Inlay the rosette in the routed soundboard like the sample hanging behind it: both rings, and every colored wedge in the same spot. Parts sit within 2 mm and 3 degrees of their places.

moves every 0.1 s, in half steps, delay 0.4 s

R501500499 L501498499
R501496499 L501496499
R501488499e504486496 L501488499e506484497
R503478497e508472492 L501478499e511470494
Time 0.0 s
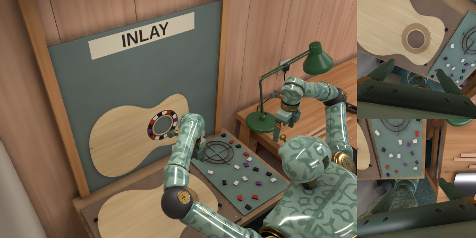C538 R604725512501600500569500572110e662703542 L510734472500600500569500573110e499692402

R504468496e511462489 L503466497501500501500e516458493
R503460497501500501500e511456486 L503460497e517454494
R501452499e510450484 L501452499e518452496
R501450499e508450486 L501450499e517452497
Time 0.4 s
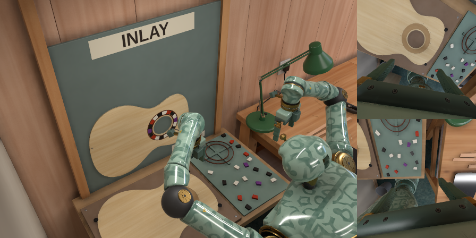C538 R604723512501600500569500572110e663702542 L510732472500600500569500573110e499691402

R501454499e507452487 L501452499e517454497
R500460500e507456490 L501460499e513458499
R500458500e507454490 L500460500e511458497
R500456500e507452490 L500456500e513454499
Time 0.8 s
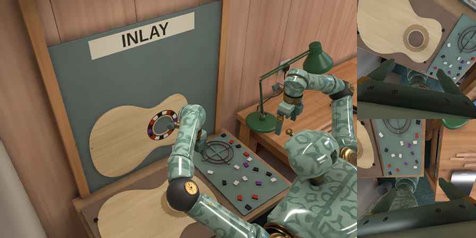C538 R605714511500600500569500572110e665692539 L510723471499600500569500573110e503681401

R501452499e508448489 L501452499e514452497
R501452499e507450487 L501452499e513454499
R500456500e507454490 L500456500e511458500
R500462500e506458492 L500462500e510460499
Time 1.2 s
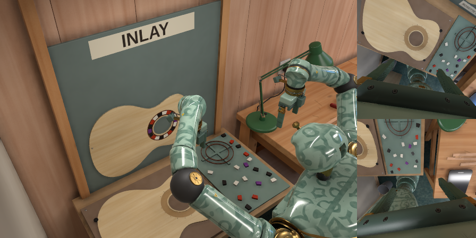C538 R605705511500600500569500572110e667682536 L510714471499600500569500573110e506672401

R500460500e506456492 L500460500e510460499
R501458499e504456493 L500460500e508460500
R501456499e504452493 L500456500e508458500
R499452499e504450490 L500452500e510456499
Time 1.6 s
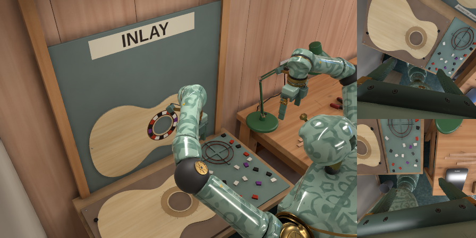C538 R605695511500600500569500572110e668671534 L510704471499600500569500573110e509662401

R499456499e503454492 L500456500e508458500
R500460500e504456493 L500460500e507460499
R500458500e504454493 L500458500e507458499
R500456500e504452493 L501456499e508458500
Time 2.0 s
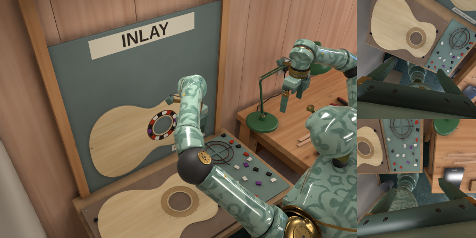C538 R605686511500600500569500572110e669662532 L510695472499600500569500573110e511653401

R500456500e504454493 L501458499e508458500
R500458500e504456493 L500458500e507460501
R500460500499500499500e503456494 L500460500e506462500
R500460500e503456494 L500462500e504462501
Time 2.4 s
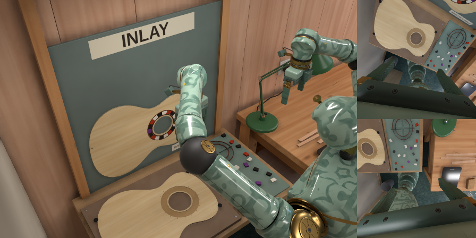C538 R605677511500600500569500572110e670652531 L510686472499600500569500573110e513644401

R500466500e504460496 L499466499e503464500
R500474500e504466499 L500472500e500468500
R500482500e503478500 L500482500e499480501
Re503490500
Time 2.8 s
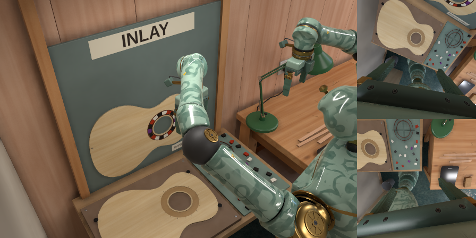C538 R604669512501600500569500572110e670642529 L510677472499600500569500573110e515636401

hold
hold
hold
hold
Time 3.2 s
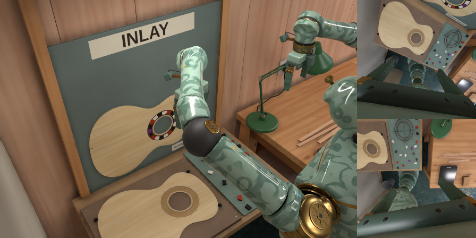C538 R604664512501600500569500572110e671635529 L510673472499600500569500573110e515629401

B501501501
B504506502
B509512505
B513518508
L492502497 B517523510
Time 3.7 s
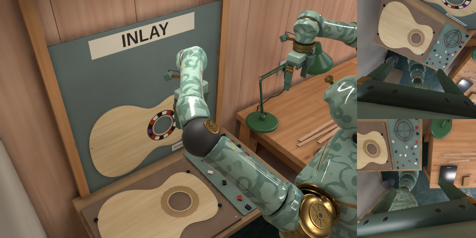C538 R604664512501600500569500572110e671634529 L510673472499600500569500573110e515629401

B520528512
B523532514
B525535515
B526536516
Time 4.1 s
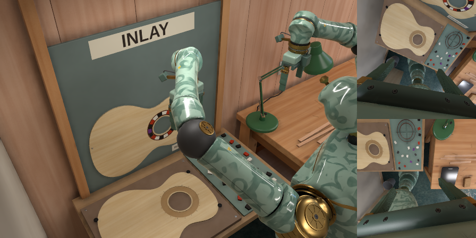C538 R598664511500600500568500573110e664634528 L504672469499600500568501574110e510629399

B526536516
B525536515
B524534514
B522530513
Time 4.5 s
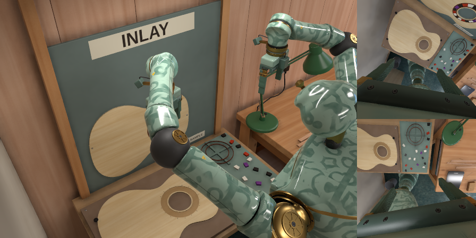C538 R578664507501600500565500576110e643634527 L486673461499600500565501576110e494629391

B519526512
B515521509
B511516507
B507509504
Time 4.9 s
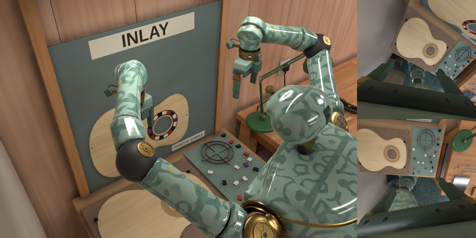C538 R555664500501600500562500579110e620634524 L465673451499600500561500579110e477629381

hold
hold
hold
hold
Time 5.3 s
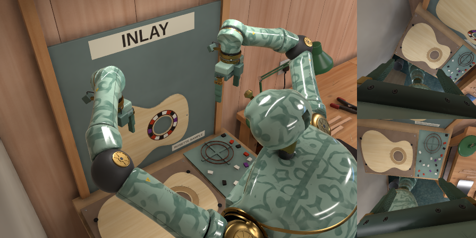C538 R541664496501600500559499580110e605634521 L452673445500600500559500581110e466629375

hold
hold
hold
hold
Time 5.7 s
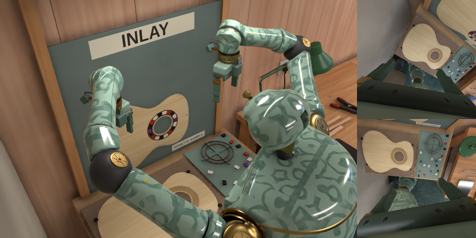C538 R540664496501600500559500581110e604634521 L452673444499600500559500581110e465629375

hold
R499500498
R496504495498500501500
R492506493495502504500
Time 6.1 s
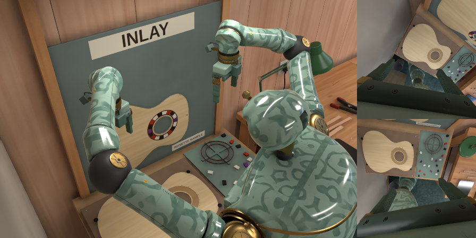C538 R540664496501600500559500581110e604634521 L451673444499600500559500581110e465629375

R490510490492504503500e498508504
R486514488489504506500e498508504
R481518482486506505500e499510506
R476518475483508508500e498514507
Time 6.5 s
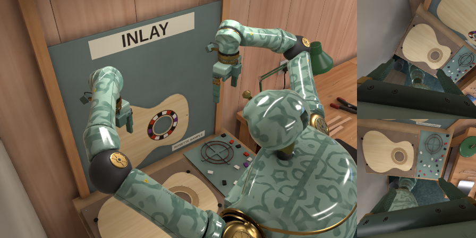C538 R539664496501600499559500581110e604634521 L451673444499600500559500581110e465629375

R474520469479510509500e496518508
R470520465475514509500e497522510
R468518459469518509500e497522510
R465516451462520509500e499528511
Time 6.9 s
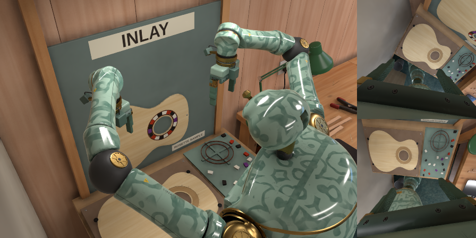C538 R536667493497600492562508578110e603636522 L451673444499600500559500581110e465629375

R463510445457524510500e499530511
R459504440452530507500e500534513
R458496439444534503500e499534511
R455486439437538500500e500536510
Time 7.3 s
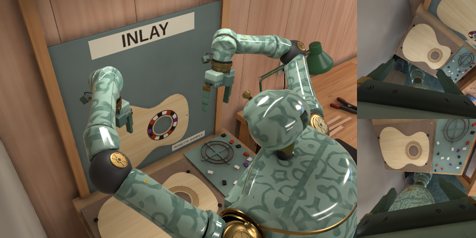C538 R530672486489596475568525568110e602640524 L451673444499600500559500581110e465629375

R452476441431544495500e503538510
R451466449425548487500e503540510
R446456463418550482500e505540509
R443450478413554476500
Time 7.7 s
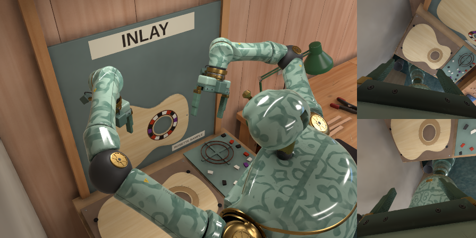C538 R522673474477582447578547540110e601647527 L451673444499600500559500581110e465629375

R438450498408556469500
R435452520402558464500
R433462544398558460500
R434478568395558455500
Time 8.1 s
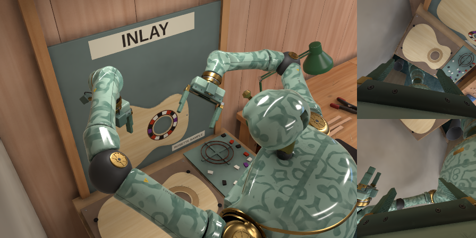C538 R511666463460549422587546484110e601654528 L451673444499600500559500581110e465629375

R437498589393558453500
R443524607391560450500
R453552617393560449500
R467578621393562449500
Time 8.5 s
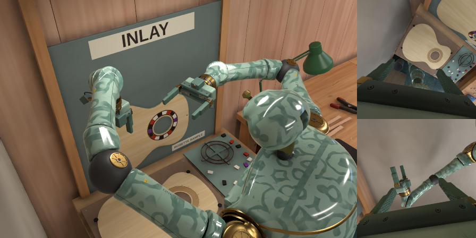C538 R497657466434508425574492433110e602663530 L451673444499600500559500581110e465629375

R484604621394564450500e515538496
R504620613398564452500e518532497
R521626603403566453500e512530496
R535628584407566455500
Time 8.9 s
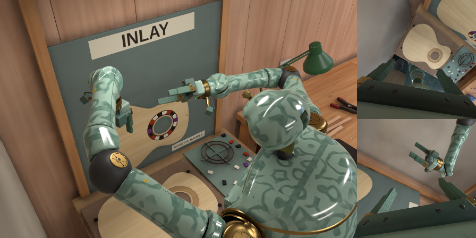C538 R485662488408492462529421446110e605671530 L451673444499600500559500581110e465629375

R546624563413564456500
R557620542420562455500e500524497
R567612524429558456500e496528495
R575604506436554456500e498524497
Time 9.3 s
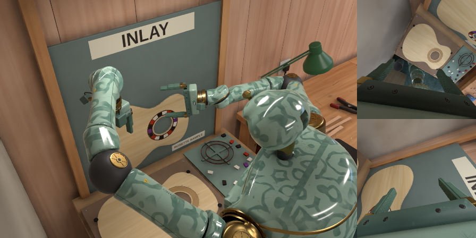C538 R484686512402516506485402516110e609678529 L451673444499600500559500581110e465629375

R580592492444550457500e498518497
R582582482452546457500e498518497
R583568477457540457500e496518495
R579556472464534460500e499518496
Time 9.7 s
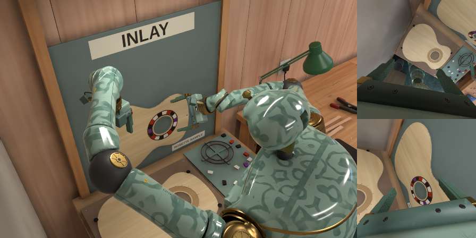C538 R496712521421556526479437575110e610683528 L451673444499600500559500581110e465629375

R575544470471530462500e498516497
R571536471475526464500e498514497
R562526472477520467500e500514497
R556518475482516471500e498512497
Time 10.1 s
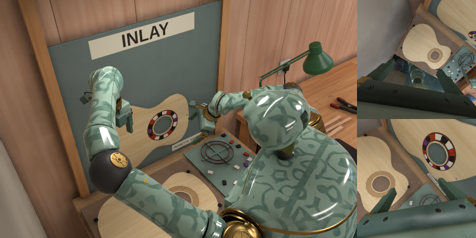C538 R513729519452585521495474596110e610687527 L451673444499600500559500581110e465629375

R550514479486514475500e500510497
R542510483489510479500e500508497
R535506486491508482500e499508498
R526504488493506485500e497504500
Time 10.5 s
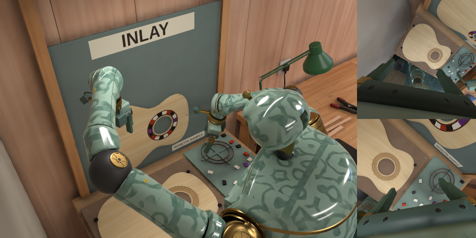C538 R528737513478597510509492599110e610690527 L451673444499600500559500581110e465629375

R518502491495504491500e499504498
R512500496498502494500e502504499
R508500497
hold
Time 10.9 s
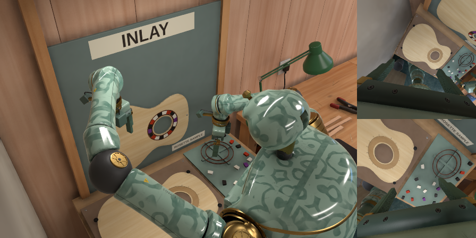C538 R537740509495600502516499599110e611692526 L451673444499600500559500581110e465629375

hold
R501508504500500500460 L500508497500498500500
R501520512500500500460 L501520492
R503538523500500500460 L502538486500494500500
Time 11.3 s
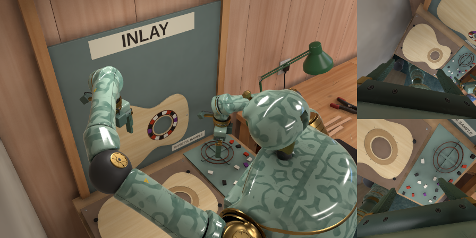C538 R540740508500600500518500598110e611693526 L451673444499600500559500581110e465629375

R501556534500500500460 L501554482500490500500
R501572547500500500460 L501572474500486500500
R501580557500500500476 L503582468500484500500
R503586566 L504586462500482500500
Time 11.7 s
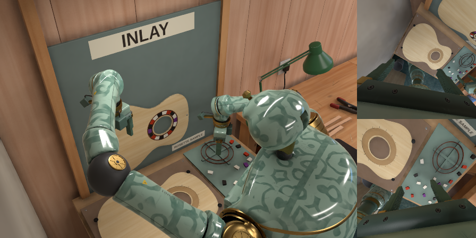C538 R540743509500600500518500598070e611694526 L451676443499600500558500582110e465630374

R504588568 L504588456502478499500
R505588562 L505588454500476497500
R502586552 L505588454499478498500
R501576537 L503588458500480500500
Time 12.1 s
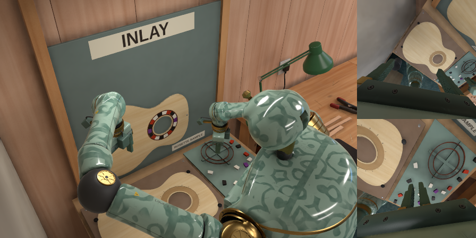C538 R541759520501600499519501598013e613700523 L452692437499600500548501587110e460636367

R501564527 L502586463500482500500
R500544513 L501574472500486500500
R499528506 L501562479500490500500
R500514503 L503546485500492500500
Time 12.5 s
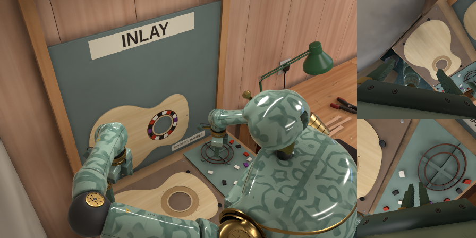C538 R542778532501600499519501598013e612707520 L453711428500600500533500594110e456644358

R500504500 L503528490
L501510494500498500500
hold
hold
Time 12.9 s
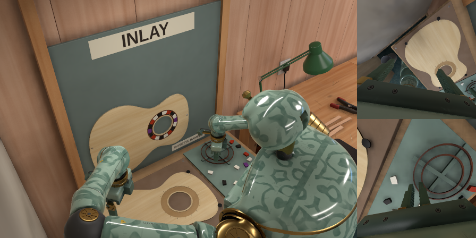C538 R542787534501600499519500598013e609711518 L453726422500600500524500597110e453651354

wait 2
R499512496 L500500500
R500524493
R498526491
R500522493
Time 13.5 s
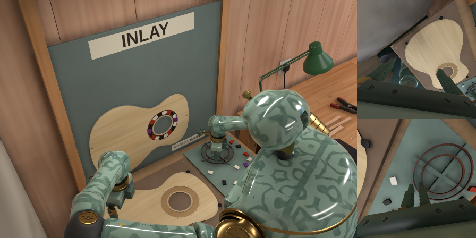C538 R542787534501600500519500598013e609712517 L453729422500600500522500597110e453653353

R500512497
R500504497498498501500
hold
R500500500500500500500
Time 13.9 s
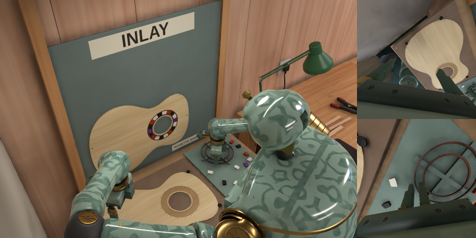C538 R541791533501600499519500598013e608714516 L453729422500600500522500597110e453653353

hold
R500498500500500500496
R502498499
R502498499500500500497
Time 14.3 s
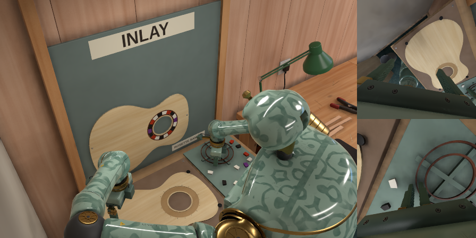C538 R541793532500600499518501598013e608714516 L453729422500600500522500597110e453653353

hold
hold
hold
R500500500500500500497
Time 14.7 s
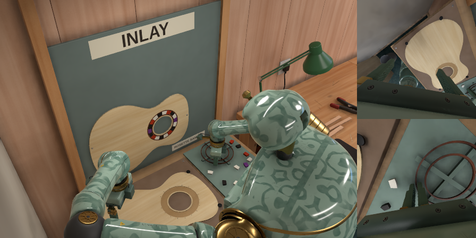C538 R541793533500600499518501598003e608714516 L453729422500600500522500597110e453653353

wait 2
R500488500500500500505
R500478497
R495470491
R489468479
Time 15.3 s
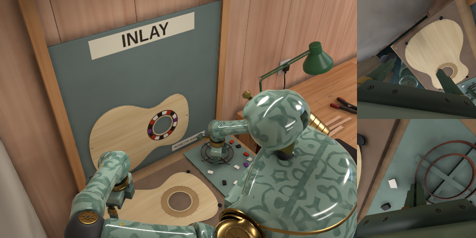C538 R541793533500600499518501598003e608714516 L453729422500600500522500597110e453653353

R473478455e488510494
R459492430e473522488
R444500407
R433500393
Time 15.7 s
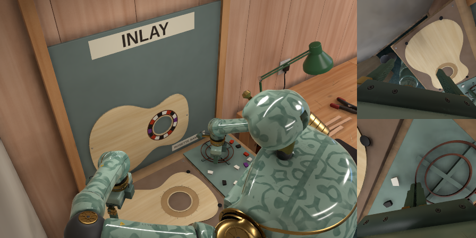C538 R541789532500600499518501598003e609713517 L453729422500600500522500597110e453653353

R430500385
R432500386498500501500
R431502384
R431502387498500501500
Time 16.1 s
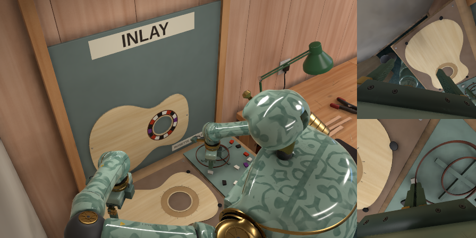C538 R533786518500600499518501598003e604716515 L453729422500600500522500597110e453653353

R428500384
R431500387
R433500390
R439500398
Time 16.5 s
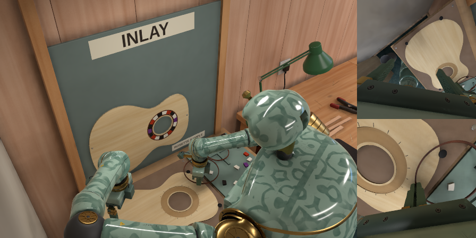C538 R518786494500600499518501598003e589723508 L453729422500600500522500597110e453653353

R451500419
R465504444
R482510471
R493516488
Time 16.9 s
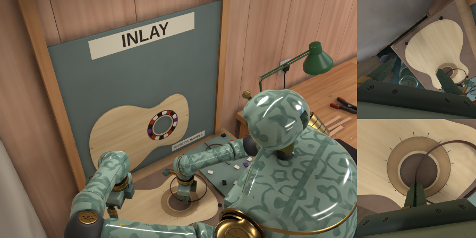C538 R503787470500600499518501598003e571727496 L453729422500600500522500597110e453653353

R500512497
R502506499
hold
hold
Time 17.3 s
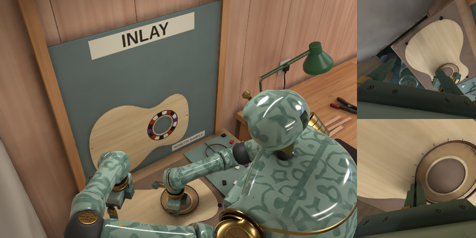C538 R495787457500600499518501598003e562728487 L453729422500600500522500597110e453653353

hold
hold
hold
R500498500498502501500
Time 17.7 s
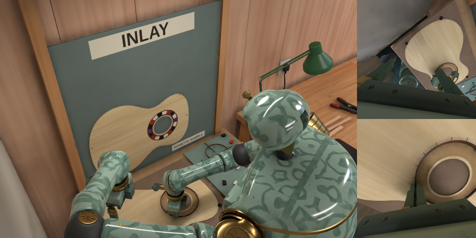C538 R495789456500600499518501598003e562729486 L453729422500600500522500597110e453653353

R503500500497500500500
R504502499497500500500
hold
R500502500
R500502503
R501502504502500499500
R502504503
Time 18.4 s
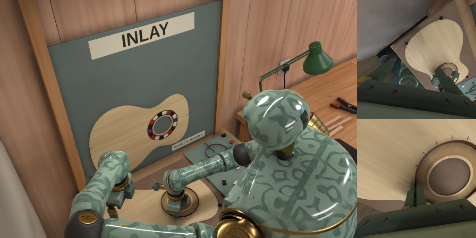C538 R495790456500600497518503598003e562729487 L453729422500600500522500597110e453653353

R500504500503500500500
hold
hold
hold
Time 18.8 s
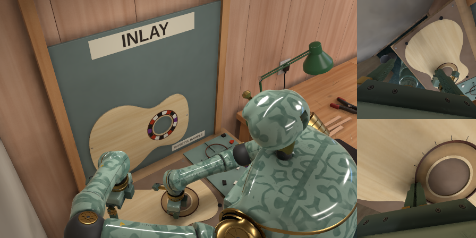C538 R495790457500600497518502598003e562729487 L453729422500600500522500597110e453653353

R502500499500500500510
R502500499500500500509
hold
hold
hold
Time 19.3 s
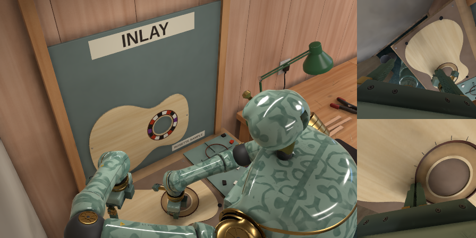C538 R495791457500600498518501598003e562729486 L453729422500600500522500597110e453653353

hold
R501490502
R504478505
R513472520
R526474541
R540484568
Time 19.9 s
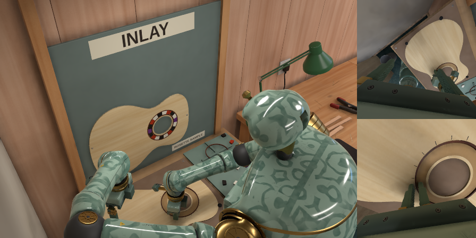C538 R495791457500600498518501598012e562729486 L453729422500600500522500597110e453653353

R554494590
R562500604
R568498612502500499500e581486553
R566498613
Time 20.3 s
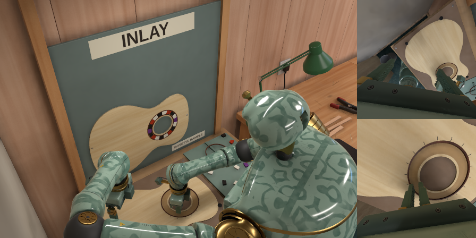C538 R499785463500600498518502598012e565728491 L453729421500600500522500597110e453653353

R568498614
R568498614
R568498614
R568498614503500500500
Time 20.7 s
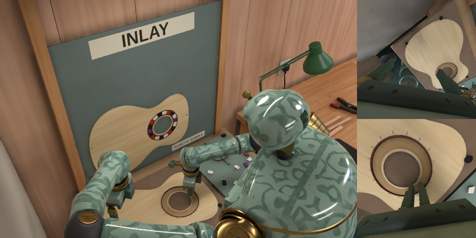C538 R512785486500600499518501598012e580725503 L453729422500600500522500597110e453653353

R566498613
R564500607
R558500599
R545502579
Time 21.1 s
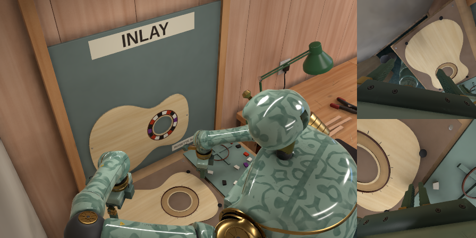C538 R526785510500600499519501598012e596719512 L453729422500600500522500597110e453653353

R533508556
R519514531
R509518511
R500512500
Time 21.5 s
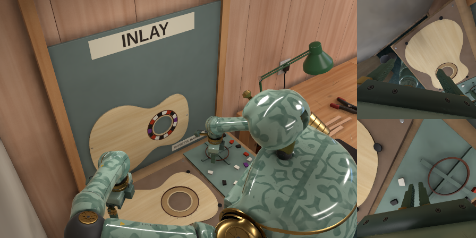C538 R539786533500600499519501598012e607713517 L453729422500600500522500597110e453653353

R499506498
R500500500
hold
hold
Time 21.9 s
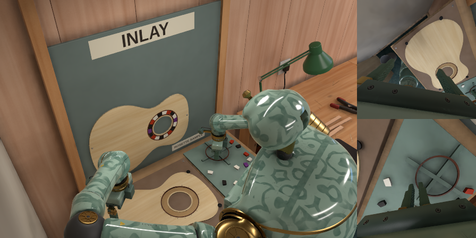C538 R543789538500600499519501598012e609712517 L453729422500600500522500597110e453653353

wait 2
R500508500
R500516500499500498500
R502518499
R500514500
hold
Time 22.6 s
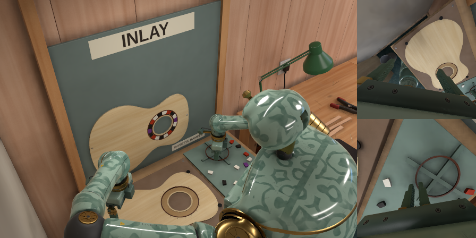C538 R542789538500600500519500598012e609712517 L453729422500600500522500597110e453653353

hold
hold
R502500499500500500497
R502500499500500500497
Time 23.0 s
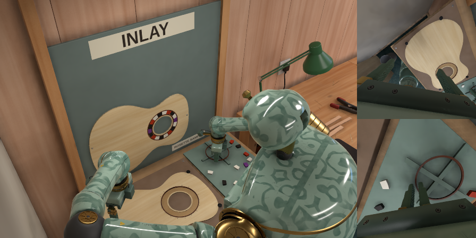C538 R543793538501600499519501598012e607714516 L453729422500600500522500597110e453653353

R500500500500500500497
hold
hold
hold
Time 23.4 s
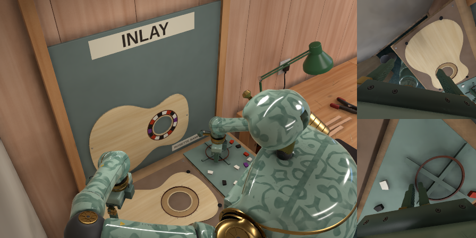C538 R543793538501600499519501598008e607714516 L453729422500600500522500597110e453653353

R500498500500500500497
hold
hold
R502500499500500500505
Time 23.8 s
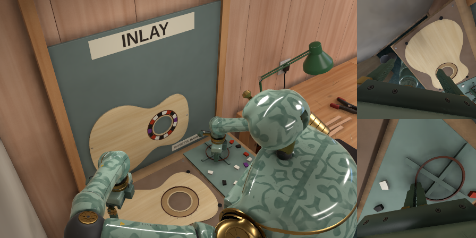C538 R543793538501600499519501598004e607714516 L453729422500600500522500597110e453653353

hold
hold
hold
hold
R500488500
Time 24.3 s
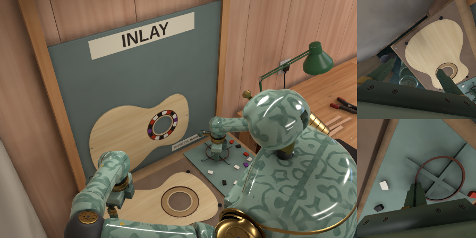C538 R542793538501600499519501598003e607714516 L453729422500600500522500597110e453653353

R500476497
R494466489
R487464477
R474474457
R460488432
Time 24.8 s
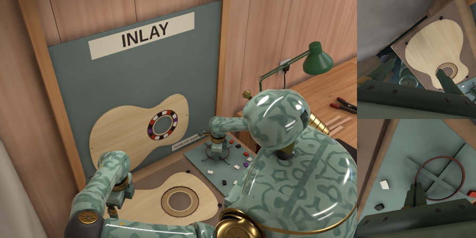C538 R543791538501600499519501598004e607714516 L453729422500600500522500597110e453653353

R445498409
R433500393498500501500
R431500387
R431500384
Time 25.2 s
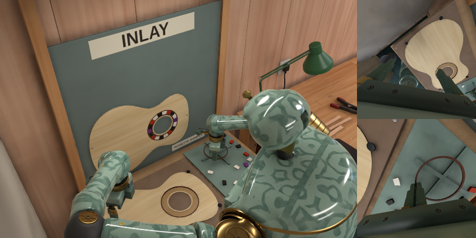C538 R538785532501600499519501598004e608712517 L453729422500600500522500597110e453653353

R430500385497500500500
R430502385e424534457
R431502387498500501500e424532450
R431500387
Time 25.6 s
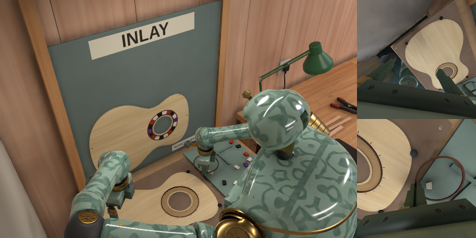C538 R525785509500600499519501598004e598717514 L453729422500600500522500597110e453653353

R433498393
R439500401498500501500
R452502421
R467506444
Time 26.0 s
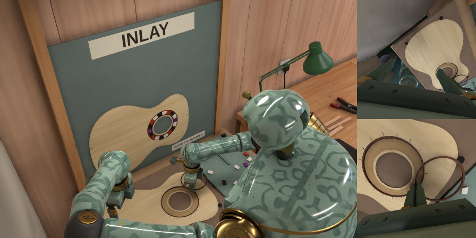C538 R510785485501600498519502598004e582724505 L453729422500600500522500597110e453653353

R482512471
R493516488
R500512497
R502506499
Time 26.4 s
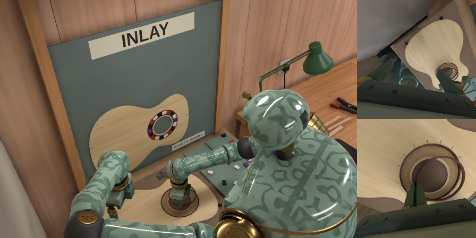C538 R498786466501600498519502598004e567727494 L453729421500600500522500597110e453653353

hold
hold
hold
hold
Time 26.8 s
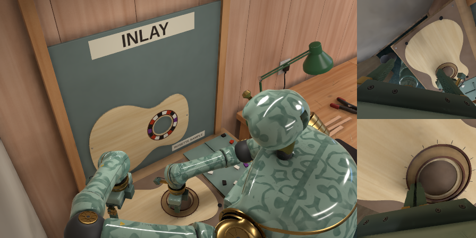C538 R496788463500600497519503598004e565728490 L453729422500600500522500597110e453653353

hold
R500502500
R500504500497500500500
R500506500
R501506502
R500504500
R500502497
R499502496
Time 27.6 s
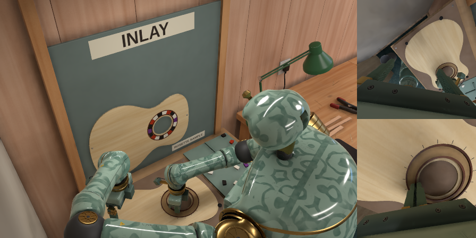C538 R496789463500600497519503598004e565728490 L453729422500600500522500597110e453653353

R500504497503500500500
R502504499504500499500
hold
hold
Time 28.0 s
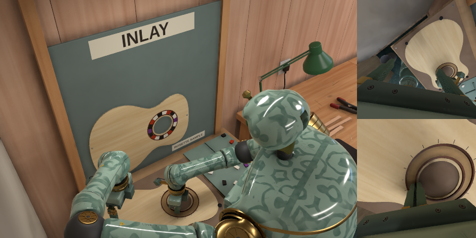C538 R496790463500600496519504598004e565728490 L453729422500600500522500597110e453653353

hold
R500500500500500500510
R500500500500500500508
hold
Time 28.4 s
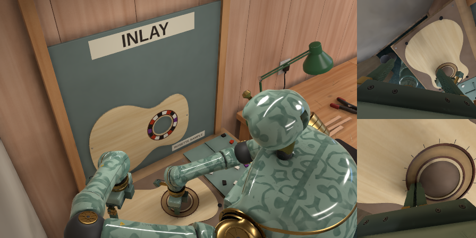C538 R496791463501600498519502598004e564728489 L453729422500600500522500597110e453653353

hold
hold
hold
R503490500
R507480502500500500514
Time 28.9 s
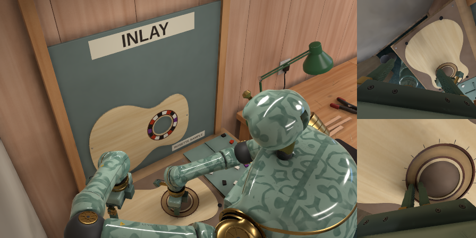C538 R496791463501600498519502598012e564728489 L453729422500600500522500597110e453653353

R521472511
R542474526500502500500
R568484543
R591494559500504500500
R605498568500506500500
R610500572500506500500
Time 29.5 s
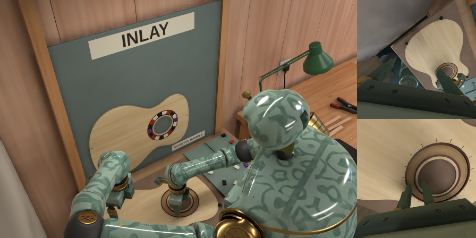C538 R498787464501600498519502598026e566728491 L453729422500600500522500597110e453653353

R613500572502506499500
R614500574500508497500e619466540
R614500574500510497500
R612500573502510499500
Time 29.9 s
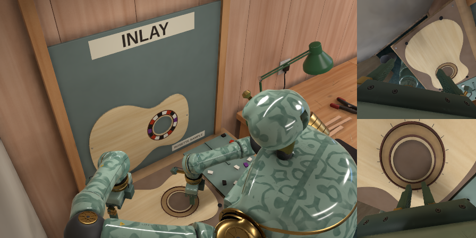C538 R515785475500600498522502598026e584727503 L453729422500600500522500597110e453653353

R612500573500510500500
R612498573500508500500
R612498573502508499500
R609498573502506499500
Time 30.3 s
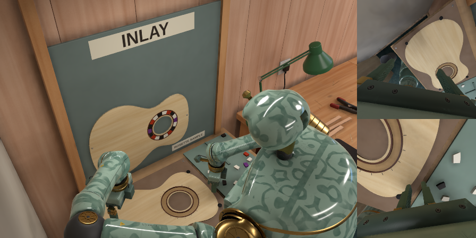C538 R539785491500600499527501596026e609719512 L453729422500600500522500597110e453653353

R606500572500506500500
R600500567500506500500
R581506553
R558514539
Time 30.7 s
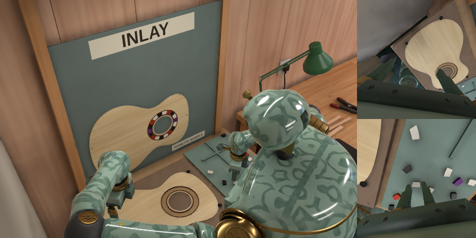C538 R563785507500600499534501594026e630703516 L453729422500600500522500597110e453653353

R533520523
R517520509
R504514502
R500506500
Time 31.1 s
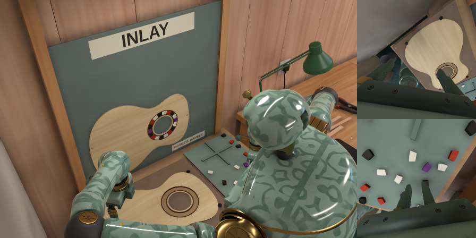C538 R584786521500600500537500593026e641684517 L453729422500600500522500597110e453653353

hold
hold
hold
hold
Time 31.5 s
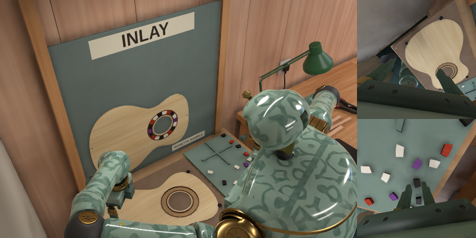C538 R589790524500600499537501593026e641684517 L453729422500600500522500597110e453653353

hold
R500508500500504500500
R501516502500506500500
R501518502
R501514502
R500508500
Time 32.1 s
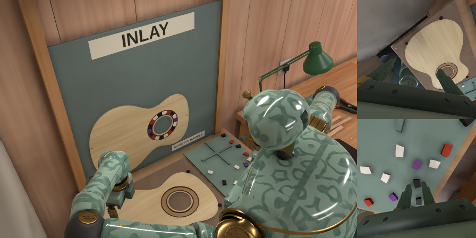C538 R589790524500600500538500593026e641684517 L453729422500600500522500597110e453653353

hold
hold
R500500500501500502490
hold
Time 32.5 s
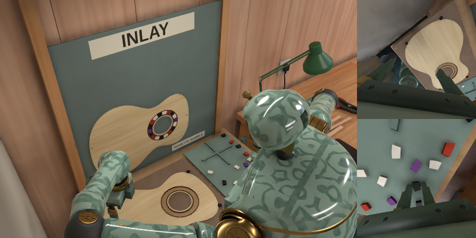C538 R589794524500600500540500592026e641687517 L453729422500600500522500597110e453653353

hold
hold
hold
hold
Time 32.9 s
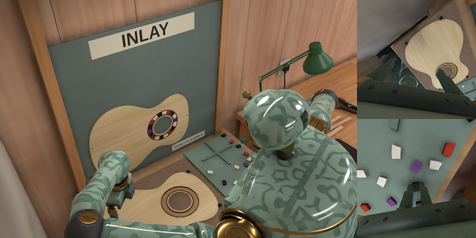C538 R588794524499600500540500592017e641688517 L453729422500600500522500597110e453653353

R502488499
R498476497
R483462485500496500500
R466454473499492498500
R443462455499488498500
R422478441500484500500
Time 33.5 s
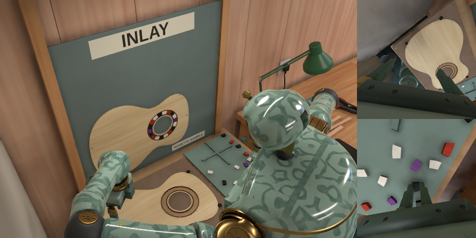C538 R589792524499600500540500592017e641687517 L453729422500600500522500597110e453653353

R408492429500480500500
R402498424500474500500
R396500421500470500500
R398500422502466499500
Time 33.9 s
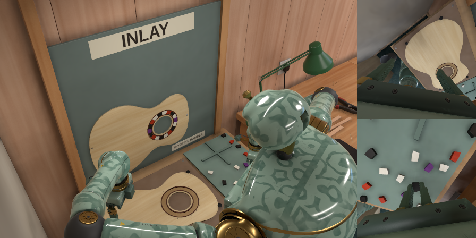C538 R579785517500600500533500594017e640686517 L453729422500600500522500597110e453653353

R399500421500464500500
R399500421500462500500
R400500423500464500500
R399500424500464500500
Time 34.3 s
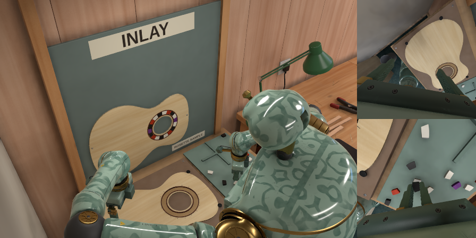C538 R558784501500600500514500599017e629705516 L453729422500600500522500597110e453653353

R399500424500468500500
R399500421501470502500
R404500425501476502500
R411500430500480500500
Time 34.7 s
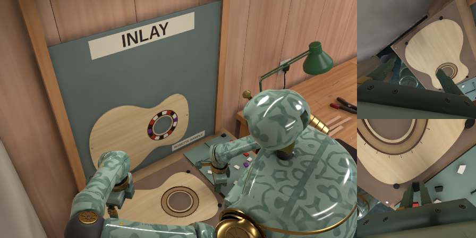C538 R536784484500600500487500599017e607721511 L453729422500600500522500597110e453653353

R429502446498486501500
R448506462498490501500
R473512478500494503500
R490516490500498503494
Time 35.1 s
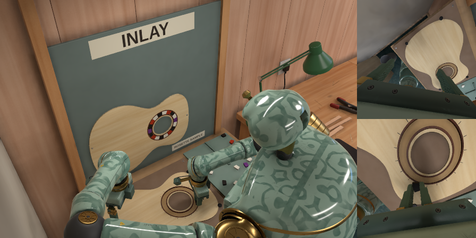C538 R515784468501600500466500594017e583727502 L453729422500600500522500597110e453653353

R499512498
R501506502500500500500
hold
hold
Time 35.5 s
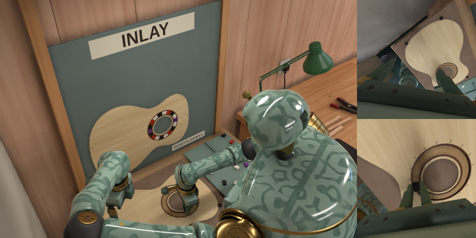C538 R506786461500600500460500592017e571729494 L453729422500600500522500597110e453653353

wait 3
R500502500
R500506500
R502510499
R502510499
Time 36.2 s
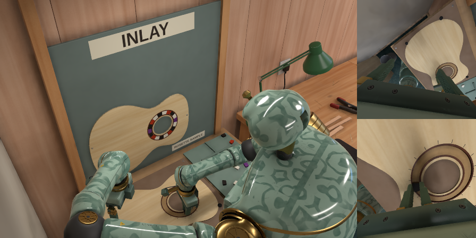C538 R506787461500600500460500592017e571729494 L453729422500600500522500597110e453653353

R500510500
R500508500
R500506500
hold
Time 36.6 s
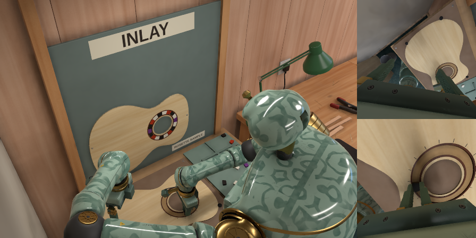C538 R506789461500600500460500592017e571729493 L453729422500600500522500597110e453653353

hold
hold
R500502500500500500510
R500502500500500500509
hold
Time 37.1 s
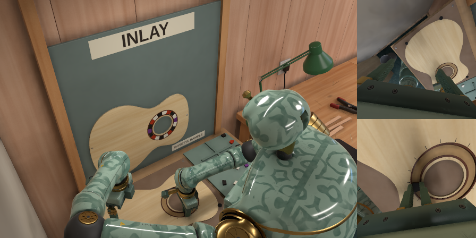C538 R506790461500600500460500592017e571730493 L453729422500600500522500597110e453653353

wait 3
R503490500
R507480502
R523474510
R545476519
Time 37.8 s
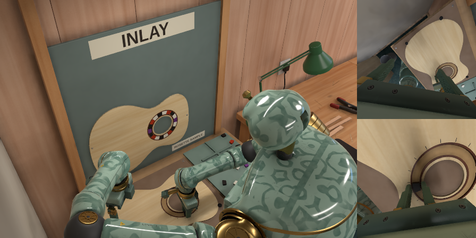C538 R506790461500600500460500592026e571730493 L453729422500600500522500597110e453653353

R573486532
R596496543500498500500e593494545
R613500549e611488546
R621500553499498498500e621474546
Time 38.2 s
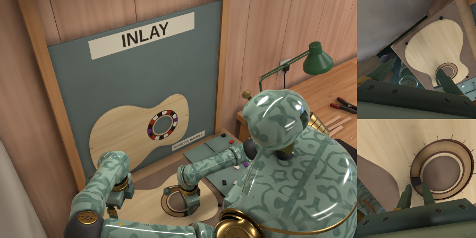C538 R509786462500600500460500592026e573729495 L453729422500600500522500597110e453653353

R623500555500496497500
R623500555
R623500555500496500500
R624500556500496500500
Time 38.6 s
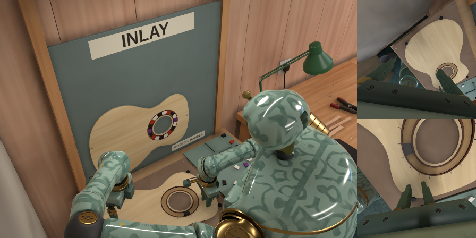C538 R529785472499600500459500591026e591727504 L453729422500600500522500597110e453653353

R623500555
R620500554499496498500
R620498554
R617498554
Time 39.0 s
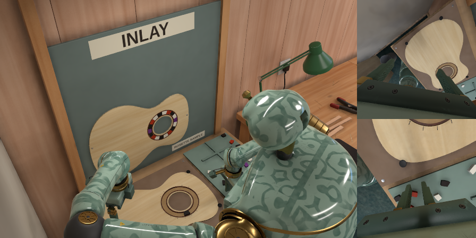C538 R555785484499600500457500590026e618716513 L453729422500600500522500597110e453653353

R616498552500498500500
R609500550
R586506540
R563514530
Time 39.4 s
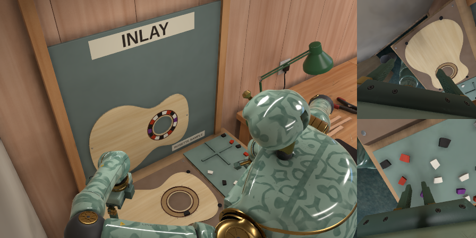C538 R581785496500600500455500589026e638694516 L453729422500600500522500597110e453653353

R535520516
R515520506
R503514500
R500506500
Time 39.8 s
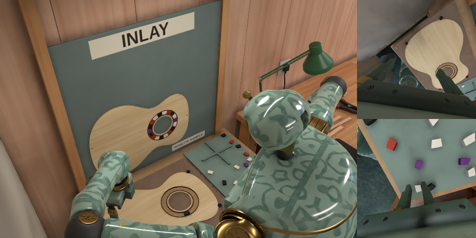C538 R602786506499600500454500589026e644673517 L453729422500600500522500597110e453653353

hold
hold
hold
hold
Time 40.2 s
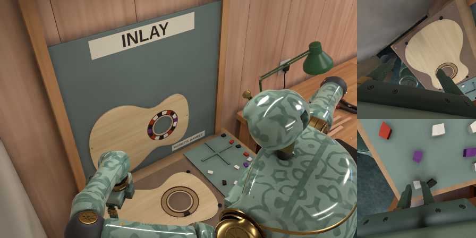C538 R605790507500600500454500589026e644673517 L453729422500600500522500597110e453653353

hold
R503508500
R504516502
R505516504
R502512503
R501506502
hold
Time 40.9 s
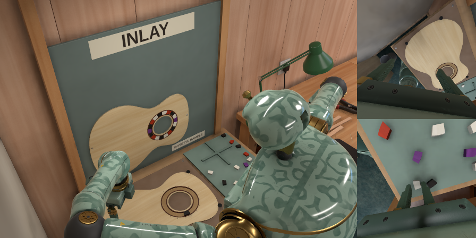C538 R605791507500600500454500589026e644674516 L453729422500600500522500597110e453653353

hold
R500500500502500499490
hold
R500500500500500500500
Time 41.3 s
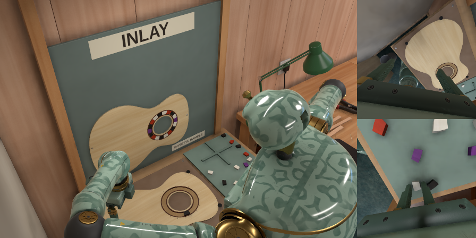C538 R606794508500600500454500589026e644676516 L453729422500600500522500597110e453653353

hold
hold
hold
R500490500
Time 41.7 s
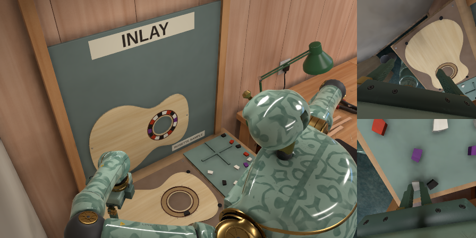C538 R606794508500600500454500589017e644677516 L453729422500600500522500597110e453653353

R496478498
R480462490
R461454479500498500500
R437464468500496500500
R414480460500494500500
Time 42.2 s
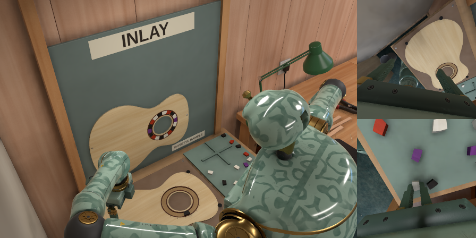C538 R606792508500600500454500589017e644676516 L453729422500600500522500597110e453653353

R396494454500492500500
R388498450500490500500
R384500448500488500500
R381500447500486500500
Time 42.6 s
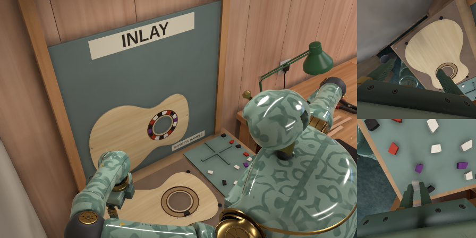C538 R596784503500600500453500588017e644674517 L453729422500600500522500597110e453653353

R384500448500486500500e407606488
R384500448500484500500
R385500449501484502500
R385500449501486502500
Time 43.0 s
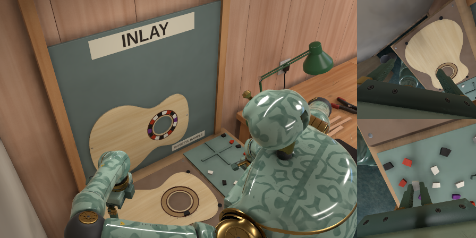C538 R571784492500600500446500584017e636697516 L453729422500600500522500597110e453653353

R384500448500488500500
R385500449500488500500
R388498450500490500500
R398500452501494502500
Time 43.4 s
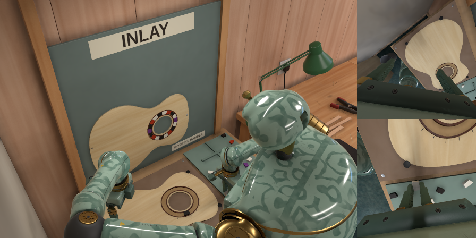C538 R546784481500600500436500577017e615717513 L453729422500600500522500597110e453653353

R418502462501496502500
R442506474501496502500
R469512486
R488516497498500501494
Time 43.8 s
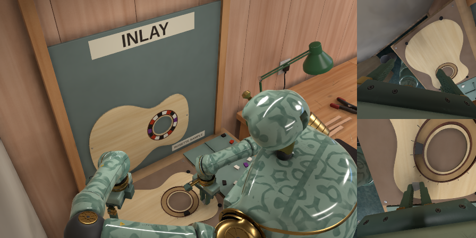C538 R522784470501600500430501572017e590726505 L453729422500600500522500597110e453653353

R498512501498500501500
R500504500
hold
R502500499
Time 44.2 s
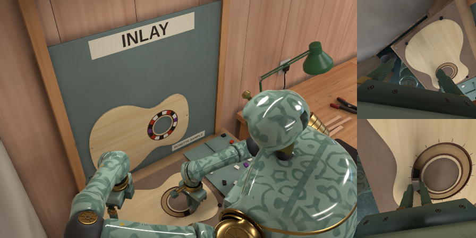C538 R511786465501600501429500570017e576728498 L453729422500600500522500597110e453653353

hold
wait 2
R501502502
R501506502
R503510500
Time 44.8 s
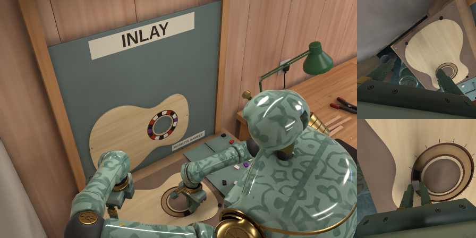C538 R511787465500600500429500570017e577729498 L453729422500600500522500597110e453653353

R502510499
R500510500
R500510500
R500506500
hold
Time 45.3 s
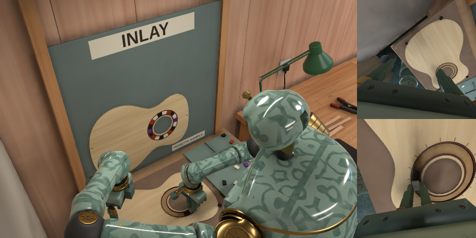C538 R512789465500600500429500570017e577729498 L453729422500600500522500597110e453653353

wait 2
R499502498500504500500
R498500497500506500500
hold
R500500497500502500500
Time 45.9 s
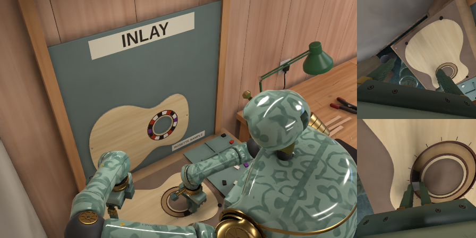C538 R511790465500600500429500570017e577729497 L453729422500600500522500597110e453653353

hold
hold
hold
hold
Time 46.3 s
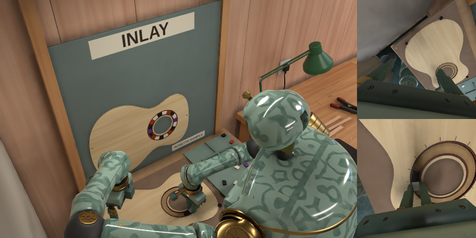C538 R511790465500600500431500572017e577730497 L453729422500600500522500597110e453653353

R499500498500502500500
hold
hold
R502500499
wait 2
R502500499500500500510
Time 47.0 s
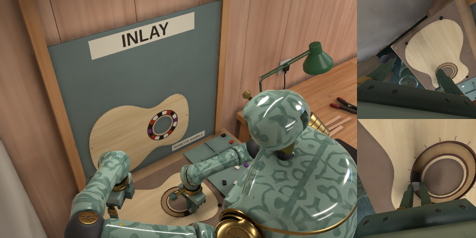C538 R511790465500600500432500573017e577730497 L453729422500600500522500597110e453653353

R500500500500500500509
R500500500
hold
hold
hold
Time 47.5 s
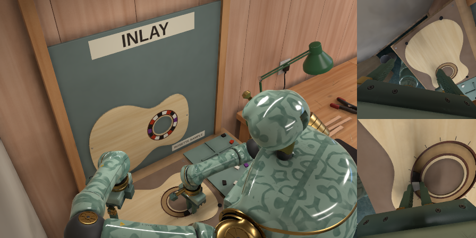C538 R511790464500600500432500573027e577730497 L453729422500600500522500597110e453653353

R503488500
R508478501500498500500
R526476508500490500500
R549482518500480500500
R582488528500468500500
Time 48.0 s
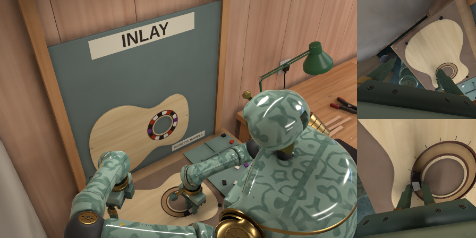C538 R511790464500600500432500573026e577730497 L453729422500600500522500597110e453653353

R605496535500458500500e598484543
R622500540502450499500e616474542
R628500543500444497500
R626500542500444497500
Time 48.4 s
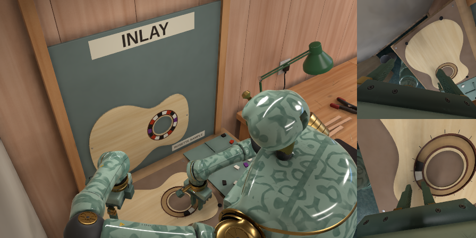C538 R518786467500600500425500566026e581728501 L453729422500600500522500597110e453653353

R619500540499450498500
R597506531500462500500
R571512524502472499500
R541518514500484497500
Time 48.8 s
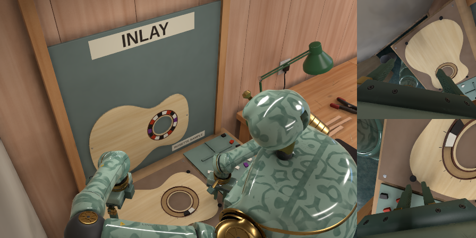C538 R544785476500600500406500533026e605722510 L453729422500600500522500597110e453653353

R518520507499494498500
R504514502500498500500
R500506500
hold
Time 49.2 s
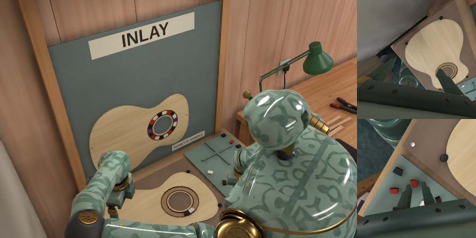C538 R563787482500600500400500508026e624710515 L453729422500600500522500597110e453653353

hold
hold
hold
hold
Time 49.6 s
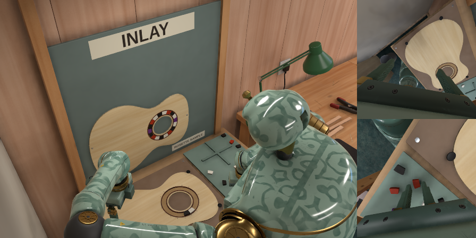C538 R564790483500600500400500506026e625710515 L453729422500600500522500597110e453653353

R500508500
R501516502
R501516502
R500512500
R500508500
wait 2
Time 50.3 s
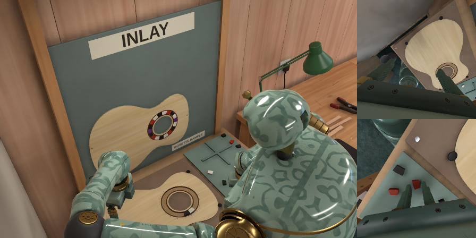C538 R564792483500600500400500506026e625711514 L453729422500600500522500597110e453653353

R500498500500500500490
hold
hold
hold
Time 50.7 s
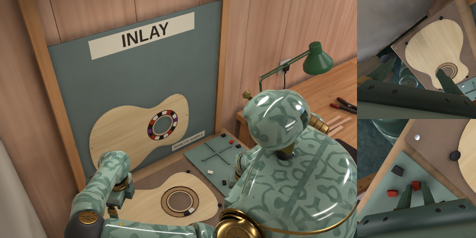C538 R564793483500600500400500506026e625711514 L453729422500600500522500597110e453653353

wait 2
R500490500
R496478498
R480464493500504500500
R457456487500510500500
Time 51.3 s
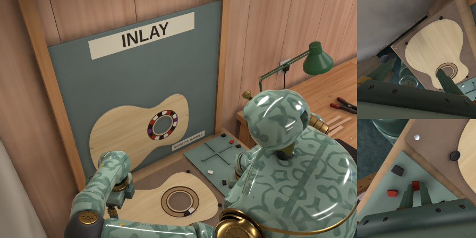C538 R564793483500600500400500506017e625711514 L453729422500600500522500597110e453653353

R427464480500516500500
R402480474500520500500
R386494469500526500500
R377498468500530500500
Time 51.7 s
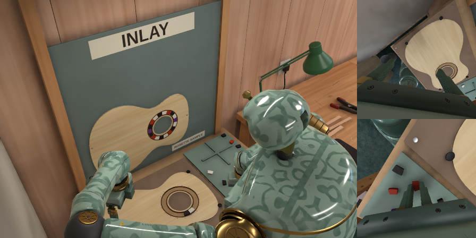C538 R562789483500600500400500507017e624711515 L453729422500600500522500597110e453653353

R380498469500528500500
R390498471501524502500
R411502475500520503500
R435506482500514503500
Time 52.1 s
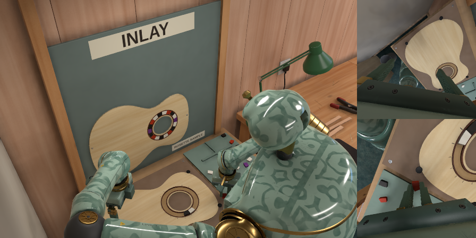C538 R543784478500600500402500522017e606719512 L453729422500600500522500597110e453653353

R465512491
R486514498501502502494
R497512500
hold
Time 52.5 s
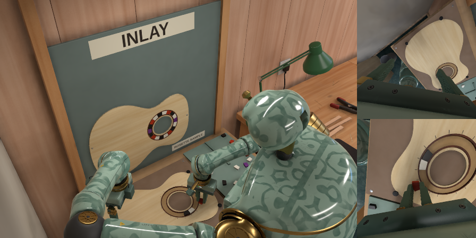C538 R519784471501600500408501539017e584725505 L453729422500600500522500597110e453653353

hold
hold
hold
hold
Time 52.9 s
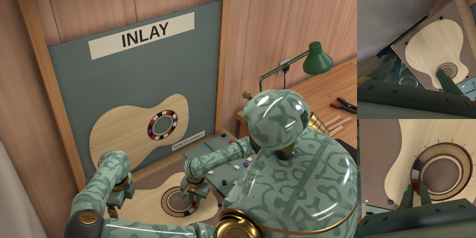C538 R514787470500600500409500542017e580726502 L453729422500600500522500597110e453653353

R500500500
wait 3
R500502500
R500506500
R502510499
R503510500
R501510502
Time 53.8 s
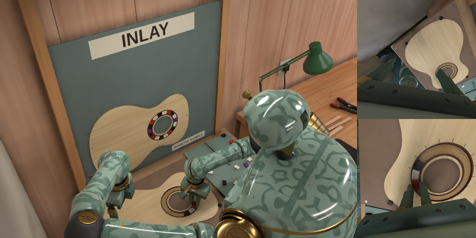C538 R514787470500600500409500542017e580727502 L453729422500600500522500597110e453653353

R500510500
R499508498
R500502500
hold
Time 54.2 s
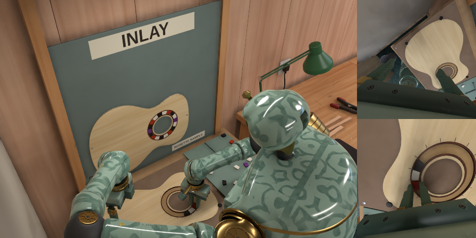C538 R515789470500600500409500542017e580727501 L453729422500600500522500597110e453653353

hold
R499500498500504500500
R499500496500506500500
hold
R503500498
hold
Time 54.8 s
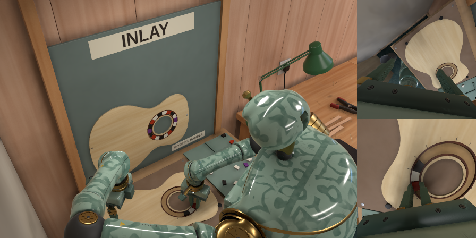C538 R514790470500600500409500542017e580728501 L453729422500600500522500597110e453653353

hold
hold
hold
hold
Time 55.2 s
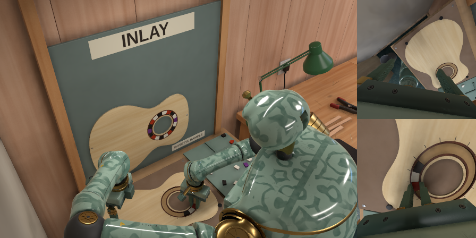C538 R514790470500600500410500544017e580728501 L453729422500600500522500597110e453653353

hold
hold
hold
R500502500500500500510
R500502500500500500509
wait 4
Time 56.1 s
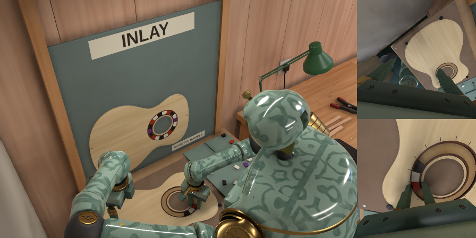C538 R514790470500600500410500544026e580728501 L453729422500600500522500597110e453653353

R502488499
R509478498500496500500
R527474499500482500500
R553478500500466500500
R586488500499448498500e570490529
R614496501499432498500
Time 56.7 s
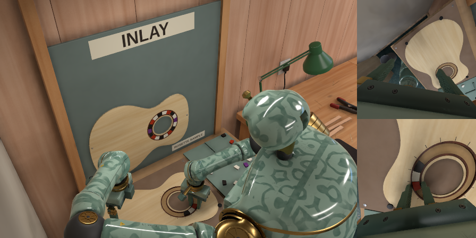C538 R515789470500600500410500544026e580728501 L453729422500600500522500597110e453653353

R631500500502422499500
R638500500502420499500
R636500499500420497500
R626502499499424498500
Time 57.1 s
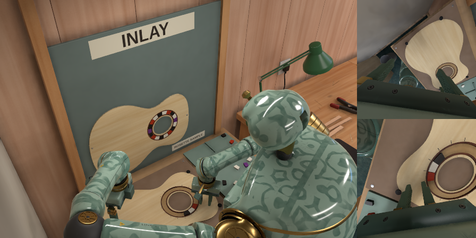C538 R528785470500600500401500516026e589725506 L453729422500600500522500597110e453653353

R603506499499436498500
R576510500500452497500
R544516502502472499500
R520518500500488500500
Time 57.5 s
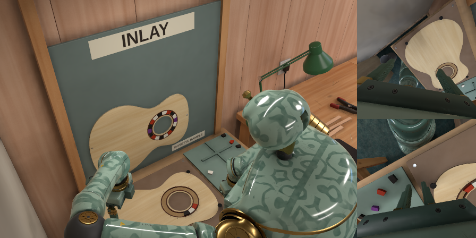C538 R557785470499600500409500459026e612718513 L453729422500600500522500597110e453653353

R507514500
hold
R500502500
hold
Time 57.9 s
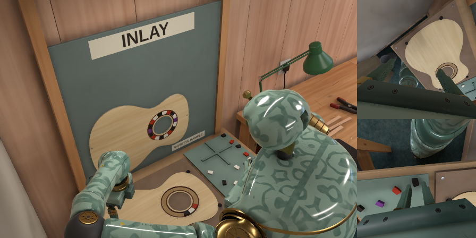C538 R571788470500600500425500433026e624710514 L453729422500600500522500597110e453653353

hold
hold
hold
R498508501
R497516502500502500500
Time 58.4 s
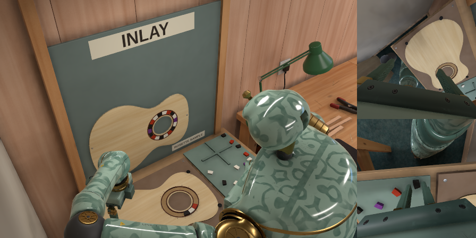C538 R571790470500600500426500433026e625711514 L453729422500600500522500597110e453653353

R497518502
R500514503
R501508502
R500502500
hold
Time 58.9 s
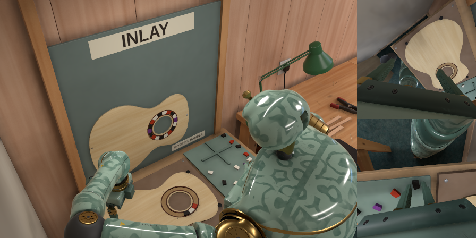C538 R570792471500600500425500434026e625711514 L453729422500600500522500597110e453653353

R500500500500500500490
R500500500
hold
hold
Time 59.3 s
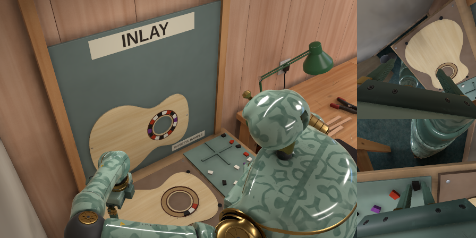C538 R570793471500600500425500434026e624712513 L453729422500600500522500597110e453653353

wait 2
R497488500
R493476500500504500500
R477462503500512500500
R452456504500520500500
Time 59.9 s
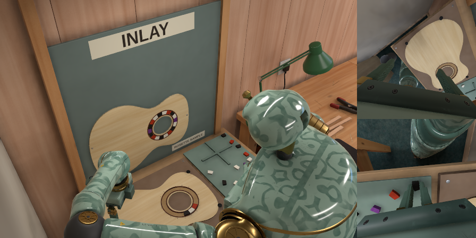C538 R570793471500600500425500434017e624712513 L453729422500600500522500597110e453653353

R418466508500532500500
R392484510500544500500
R374494513500554500500
R370496514500558500500
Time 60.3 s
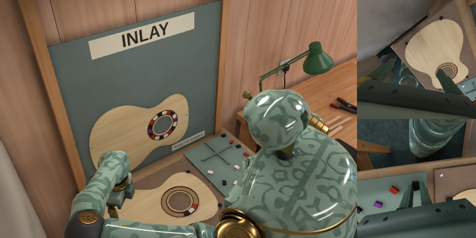C538 R567787471500600500421500438017e623711514 L453729422500600500522500597110e453653353

R370498514500558500500
R379500513501552502500
R402500510500542503500
R428504508500530503500
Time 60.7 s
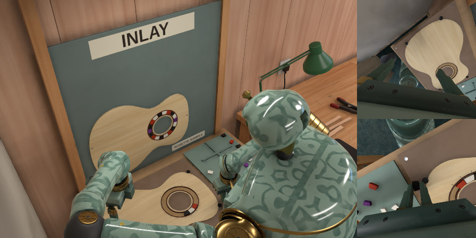C538 R543784474500600500405500468017e607718513 L453729422500600500522500597110e453653353

R459512506501516502500
R484516502501506502494
R498512501
R500506500
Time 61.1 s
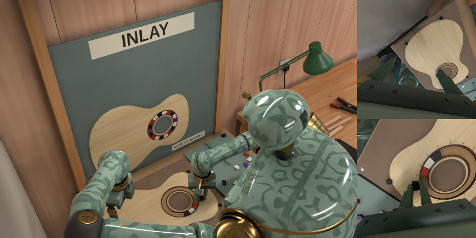C538 R520784476501600499400501503017e586722508 L453729422500600500522500597110e453653353

hold
hold
hold
R503500500
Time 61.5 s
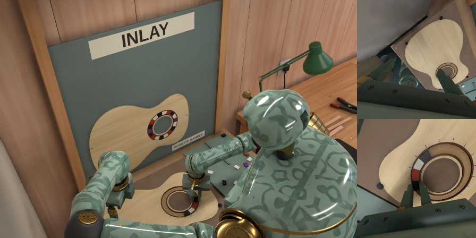C538 R516787476500600500400500508017e582723506 L453729422500600500522500597110e453653353

hold
hold
hold
R500502500
R500506500
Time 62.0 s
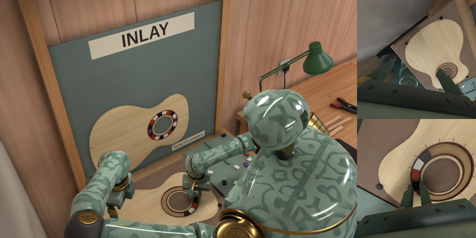C538 R516787476500600500400500508017e582723506 L453729422500600500522500597110e453653353

R502510499
R502510499
R500510500
R500508500
R500506500
hold
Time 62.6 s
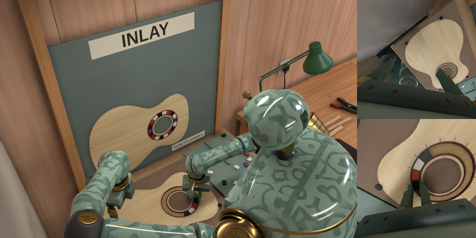C538 R516789476500600500400500507017e582724505 L453729422500600500522500597110e453653353

hold
hold
hold
hold
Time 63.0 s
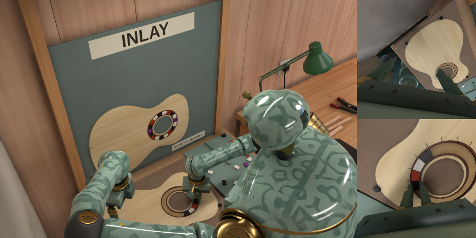C538 R516790476500600500400500508017e582725505 L453729422500600500522500597110e453653353

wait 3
R500500497500504500500
R499500496500508500500
hold
R500500497
hold
R502500499
hold
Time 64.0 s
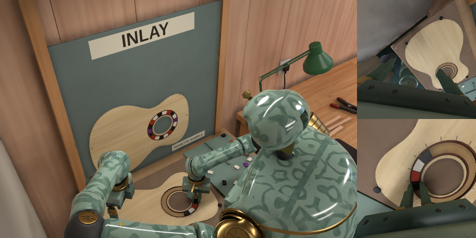C538 R516790476500600500401500510017e582725505 L453729422500600500522500597110e453653353

hold
hold
R499500498500502500500
R500500497
R502500499
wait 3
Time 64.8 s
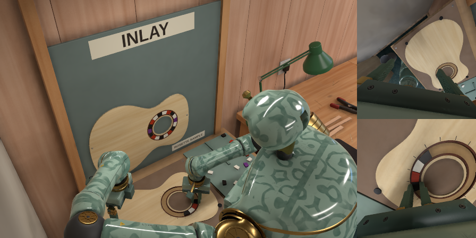C538 R516790476500600500401500511017e582725505 L453729422500600500522500597110e453653353

R502500499500500500510
R502500499500500500509
hold
hold
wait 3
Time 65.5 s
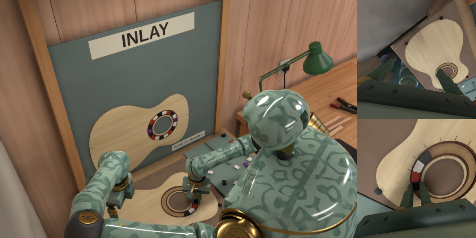C538 R516790476500600500401500512017e582725505 L453729422500600500522500597110e453653353

hold
R501488502
R507478502
R523476513500506500500
R542478526500514500500
R570486539500522500500e574486527
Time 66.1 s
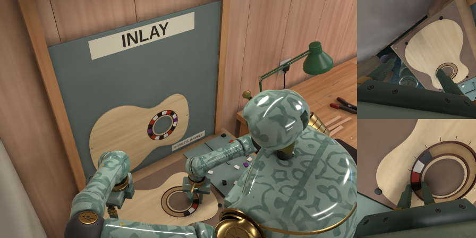C538 R516790475500600500401500512026e582725505 L453729422500600500522500597110e453653353

R593496552500528500500
R607500561500536500500
R614500566500542500500
R611498566500542500500
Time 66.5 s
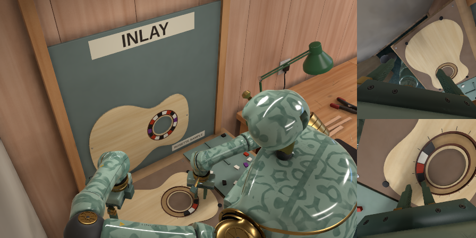C538 R522785479500600500402500519026e587722508 L453729422500600500522500597110e453653353

R605500561500536500500
R583504549500526500500
R561510537499518498500
R534516522499510498500
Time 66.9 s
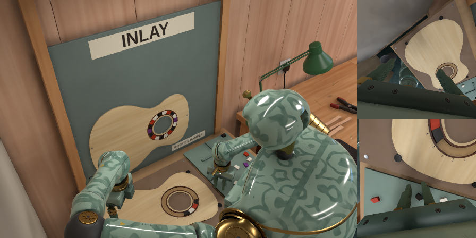C538 R545786493499600500411499545026e610716515 L453729422500600500522500597110e453653353

R516520508500504500500
R506514501
R500506500
hold
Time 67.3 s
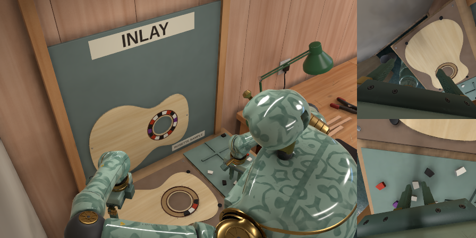C538 R561787503500600500420500560026e626704517 L453729422500600500522500597110e453653353

R500500500
hold
hold
hold
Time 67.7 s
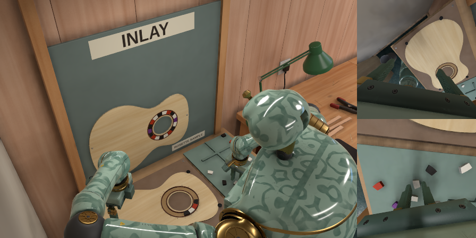C538 R562790503500600500421500561026e628704517 L453729422500600500522500597110e453653353

R502508499500502500500
R499516498
R499518498
R499514498
R500508497
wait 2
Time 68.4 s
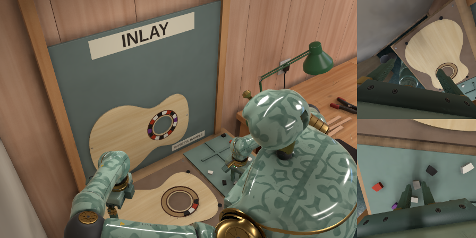C538 R562791503500600500421500562026e627705516 L453729422500600500522500597110e453653353

R500500500500502500490
hold
hold
hold
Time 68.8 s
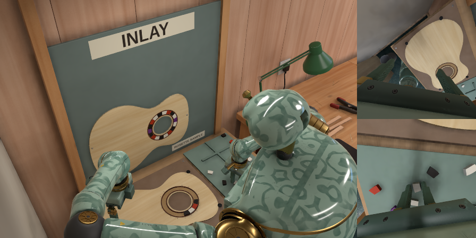C538 R562794503500600500421500562026e627706516 L453729422500600500522500597110e453653353

hold
hold
hold
hold
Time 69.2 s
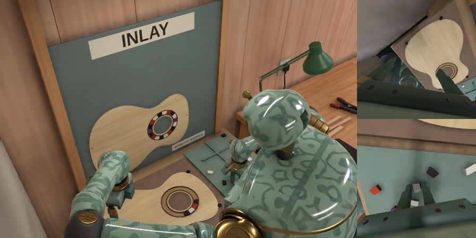C538 R562794503500600500422500562019e627707516 L453729422500600500522500597110e453653353

R500488500
R496476498
R483464488500506500500
R465458474500512500500
R440466458500520500500
R420480445500528500500
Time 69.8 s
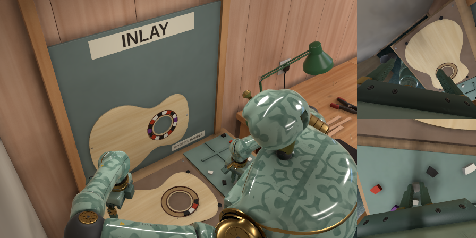C538 R562792503500600500422500562017e627706516 L453729422500600500522500597110e453653353

R406492436500536500500
R396498431500542500500
R394500428500546500500
R393500426500548500500
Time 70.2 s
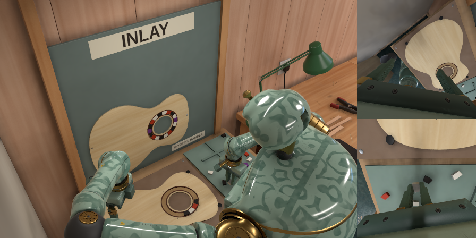C538 R552785496500600500429500571017e622708516 L453729422500600500522500597110e453653353

R394500428498550501500
R394500430498548501500
R400498433500542503500
R406498436501536502500
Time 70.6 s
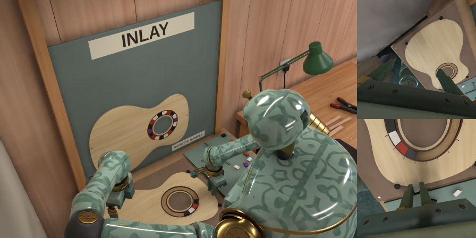C538 R530784482500600500454500589017e600721511 L453729422500600500522500597110e453653353

R427502450501526502500
R446508463500518503500
R471514482500510503500
R488516494498504501494
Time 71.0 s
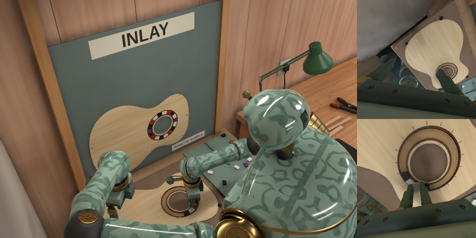C538 R508784467501600500485500599017e577727499 L453729422500600500522500597110e453653353

R499512498
hold
hold
hold
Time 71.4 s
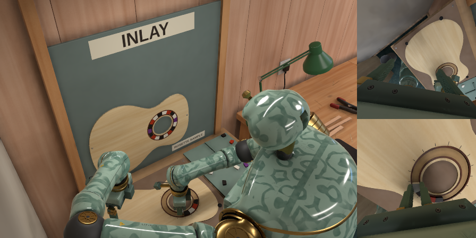C538 R498786460500600501497500600017e565728491 L453729422500600500522500597110e453653353

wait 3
R502500499
R503502498
R503504498
R502504499
R502506499
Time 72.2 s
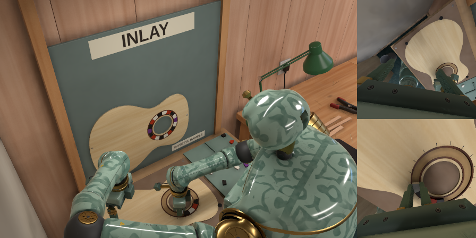C538 R498787460500600500497500600017e565728490 L453729422500600500522500597110e453653353

R502508499
R501510502
R501510502
R500506500
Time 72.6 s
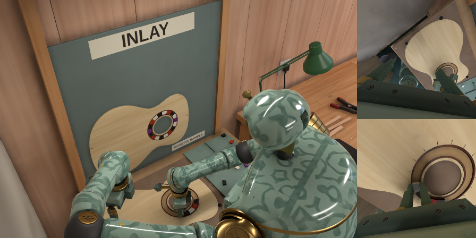C538 R499788459500600500497500600017e565729490 L453729422500600500522500597110e453653353

R500502500
hold
hold
R503500500500496500500
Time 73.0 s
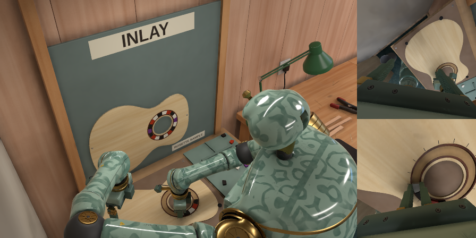C538 R499790460500600500497500600017e566729489 L453729422500600500522500597110e453653353

R504500499500494500500
hold
hold
R500500497
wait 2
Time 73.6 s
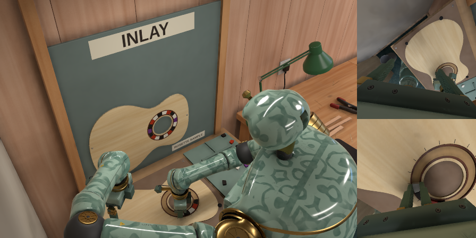C538 R499790460500600500494500600017e566729489 L453729422500600500522500597110e453653353

hold
R501500502
hold
hold
R502500499
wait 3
R500500497500500500510
R500500497500500500509
R500500500
hold
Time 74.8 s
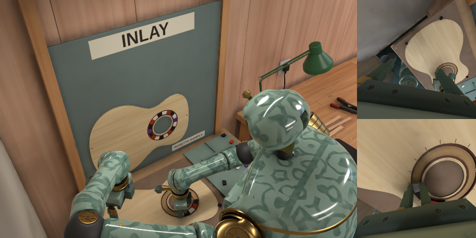C538 R499790459500600500494500600017e566729489 L453729422500600500522500597110e453653353

hold
hold
R503488500
R508478501
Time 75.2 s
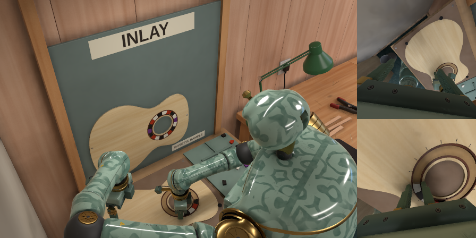C538 R499790459500600500494500600026e566729489 L453729422500600500522500597110e453653353

R525476506500502500500
R550480512500504500500
R581488523500508500500e574510537
R607496531500512500500
R624500536500516500500 L503498500
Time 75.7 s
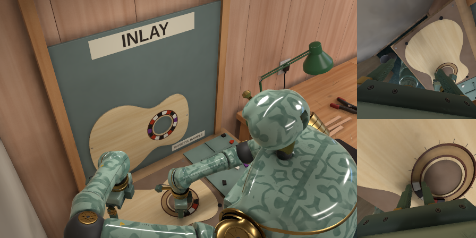C538 R500788459500600500494500600026e566729490 L453729422500600500522500597110e453653353

R632500537499518498500
R633500539499522498500
R633500539500524497500
R632500537500524497500
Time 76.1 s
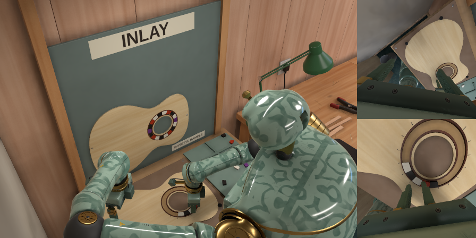C538 R515785464499600500500500600026e581730498 L453729422500600500522500597110e453653353

R632500537500522500500
R629500537500518500500
R621502536499514498500
R598506529499510498500
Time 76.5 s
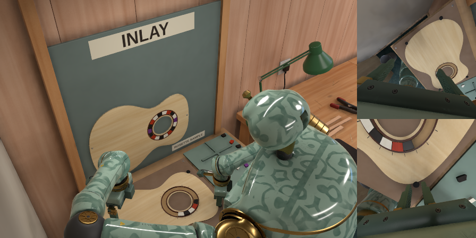C538 R543785473499600500515500599026e607725507 L453729422500600500522500597110e453653353

R570510522500506500500
R540516512502504499500
R519520505
R506514501
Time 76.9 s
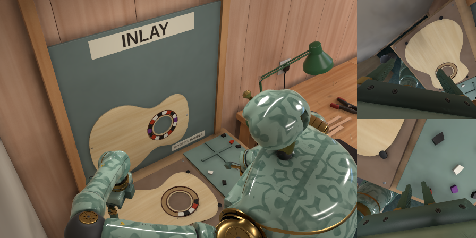C538 R570785481500600500529500596026e632708513 L453729422500600500522500597110e453653353

hold
R500502500
hold
hold
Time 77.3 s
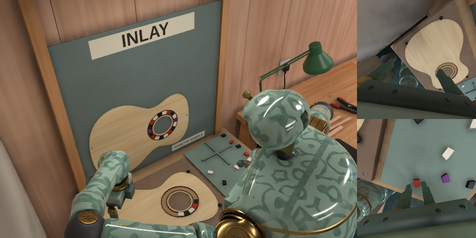C538 R580789484500600500533500595026e638700513 L453729422500600500522500597110e453653353

hold
hold
R500508500
R498516501
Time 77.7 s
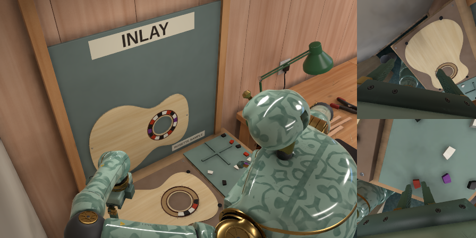C538 R580790484500600500532500595026e638701513 L453729422500600500522500597110e453653353

R498518501
R498514501
R500508500
hold
hold
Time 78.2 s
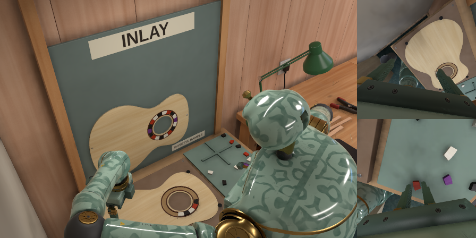C538 R580792484500600500532500595026e638702513 L453729422500600500522500597110e453653353

R500500500500500500490
hold
hold
hold
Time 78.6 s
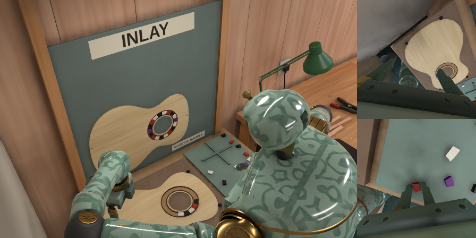C538 R580793484500600500532500595026e637703512 L453729422500600500522500597110e453653353

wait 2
R500488500
R496476498
R480464493
R460456488
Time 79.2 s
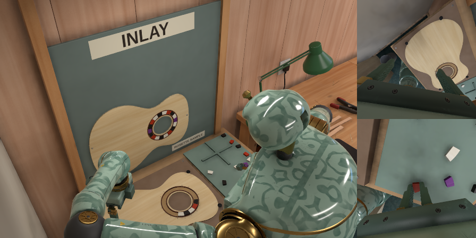C538 R580794484500600500532500595017e637703512 L453729422500600500522500597110e453653353

R431464480
R408480475
R390492471
R378498470
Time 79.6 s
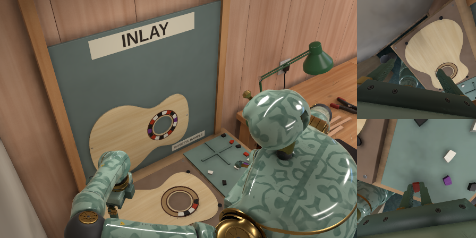C538 R577788483500600500532500595017e637702513 L453729422500600500522500597110e453653353

R376500467
R376500467
R377498468
R377498468
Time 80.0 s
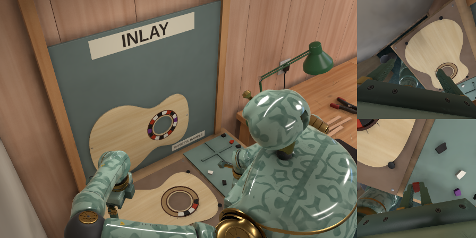C538 R557784478500600500532500595017e624715511 L453729422500600500522500597110e453653353

R376498467
R377500468
R383500469
R392500472
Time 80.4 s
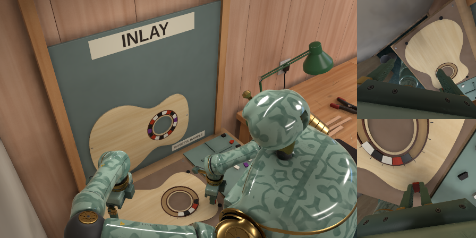C538 R530784471501600500532500595017e598728505 L453729422500600500522500597110e453653353

R415502477500500503500
R438506485
R467512493
R487518500500500503494
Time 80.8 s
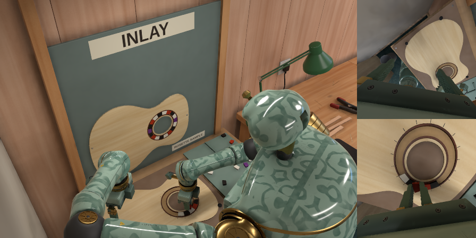C538 R504784464501600500532499595017e573729495 L453729422500600500522500597110e453653353

R498514501
R501506502
hold
hold
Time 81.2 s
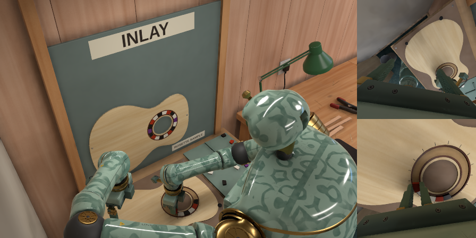C538 R493786461501600500532500595017e561727487 L453729422500600500522500597110e453653353

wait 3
R502502499
R503506498
R503510498
R502510499
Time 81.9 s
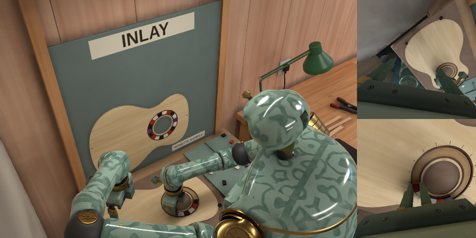C538 R493787461500600500532500595017e561728487 L453729422500600500522500597110e453653353

R500510500
R500510500
R501508502
hold
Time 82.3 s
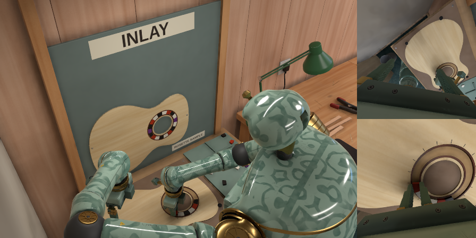C538 R493789461500600500532500595017e561728486 L453729422500600500522500597110e453653353

hold
hold
R503500500500496500500
R504498499500492500500
hold
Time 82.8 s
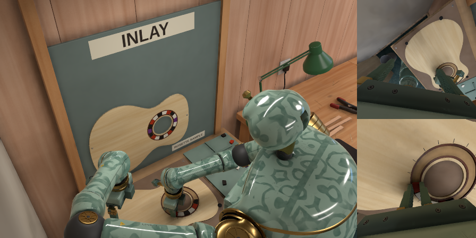C538 R493790461500600500532500595017e561729486 L453729422500600500522500597110e453653353

R502500496
R500500497
hold
hold
hold
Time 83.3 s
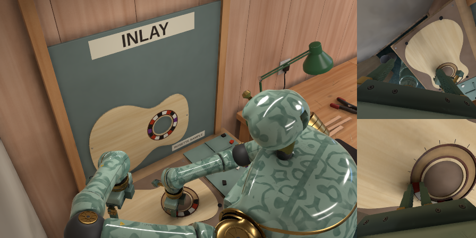C538 R494790461500600500528500596017e562729486 L453729422500600500522500597110e453653353

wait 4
R500500500500500500510
R500500500500500500509
hold
hold
R502498499
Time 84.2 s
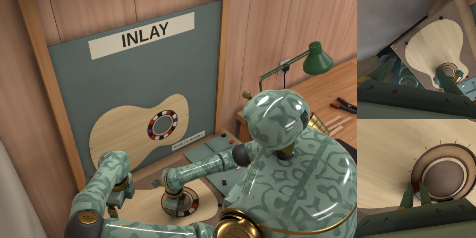C538 R494790460500600500528500596017e562729486 L453729422500600500522500597110e453653353

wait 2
R501488502
R505478506
R519474521500498500500
R534478542500494500500
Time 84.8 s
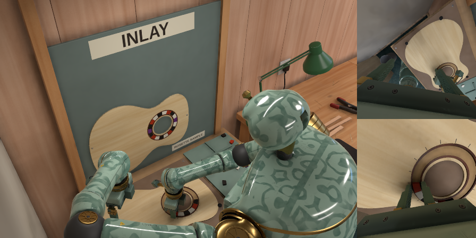C538 R494790460500600500528500596026e562729486 L453729422500600500522500597110e453653353

R554486567500492500500
R570496588500490500500
R581498602500488500500
R584498607502484499500
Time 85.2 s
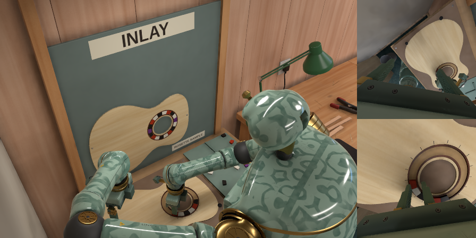C538 R496786463500600500527500596026e563728489 L453729422500600500522500597110e453653353

R586498608500480497500
R587500610500478497500
R586500608500474500500
R586498608500472500500e587464531
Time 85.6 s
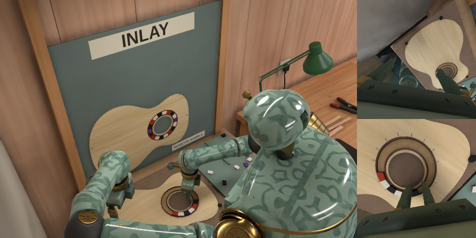C538 R511785483499600500519500598026e579726501 L453729422500600500522500597110e453653353

R586498608502472499500e579462525
R583498608502472499500e571460521
R583498608502474499500
R585498611502474499500
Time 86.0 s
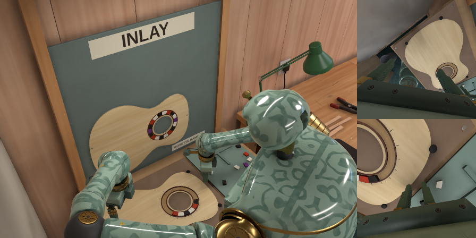C538 R529785506500600500502500600026e599719512 L453729422500600500522500597110e453653353

R587498610500478500500
R584498609500480500500
R580498605502484499500
R577498600502486499500
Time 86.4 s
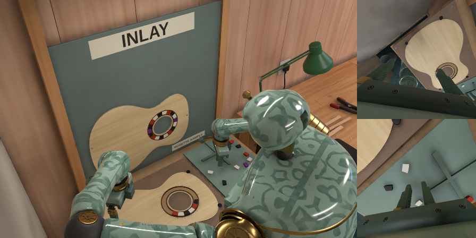C538 R547785530500600500482500598026e614711517 L453729422500600500522500597110e453653353

R563506582502490499500
R547514562502494499500
R526520533
R511522514501498502500
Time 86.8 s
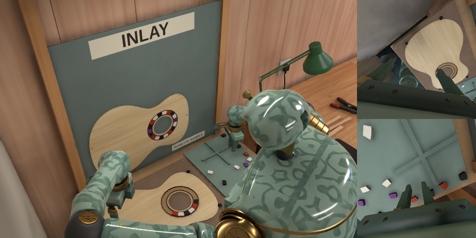C538 R565785553500600500469500595026e623703519 L453729422500600500522500597110e453653353

R502514503
R500506500
R499500498502500499500
hold
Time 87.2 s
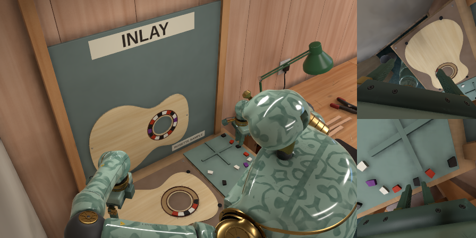C538 R573789564500600499466501594026e622703519 L453729422500600500522500597110e453653353

hold
R502500499
hold
hold
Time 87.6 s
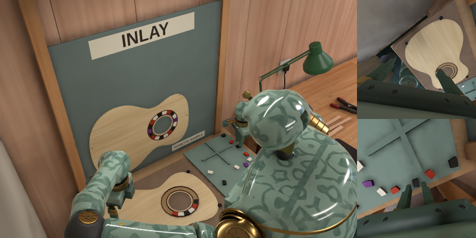C538 R573790564500600500465500594026e622705519 L453729422500600500522500597110e453653353

hold
R502508499500502500500
R503516500500504500500
R503518500
R502514499
R502508499
hold
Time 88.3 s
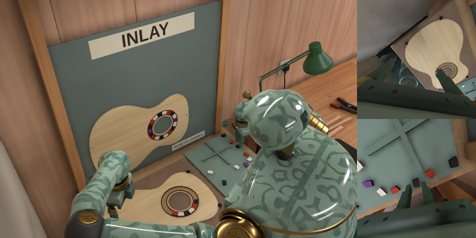C538 R574791564500600500466500594026e622705519 L453729422500600500522500597110e453653353

R500500500
R500500500500500500490
hold
hold
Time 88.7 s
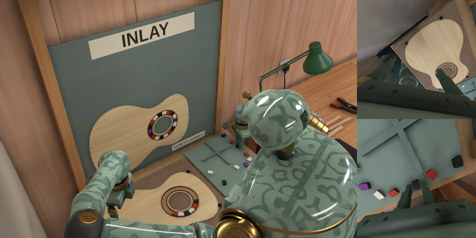C538 R574794564500600500467500594026e621707518 L453729422500600500522500597110e453653353

hold
hold
hold
R500488497
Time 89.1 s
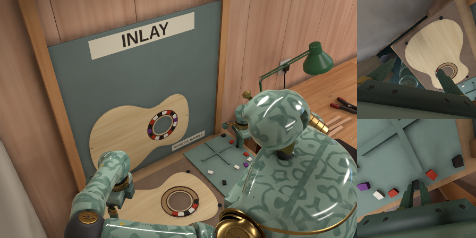C538 R574794564500600500467500594017e620707518 L453729422500600500522500597110e453653353

R498476494
R487462483500494500500
R470454465500486500500
R453460443500476500500
R437476425499466498500
R425490412499456498500
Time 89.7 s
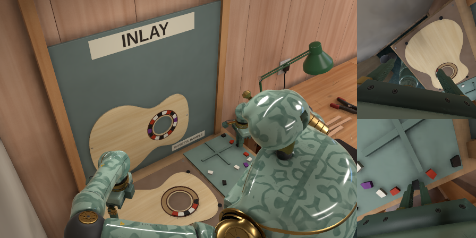C538 R574791563500600500466500594017e622705518 L453729422500600500522500597110e453653353

R417498402499448498500
R416502401500438500500
R416502401500432500500
R417500402499432498500
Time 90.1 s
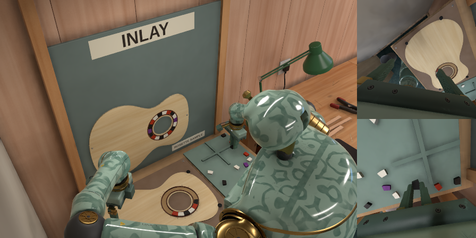C538 R562784551500600500448500585017e624702519 L453729422500600500522500597110e453653353

R417500402497430500500
R414500402498430501500
R414500402500430500500
R416500401500430500500
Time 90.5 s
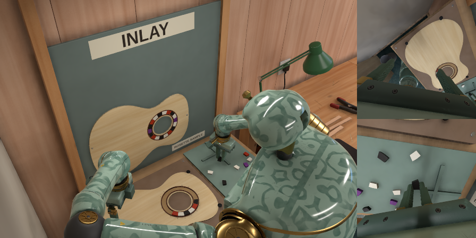C538 R545784530500600501415500553017e616709518 L453729422500600500522500597110e453653353

R417500402500430500500
R417500402500430500500
R416500403500432500500
R416500403500436500500
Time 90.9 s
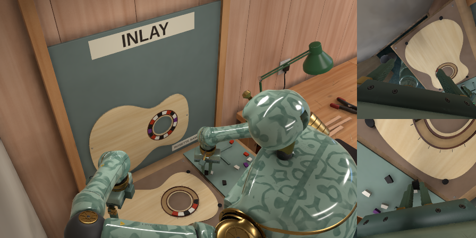C538 R527784509500600500400500504017e601717515 L453729422500600500522500597110e453653353

R417500402500442500500
R421500407500450500500
R427500415501460502500
R440502432501470502500
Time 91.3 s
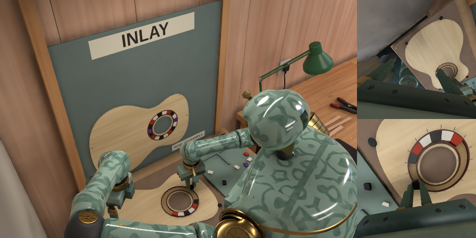C538 R509784488500600500411500454017e581722508 L453729422500600500522500597110e453653353

R458506449498478501500
R478512474498490501500
R493516490500496503494
R499512498
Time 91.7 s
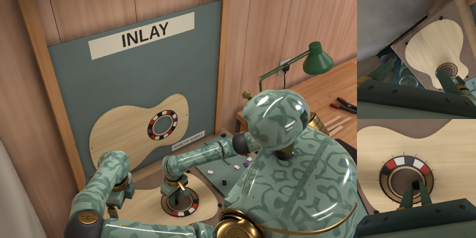C538 R492784469501600500433501426017e562722496 L453729422500600500522500597110e453653353

hold
R500500500
hold
hold
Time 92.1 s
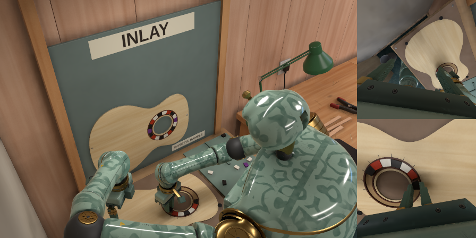C538 R488787463500600500439500421017e556722489 L453729422500600500522500597110e453653353

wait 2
R500502500
R500506500
R500510500
R500512500
R502510499
R502508499
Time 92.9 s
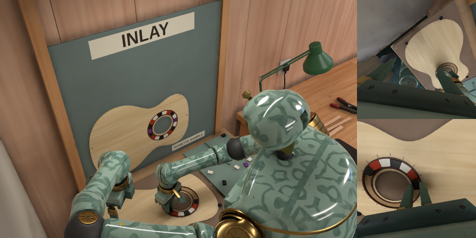C538 R488787464500600500438500421017e556723489 L453729422500600500522500597110e453653353

R502506499
hold
hold
hold
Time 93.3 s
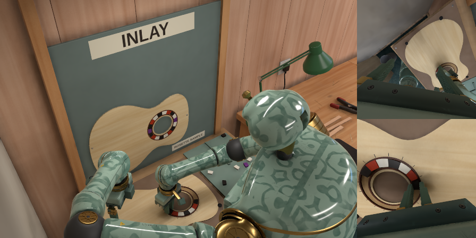C538 R488789464500600500438500421017e556723488 L453729422500600500522500597110e453653353

R503502498502496499500
R503500498502494499500
R502500496
hold
hold
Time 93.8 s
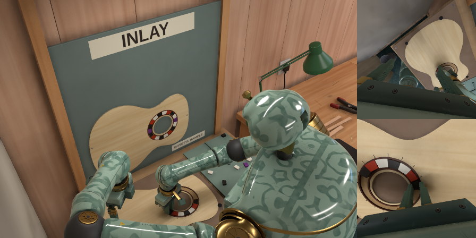C538 R488790464500600500439500421017e556723488 L453729422500600500522500597110e453653353

hold
hold
hold
R502500499
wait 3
R502502499
R502502499500498500500
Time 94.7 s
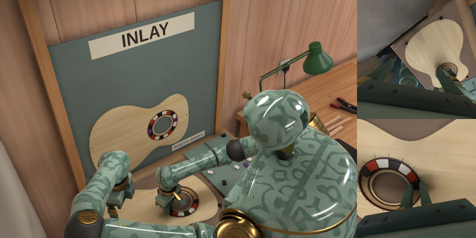C538 R488790463500600501441500420017e556723488 L453729422500600500522500597110e453653353

hold
hold
R500500500
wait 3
R500500500500500500510
R500500500500500500509
hold
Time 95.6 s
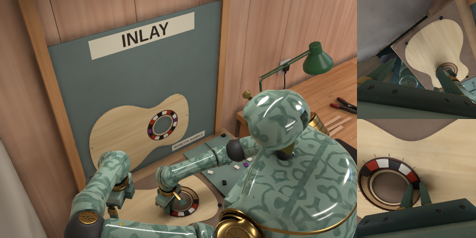C538 R488790463500600500441500419017e556723488 L453729422500600500522500597110e453653353

hold
R502498499
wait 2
R503490500
R507480502
R521474514500504500500
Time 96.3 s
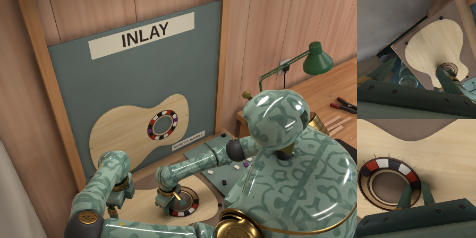C538 R488790463500600500441500419026e556723488 L453729422500600500522500597110e453653353

R540478530500506500500
R567488552500508500500
R590496565499512498500
R604498576499516498500
R609498580499520498500
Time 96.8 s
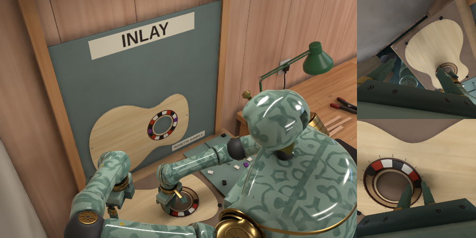C538 R490786464500600501440500420026e558723490 L453729422500600500522500597110e453653353

R609500580500524500500
R611502582500526500500
R611500582499528498500
R611500582499530498500
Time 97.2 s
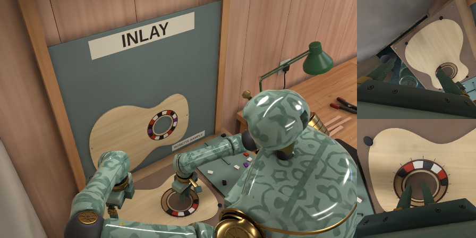C538 R507785477500600500434500425026e575723504 L453729422500600500522500597110e453653353

R609498583500530500500
R608498581500528500500
R611498582499526498500
R608500581499522498500
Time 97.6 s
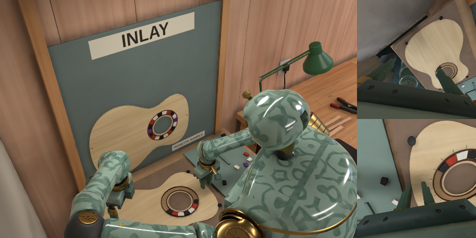C538 R530785495500600500421500439026e600717514 L453729422500600500522500597110e453653353

R604500579502518499500
R597500574502514499500
R579506560500512500500
R560514545500508500500
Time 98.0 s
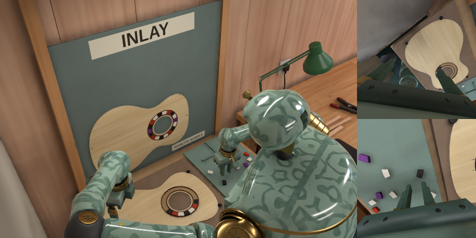C538 R553785513500600500410499457026e622704519 L453729422500600500522500597110e453653353

R534520524500504500500
R516522511
R504516502
hold
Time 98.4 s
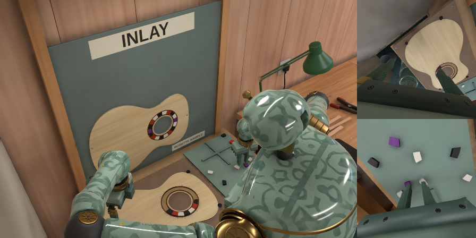C538 R573786528500600500405500468026e635691519 L453729422500600500522500597110e453653353

hold
hold
hold
hold
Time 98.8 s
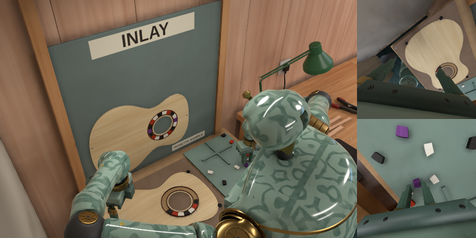C538 R578790532500600500405500470026e636691519 L453729422500600500522500597110e453653353

hold
R500508500
R500516503500498500500
R500520503
R500514503
R498508501
R500502500
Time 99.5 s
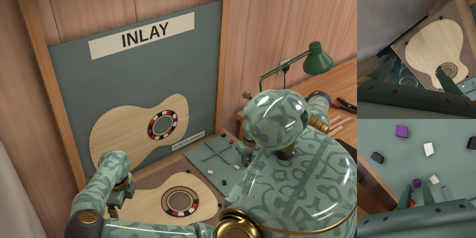C538 R578790532500600500405500470026e635691518 L453729422500600500522500597110e453653353

hold
R500498500500500500490
hold
hold
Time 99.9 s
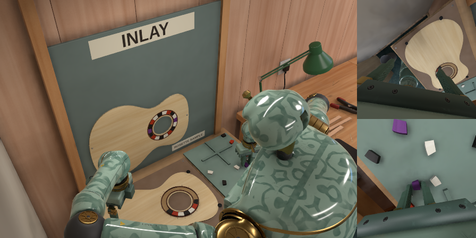C538 R578794532500600500405500469026e634694518 L453729422500600500522500597110e453653353

hold
R502500499
hold
hold
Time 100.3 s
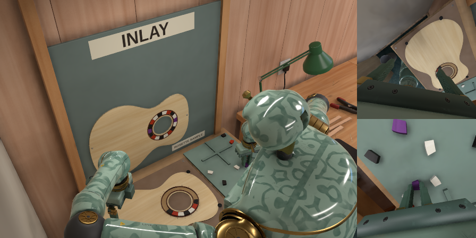C538 R578794532500600500405500469017e634694518 L453729422500600500522500597110e453653353

hold
R499488498
R495476496
R479460486
R458452469500498500500
R432462451
R410480438500496500500
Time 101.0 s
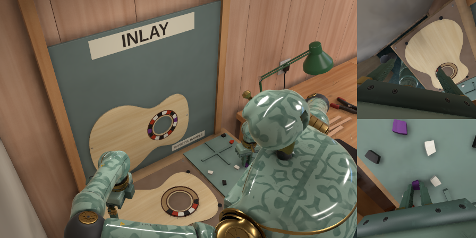C538 R578793532500600500405500469017e635693518 L453729422500600500522500597110e453653353

R397492428500494500500
R392498424500492500500
R388500422500492500500
R386500424500490500500
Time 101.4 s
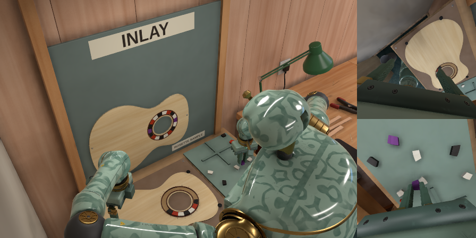C538 R569784526500600500405500468017e633693519 L453729422500600500522500597110e453653353

R388500422500488500500
R389500424500488500500
R389500424500490500500e387542461
R388500422500490500500
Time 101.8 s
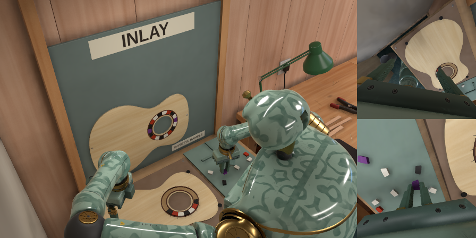C538 R546784510500600500407500463017e616708518 L453729422500600500522500597110e453653353

R388500422498490501500
R389500424500492503500
R390500426501494502500
R396500431501494502500
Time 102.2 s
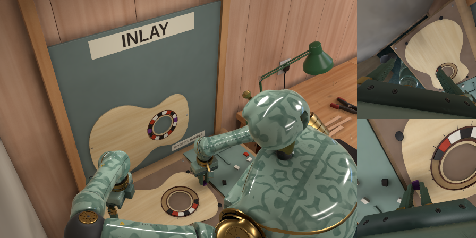C538 R522784494501600500411501455017e592719512 L453729422500600500522500597110e453653353

R416502443
R441506459500498503500
R467512477
R487516493500500503494
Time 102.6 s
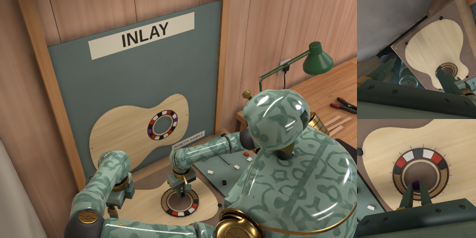C538 R498784478501600500414501450017e567722500 L453729422500600500522500597110e453653353

R497514500
R498506501500500500500
R500502500
hold
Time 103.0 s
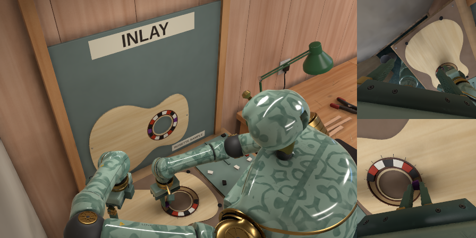C538 R484785468501600500415501448017e554720489 L453729422500600500522500597110e453653353

hold
hold
hold
R501502502
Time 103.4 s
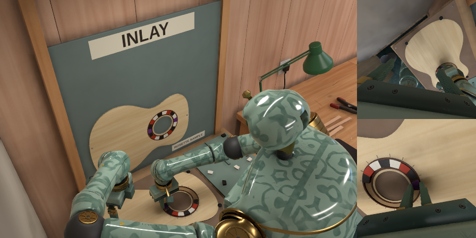C538 R484787468500600500415500448017e553721488 L453729422500600500522500597110e453653353

R501506502
R503510500
R502510499
R500510500
R500510500
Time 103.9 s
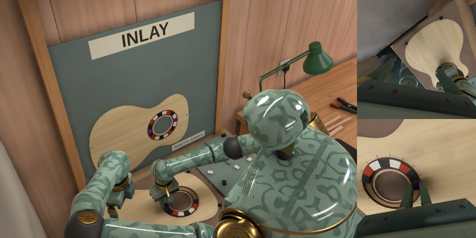C538 R484787468500600500415500448017e553721488 L453729422500600500522500597110e453653353

R502508499
hold
R500500500
hold
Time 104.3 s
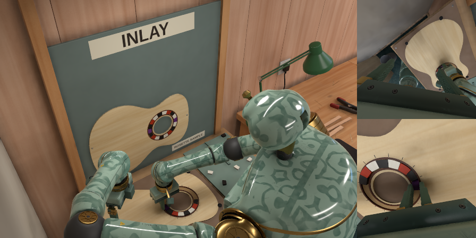C538 R484790468500600500415501448017e553721487 L453729422500600500522500597110e453653353

hold
hold
hold
hold
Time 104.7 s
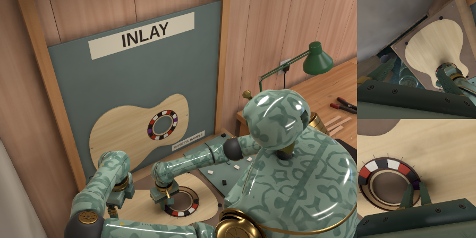C538 R484790468500600500415500448017e553721487 L453729422500600500522500597110e453653353

R503498498500496500500
R505498494500492500500
hold
R500500497
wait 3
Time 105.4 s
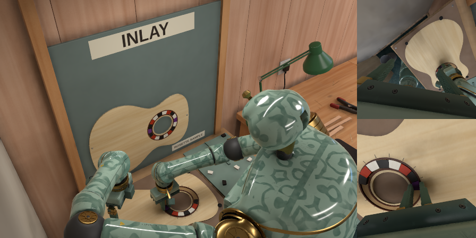C538 R484790467500600500417500445017e553721487 L453729422500600500522500597110e453653353

R500500500500500500510
R500500500500500500509
hold
hold
hold
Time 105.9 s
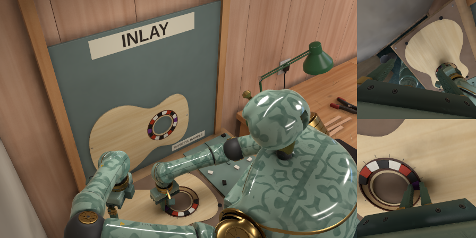C538 R484790467500600500417500445017e553721487 L453729422500600500522500597110e453653353

hold
R502488499
R507478502
R526476511
R547480522500502500500
R577488534500504500500
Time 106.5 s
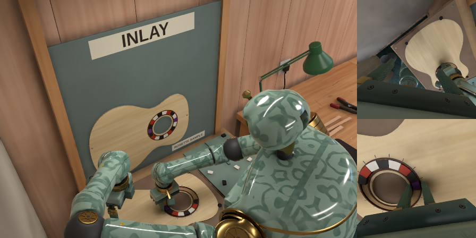C538 R484790467501600500417501445026e553721487 L453729422500600500522500597110e453653353

R601496546500504500500
R617500554499506498500
R624500556499506498500
R627500557499508498500
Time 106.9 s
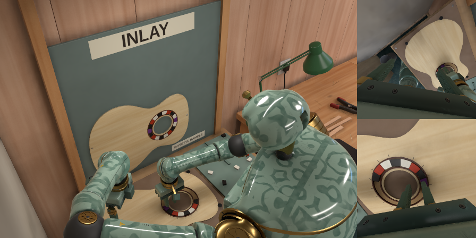C538 R491785471500600500416500445026e558722492 L453729422500600500522500597110e453653353

R627500557499508498500
R626500559500510497500
R625500558500510497500
R625500558499508498500
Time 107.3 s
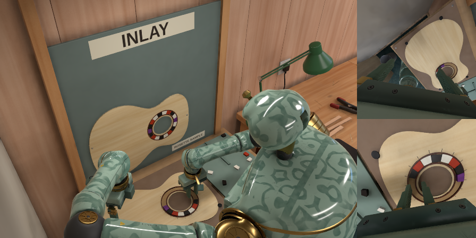C538 R515785482499600500414500449026e580722506 L453729422500600500522500597110e453653353

R625498558500506500500
R621498556500506500500
R613500552
R588506543500504497500
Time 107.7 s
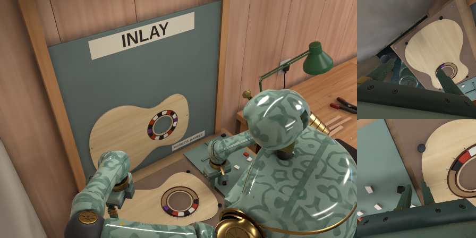C538 R541785495500600500411500455026e606715515 L453729422500600500522500597110e453653353

R566514533
R536520518
R518520507500500500500
R506514501
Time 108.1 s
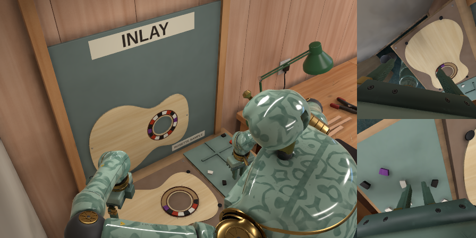C538 R566785506500600500409500459026e629700518 L453729422500600500522500597110e453653353

hold
hold
R500500500
hold
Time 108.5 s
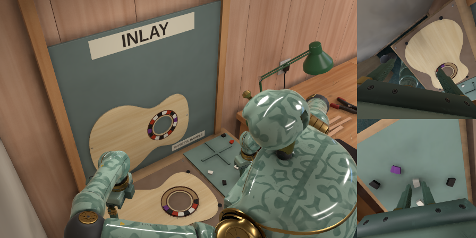C538 R573789510500600500409500460026e634695518 L453729422500600500522500597110e453653353

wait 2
R500508500
R498518501
R498520501
R498516501
R500508500
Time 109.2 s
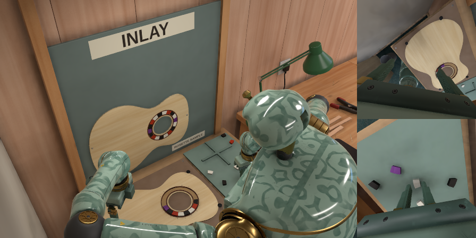C538 R573790510500600500409500460026e634695518 L453729422500600500522500597110e453653353

hold
R500500500
R500500500500502500490
hold
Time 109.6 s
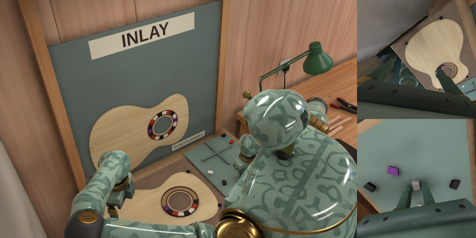C538 R573794510500600500408500460026e633697517 L453729422500600500522500597110e453653353

hold
hold
hold
hold
R499488498
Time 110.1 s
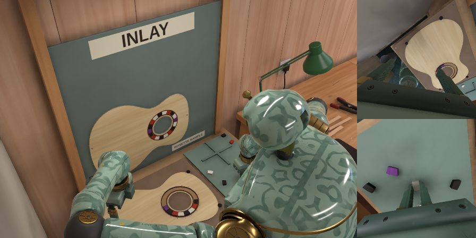C538 R573794510500600500408500460017e633698517 L453729422500600500522500597110e453653353

R495476496
R481462489
R461454479500502500500
R434462467500504500500
R412480457500506500500
R394492450500508500500
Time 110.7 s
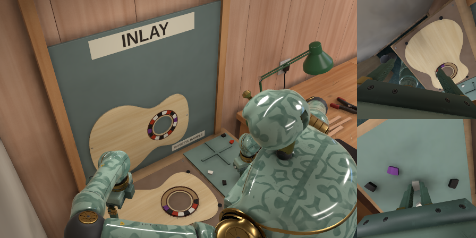C538 R572791510500600500408500460017e633697518 L453729422500600500522500597110e453653353

R387498445500510500500
R385500442500510500500
R385500442500510503500
R387498445500510503500
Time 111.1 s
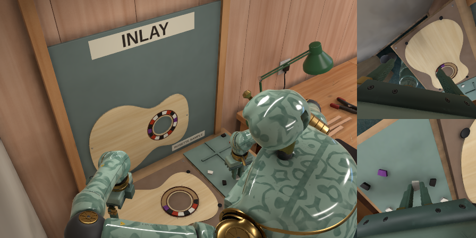C538 R559784503500600500407500463017e626703518 L453729422500600500522500597110e453653353

R397500451500508500500
R418502459
R442506471501504502500
R468510484
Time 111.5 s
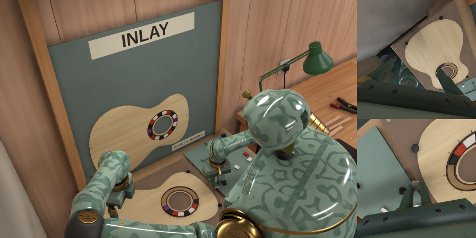C538 R535784491500600500405500469017e603717514 L453729422500600500522500597110e453653353

R488514494500500503494
R499512498
R502506499500500500500
hold
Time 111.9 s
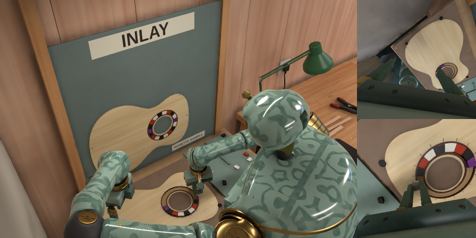C538 R517785482501600500404501474017e585722508 L453729422500600500522500597110e453653353

hold
hold
hold
hold
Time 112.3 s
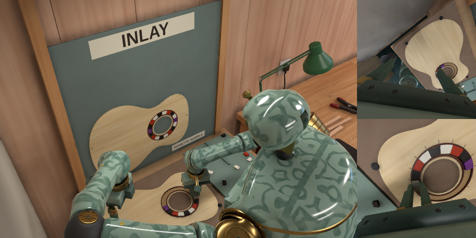C538 R515787482500600500403500474017e583723507 L453729422500600500522500597110e453653353

R498500501
R498502504
R500504503
R501506502
R500510500500502500500
R500510500e504510492
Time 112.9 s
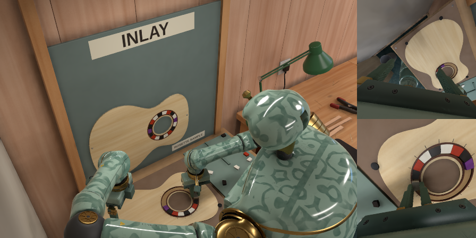C538 R515787482500600500403500474017e583723507 L453729422500600500522500597110e453653353

R500510500
R500510500
hold
R500498500
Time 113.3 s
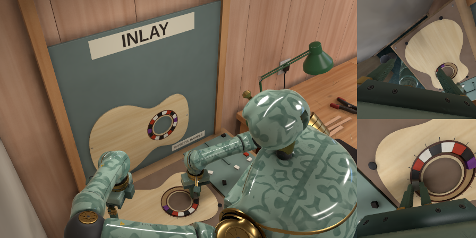C538 R515789482500600500403500475017e583723506 L453729422500600500522500597110e453653353

R500494500
hold
hold
hold
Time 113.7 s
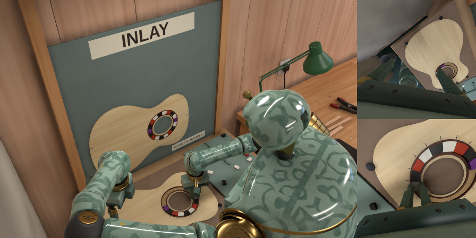C538 R515790482500600500403500475017e583725505 L453729422500600500522500597110e453653353

hold
R502496499
R502492499
R502492499
hold
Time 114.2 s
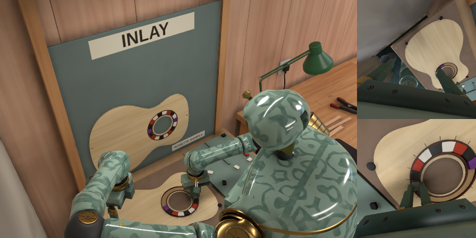C538 R515790482500600500403500475017e583725505 L453729422500600500522500597110e453653353

R502500499498500507500
R502500499494500522500
R502500499494500525500
R500502500
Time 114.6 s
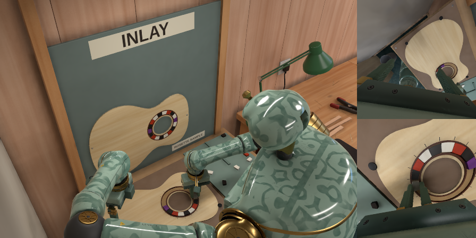C538 R515789482500600500403500475017e584724506 L453729422500600500522500597110e453653353

R500504500
hold
hold
hold
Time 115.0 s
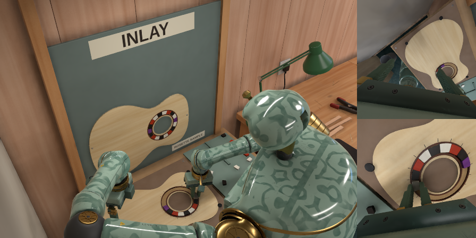C538 R515789482488599497404488475017e590725507 L453729422500600500522500597110e453653353

R503498500
hold
R500500500502500496500
R499502498503500488500
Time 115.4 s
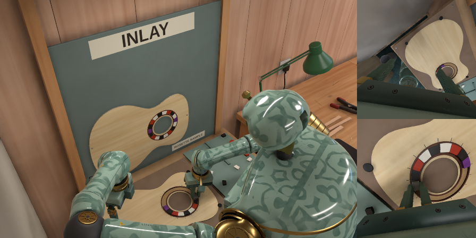C538 R515789482488599497404487475017e591725507 L453729422500600500522500597110e453653353

R499504498504498482500
R500506500505500484500
R499504498503500490500
R500502500
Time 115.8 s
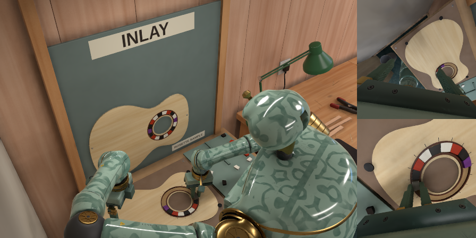C538 R515789482490599498404490475017e590725507 L453729422500600500522500597110e453653353

hold
hold
hold
R502500499500504500500
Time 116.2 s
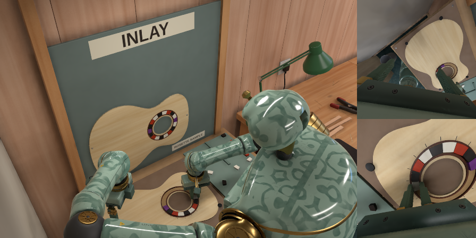C538 R515790482500600500403500474017e584725505 L453729422500600500522500597110e453653353

R502500496500506500500
hold
R503500498
hold
hold
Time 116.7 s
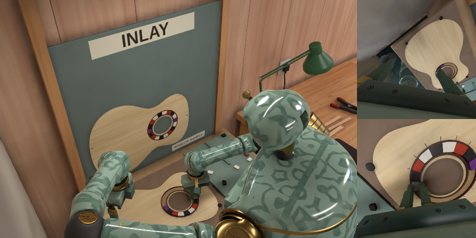C538 R515790482500600500403500475017e584725505 L453729422500600500522500597110e453653353

hold
R500500500500500500510
R500500500500500500509
hold
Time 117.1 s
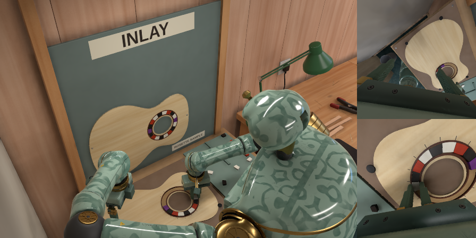C538 R515790482500600500403500477017e584725505 L453729422500600500522500597110e453653353

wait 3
R502490499
R502484499
R500484497
R499490496
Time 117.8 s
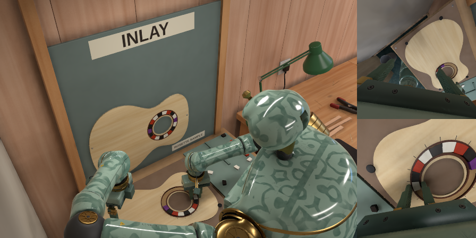C538 R515791482500600500403500477026e584725505 L453729422500600500522500597110e453653353

hold
hold
R502498499500500500481
hold
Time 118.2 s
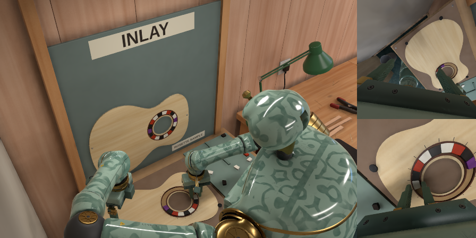C538 R515788481500600500403499477026e584724506 L453729422500600500522500597110e453653353

hold
hold
R500500500
hold
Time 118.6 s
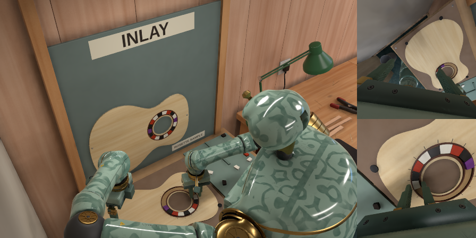C538 R515788481500600500403500477020e584724506 L453729422500600500522500597110e453653353

hold
R502504499
R502508499
R500510500
R500508500
R500506500
R500506500
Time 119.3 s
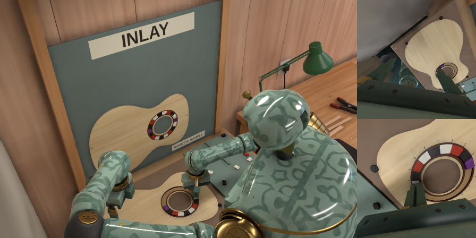C538 R515788481500600500403500477003e584724506 L453729422500600500522500597110e453653353

hold
hold
hold
R500502500
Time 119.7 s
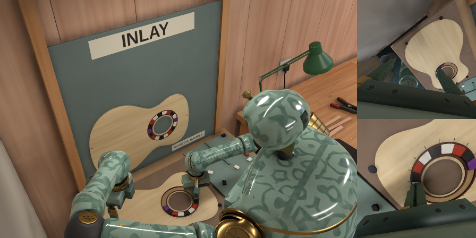C538 R515789481500600500403500477004e584725505 L453729422500600500522500597110e453653353

R502498499500500500522
R502492499
R500486500
R500488500
hold
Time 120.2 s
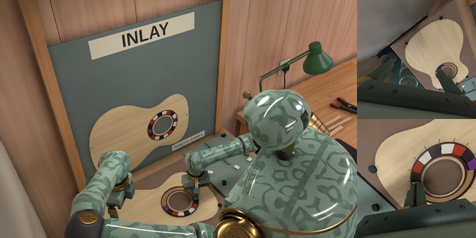C538 R515789481500600500403500477008e584725505 L453729422500600500522500597110e453653353

hold
R500498500
hold
hold
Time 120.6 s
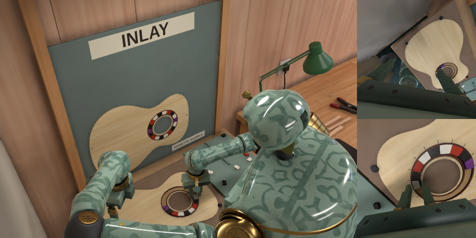C538 R515787481500600500403500477026e584724506 L453729422500600500522500597110e453653353

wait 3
R503492500
R507486502
R522488516500504500500
R543494530500508500500
R571498546500512500500
R591500559500514500500
R602500568500516500500
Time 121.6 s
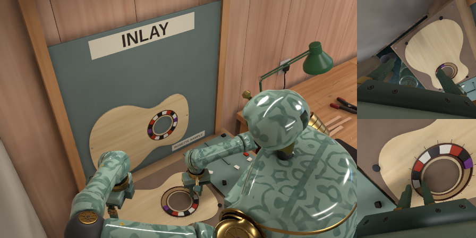C538 R516786481500600500403500477026e584723507 L453729422500600500522500597110e453653353

R602500568500518500500
R584504557500514500500
R562512541500510497500
R534518524500506497500
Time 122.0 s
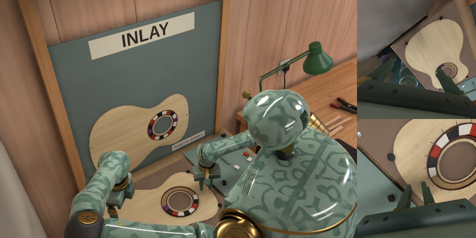C538 R529785491499600500401499485026e599719513 L453729422500600500522500597110e453653353

R516520511
R504514502
R502506499
hold
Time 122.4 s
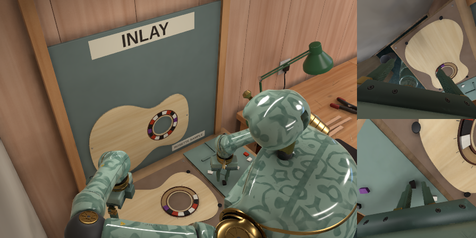C538 R547787503500600500400500495026e616711517 L453729422500600500522500597110e453653353

hold
hold
hold
hold
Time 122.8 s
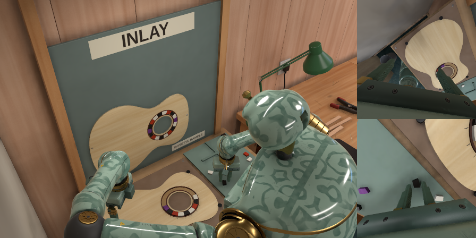C538 R549790504500600500400500496026e617711516 L453729422500600500522500597110e453653353

R500508500
R500518503e503514490
R500518503
R501514502
R500508500501500502500
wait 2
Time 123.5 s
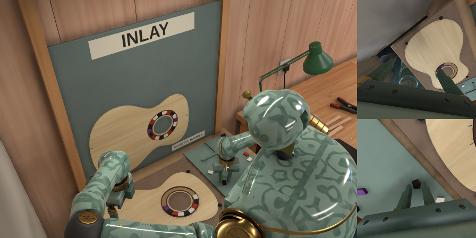C538 R549792505500600500400500496026e617713515 L453729422500600500522500597110e453653353

hold
R500498500500500500491
hold
hold
R502500499500500500497
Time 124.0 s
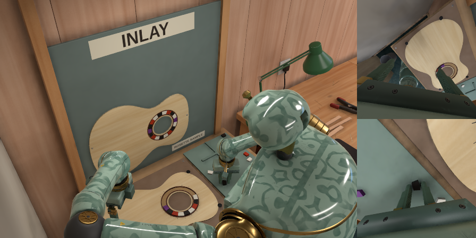C538 R549794505500600500400500496026e617714514 L453729422500600500522500597110e453653353

hold
hold
R500500500500500500496
R500500500500500500509
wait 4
R499490498
R496478498
R483464491
R464456482500498500500
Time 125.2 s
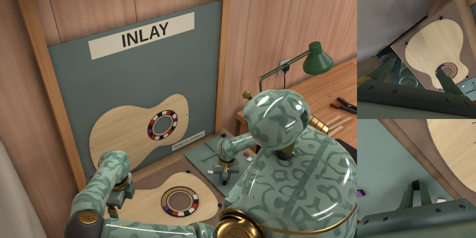C538 R549794505500600500400500496017e617714514 L453729422500600500522500597110e453653353

R440464471500496500500
R415478462499494498500
R397490455500494500500
R389496451500492500500
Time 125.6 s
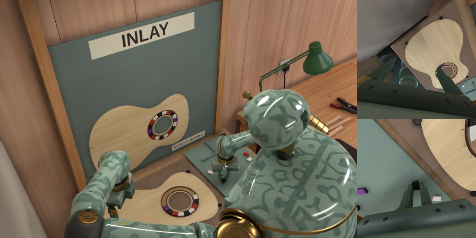C538 R546788503500600500400500496017e616713515 L453729422500600500522500597110e453653353

R385498449501490502500
R384498448500490503500
R384498448500490503500
R388500450500490500500
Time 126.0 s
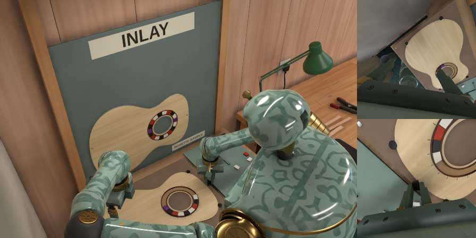C538 R528784495500600500400500492017e601718514 L453729422500600500522500597110e453653353

R393500453501492502500
R400498456500494503500
R420502465500496503500
R445508474501496502500
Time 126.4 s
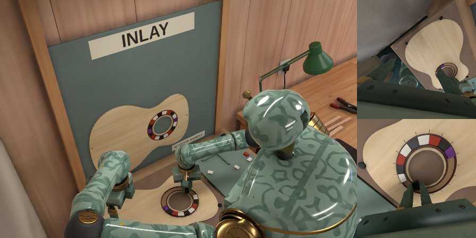C538 R503784484500600500401500484017e576722505 L453729422500600500522500597110e453653353

R470514488
R489516496500500503504
R498512501
hold
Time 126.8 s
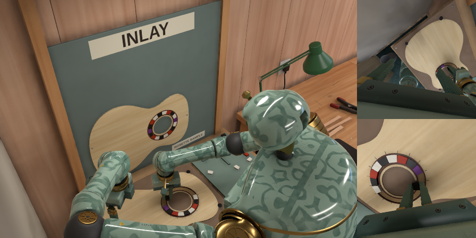C538 R484784475501600500402500480017e556720493 L453729422500600500522500597110e453653353

R500502500
hold
hold
hold
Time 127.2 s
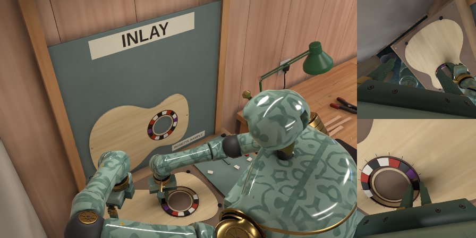C538 R481787474499600500402499479017e552719489 L453729422500600500522500597110e453653353

hold
R503500498
R504502495
R504504495502498499500
R503504498
R502506499500500500500
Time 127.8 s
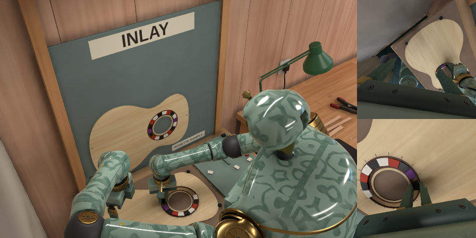C538 R481787474499600500402499479017e552719488 L453729422500600500522500597110e453653353

R500510500
R500510500
R502508499
R502506499
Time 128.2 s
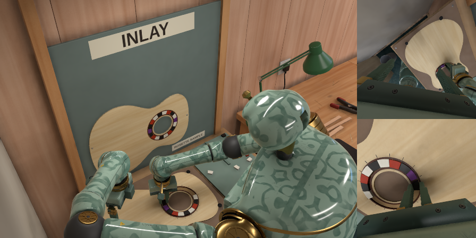C538 R482788473500600500402500478017e552720488 L453729422500600500522500597110e453653353

hold
hold
hold
R502500499500496500500
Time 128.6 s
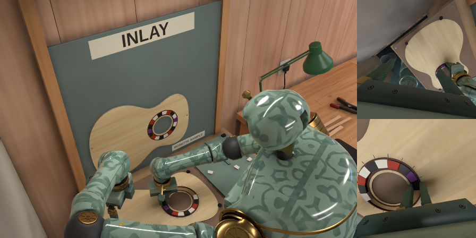C538 R482790473500600500402500479017e552720487 L453729422500600500522500597110e453653353

R503500498500494500500
R502500496500496500500
R500500497
hold
R499500498
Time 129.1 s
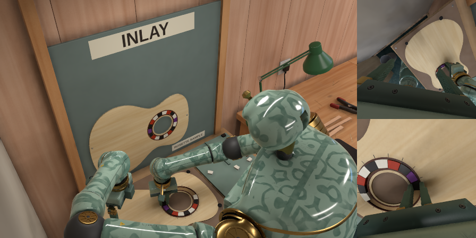C538 R482790473500600500403500477017e552720487 L453729422500600500522500597110e453653353

hold
hold
hold
hold
hold
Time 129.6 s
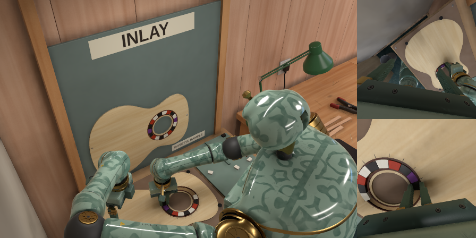C538 R482790473500600500403500476017e552720487 L453729422500600500522500597110e453653353

hold
hold
hold
R500500500500500500510
R500500500500500500509
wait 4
R503488500
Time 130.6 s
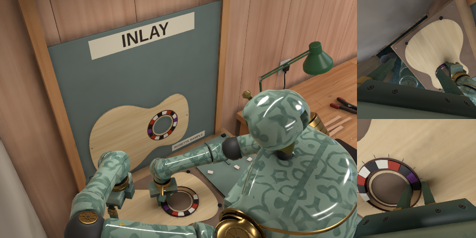C538 R482790473500600500403500476026e552720487 L453729422500600500522500597110e453653353

R505478504500504500500
R516472511500518500500
R529476521500534500500
R550486535500552500500
R566496550500568500500
R587500564497576500500
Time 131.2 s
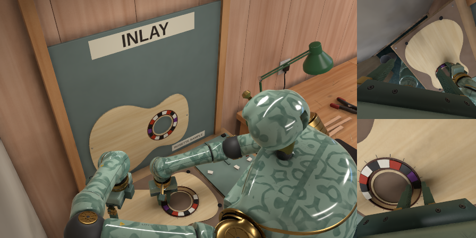C538 R482788473500600500403500477026e553720488 L453729422500600500522500597110e453653353

R604500576497580500500
R614498586500580500500
R622498593500582500500
R625500593499580498500
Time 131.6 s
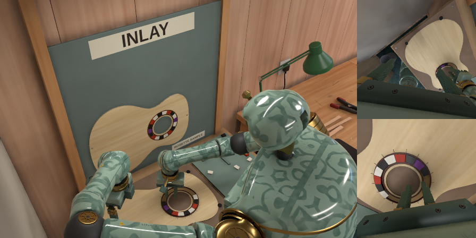C538 R491785480500600501401500513026e563722496 L453729422500600500522500597110e453653353

R626500595499580498500
R623500595500580500500e619464527
R626498595498582501500e614456521
R625498593498580501500
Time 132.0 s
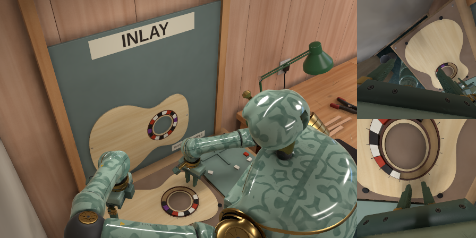C538 R515785498499600500425499566026e587722509 L453729422500600500522500597110e453653353

R622498593500578500500
R615498591500578500500
R609498586500580500500
R596498575500580500500
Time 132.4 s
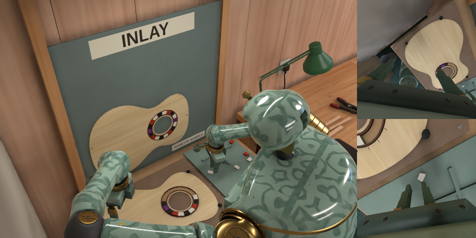C538 R541785519500600500476500597026e613714515 L453729422500600500522500597110e453653353

R580500562498576501500
R558508543498562501500
R542516531500548500500
R522520519502528499500
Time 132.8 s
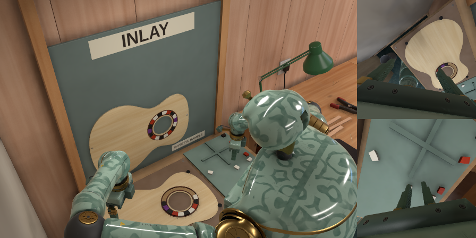C538 R566785538500600500534500594026e630701517 L453729422500600500522500597110e453653353

R510522507500512500500
R503514500
R500506500
hold
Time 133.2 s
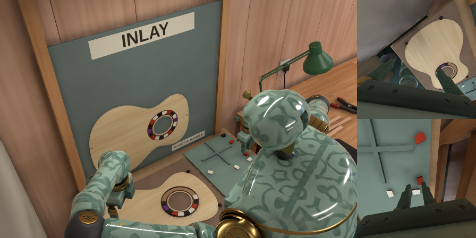C538 R580787549500600500574500568026e635695517 L453729422500600500522500597110e453653353

hold
hold
hold
hold
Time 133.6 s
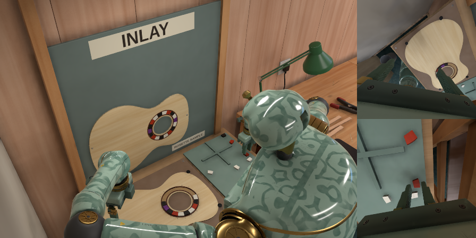C538 R581790550500600500577501563026e634697517 L453729422500600500522500597110e453653353

R502508499
R502516496
R504520495
R503516498
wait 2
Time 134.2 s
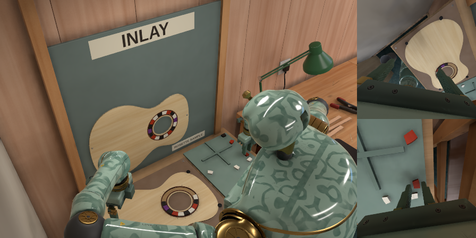C538 R581791550500600500577500564026e634698517 L453729422500600500522500597110e453653353

hold
R500500500502500499490
hold
hold
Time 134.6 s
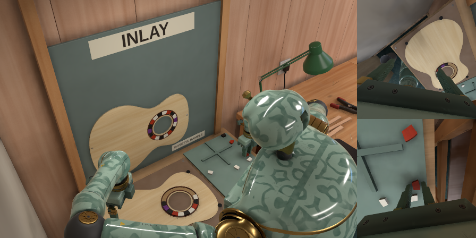C538 R581794549500600500577500564026e633700516 L453729422500600500522500597110e453653353

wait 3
R499488498
R496476495500498500500
R483460485500492500500
R464452472500482500500
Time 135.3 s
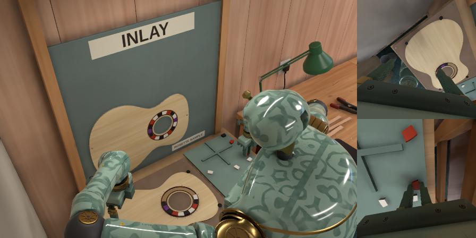C538 R581794549500600500577500564017e633700516 L453729422500600500522500597110e453653353

R437462455500468500500
R418478439499456498500
R405492432499444498500
R397498428500434500500
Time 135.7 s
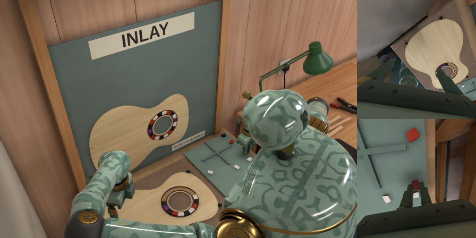C538 R580789548500600500576500566017e634697517 L453729422500600500522500597110e453653353

R394500425500424500500
R392500424500420500500
R393500426500420500500
R394500425500418500500
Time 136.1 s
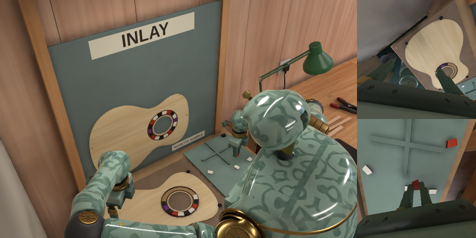C538 R563784537500600500552500585017e629702518 L453729422500600500522500597110e453653353

R394500425502418499500
R392500424502416499500
R393500426500418500500
R393500426500418500500
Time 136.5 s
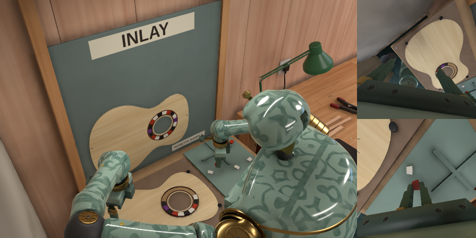C538 R540784521500600500496500600017e612713516 L453729422500600500522500597110e453653353

R394500425500422500500
R394498425500426500500
R397498428501436502500
R404500435501448502500
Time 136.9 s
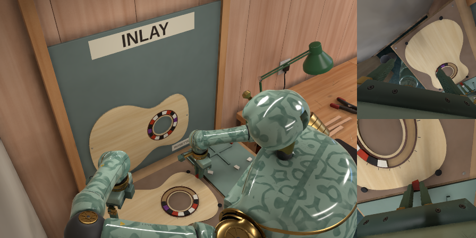C538 R517784504500600500439500579017e589720511 L453729422500600500522500597110e453653353

R424504447501460502500
R445508461498472501500
R471514479498486501500
R488518491501494502494
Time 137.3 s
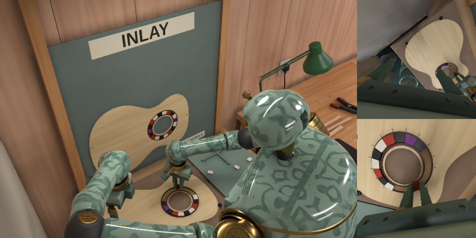C538 R495784488501600500407501536017e566721500 L453729422500600500522500597110e453653353

R497512500501500502500
R500506500
hold
hold
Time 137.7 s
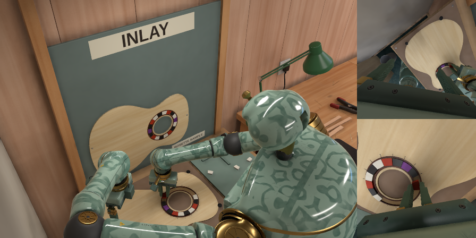C538 R482785479501600500401501514017e553719491 L453729422500600500522500597110e453653353

hold
hold
hold
R502502499
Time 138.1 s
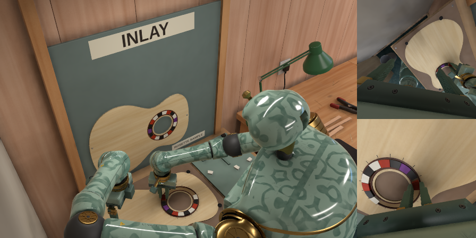C538 R482787479500600500401500514017e553719490 L453729422500600500522500597110e453653353

R502506499
R502508499
R501510502
R501510502
R502510499
R502506499
hold
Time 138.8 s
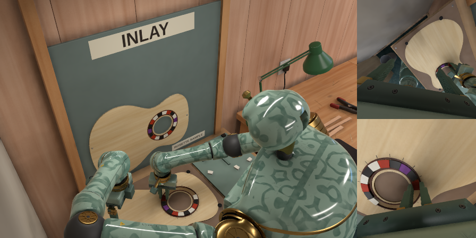C538 R482788479500600500401500514017e553719489 L453729422500600500522500597110e453653353

hold
hold
R500500497500496500500
R501500494500494500500
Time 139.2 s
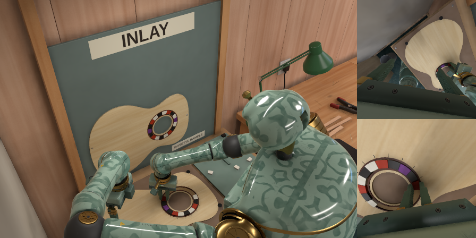C538 R482790479500600500401500514017e553720489 L453729422500600500522500597110e453653353

R499500496500494500500
hold
hold
hold
hold
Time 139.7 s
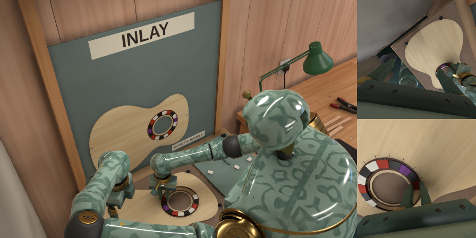C538 R482790479500600500401500511017e553720489 L453729422500600500522500597110e453653353

R500500500500500500510
R500500500500500500509
hold
hold
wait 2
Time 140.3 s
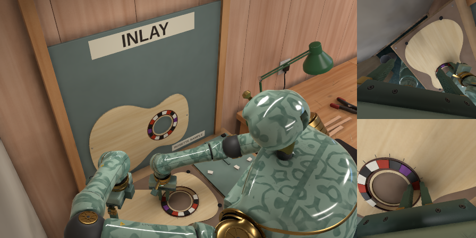C538 R482790479500600500400500510027e552720488 L453729422500600500522500597110e453653353

hold
R503488500
R507478502
R523474513500496500500
R544478524500490500500
R573486540500484500500
R596494553500478500500
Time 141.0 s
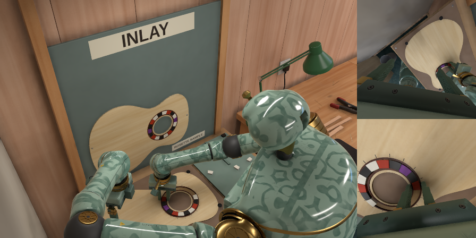C538 R482789479500600500400500510026e553720489 L453729422500600500522500597110e453653353

R612500560499470498500
R618500565500464497500
R618500565500460497500
R618500565500458500500
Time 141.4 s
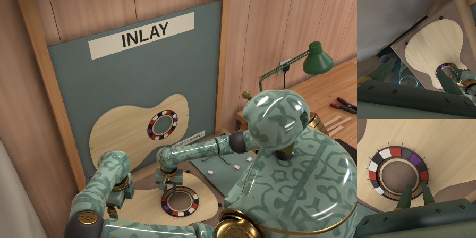C538 R491785484500600500400500503026e562721497 L453729422500600500522500597110e453653353

R620500567499456498500
R620500567500456497500
R620498567500458497500
R617498564500462500500
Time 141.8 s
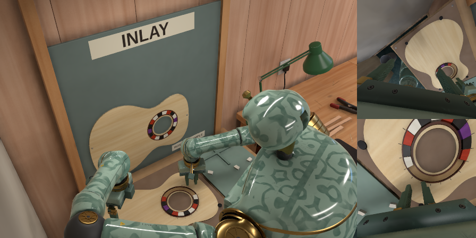C538 R514785498500600500402500479026e586720511 L453729422500600500522500597110e453653353

R614498564500466500500
R606502560500472497500
R586508550500478497500
R561516537500484500500
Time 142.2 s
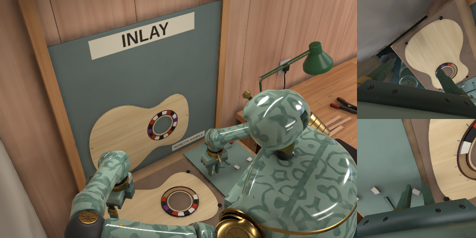C538 R540785512500600500414500449026e610711518 L453729422500600500522500597110e453653353

R534520522500492500500
R517520509
R506514501
hold
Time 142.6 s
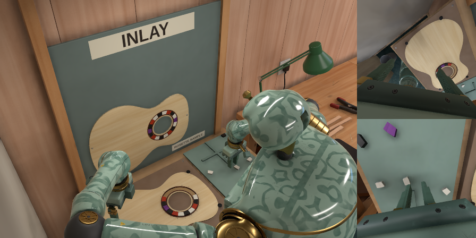C538 R562786525500600500426500432026e627699519 L453729422500600500522500597110e453653353

hold
hold
hold
R500500500
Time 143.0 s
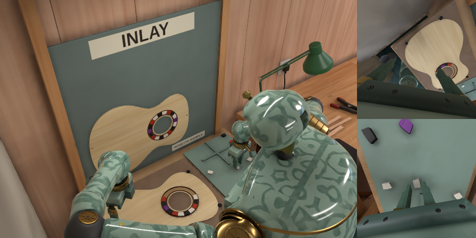C538 R567790528500600500429500430026e630698519 L453729422500600500522500597110e453653353

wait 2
R498508501
R498518501
R498520501500502500500
R498514501
hold
R500502500
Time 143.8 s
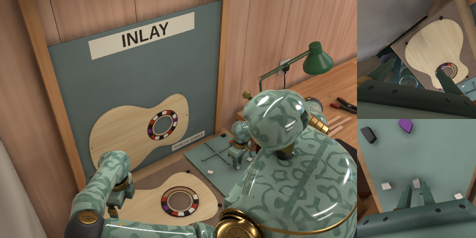C538 R566791528500600500429500430026e629699519 L453729422500600500522500597110e453653353

R500500500500500500490
hold
hold
hold
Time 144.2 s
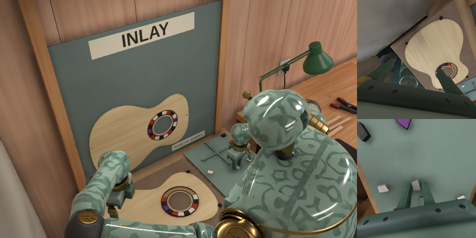C538 R566794528500600500428500431026e628701518 L453729422500600500522500597110e453653353

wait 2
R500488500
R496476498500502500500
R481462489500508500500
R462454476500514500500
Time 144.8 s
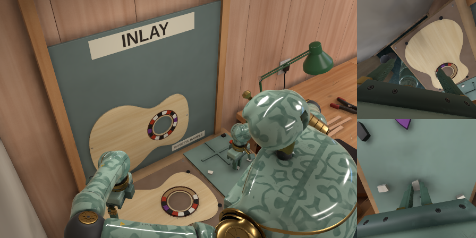C538 R566794528500600500428500431017e628701518 L453729422500600500522500597110e453653353

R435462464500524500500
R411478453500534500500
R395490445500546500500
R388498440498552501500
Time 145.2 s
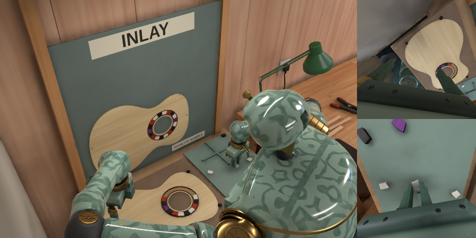C538 R563788527500600500425500433018e628700519 L453729422500600500522500597110e453653353

R387500441498554501500
R385500439501556502500e394550473
R385498439501556502500e390544466
R385498439500556500500
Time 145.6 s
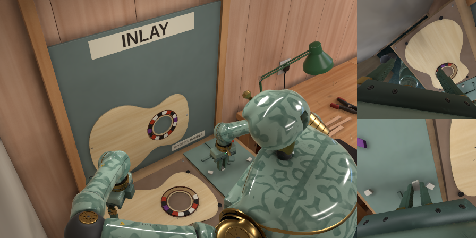C538 R544784516500600500410500456017e616707519 L453729422500600500522500597110e453653353

R384500441498556501500
R387500441500554503500
R392500444501550502500
R400500448501542502500
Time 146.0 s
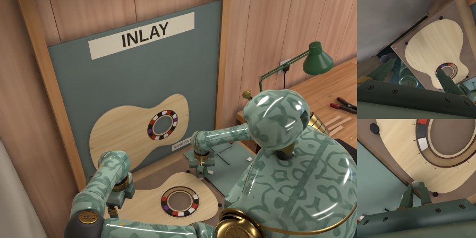C538 R519784503500600500400500495017e594717514 L453729422500600500522500597110e453653353

R417504458500532503500
R441508469500524503500
R468514484501514502500
R488518494501506502494
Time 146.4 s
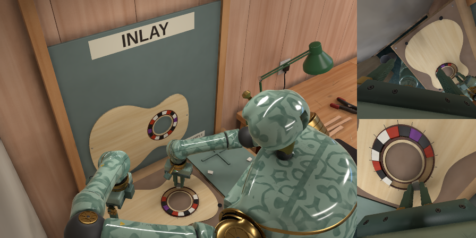C538 R495784491501600500405501533017e569720503 L453729422500600500522500597110e453653353

R498512501
R501506502
hold
hold
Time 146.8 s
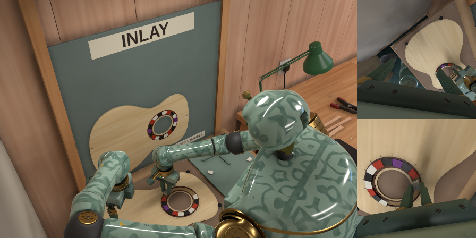C538 R484786485501600500411501546017e556719493 L453729422500600500522500597110e453653353

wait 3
R500502500
R500506500
R500510500
R502510499
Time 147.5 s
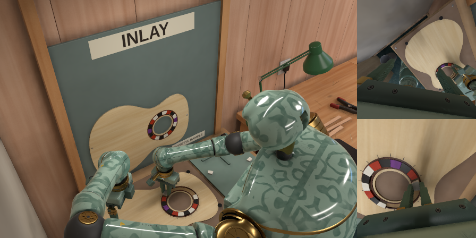C538 R484787485500600500411500547017e556719493 L453729422500600500522500597110e453653353

R502510499
R502508499
R502506499
hold
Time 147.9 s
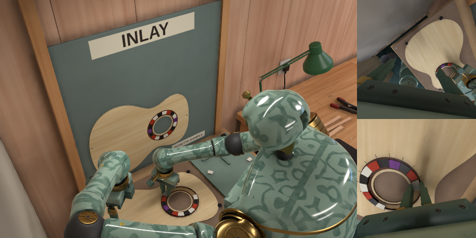C538 R484789485500600500412500547017e555720492 L453729422500600500522500597110e453653353

R500502500
hold
hold
R499500498498496501500
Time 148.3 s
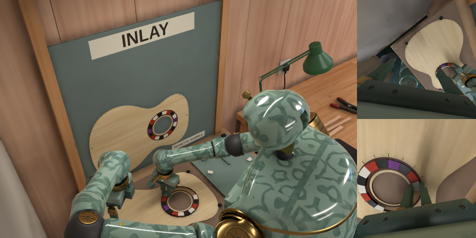C538 R484790485500600500411500546017e555720491 L453729422500600500522500597110e453653353

R499500496498494501500
R498498497500494500500
hold
R498500501500500500500
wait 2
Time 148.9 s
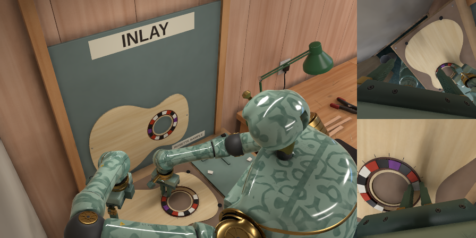C538 R484790485500600500410500544017e555720491 L453729422500600500522500597110e453653353

hold
R502500499500500500510
R502500499500500500509
hold
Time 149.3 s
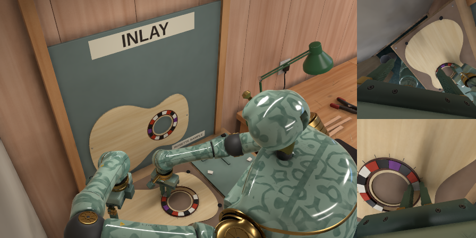C538 R484790485500600500410500543017e555720491 L453729422500600500522500597110e453653353

R500498500
hold
hold
hold
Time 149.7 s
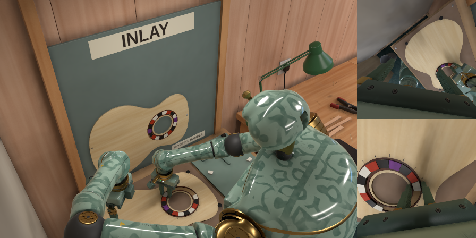C538 R484791485500600500410500543026e555720491 L453729422500600500522500597110e453653353

R501488502
R505478504500502500507
R516474518501508502500
R531476537502516503500
R549484563502528503500
R563494582502540503500
R574498597504550505500
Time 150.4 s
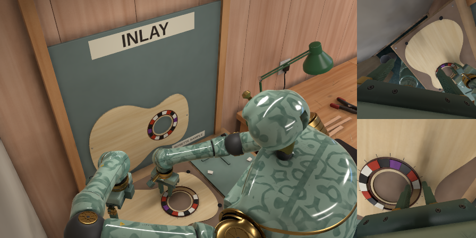C538 R484788485500600500410500544033e555720492 L453729422500600500522500597110e453653353

R578498604506560508500
R580498608506568511500
R580498608504572512500
R580498608504572512500
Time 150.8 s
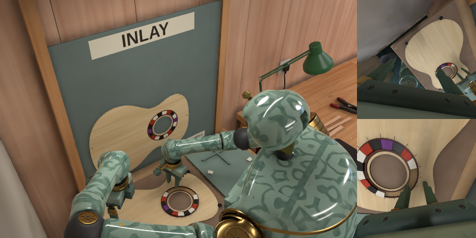C538 R493785497498600502421497561033e567720501 L453729422500600500522500597110e453653353

R579498606504572515500
R578498609502572516500
R578498609502572519500
R579496606502572519500
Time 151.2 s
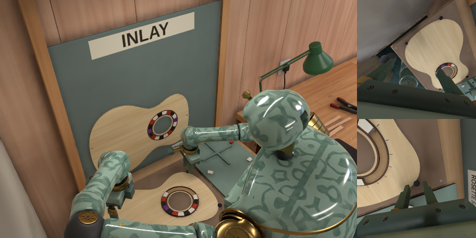C538 R510785520493599508459490591033e585719511 L453729422500600500522500597110e453653353

R579496606502570519500
R577496607500568520500
R576498606499564521500
R576498603497554520500
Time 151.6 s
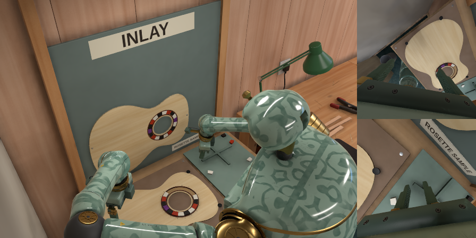C538 R526785544488598515513487598033e601716515 L453729422500600500522500597110e453653353

R570498595499544516500
R558508576500534510500
R543520556499524508500
R522524531501512504500
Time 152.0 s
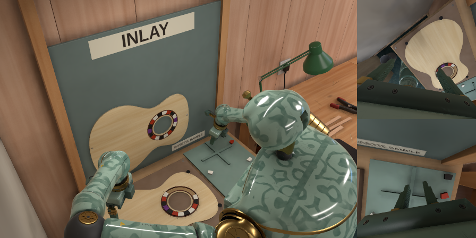C538 R543785566484596522561492579033e611712517 L453729422500600500522500597110e453653353

R508522514501504502500
R501514502
hold
R499502498
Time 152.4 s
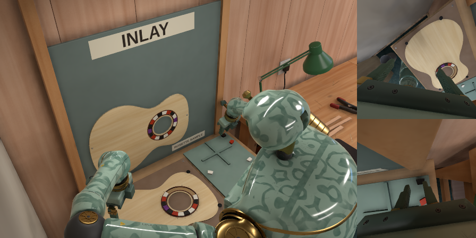C538 R556787583482595525580500560033e611711518 L453729422500600500522500597110e453653353

hold
hold
hold
hold
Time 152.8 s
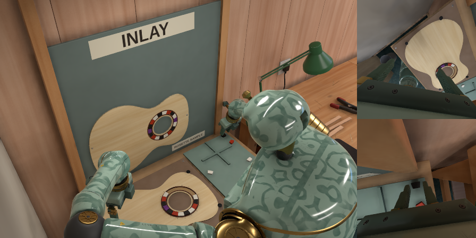C538 R557790585482595525581500558033e609712517 L453729422500600500522500597110e453653353

hold
R499506498500502500500
R498514497500504500500
R498518497500504500500
R499516498
hold
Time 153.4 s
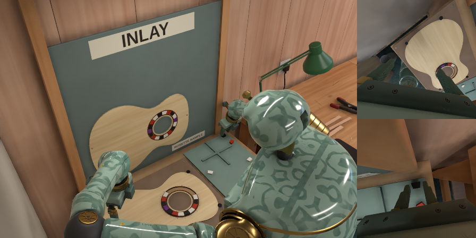C538 R557791585482595526581500558033e608712517 L453729422500600500522500597110e453653353

R502502499
hold
R500500500500500500497
R500498500500500500496
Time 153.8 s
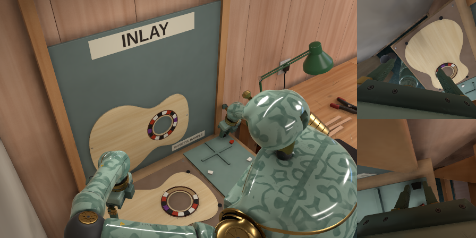C538 R556794584483595526582500557033e606714516 L453729422500600500522500597110e453653353

R500498500
R503498500500500500497
R500500500
R500500500500500500497
hold
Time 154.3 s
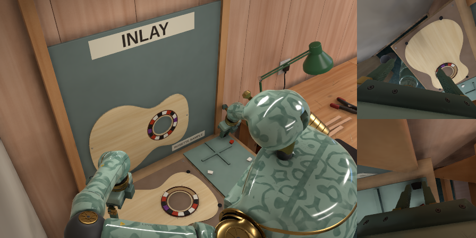C538 R556794584482595526582500557029e606714516 L453729422500600500522500597110e453653353

R502500499500500500497
hold
R500504500
hold
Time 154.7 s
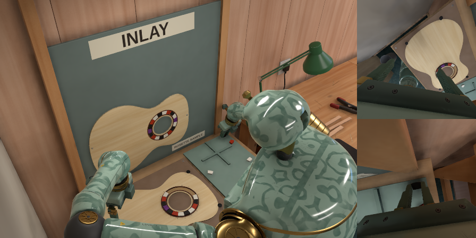C538 R556794585482595526582500557023e606714516 L453729422500600500522500597110e453653353

hold
R500492500
R500478497
R509460485500500500497
R521450469
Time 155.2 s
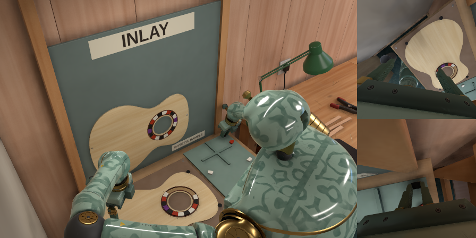C538 R556794584482595526582500557021e606714516 L453729422500600500522500597110e453653353

R536460445500500500497
R529482452
R513496477498500501497
hold
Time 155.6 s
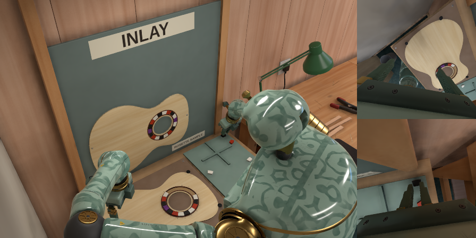C538 R558788583483595526583500556017e611712517 L453729422500600500522500597110e453653353

R500500500500500500497
hold
R502498499500498500497
hold
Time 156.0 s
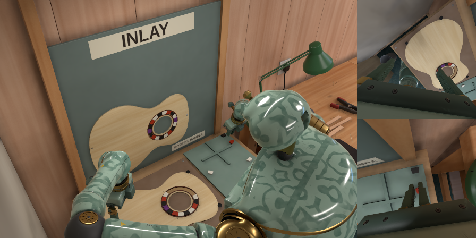C538 R562784576482595526583500556011e623708517 L453729422500600500522500597110e453653353

hold
R495502509500500500533
R489504519
R480516533500502500500
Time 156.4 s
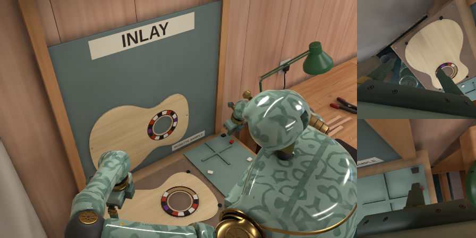C538 R562784576482595526582500557000e624707517 L453729422500600500522500597110e453653353

R473524544
R476524538
R484518525
R494510512
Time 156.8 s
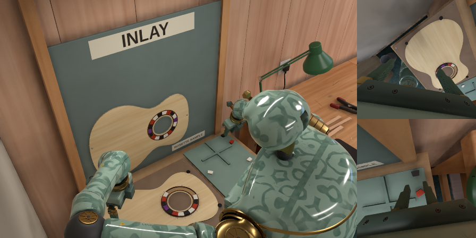C538 R560785579482595526582500557033e621709517 L453729422500600500522500597110e453653353

R498504504
hold
hold
hold
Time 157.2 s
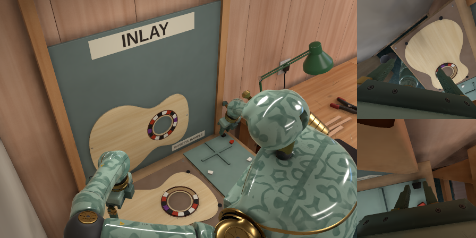C538 R556790585482595526583500556033e608712517 L453729422500600500522500597110e453653353

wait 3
R502506499500502500500
R500514497500504500500
R500520497
R500518500
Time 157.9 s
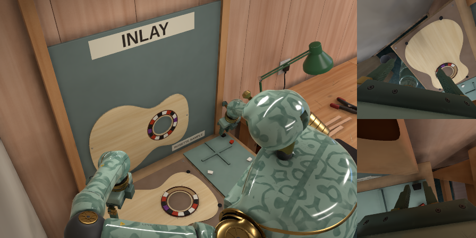C538 R556790586482595526583500556033e606713517 L453729422500600500522500597110e453653353

R500510500
hold
hold
R502498499500500500497
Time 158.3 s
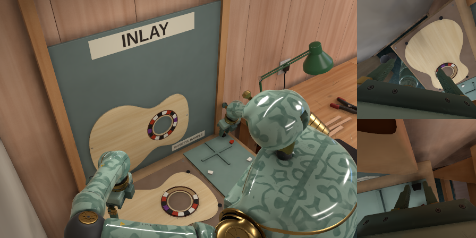C538 R556793585483595526584500555033e605714517 L453729422500600500522500597110e453653353

R502498499500500500496
hold
R500500500500500500497
hold
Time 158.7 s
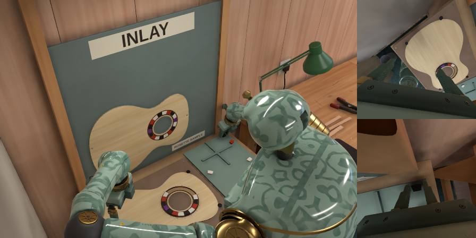C538 R556795585483595526584500555033e604714516 L453729422500600500522500597110e453653353

R499500498500500500497
hold
hold
R500502500500500500497
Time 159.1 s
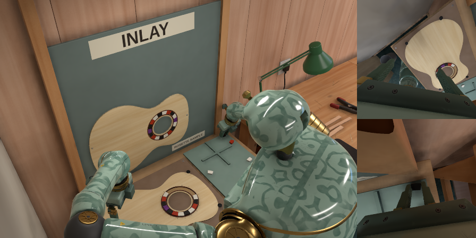C538 R556795586483595526584500555026e604714516 L453729422500600500522500597110e453653353

hold
R500502500500500500496
R500502500498500501509
hold
R500504500500500500500
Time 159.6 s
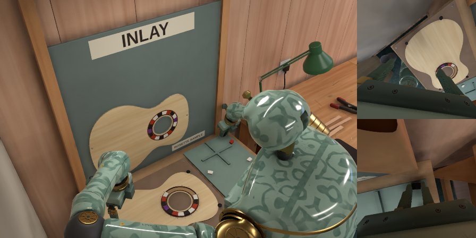C538 R556794585483595527584500555023e604714516 L453729422500600500522500597110e453653353

hold
hold
hold
R502492499
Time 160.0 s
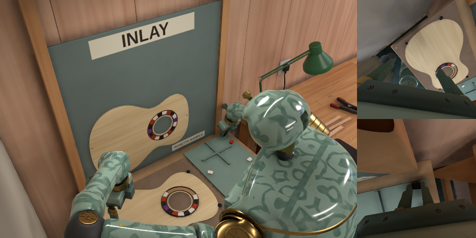C538 R556794585483595526584500555022e604714516 L453729421500600500522500597110e453653353

R503478498
R510460487500500500497
R518448468
R526462458500500500497
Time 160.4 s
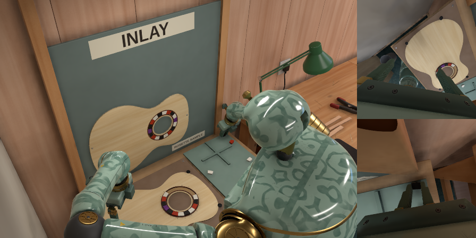C538 R556794585483595527584500555023e604714516 L453729421500600500522500597110e453653353

R518484474
R505498491498500501497
hold
R500500500499500498497
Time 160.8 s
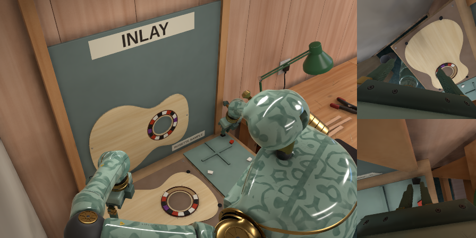C538 R558787583483595527584499555019e614711517 L453729422500600500522500597110e453653353

hold
R502498499500500500497
hold
R500500500500500500530
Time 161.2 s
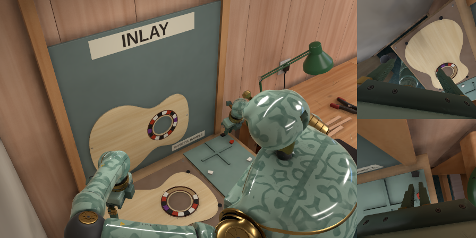C538 R560785579483595527584500555013e619710517 L453729422500600500522500597110e453653353

R493506510
R487516525500498500500
R482524536500496500500
R481526537500496500500
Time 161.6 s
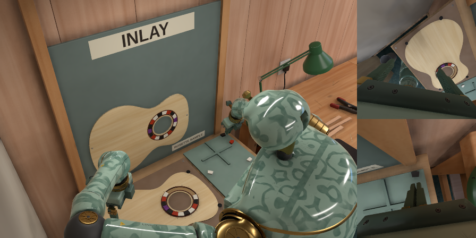C538 R560785579483595527584500554003e619710517 L453729422500600500522500597110e453653353

R487518525
R495508509
hold
hold
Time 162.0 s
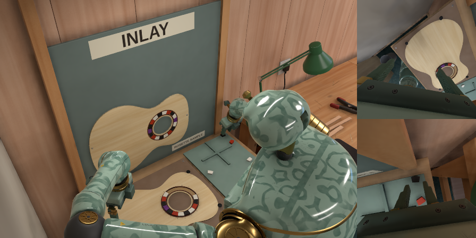C538 R558788584483595526583500556033e611712517 L453729422500600500522500597110e453653353

hold
hold
hold
hold
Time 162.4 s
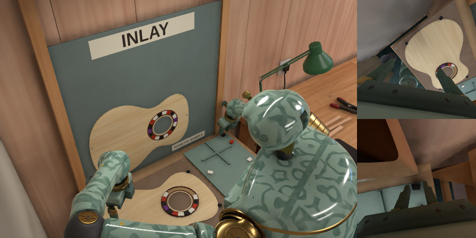C538 R556791587482595525582500557033e604713517 L453729422500600500522500597110e453653353

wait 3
R502498499
hold
hold
R500510500
R497518500501498502500
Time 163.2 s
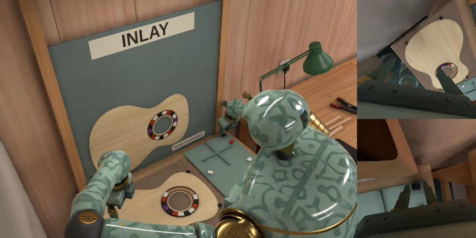C538 R556791587483595526582500557033e604713517 L453729422500600500522500597110e453653353

R497520500
R500516500
R500510500
R500504500
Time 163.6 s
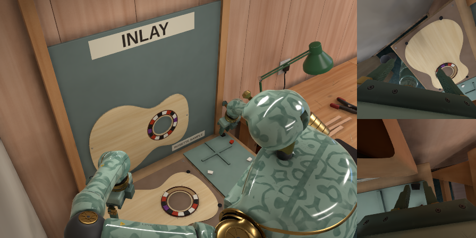C538 R556792587483595526582500557033e604713517 L453729422500600500522500597110e453653353

hold
hold
R499500498500500500497
hold
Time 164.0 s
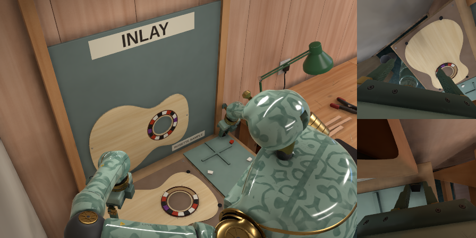C538 R555795587482595526582500557033e602714516 L453729422500600500522500597110e453653353

R500500500500500500497
hold
R502500499500500500497
hold
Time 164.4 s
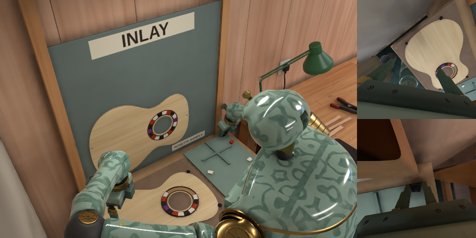C538 R555795587482595526582500557030e601714516 L453729422500600500522500597110e453653353

R500500500500500500497
hold
hold
hold
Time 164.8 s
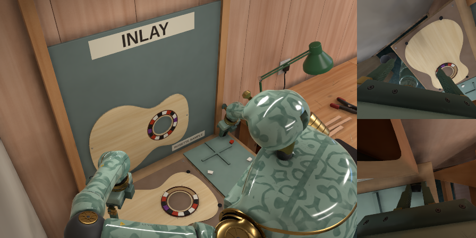C538 R555795587482595526582500557026e601714516 L453729422500600500522500597110e453653353

R502488499
R502474496
R511454484
R520444467
R539454440
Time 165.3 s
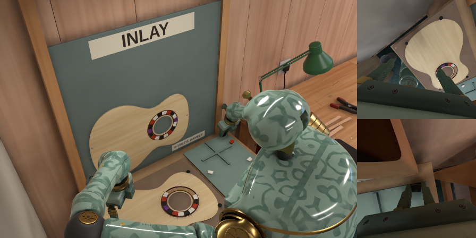C538 R555795587482595526582500557025e601714516 L453729422500600500522500597110e453653353

R554472416
R558498405
R555518407497498500500
R541540428
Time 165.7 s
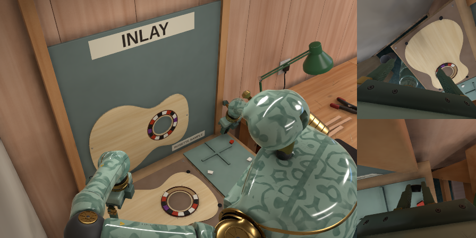C538 R557787584482595526582500557025e612712517 L453729422500600500522500597110e453653353

R526552455
R513548477
R505532494
R502514499
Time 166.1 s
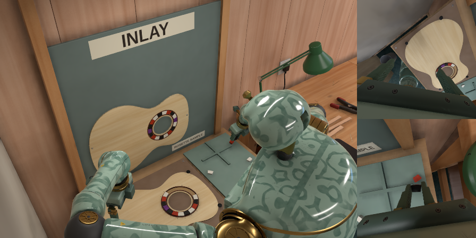C538 R569785566482595527582499557025e634703515 L453729422500600500522500597110e453653353

hold
hold
R502500499500500500507
hold
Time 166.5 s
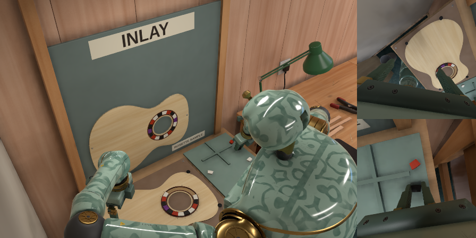C538 R573794560482595526582500557025e636705512 L453729422500600500522500597110e453653353

hold
hold
hold
hold
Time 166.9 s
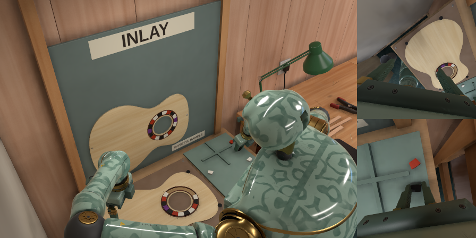C538 R573795560482595526582500557032e636705512 L453729422500600500522500597110e453653353

R500490500
R500480500
R502476499500494497500
R500478497500486493494
R502486499499470488500
R502496499499454483500
R502500499499440478500
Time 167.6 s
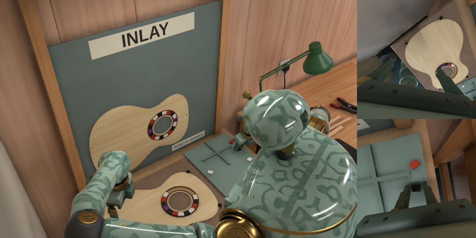C538 R573793560482595526582500557032e636704513 L453729422500600500522500597110e453653353

R500500497496432475500
R502500499495426476500
R502500499493426478500
R503500498493426480500
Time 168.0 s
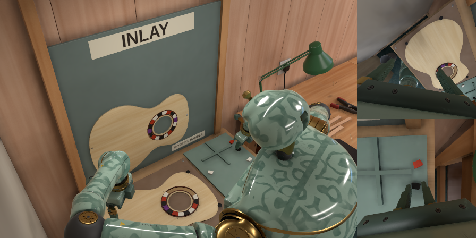C538 R573790560484596522568494573026e636702514 L453729422500600500522500597110e453653353

R502500496492426483500
R500500497492432486500
R500500497493440488500
R502500499494456492500
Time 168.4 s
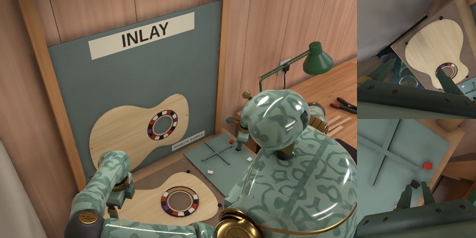C538 R573790560492599512520490597026e631703516 L453729422500600500522500597110e453653353

R502498499496472495500
hold
R502500499499498498500
hold
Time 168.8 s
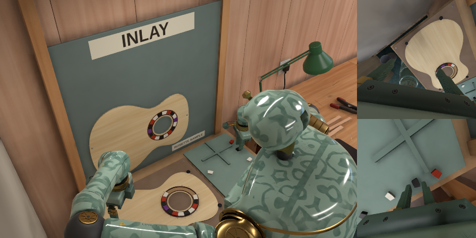C538 R573790559498600502470497595026e627705517 L453729422500600500522500597110e453653353

R500500500500500500500
hold
hold
hold
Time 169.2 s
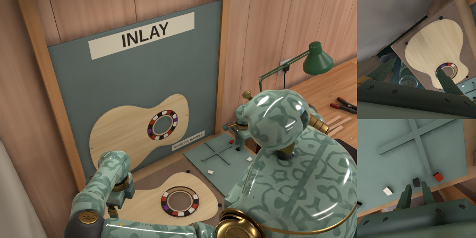C538 R573790559500600500458500591026e625705517 L453729422500600500522500597110e453653353

R500508500
R501516502500498500500
R501518502
R500514500
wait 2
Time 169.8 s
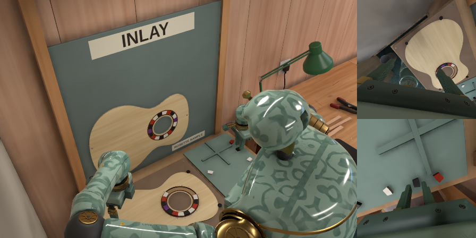C538 R573791559500600500458500591026e625706517 L453729422500600500522500597110e453653353

hold
R501500502500500500490
hold
hold
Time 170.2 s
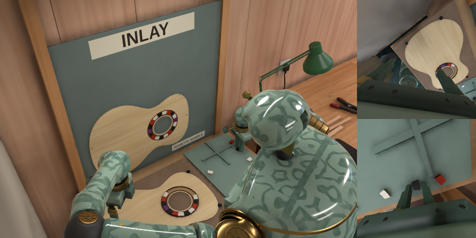C538 R573794559500600500457500590026e623708516 L453729422500600500522500597110e453653353

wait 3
R500488497
R495476494
R482460483500498500500
R464452467
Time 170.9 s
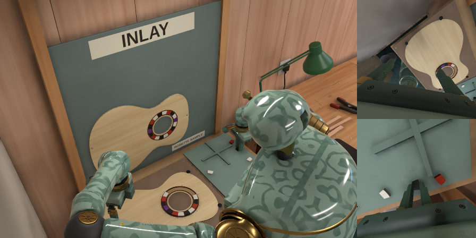C538 R573794559500600500457500590017e623708516 L453729422500600500522500597110e453653353

R440460448500496500500
R419476434500494500500
R405490422500494500500
R399498418498492501500
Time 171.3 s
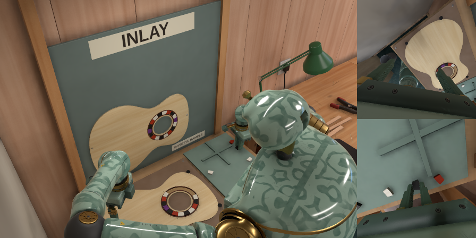C538 R572789558500600500457500590017e625705517 L453729422500600500522500597110e453653353

R397500415498490501500
R398500417500488500500
R397500415500486500500
R397500418500486500500
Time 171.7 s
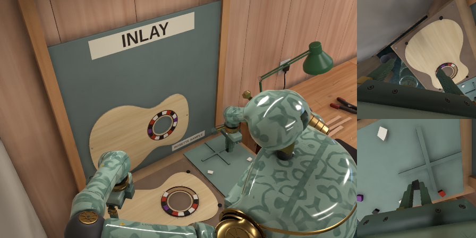C538 R556784545500600501453499588017e620707518 L453729422500600500522500597110e453653353

R397500418498486501500
R397500415498488501500
R397500415500490500500
R398500417500490500500
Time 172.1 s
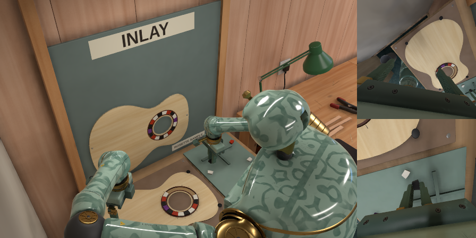C538 R533784527500600500446500584017e605716515 L453729422500600500522500597110e453653353

R399500418500492500500
R406500423501494502500
R425502439501496502500
R446506456500496500500
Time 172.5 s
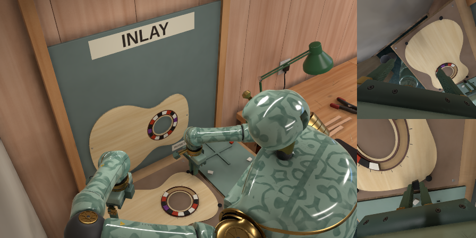C538 R511784509500600500438500579017e584721509 L453729422500600500522500597110e453653353

R470514478
R488516491500498503494
R499512498500500503500
R500506500
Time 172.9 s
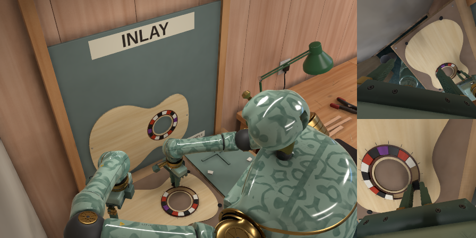C538 R492784493500600500434500575017e564721499 L453729422500600500522500597110e453653353

hold
hold
hold
hold
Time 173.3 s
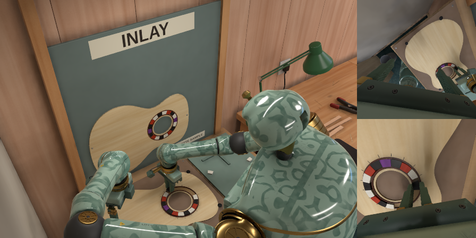C538 R488787490500600500433500574017e560721495 L453729422500600500522500597110e453653353

hold
R502502499
R502506499
R502510499
R500510500
R500510500
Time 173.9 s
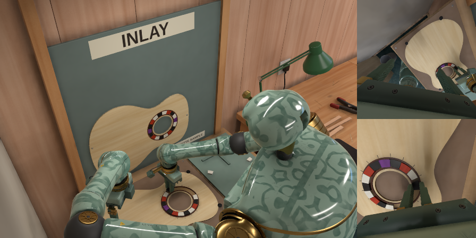C538 R488787490500600500433500575017e560721495 L453729422500600500522500597110e453653353

R502508499
R502508499
hold
hold
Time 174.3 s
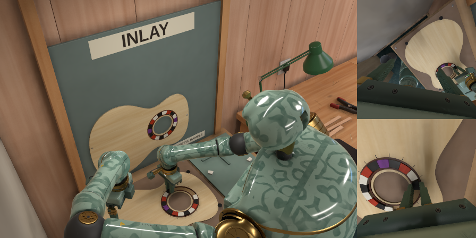C538 R488789490500600500433500575017e560722494 L453729422500600500522500597110e453653353

hold
R499500498500496500500
R498500497500492500500
hold
R499500498
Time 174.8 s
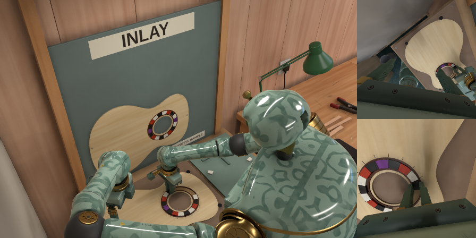C538 R488790490500600500433500575017e560722494 L453729422500600500522500597110e453653353

hold
hold
R500500500
hold
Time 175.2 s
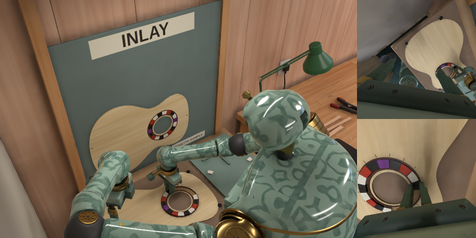C538 R487790489500600500431500572017e559722493 L453729422500600500522500597110e453653353

hold
R500500500500500500510
R500500500500500500509
hold
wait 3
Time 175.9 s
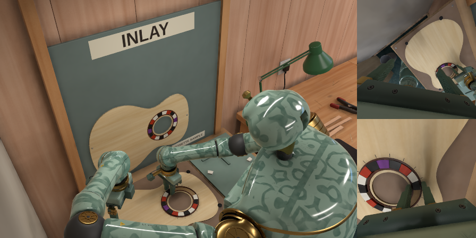C538 R487790489500600500431500572027e559722493 L453729422500600500522500597110e453653353

R501488502
R507478502
R523474510
R543478520
R571486536
R595494548
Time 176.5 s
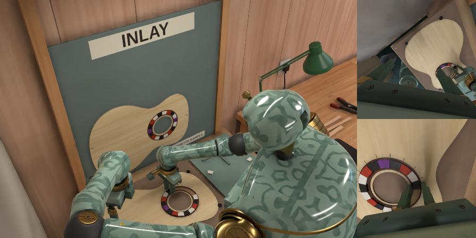C538 R487789489500600500431500572026e559722494 L453729422500600500522500597110e453653353

R609498557
R616500559
R619500560499502498500
R620500561
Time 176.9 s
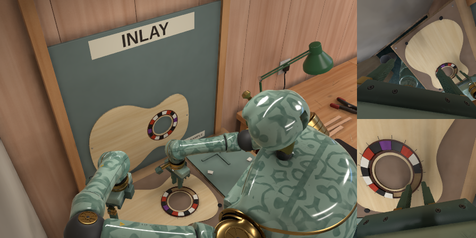C538 R498785495499600500431499572026e568722500 L453729422500600500522500597110e453653353

R619500563502502499500
R619500560
R619500560499502498500e605456515
R617498561
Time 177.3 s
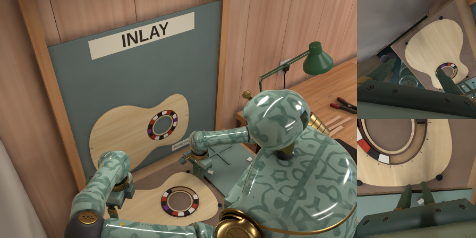C538 R523785508499600500432500573026e592721511 L453729422500600500522500597110e453653353

R617498561
R615498561
R611500559500502500500
R603500555
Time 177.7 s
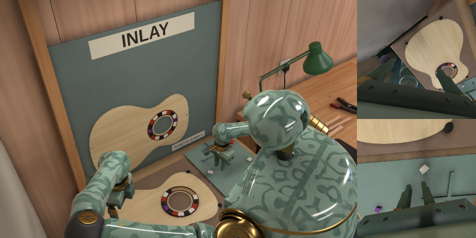C538 R548785521500600500433500574026e616713516 L453729422500600500522500597110e453653353

R583508545
R562516531
R536520518
R515520506
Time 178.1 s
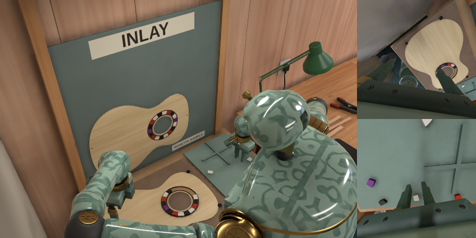C538 R572785534499600500434500575026e633698517 L453729422500600500522500597110e453653353

R504514502
hold
R500502500
hold
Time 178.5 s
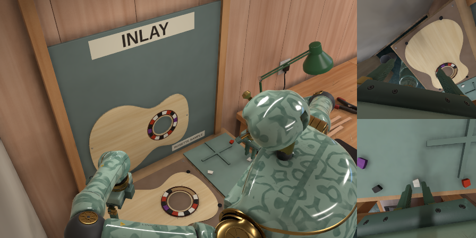C538 R583789540499600500434500575026e638691517 L453729422500600500522500597110e453653353

hold
hold
hold
R502508499
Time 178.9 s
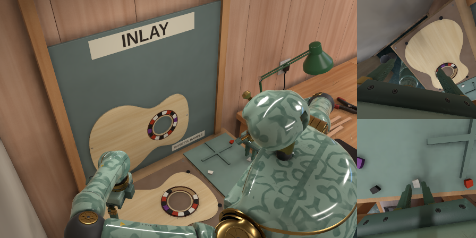C538 R584790540500600500434500575026e638692517 L453729422500600500522500597110e453653353

R503516500
R504518502
R501514502
R500508500
hold
R502500499
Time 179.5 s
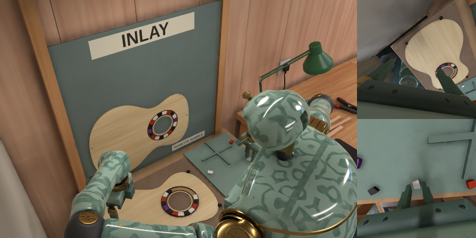C538 R584792541500600500434500575026e638693517 L453729422500600500522500597110e453653353

R502500499502500499490
hold
hold
hold
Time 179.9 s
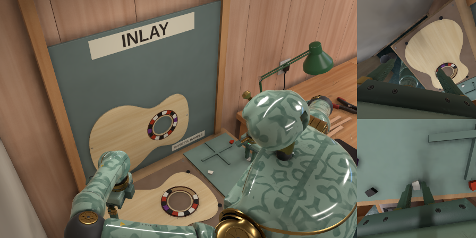C538 R584794541500600500434500575026e637695516 L453729422500600500522500597110e453653353

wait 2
R499490498
R495478496
R483462491500502500500
R464452480
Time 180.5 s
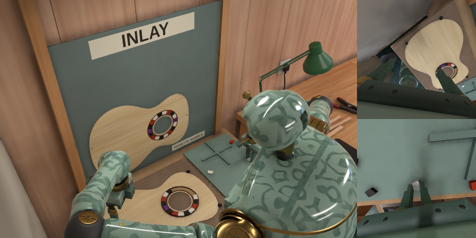C538 R584794541500600500434500575017e637695516 L453729422500600500522500597110e453653353

R439460466500504500500
R416476453498506501500
R400490446498510501500
R393496443500512500500
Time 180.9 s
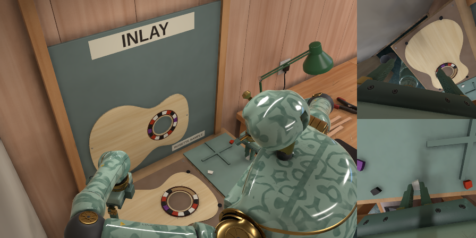C538 R582788539500600500434500575017e638693517 L453729422500600500522500597110e453653353

R388500442500512500500
R387500441500514500500
R389500441500516500500
R389500441500518500500
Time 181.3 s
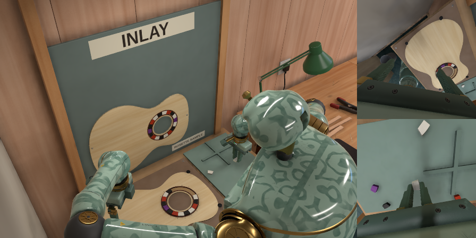C538 R563784529500600500438500579017e632700517 L453729422500600500522500597110e453653353

R388500440501518502500
R388500440500516503500
R387500441500514503500
R389500444500512500500
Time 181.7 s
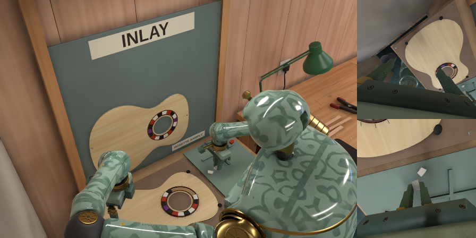C538 R539784517501600500447500585017e613714516 L453729422500600500522500597110e453653353

R395500445500510500500
R403500449501508502500
R423502458501506502500
R447508470
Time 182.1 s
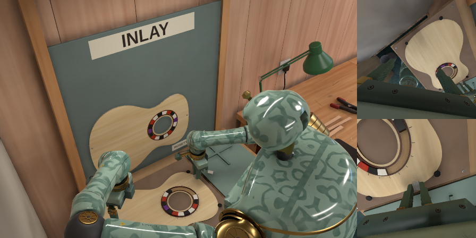C538 R515784504500600500457500590017e590722510 L453729422500600500522500597110e453653353

R471514485
R488516494500500503494
R497512500
hold
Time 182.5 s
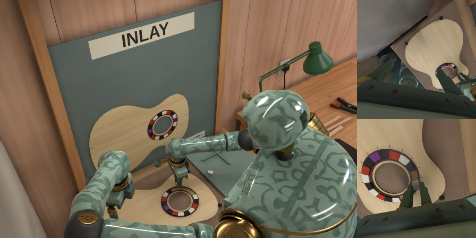C538 R496784494501600500462500592017e569722501 L453729422500600500522500597110e453653353

hold
R503500500
hold
hold
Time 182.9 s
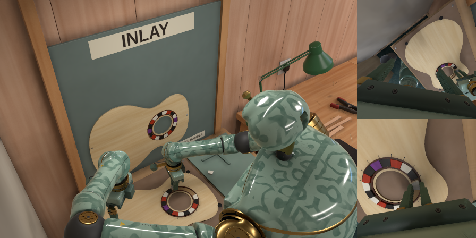C538 R493787492500600500462500593017e565723498 L453729422500600500522500597110e453653353

hold
R500502500
R501506502
R503510500
R503510500
R502510499
R500510497
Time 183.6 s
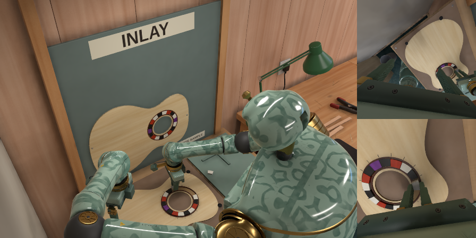C538 R493787493500600500462500592017e565723498 L453729422500600500522500597110e453653353

R500508497
hold
hold
hold
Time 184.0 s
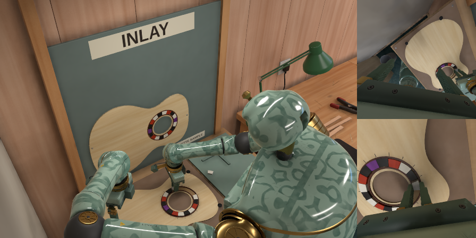C538 R493790493500600500462500593017e565724497 L453729422500600500522500597110e453653353

R499500498499498498500
R496500498500494500500
R494500499
R498500501500498500500
hold
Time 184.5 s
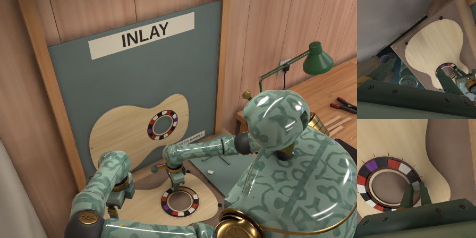C538 R493791493500600500462500592017e565724497 L453729422500600500522500597110e453653353

hold
R500500500
R500500500
hold
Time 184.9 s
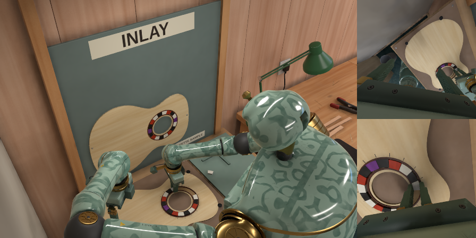C538 R493791492500600500459500591017e564723496 L453729422500600500522500597110e453653353

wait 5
R500500500
hold
hold
R500500500500500500510
R500500500500500500509
hold
hold
hold
hold
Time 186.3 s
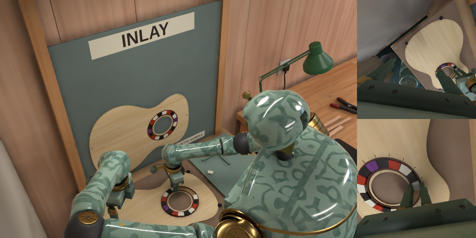C538 R492791493500600500459500591019e564723496 L453729422500600500522500597110e453653353

R501488502
R504478502500504500500
R510474510500516500500
R521476521500530500500
R535484536498548501500
R549494551498564501500
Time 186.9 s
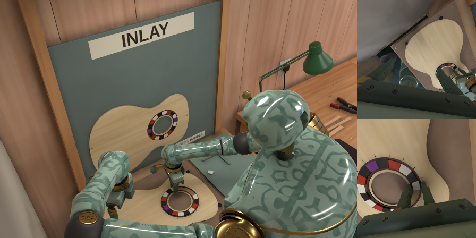C538 R492790493500600500459500591026e564723497 L453729422500600500522500597110e453653353

R564498567500574500500
R577498580500578500500
R587500590498578501500
R590500595498576501500
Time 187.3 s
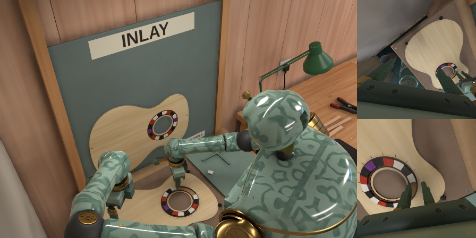C538 R496785497500600500480500598026e569723501 L453729422500600500522500597110e453653353

R591498596500576500500e577488524
R591498596500578500500
R590498597500578500500
R591498599500576500500
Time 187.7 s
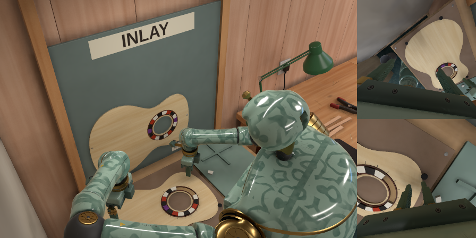C538 R512785514500600500536500593026e584722508 L453729422500600500522500597110e453653353

R593498598500576500500
R590496597501576502500
R589498596501578502500
R584498589501578502500
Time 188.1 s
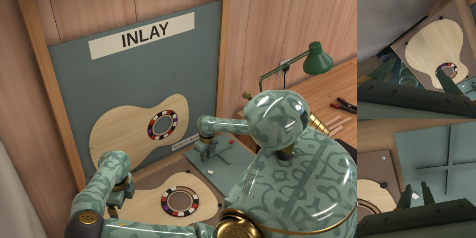C538 R531785535500600500581500559026e600719513 L453729422500600500522500597110e453653353

R571498576500576500500
R557498562500572500500
R543508546500558500500
R530518532501544502500
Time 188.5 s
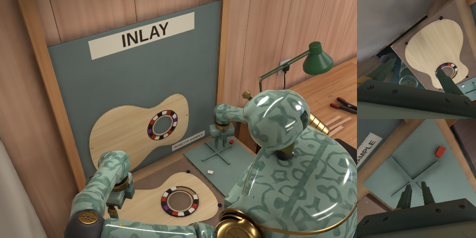C538 R550785556500600500600500505026e609714516 L453729422500600500522500597110e453653353

R516522518503526500500
R509520508502510499500
R501512502
hold
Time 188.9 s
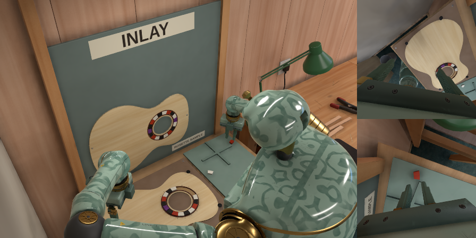C538 R563786570500600499589500455026e610711518 L453729422500600500522500597110e453653353

R500500500
hold
hold
hold
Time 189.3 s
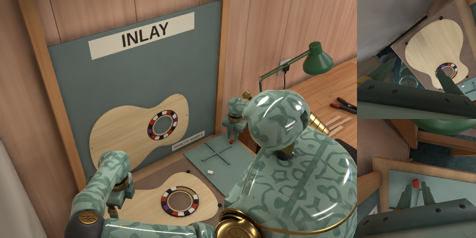C538 R566790572500600500583500445026e607712517 L453729422500600500522500597110e453653353

hold
R499508498
R498518497
R499518496
R499514496
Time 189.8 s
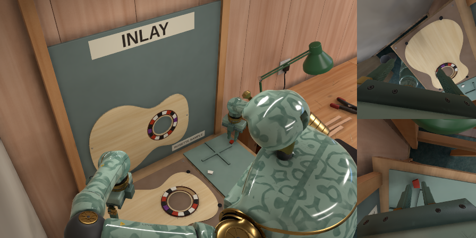C538 R566790572500600500583500445026e607712517 L453729422500600500522500597110e453653353

hold
R500502500
hold
R500500500500498500490
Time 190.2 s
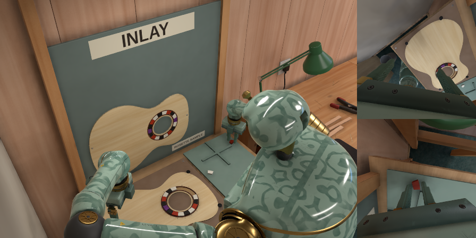C538 R565793572500600500584500445026e606713517 L453729422500600500522500597110e453653353

hold
hold
hold
hold
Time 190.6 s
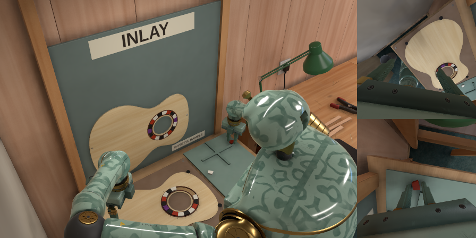C538 R565794572500600500584500445026e605714517 L453729422500600500522500597110e453653353

hold
R500490497
R498478494500498500500
R487462483500490500500
R472452466500480500500
R455460444500464500500
R438474426500450500500
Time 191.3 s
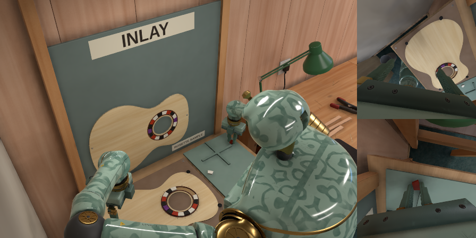C538 R565794571500600500584500446017e606713517 L453729422500600500522500597110e453653353

R427490412499436498500
R420498405499426498500
R416502401499418498500
R416500401499414498500
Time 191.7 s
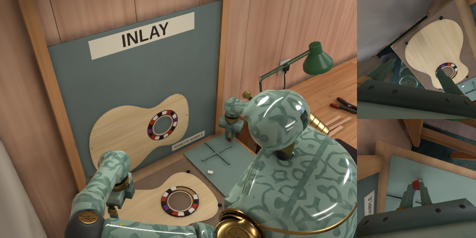C538 R560785565500600501591500459017e611712517 L453729422500600500522500597110e453653353

R419500404499414498500
R417500405499414498500
R417502402500414500500
R419500404500416500500
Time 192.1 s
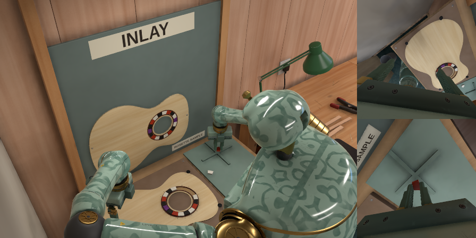C538 R543784545500600501599500511017e608715515 L453729422500600500522500597110e453653353

R419500404499416498500
R418500407499420498500
R421500410500428500500
R428500416500440500500
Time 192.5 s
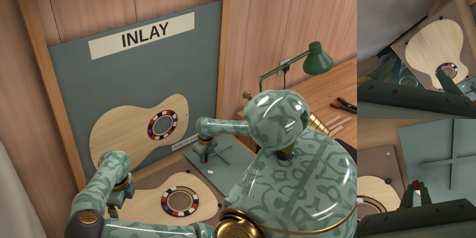C538 R525784525500600501573499568017e597720512 L453729422500600500522500597110e453653353

R444504434500456500500
R461508452500468500500
R478512474501482502500
R491516489500494503494
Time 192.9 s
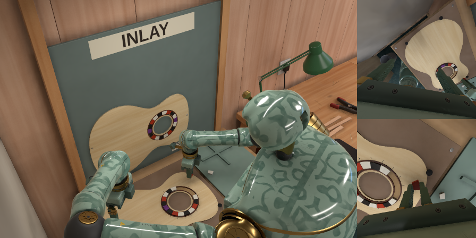C538 R508784505500600500522500597017e580723506 L453729422500600500522500597110e453653353

R500512497
R502506499
R500500500500500500500
hold
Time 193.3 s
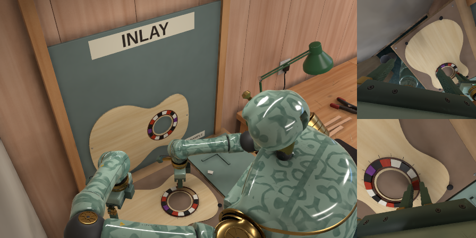C538 R499785494500600501497499600017e571724500 L453729422500600500522500597110e453653353

hold
hold
hold
R500502500
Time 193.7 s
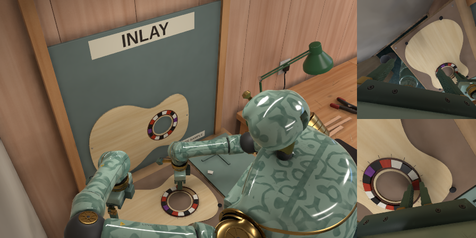C538 R499787493500600500497500600017e571725499 L453729422500600500522500597110e453653353

R500506500
R500508500
R500508500
R500510500
R500510500
R502506499
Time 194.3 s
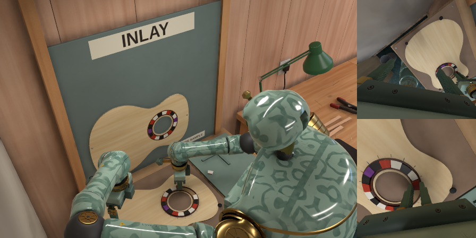C538 R498788493500600500497500600017e571725499 L453729422500600500522500597110e453653353

R502502499
hold
hold
R500500500500496500500
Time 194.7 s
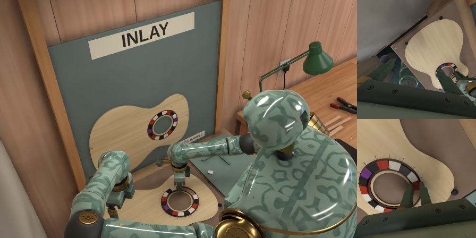C538 R498790494500600500497500600017e571725499 L453729422500600500522500597110e453653353

R500500500500492500500
R498500501
hold
hold
R501500502
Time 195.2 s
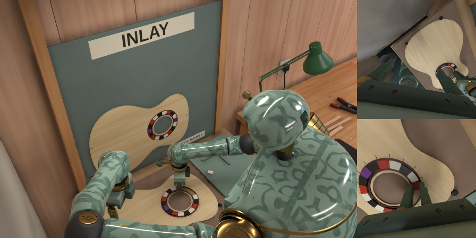C538 R498790493500600500495500600017e571725498 L453729422500600500522500597110e453653353

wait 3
R500500500500500500510
R500500500500500500509
hold
hold
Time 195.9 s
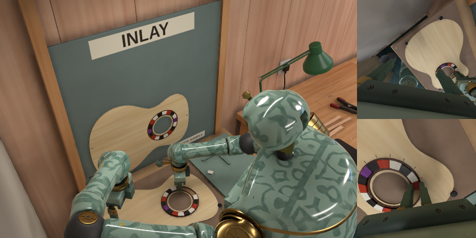C538 R498790494500600500493500600017e570725499 L453729422500600500522500597110e453653353

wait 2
R502488499
R507478500
R524476505500502500500
R546480510500506500500
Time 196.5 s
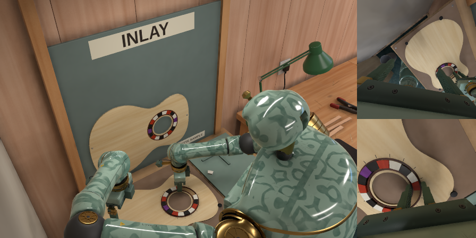C538 R498790494500600500493500600026e570725499 L453729422500600500522500597110e453653353

R575488516499510498500
R600496519499512498500
R618500523500516500500
R626500527500520500500e622488527
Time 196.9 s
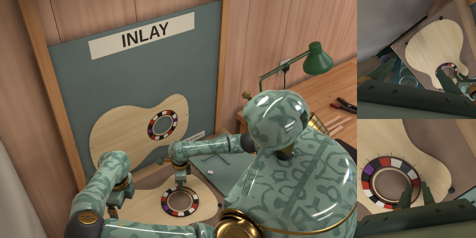C538 R500787494500600500494500600026e573725501 L453729422500600500522500597110e453653353

R629500527499522498500e623478522
R629500527499526498500
R629500527499530498500
R629500527499532498500
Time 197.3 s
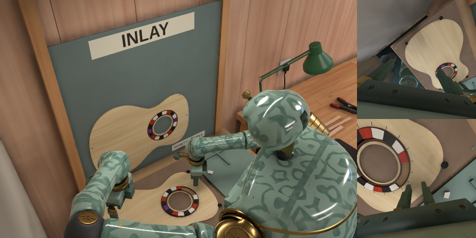C538 R519785499499600500503500600026e592724508 L453729422500600500522500597110e453653353

R628500525500530500500
R626500527500530500500
R625500525499526498500
R624500526499522498500
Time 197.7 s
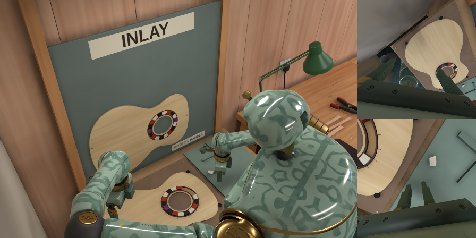C538 R547785505500600500522500598026e618717512 L453729422500600500522500597110e453653353

R621498526500518500500
R611500523500514500500
R590506519500512500500
R564514514497508500500
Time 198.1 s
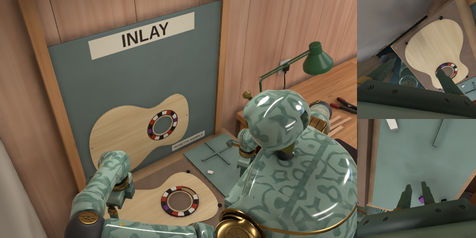C538 R574785510500600500543500590026e639697515 L453729422500600500522500597110e453653353

R537520509497504500500
R516520505500502500500
R504514499
hold
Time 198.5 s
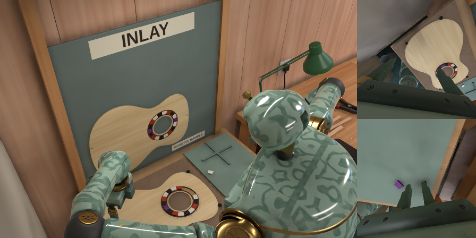C538 R597786516500600501553499585026e643674517 L453729422500600500522500597110e453653353

hold
hold
R500500500
hold
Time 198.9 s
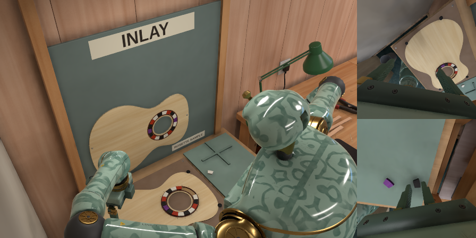C538 R602790517500600500555500584026e643674517 L453729422500600500522500597110e453653353

hold
R502508499
R504518499
R504520499
R503514500
hold
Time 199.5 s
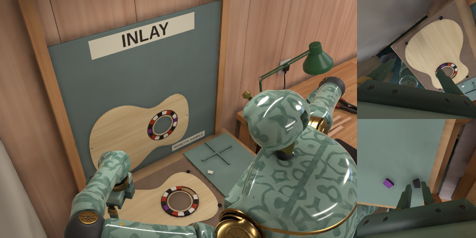C538 R602790517500600500555500584026e643674517 L453729422500600500522500597110e453653353

hold
R500500500500502500490
hold
hold
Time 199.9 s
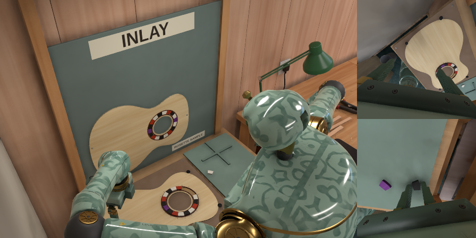C538 R603794517500600500555500584026e644678517 L453729422500600500522500597110e453653353

hold
R499488498
R493474498
R474460492500498500500
R449452486500496500500
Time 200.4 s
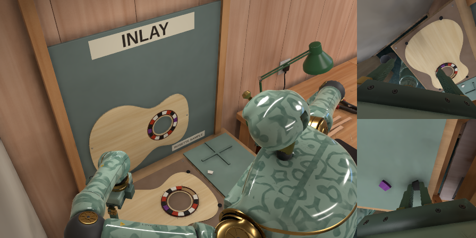C538 R603794517500600500555500583017e644678516 L453729422500600500522500597110e453653353

R417464478500494500500
R391482473500494500500
R377494471500492500500
R370498469500490500500
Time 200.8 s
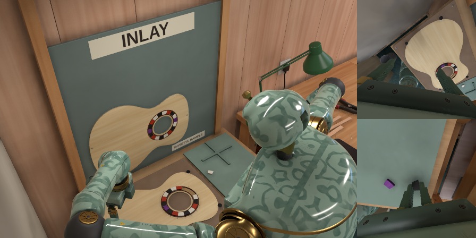C538 R601789516500600500555500583017e643674517 L453729422500600500522500597110e453653353

R367500468502488499500
R364500468502488499500
R364500468501486502500
R367500468501486502500
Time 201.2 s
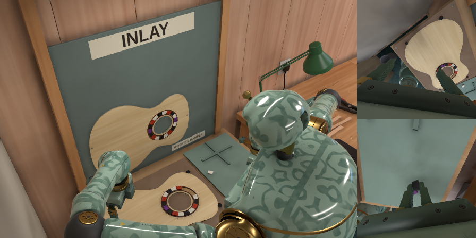C538 R579784511500600500551500586017e641691515 L453729422500600500522500597110e453653353

R367500468500488500500
R367498468500490500500
R369498467501490502500
R376500469501492502500
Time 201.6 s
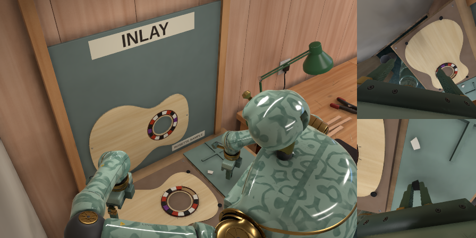C538 R550784504500600500543500590017e622716511 L453729422500600500522500597110e453653353

R401504476501494502500
R428506482
R461514492
R485518497501500502494
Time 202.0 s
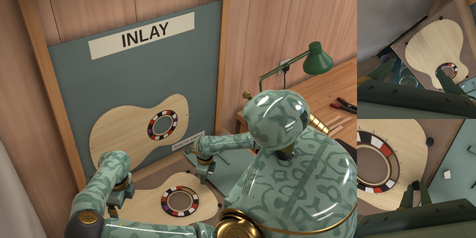C538 R522784497501600500535500594017e594726506 L453729422500600500522500597110e453653353

R497514500
hold
R503502500498500501500
hold
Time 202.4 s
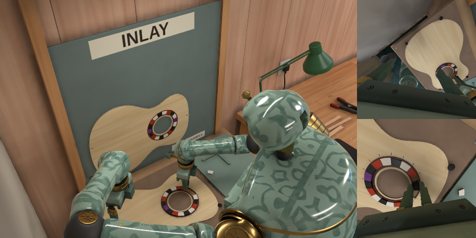C538 R505785493501600500532500595017e577727501 L453729422500600500522500597110e453653353

hold
hold
hold
R500502500
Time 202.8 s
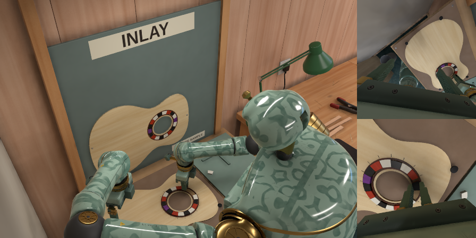C538 R504787493500600500532500595017e577727500 L453729422500600500522500597110e453653353

R502506499
R503510500
R503512500
R500510500
R500508497
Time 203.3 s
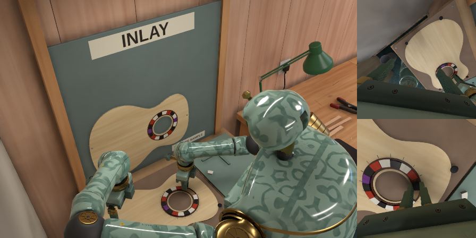C538 R505788493500600500532500595017e577727500 L453729422500600500522500597110e453653353

R500506497
hold
hold
hold
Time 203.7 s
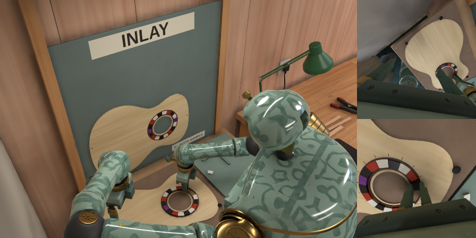C538 R505790493500600500532500595017e577728499 L453729422500600500522500597110e453653353

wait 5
R498500501500498500500
R496500501500494500500
R494500502500492500500
R497500502
R500500503
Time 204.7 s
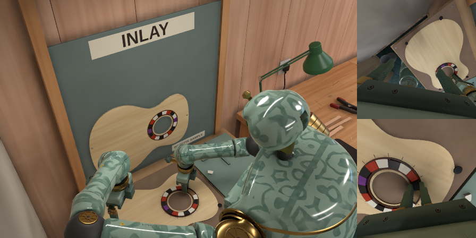C538 R505791492500600500532500595017e577728499 L453729422500600500522500597110e453653353

hold
hold
hold
R500500500500500500510
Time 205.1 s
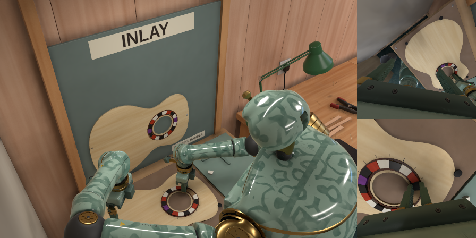C538 R504791493500600500528500596017e576728499 L453729422500600500522500597110e453653353

R500500500500500500509
hold
hold
hold
hold
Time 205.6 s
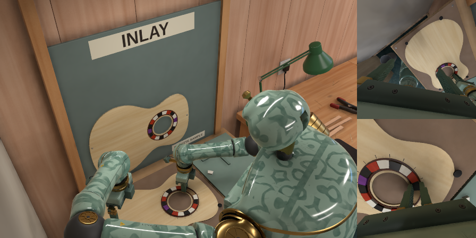C538 R504791493500600500528500596019e576728499 L453729422500600500522500597110e453653353

R503488500
R507478502
R519474515
R537476532
R563484552
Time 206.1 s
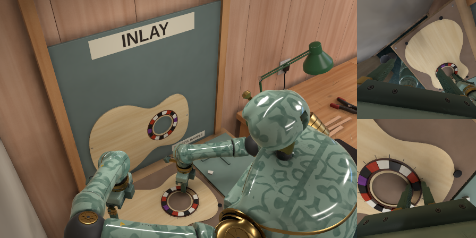C538 R504791493500600500528500596026e576728499 L453729422500600500522500597110e453653353

R582494571502498499500
R592498578
R591500579
R576506566
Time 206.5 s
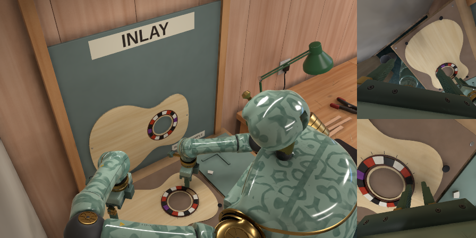C538 R509785498500600500528500596026e581726503 L453729422500600500522500597110e453653353

R554512547
R531518527
R514520512
R504514502
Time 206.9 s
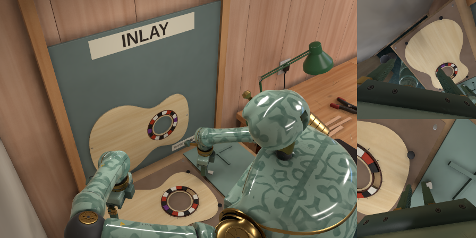C538 R528785514500600500527500596026e598722510 L453729422500600500522500597110e453653353

hold
hold
R500500500
hold
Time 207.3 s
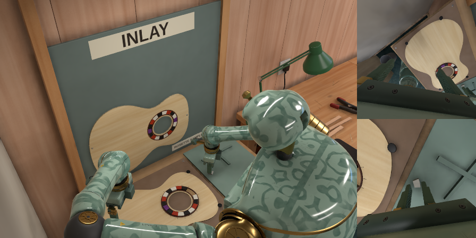C538 R534789520500600500527500596026e605720512 L453729422500600500522500597110e453653353

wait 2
R503508500
R504516499
R504518499
R504514499
R503508500
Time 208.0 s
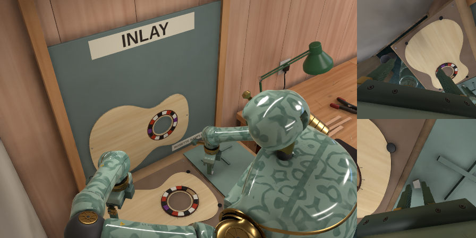C538 R534790519500600500527500596026e605721511 L453729422500600500522500597110e453653353

hold
hold
R499498498500502500490
hold
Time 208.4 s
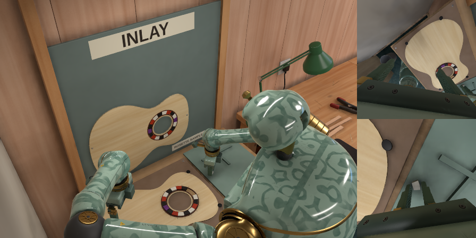C538 R535794519500600500527500596026e605722510 L453729422500600500522500597110e453653353

hold
R502500499
hold
hold
R499488498
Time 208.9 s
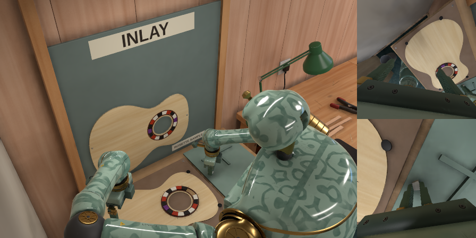C538 R535794519500600500528500596017e605722510 L453729422500600500522500597110e453653353

R496476495
R485462481500506500500
R472454464498514501500
R451464439498522501500
R433480420500528500500e438526475
R423492410500534500500
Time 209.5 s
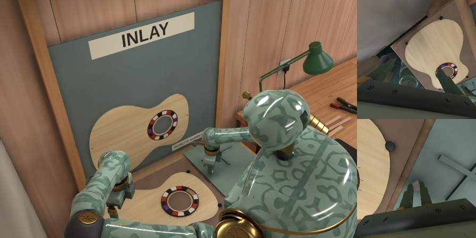C538 R534790519500600500529500596017e605721511 L453729422500600500522500597110e453653353

R423498410500534500500
R438504426500528500500
R455508448498520501500
R475512471
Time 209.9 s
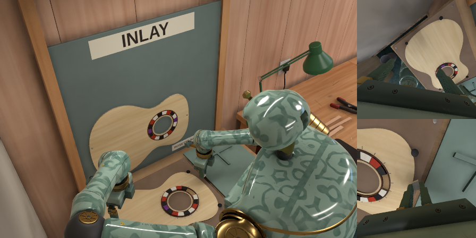C538 R522784505500600500545500589017e597723509 L453729422500600500522500597110e453653353

R490516487500504500494
R498512497
R499506498
hold
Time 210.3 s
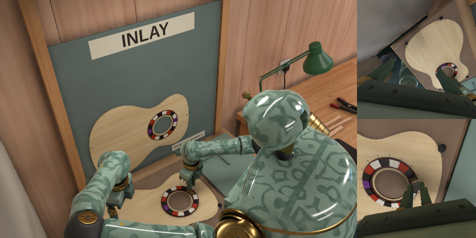C538 R510785491500600500561500580017e583728502 L453729422500600500522500597110e453653353

hold
hold
hold
hold
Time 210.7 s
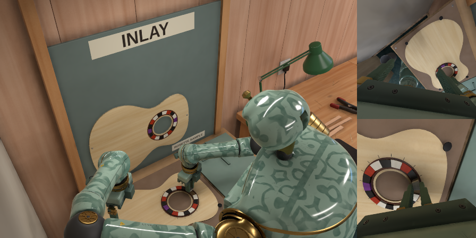C538 R509787490501600500561500579017e581729500 L453729422500600500522500597110e453653353

R503502500
R503506500
R501508502
R500510500
R500510500
R500510497
R500506497
hold
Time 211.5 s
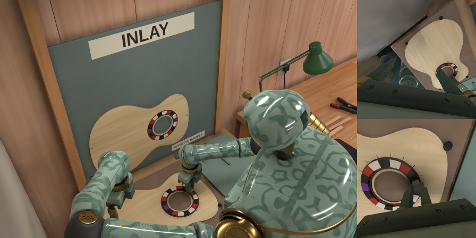C538 R510788490501600500561500579017e582729500 L453729422500600500522500597110e453653353

hold
hold
R498500501501496502500
R498500504501492502500
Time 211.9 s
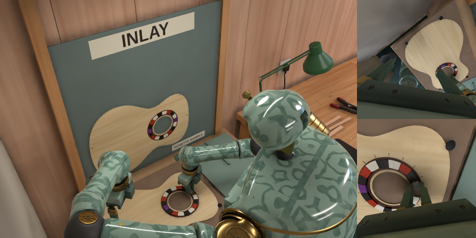C538 R510790490501600500561500579017e582730499 L453729422500600500522500597110e453653353

hold
R500500503
R501500502
hold
hold
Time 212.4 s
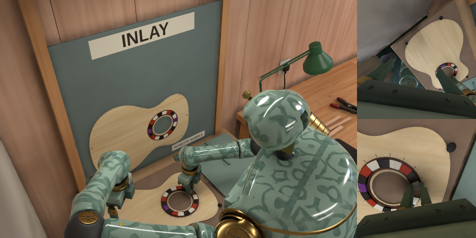C538 R509790490500600500558500581017e582729499 L453729422500600500522500597110e453653353

hold
R500500500
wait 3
R501500502
hold
hold
R500500500
hold
hold
R499500498
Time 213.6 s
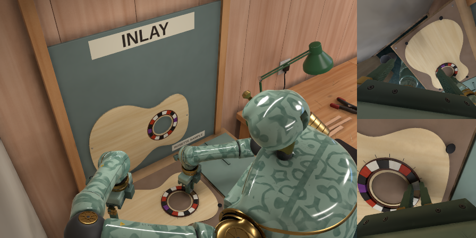C538 R509790491500600500558500581017e582729499 L453729422500600500522500597110e453653353

hold
hold
R501500502
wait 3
R500500500500500500510
R500500500500500500509
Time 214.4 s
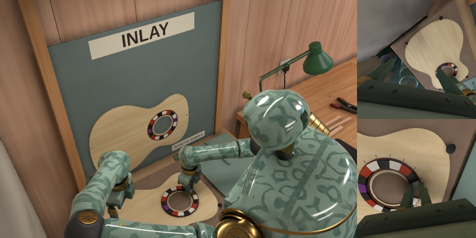C538 R509790491500600501558500581017e581729499 L453729422500600500522500597110e453653353

hold
hold
hold
hold
R502490499
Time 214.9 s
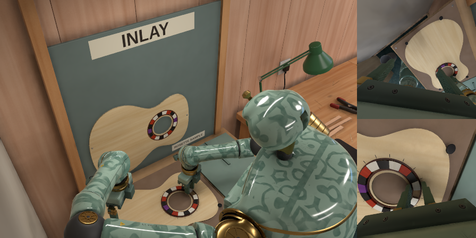C538 R509790491500600500558500581026e581729499 L453729422500600500522500597110e453653353

R507478500500498500500
R525474503500496500500
R548478506500492500500
R577486512499488498500
R602494515499484498500
R621500516499480498500
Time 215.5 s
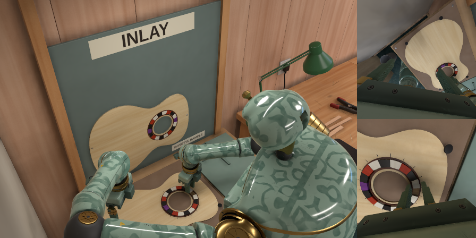C538 R510788491500600500558500582026e582729500 L453729422500600500522500597110e453653353

R628502515499476498500
R630500519500470500500
R631500520500468500500
R630500519500468497500
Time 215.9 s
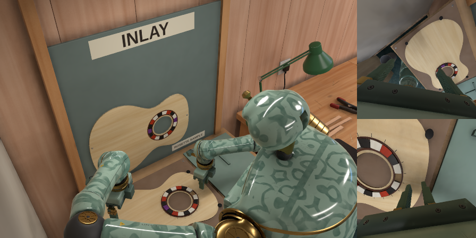C538 R528785494500600500550500587026e597727506 L453729422500600500522500597110e453653353

R629500517500472497500
R626500517499476498500
R615500518499480498500
R592506515499484498500
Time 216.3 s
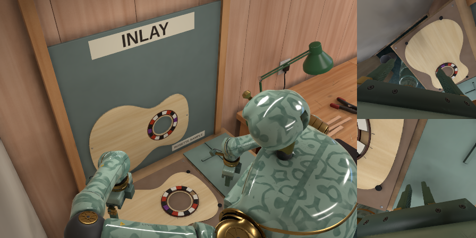C538 R555785498499600500530500595026e623716511 L453729422500600500522500597110e453653353

R566514510500490500500
R539520505500494500500
R517520502
R506512501
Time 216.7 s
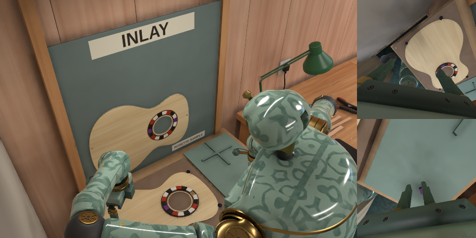C538 R581786502500600500513500599026e640694515 L453729422500600500522500597110e453653353

R502506499
hold
hold
R500498500
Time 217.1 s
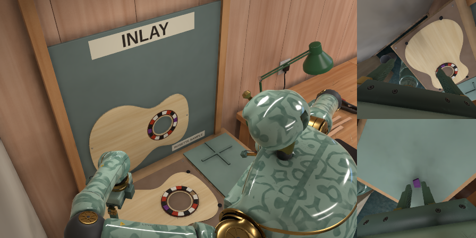C538 R588789503500600500509500600026e643687515 L453729422500600500522500597110e453653353

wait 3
R500508500
R500516500
R500518500
R501514502
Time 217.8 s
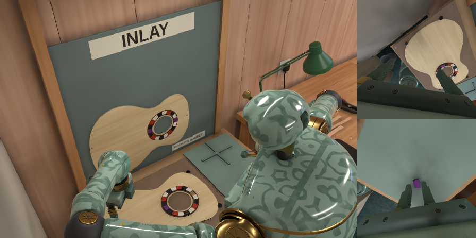C538 R588790503500600500510500600026e643688515 L453729422500600500522500597110e453653353

hold
hold
hold
R500500500500500500490
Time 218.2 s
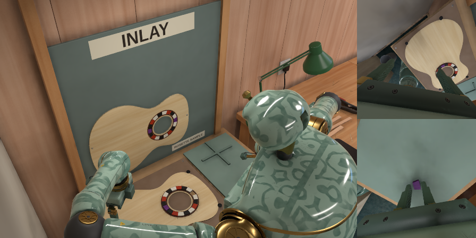C538 R588793503500600500510500600026e643690514 L453729422500600500522500597110e453653353

hold
hold
hold
hold
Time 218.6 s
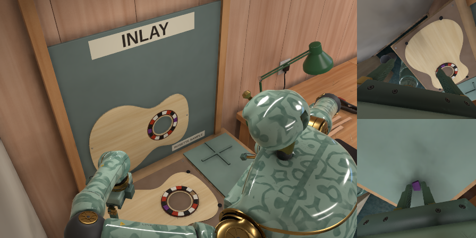C538 R588793503500600500510500600025e643691514 L453729422500600500522500597110e453653353

hold
R499490498
R494478499500502500500
R479464496500506500500
R460456490500512500500
R432464484500520500500
R409480479500528500500
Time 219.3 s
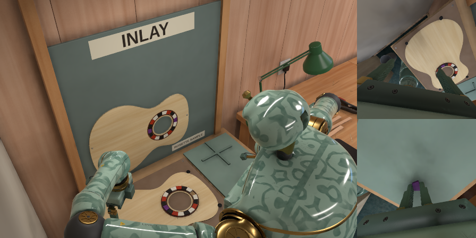C538 R588792503500600500510500600017e643690514 L453729422500600500522500597110e453653353

R392492477500536500500
R381496476500544500500
R376498474500548500500
R376500474501548502500
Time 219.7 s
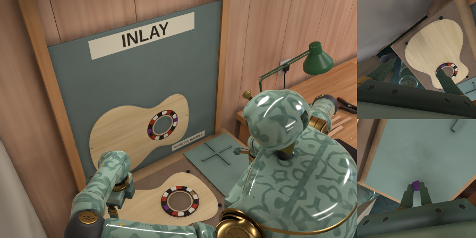C538 R577785501500600500521500598017e641693515 L453729422500600500522500597110e453653353

R378500475501548502500
R379500474501546502500
R383500476501542502500
R392500477500536503500e395532465
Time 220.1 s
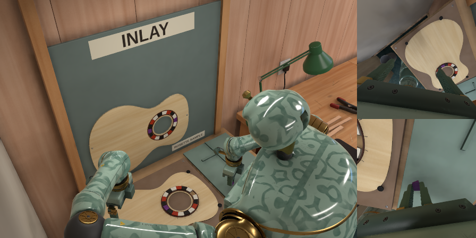C538 R551784495500600500551500586017e625715511 L453729422500600500522500597110e453653353

R415502482500526503500
R440506488501518502500
R468512494501510502500
R488514497498504501494
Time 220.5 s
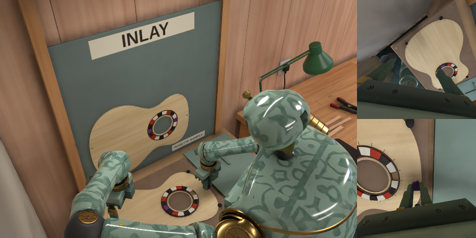C538 R526784490501600500575499566017e600727505 L453729422500600500522500597110e453653353

R499512498
hold
R500500500501500502500
hold
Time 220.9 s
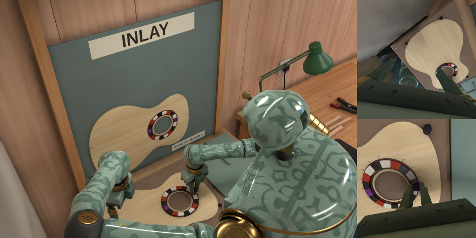C538 R514786487500600500583500556017e586730500 L453729422500600500522500597110e453653353

hold
R503500500
hold
hold
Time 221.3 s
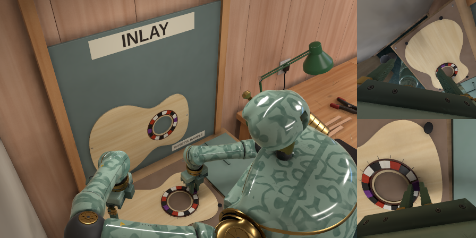C538 R514787487500600500583500556017e586731499 L453729422500600500522500597110e453653353

hold
R500502500
R502506499
R502508499
R499506498
R498504497
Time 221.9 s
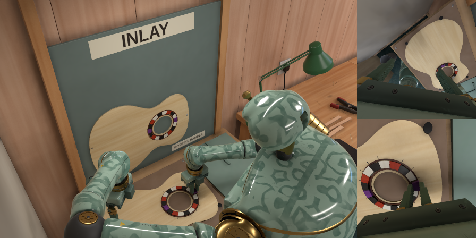C538 R514787487500600500583500556017e586731499 L453729422500600500522500597110e453653353

R495500496
R495500496
hold
R499502498
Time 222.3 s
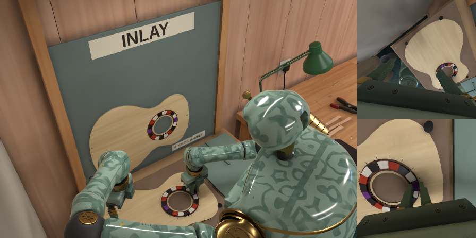C538 R514789487500600500583500556017e586731499 L453729422500600500522500597110e453653353

R500506500
R502508499
R502506499
R502504499
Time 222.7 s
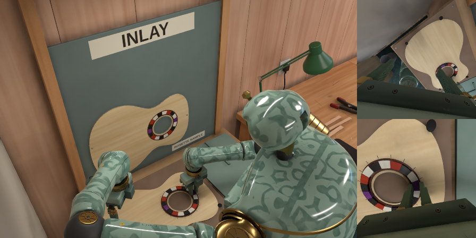C538 R513789487500600500583500556017e585731498 L453729422500600500522500597110e453653353

hold
hold
hold
R500502500500500500510
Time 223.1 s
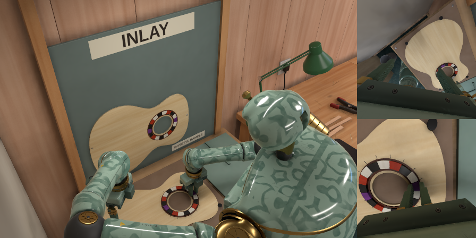C538 R513790486500600500583500556017e585732498 L453729422500600500522500597110e453653353

R500502500500500500509
hold
hold
R502498499
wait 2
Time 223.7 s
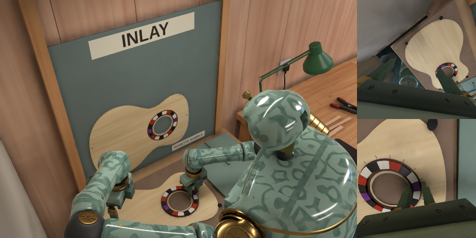C538 R513791487500600500583500556026e585732498 L453729422500600500522500597110e453653353

hold
R500488500
R497472500
R484448499
R463430498
R428424498
R400434498499502498500
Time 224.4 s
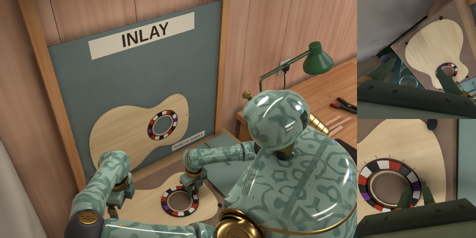C538 R513790486500600500583500556026e585732498 L453729422500600500522500597110e453653353

R389456497
R395478498
R422490500501500502500
R452496499
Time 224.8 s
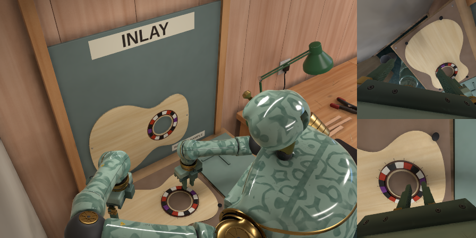C538 R505777486500600500583500556026e577727500 L453729422500600500522500597110e453653353

R480500500
R494502499
hold
hold
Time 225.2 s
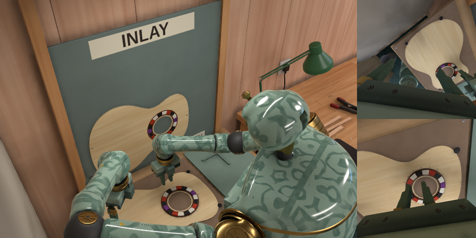C538 R484770486501600500583499556026e556719493 L453729422500600500522500597110e453653353

hold
hold
hold
hold
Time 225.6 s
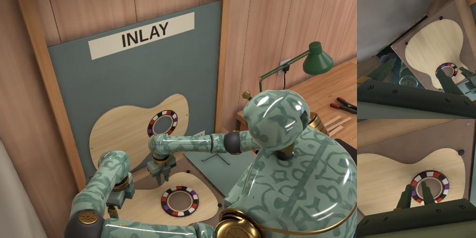C538 R481771486500600500583500556026e554718492 L453729422500600500522500597110e453653353

hold
hold
hold
R500498500
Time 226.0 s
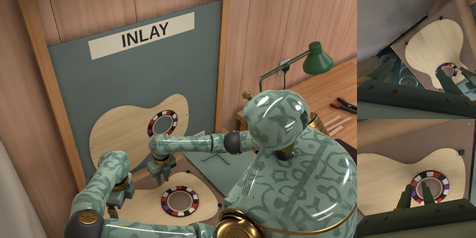C538 R481771486500600500583500556026e554718492 L453729422500600500522500597110e453653353

hold
hold
hold
hold
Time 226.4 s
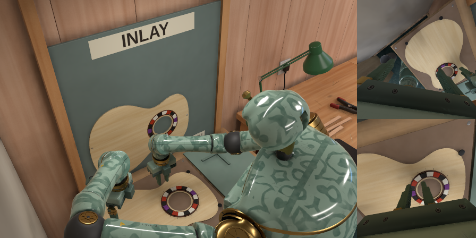C538 R481771486500600500583500556026e554718492 L453729422500600500522500597110e453653353

done
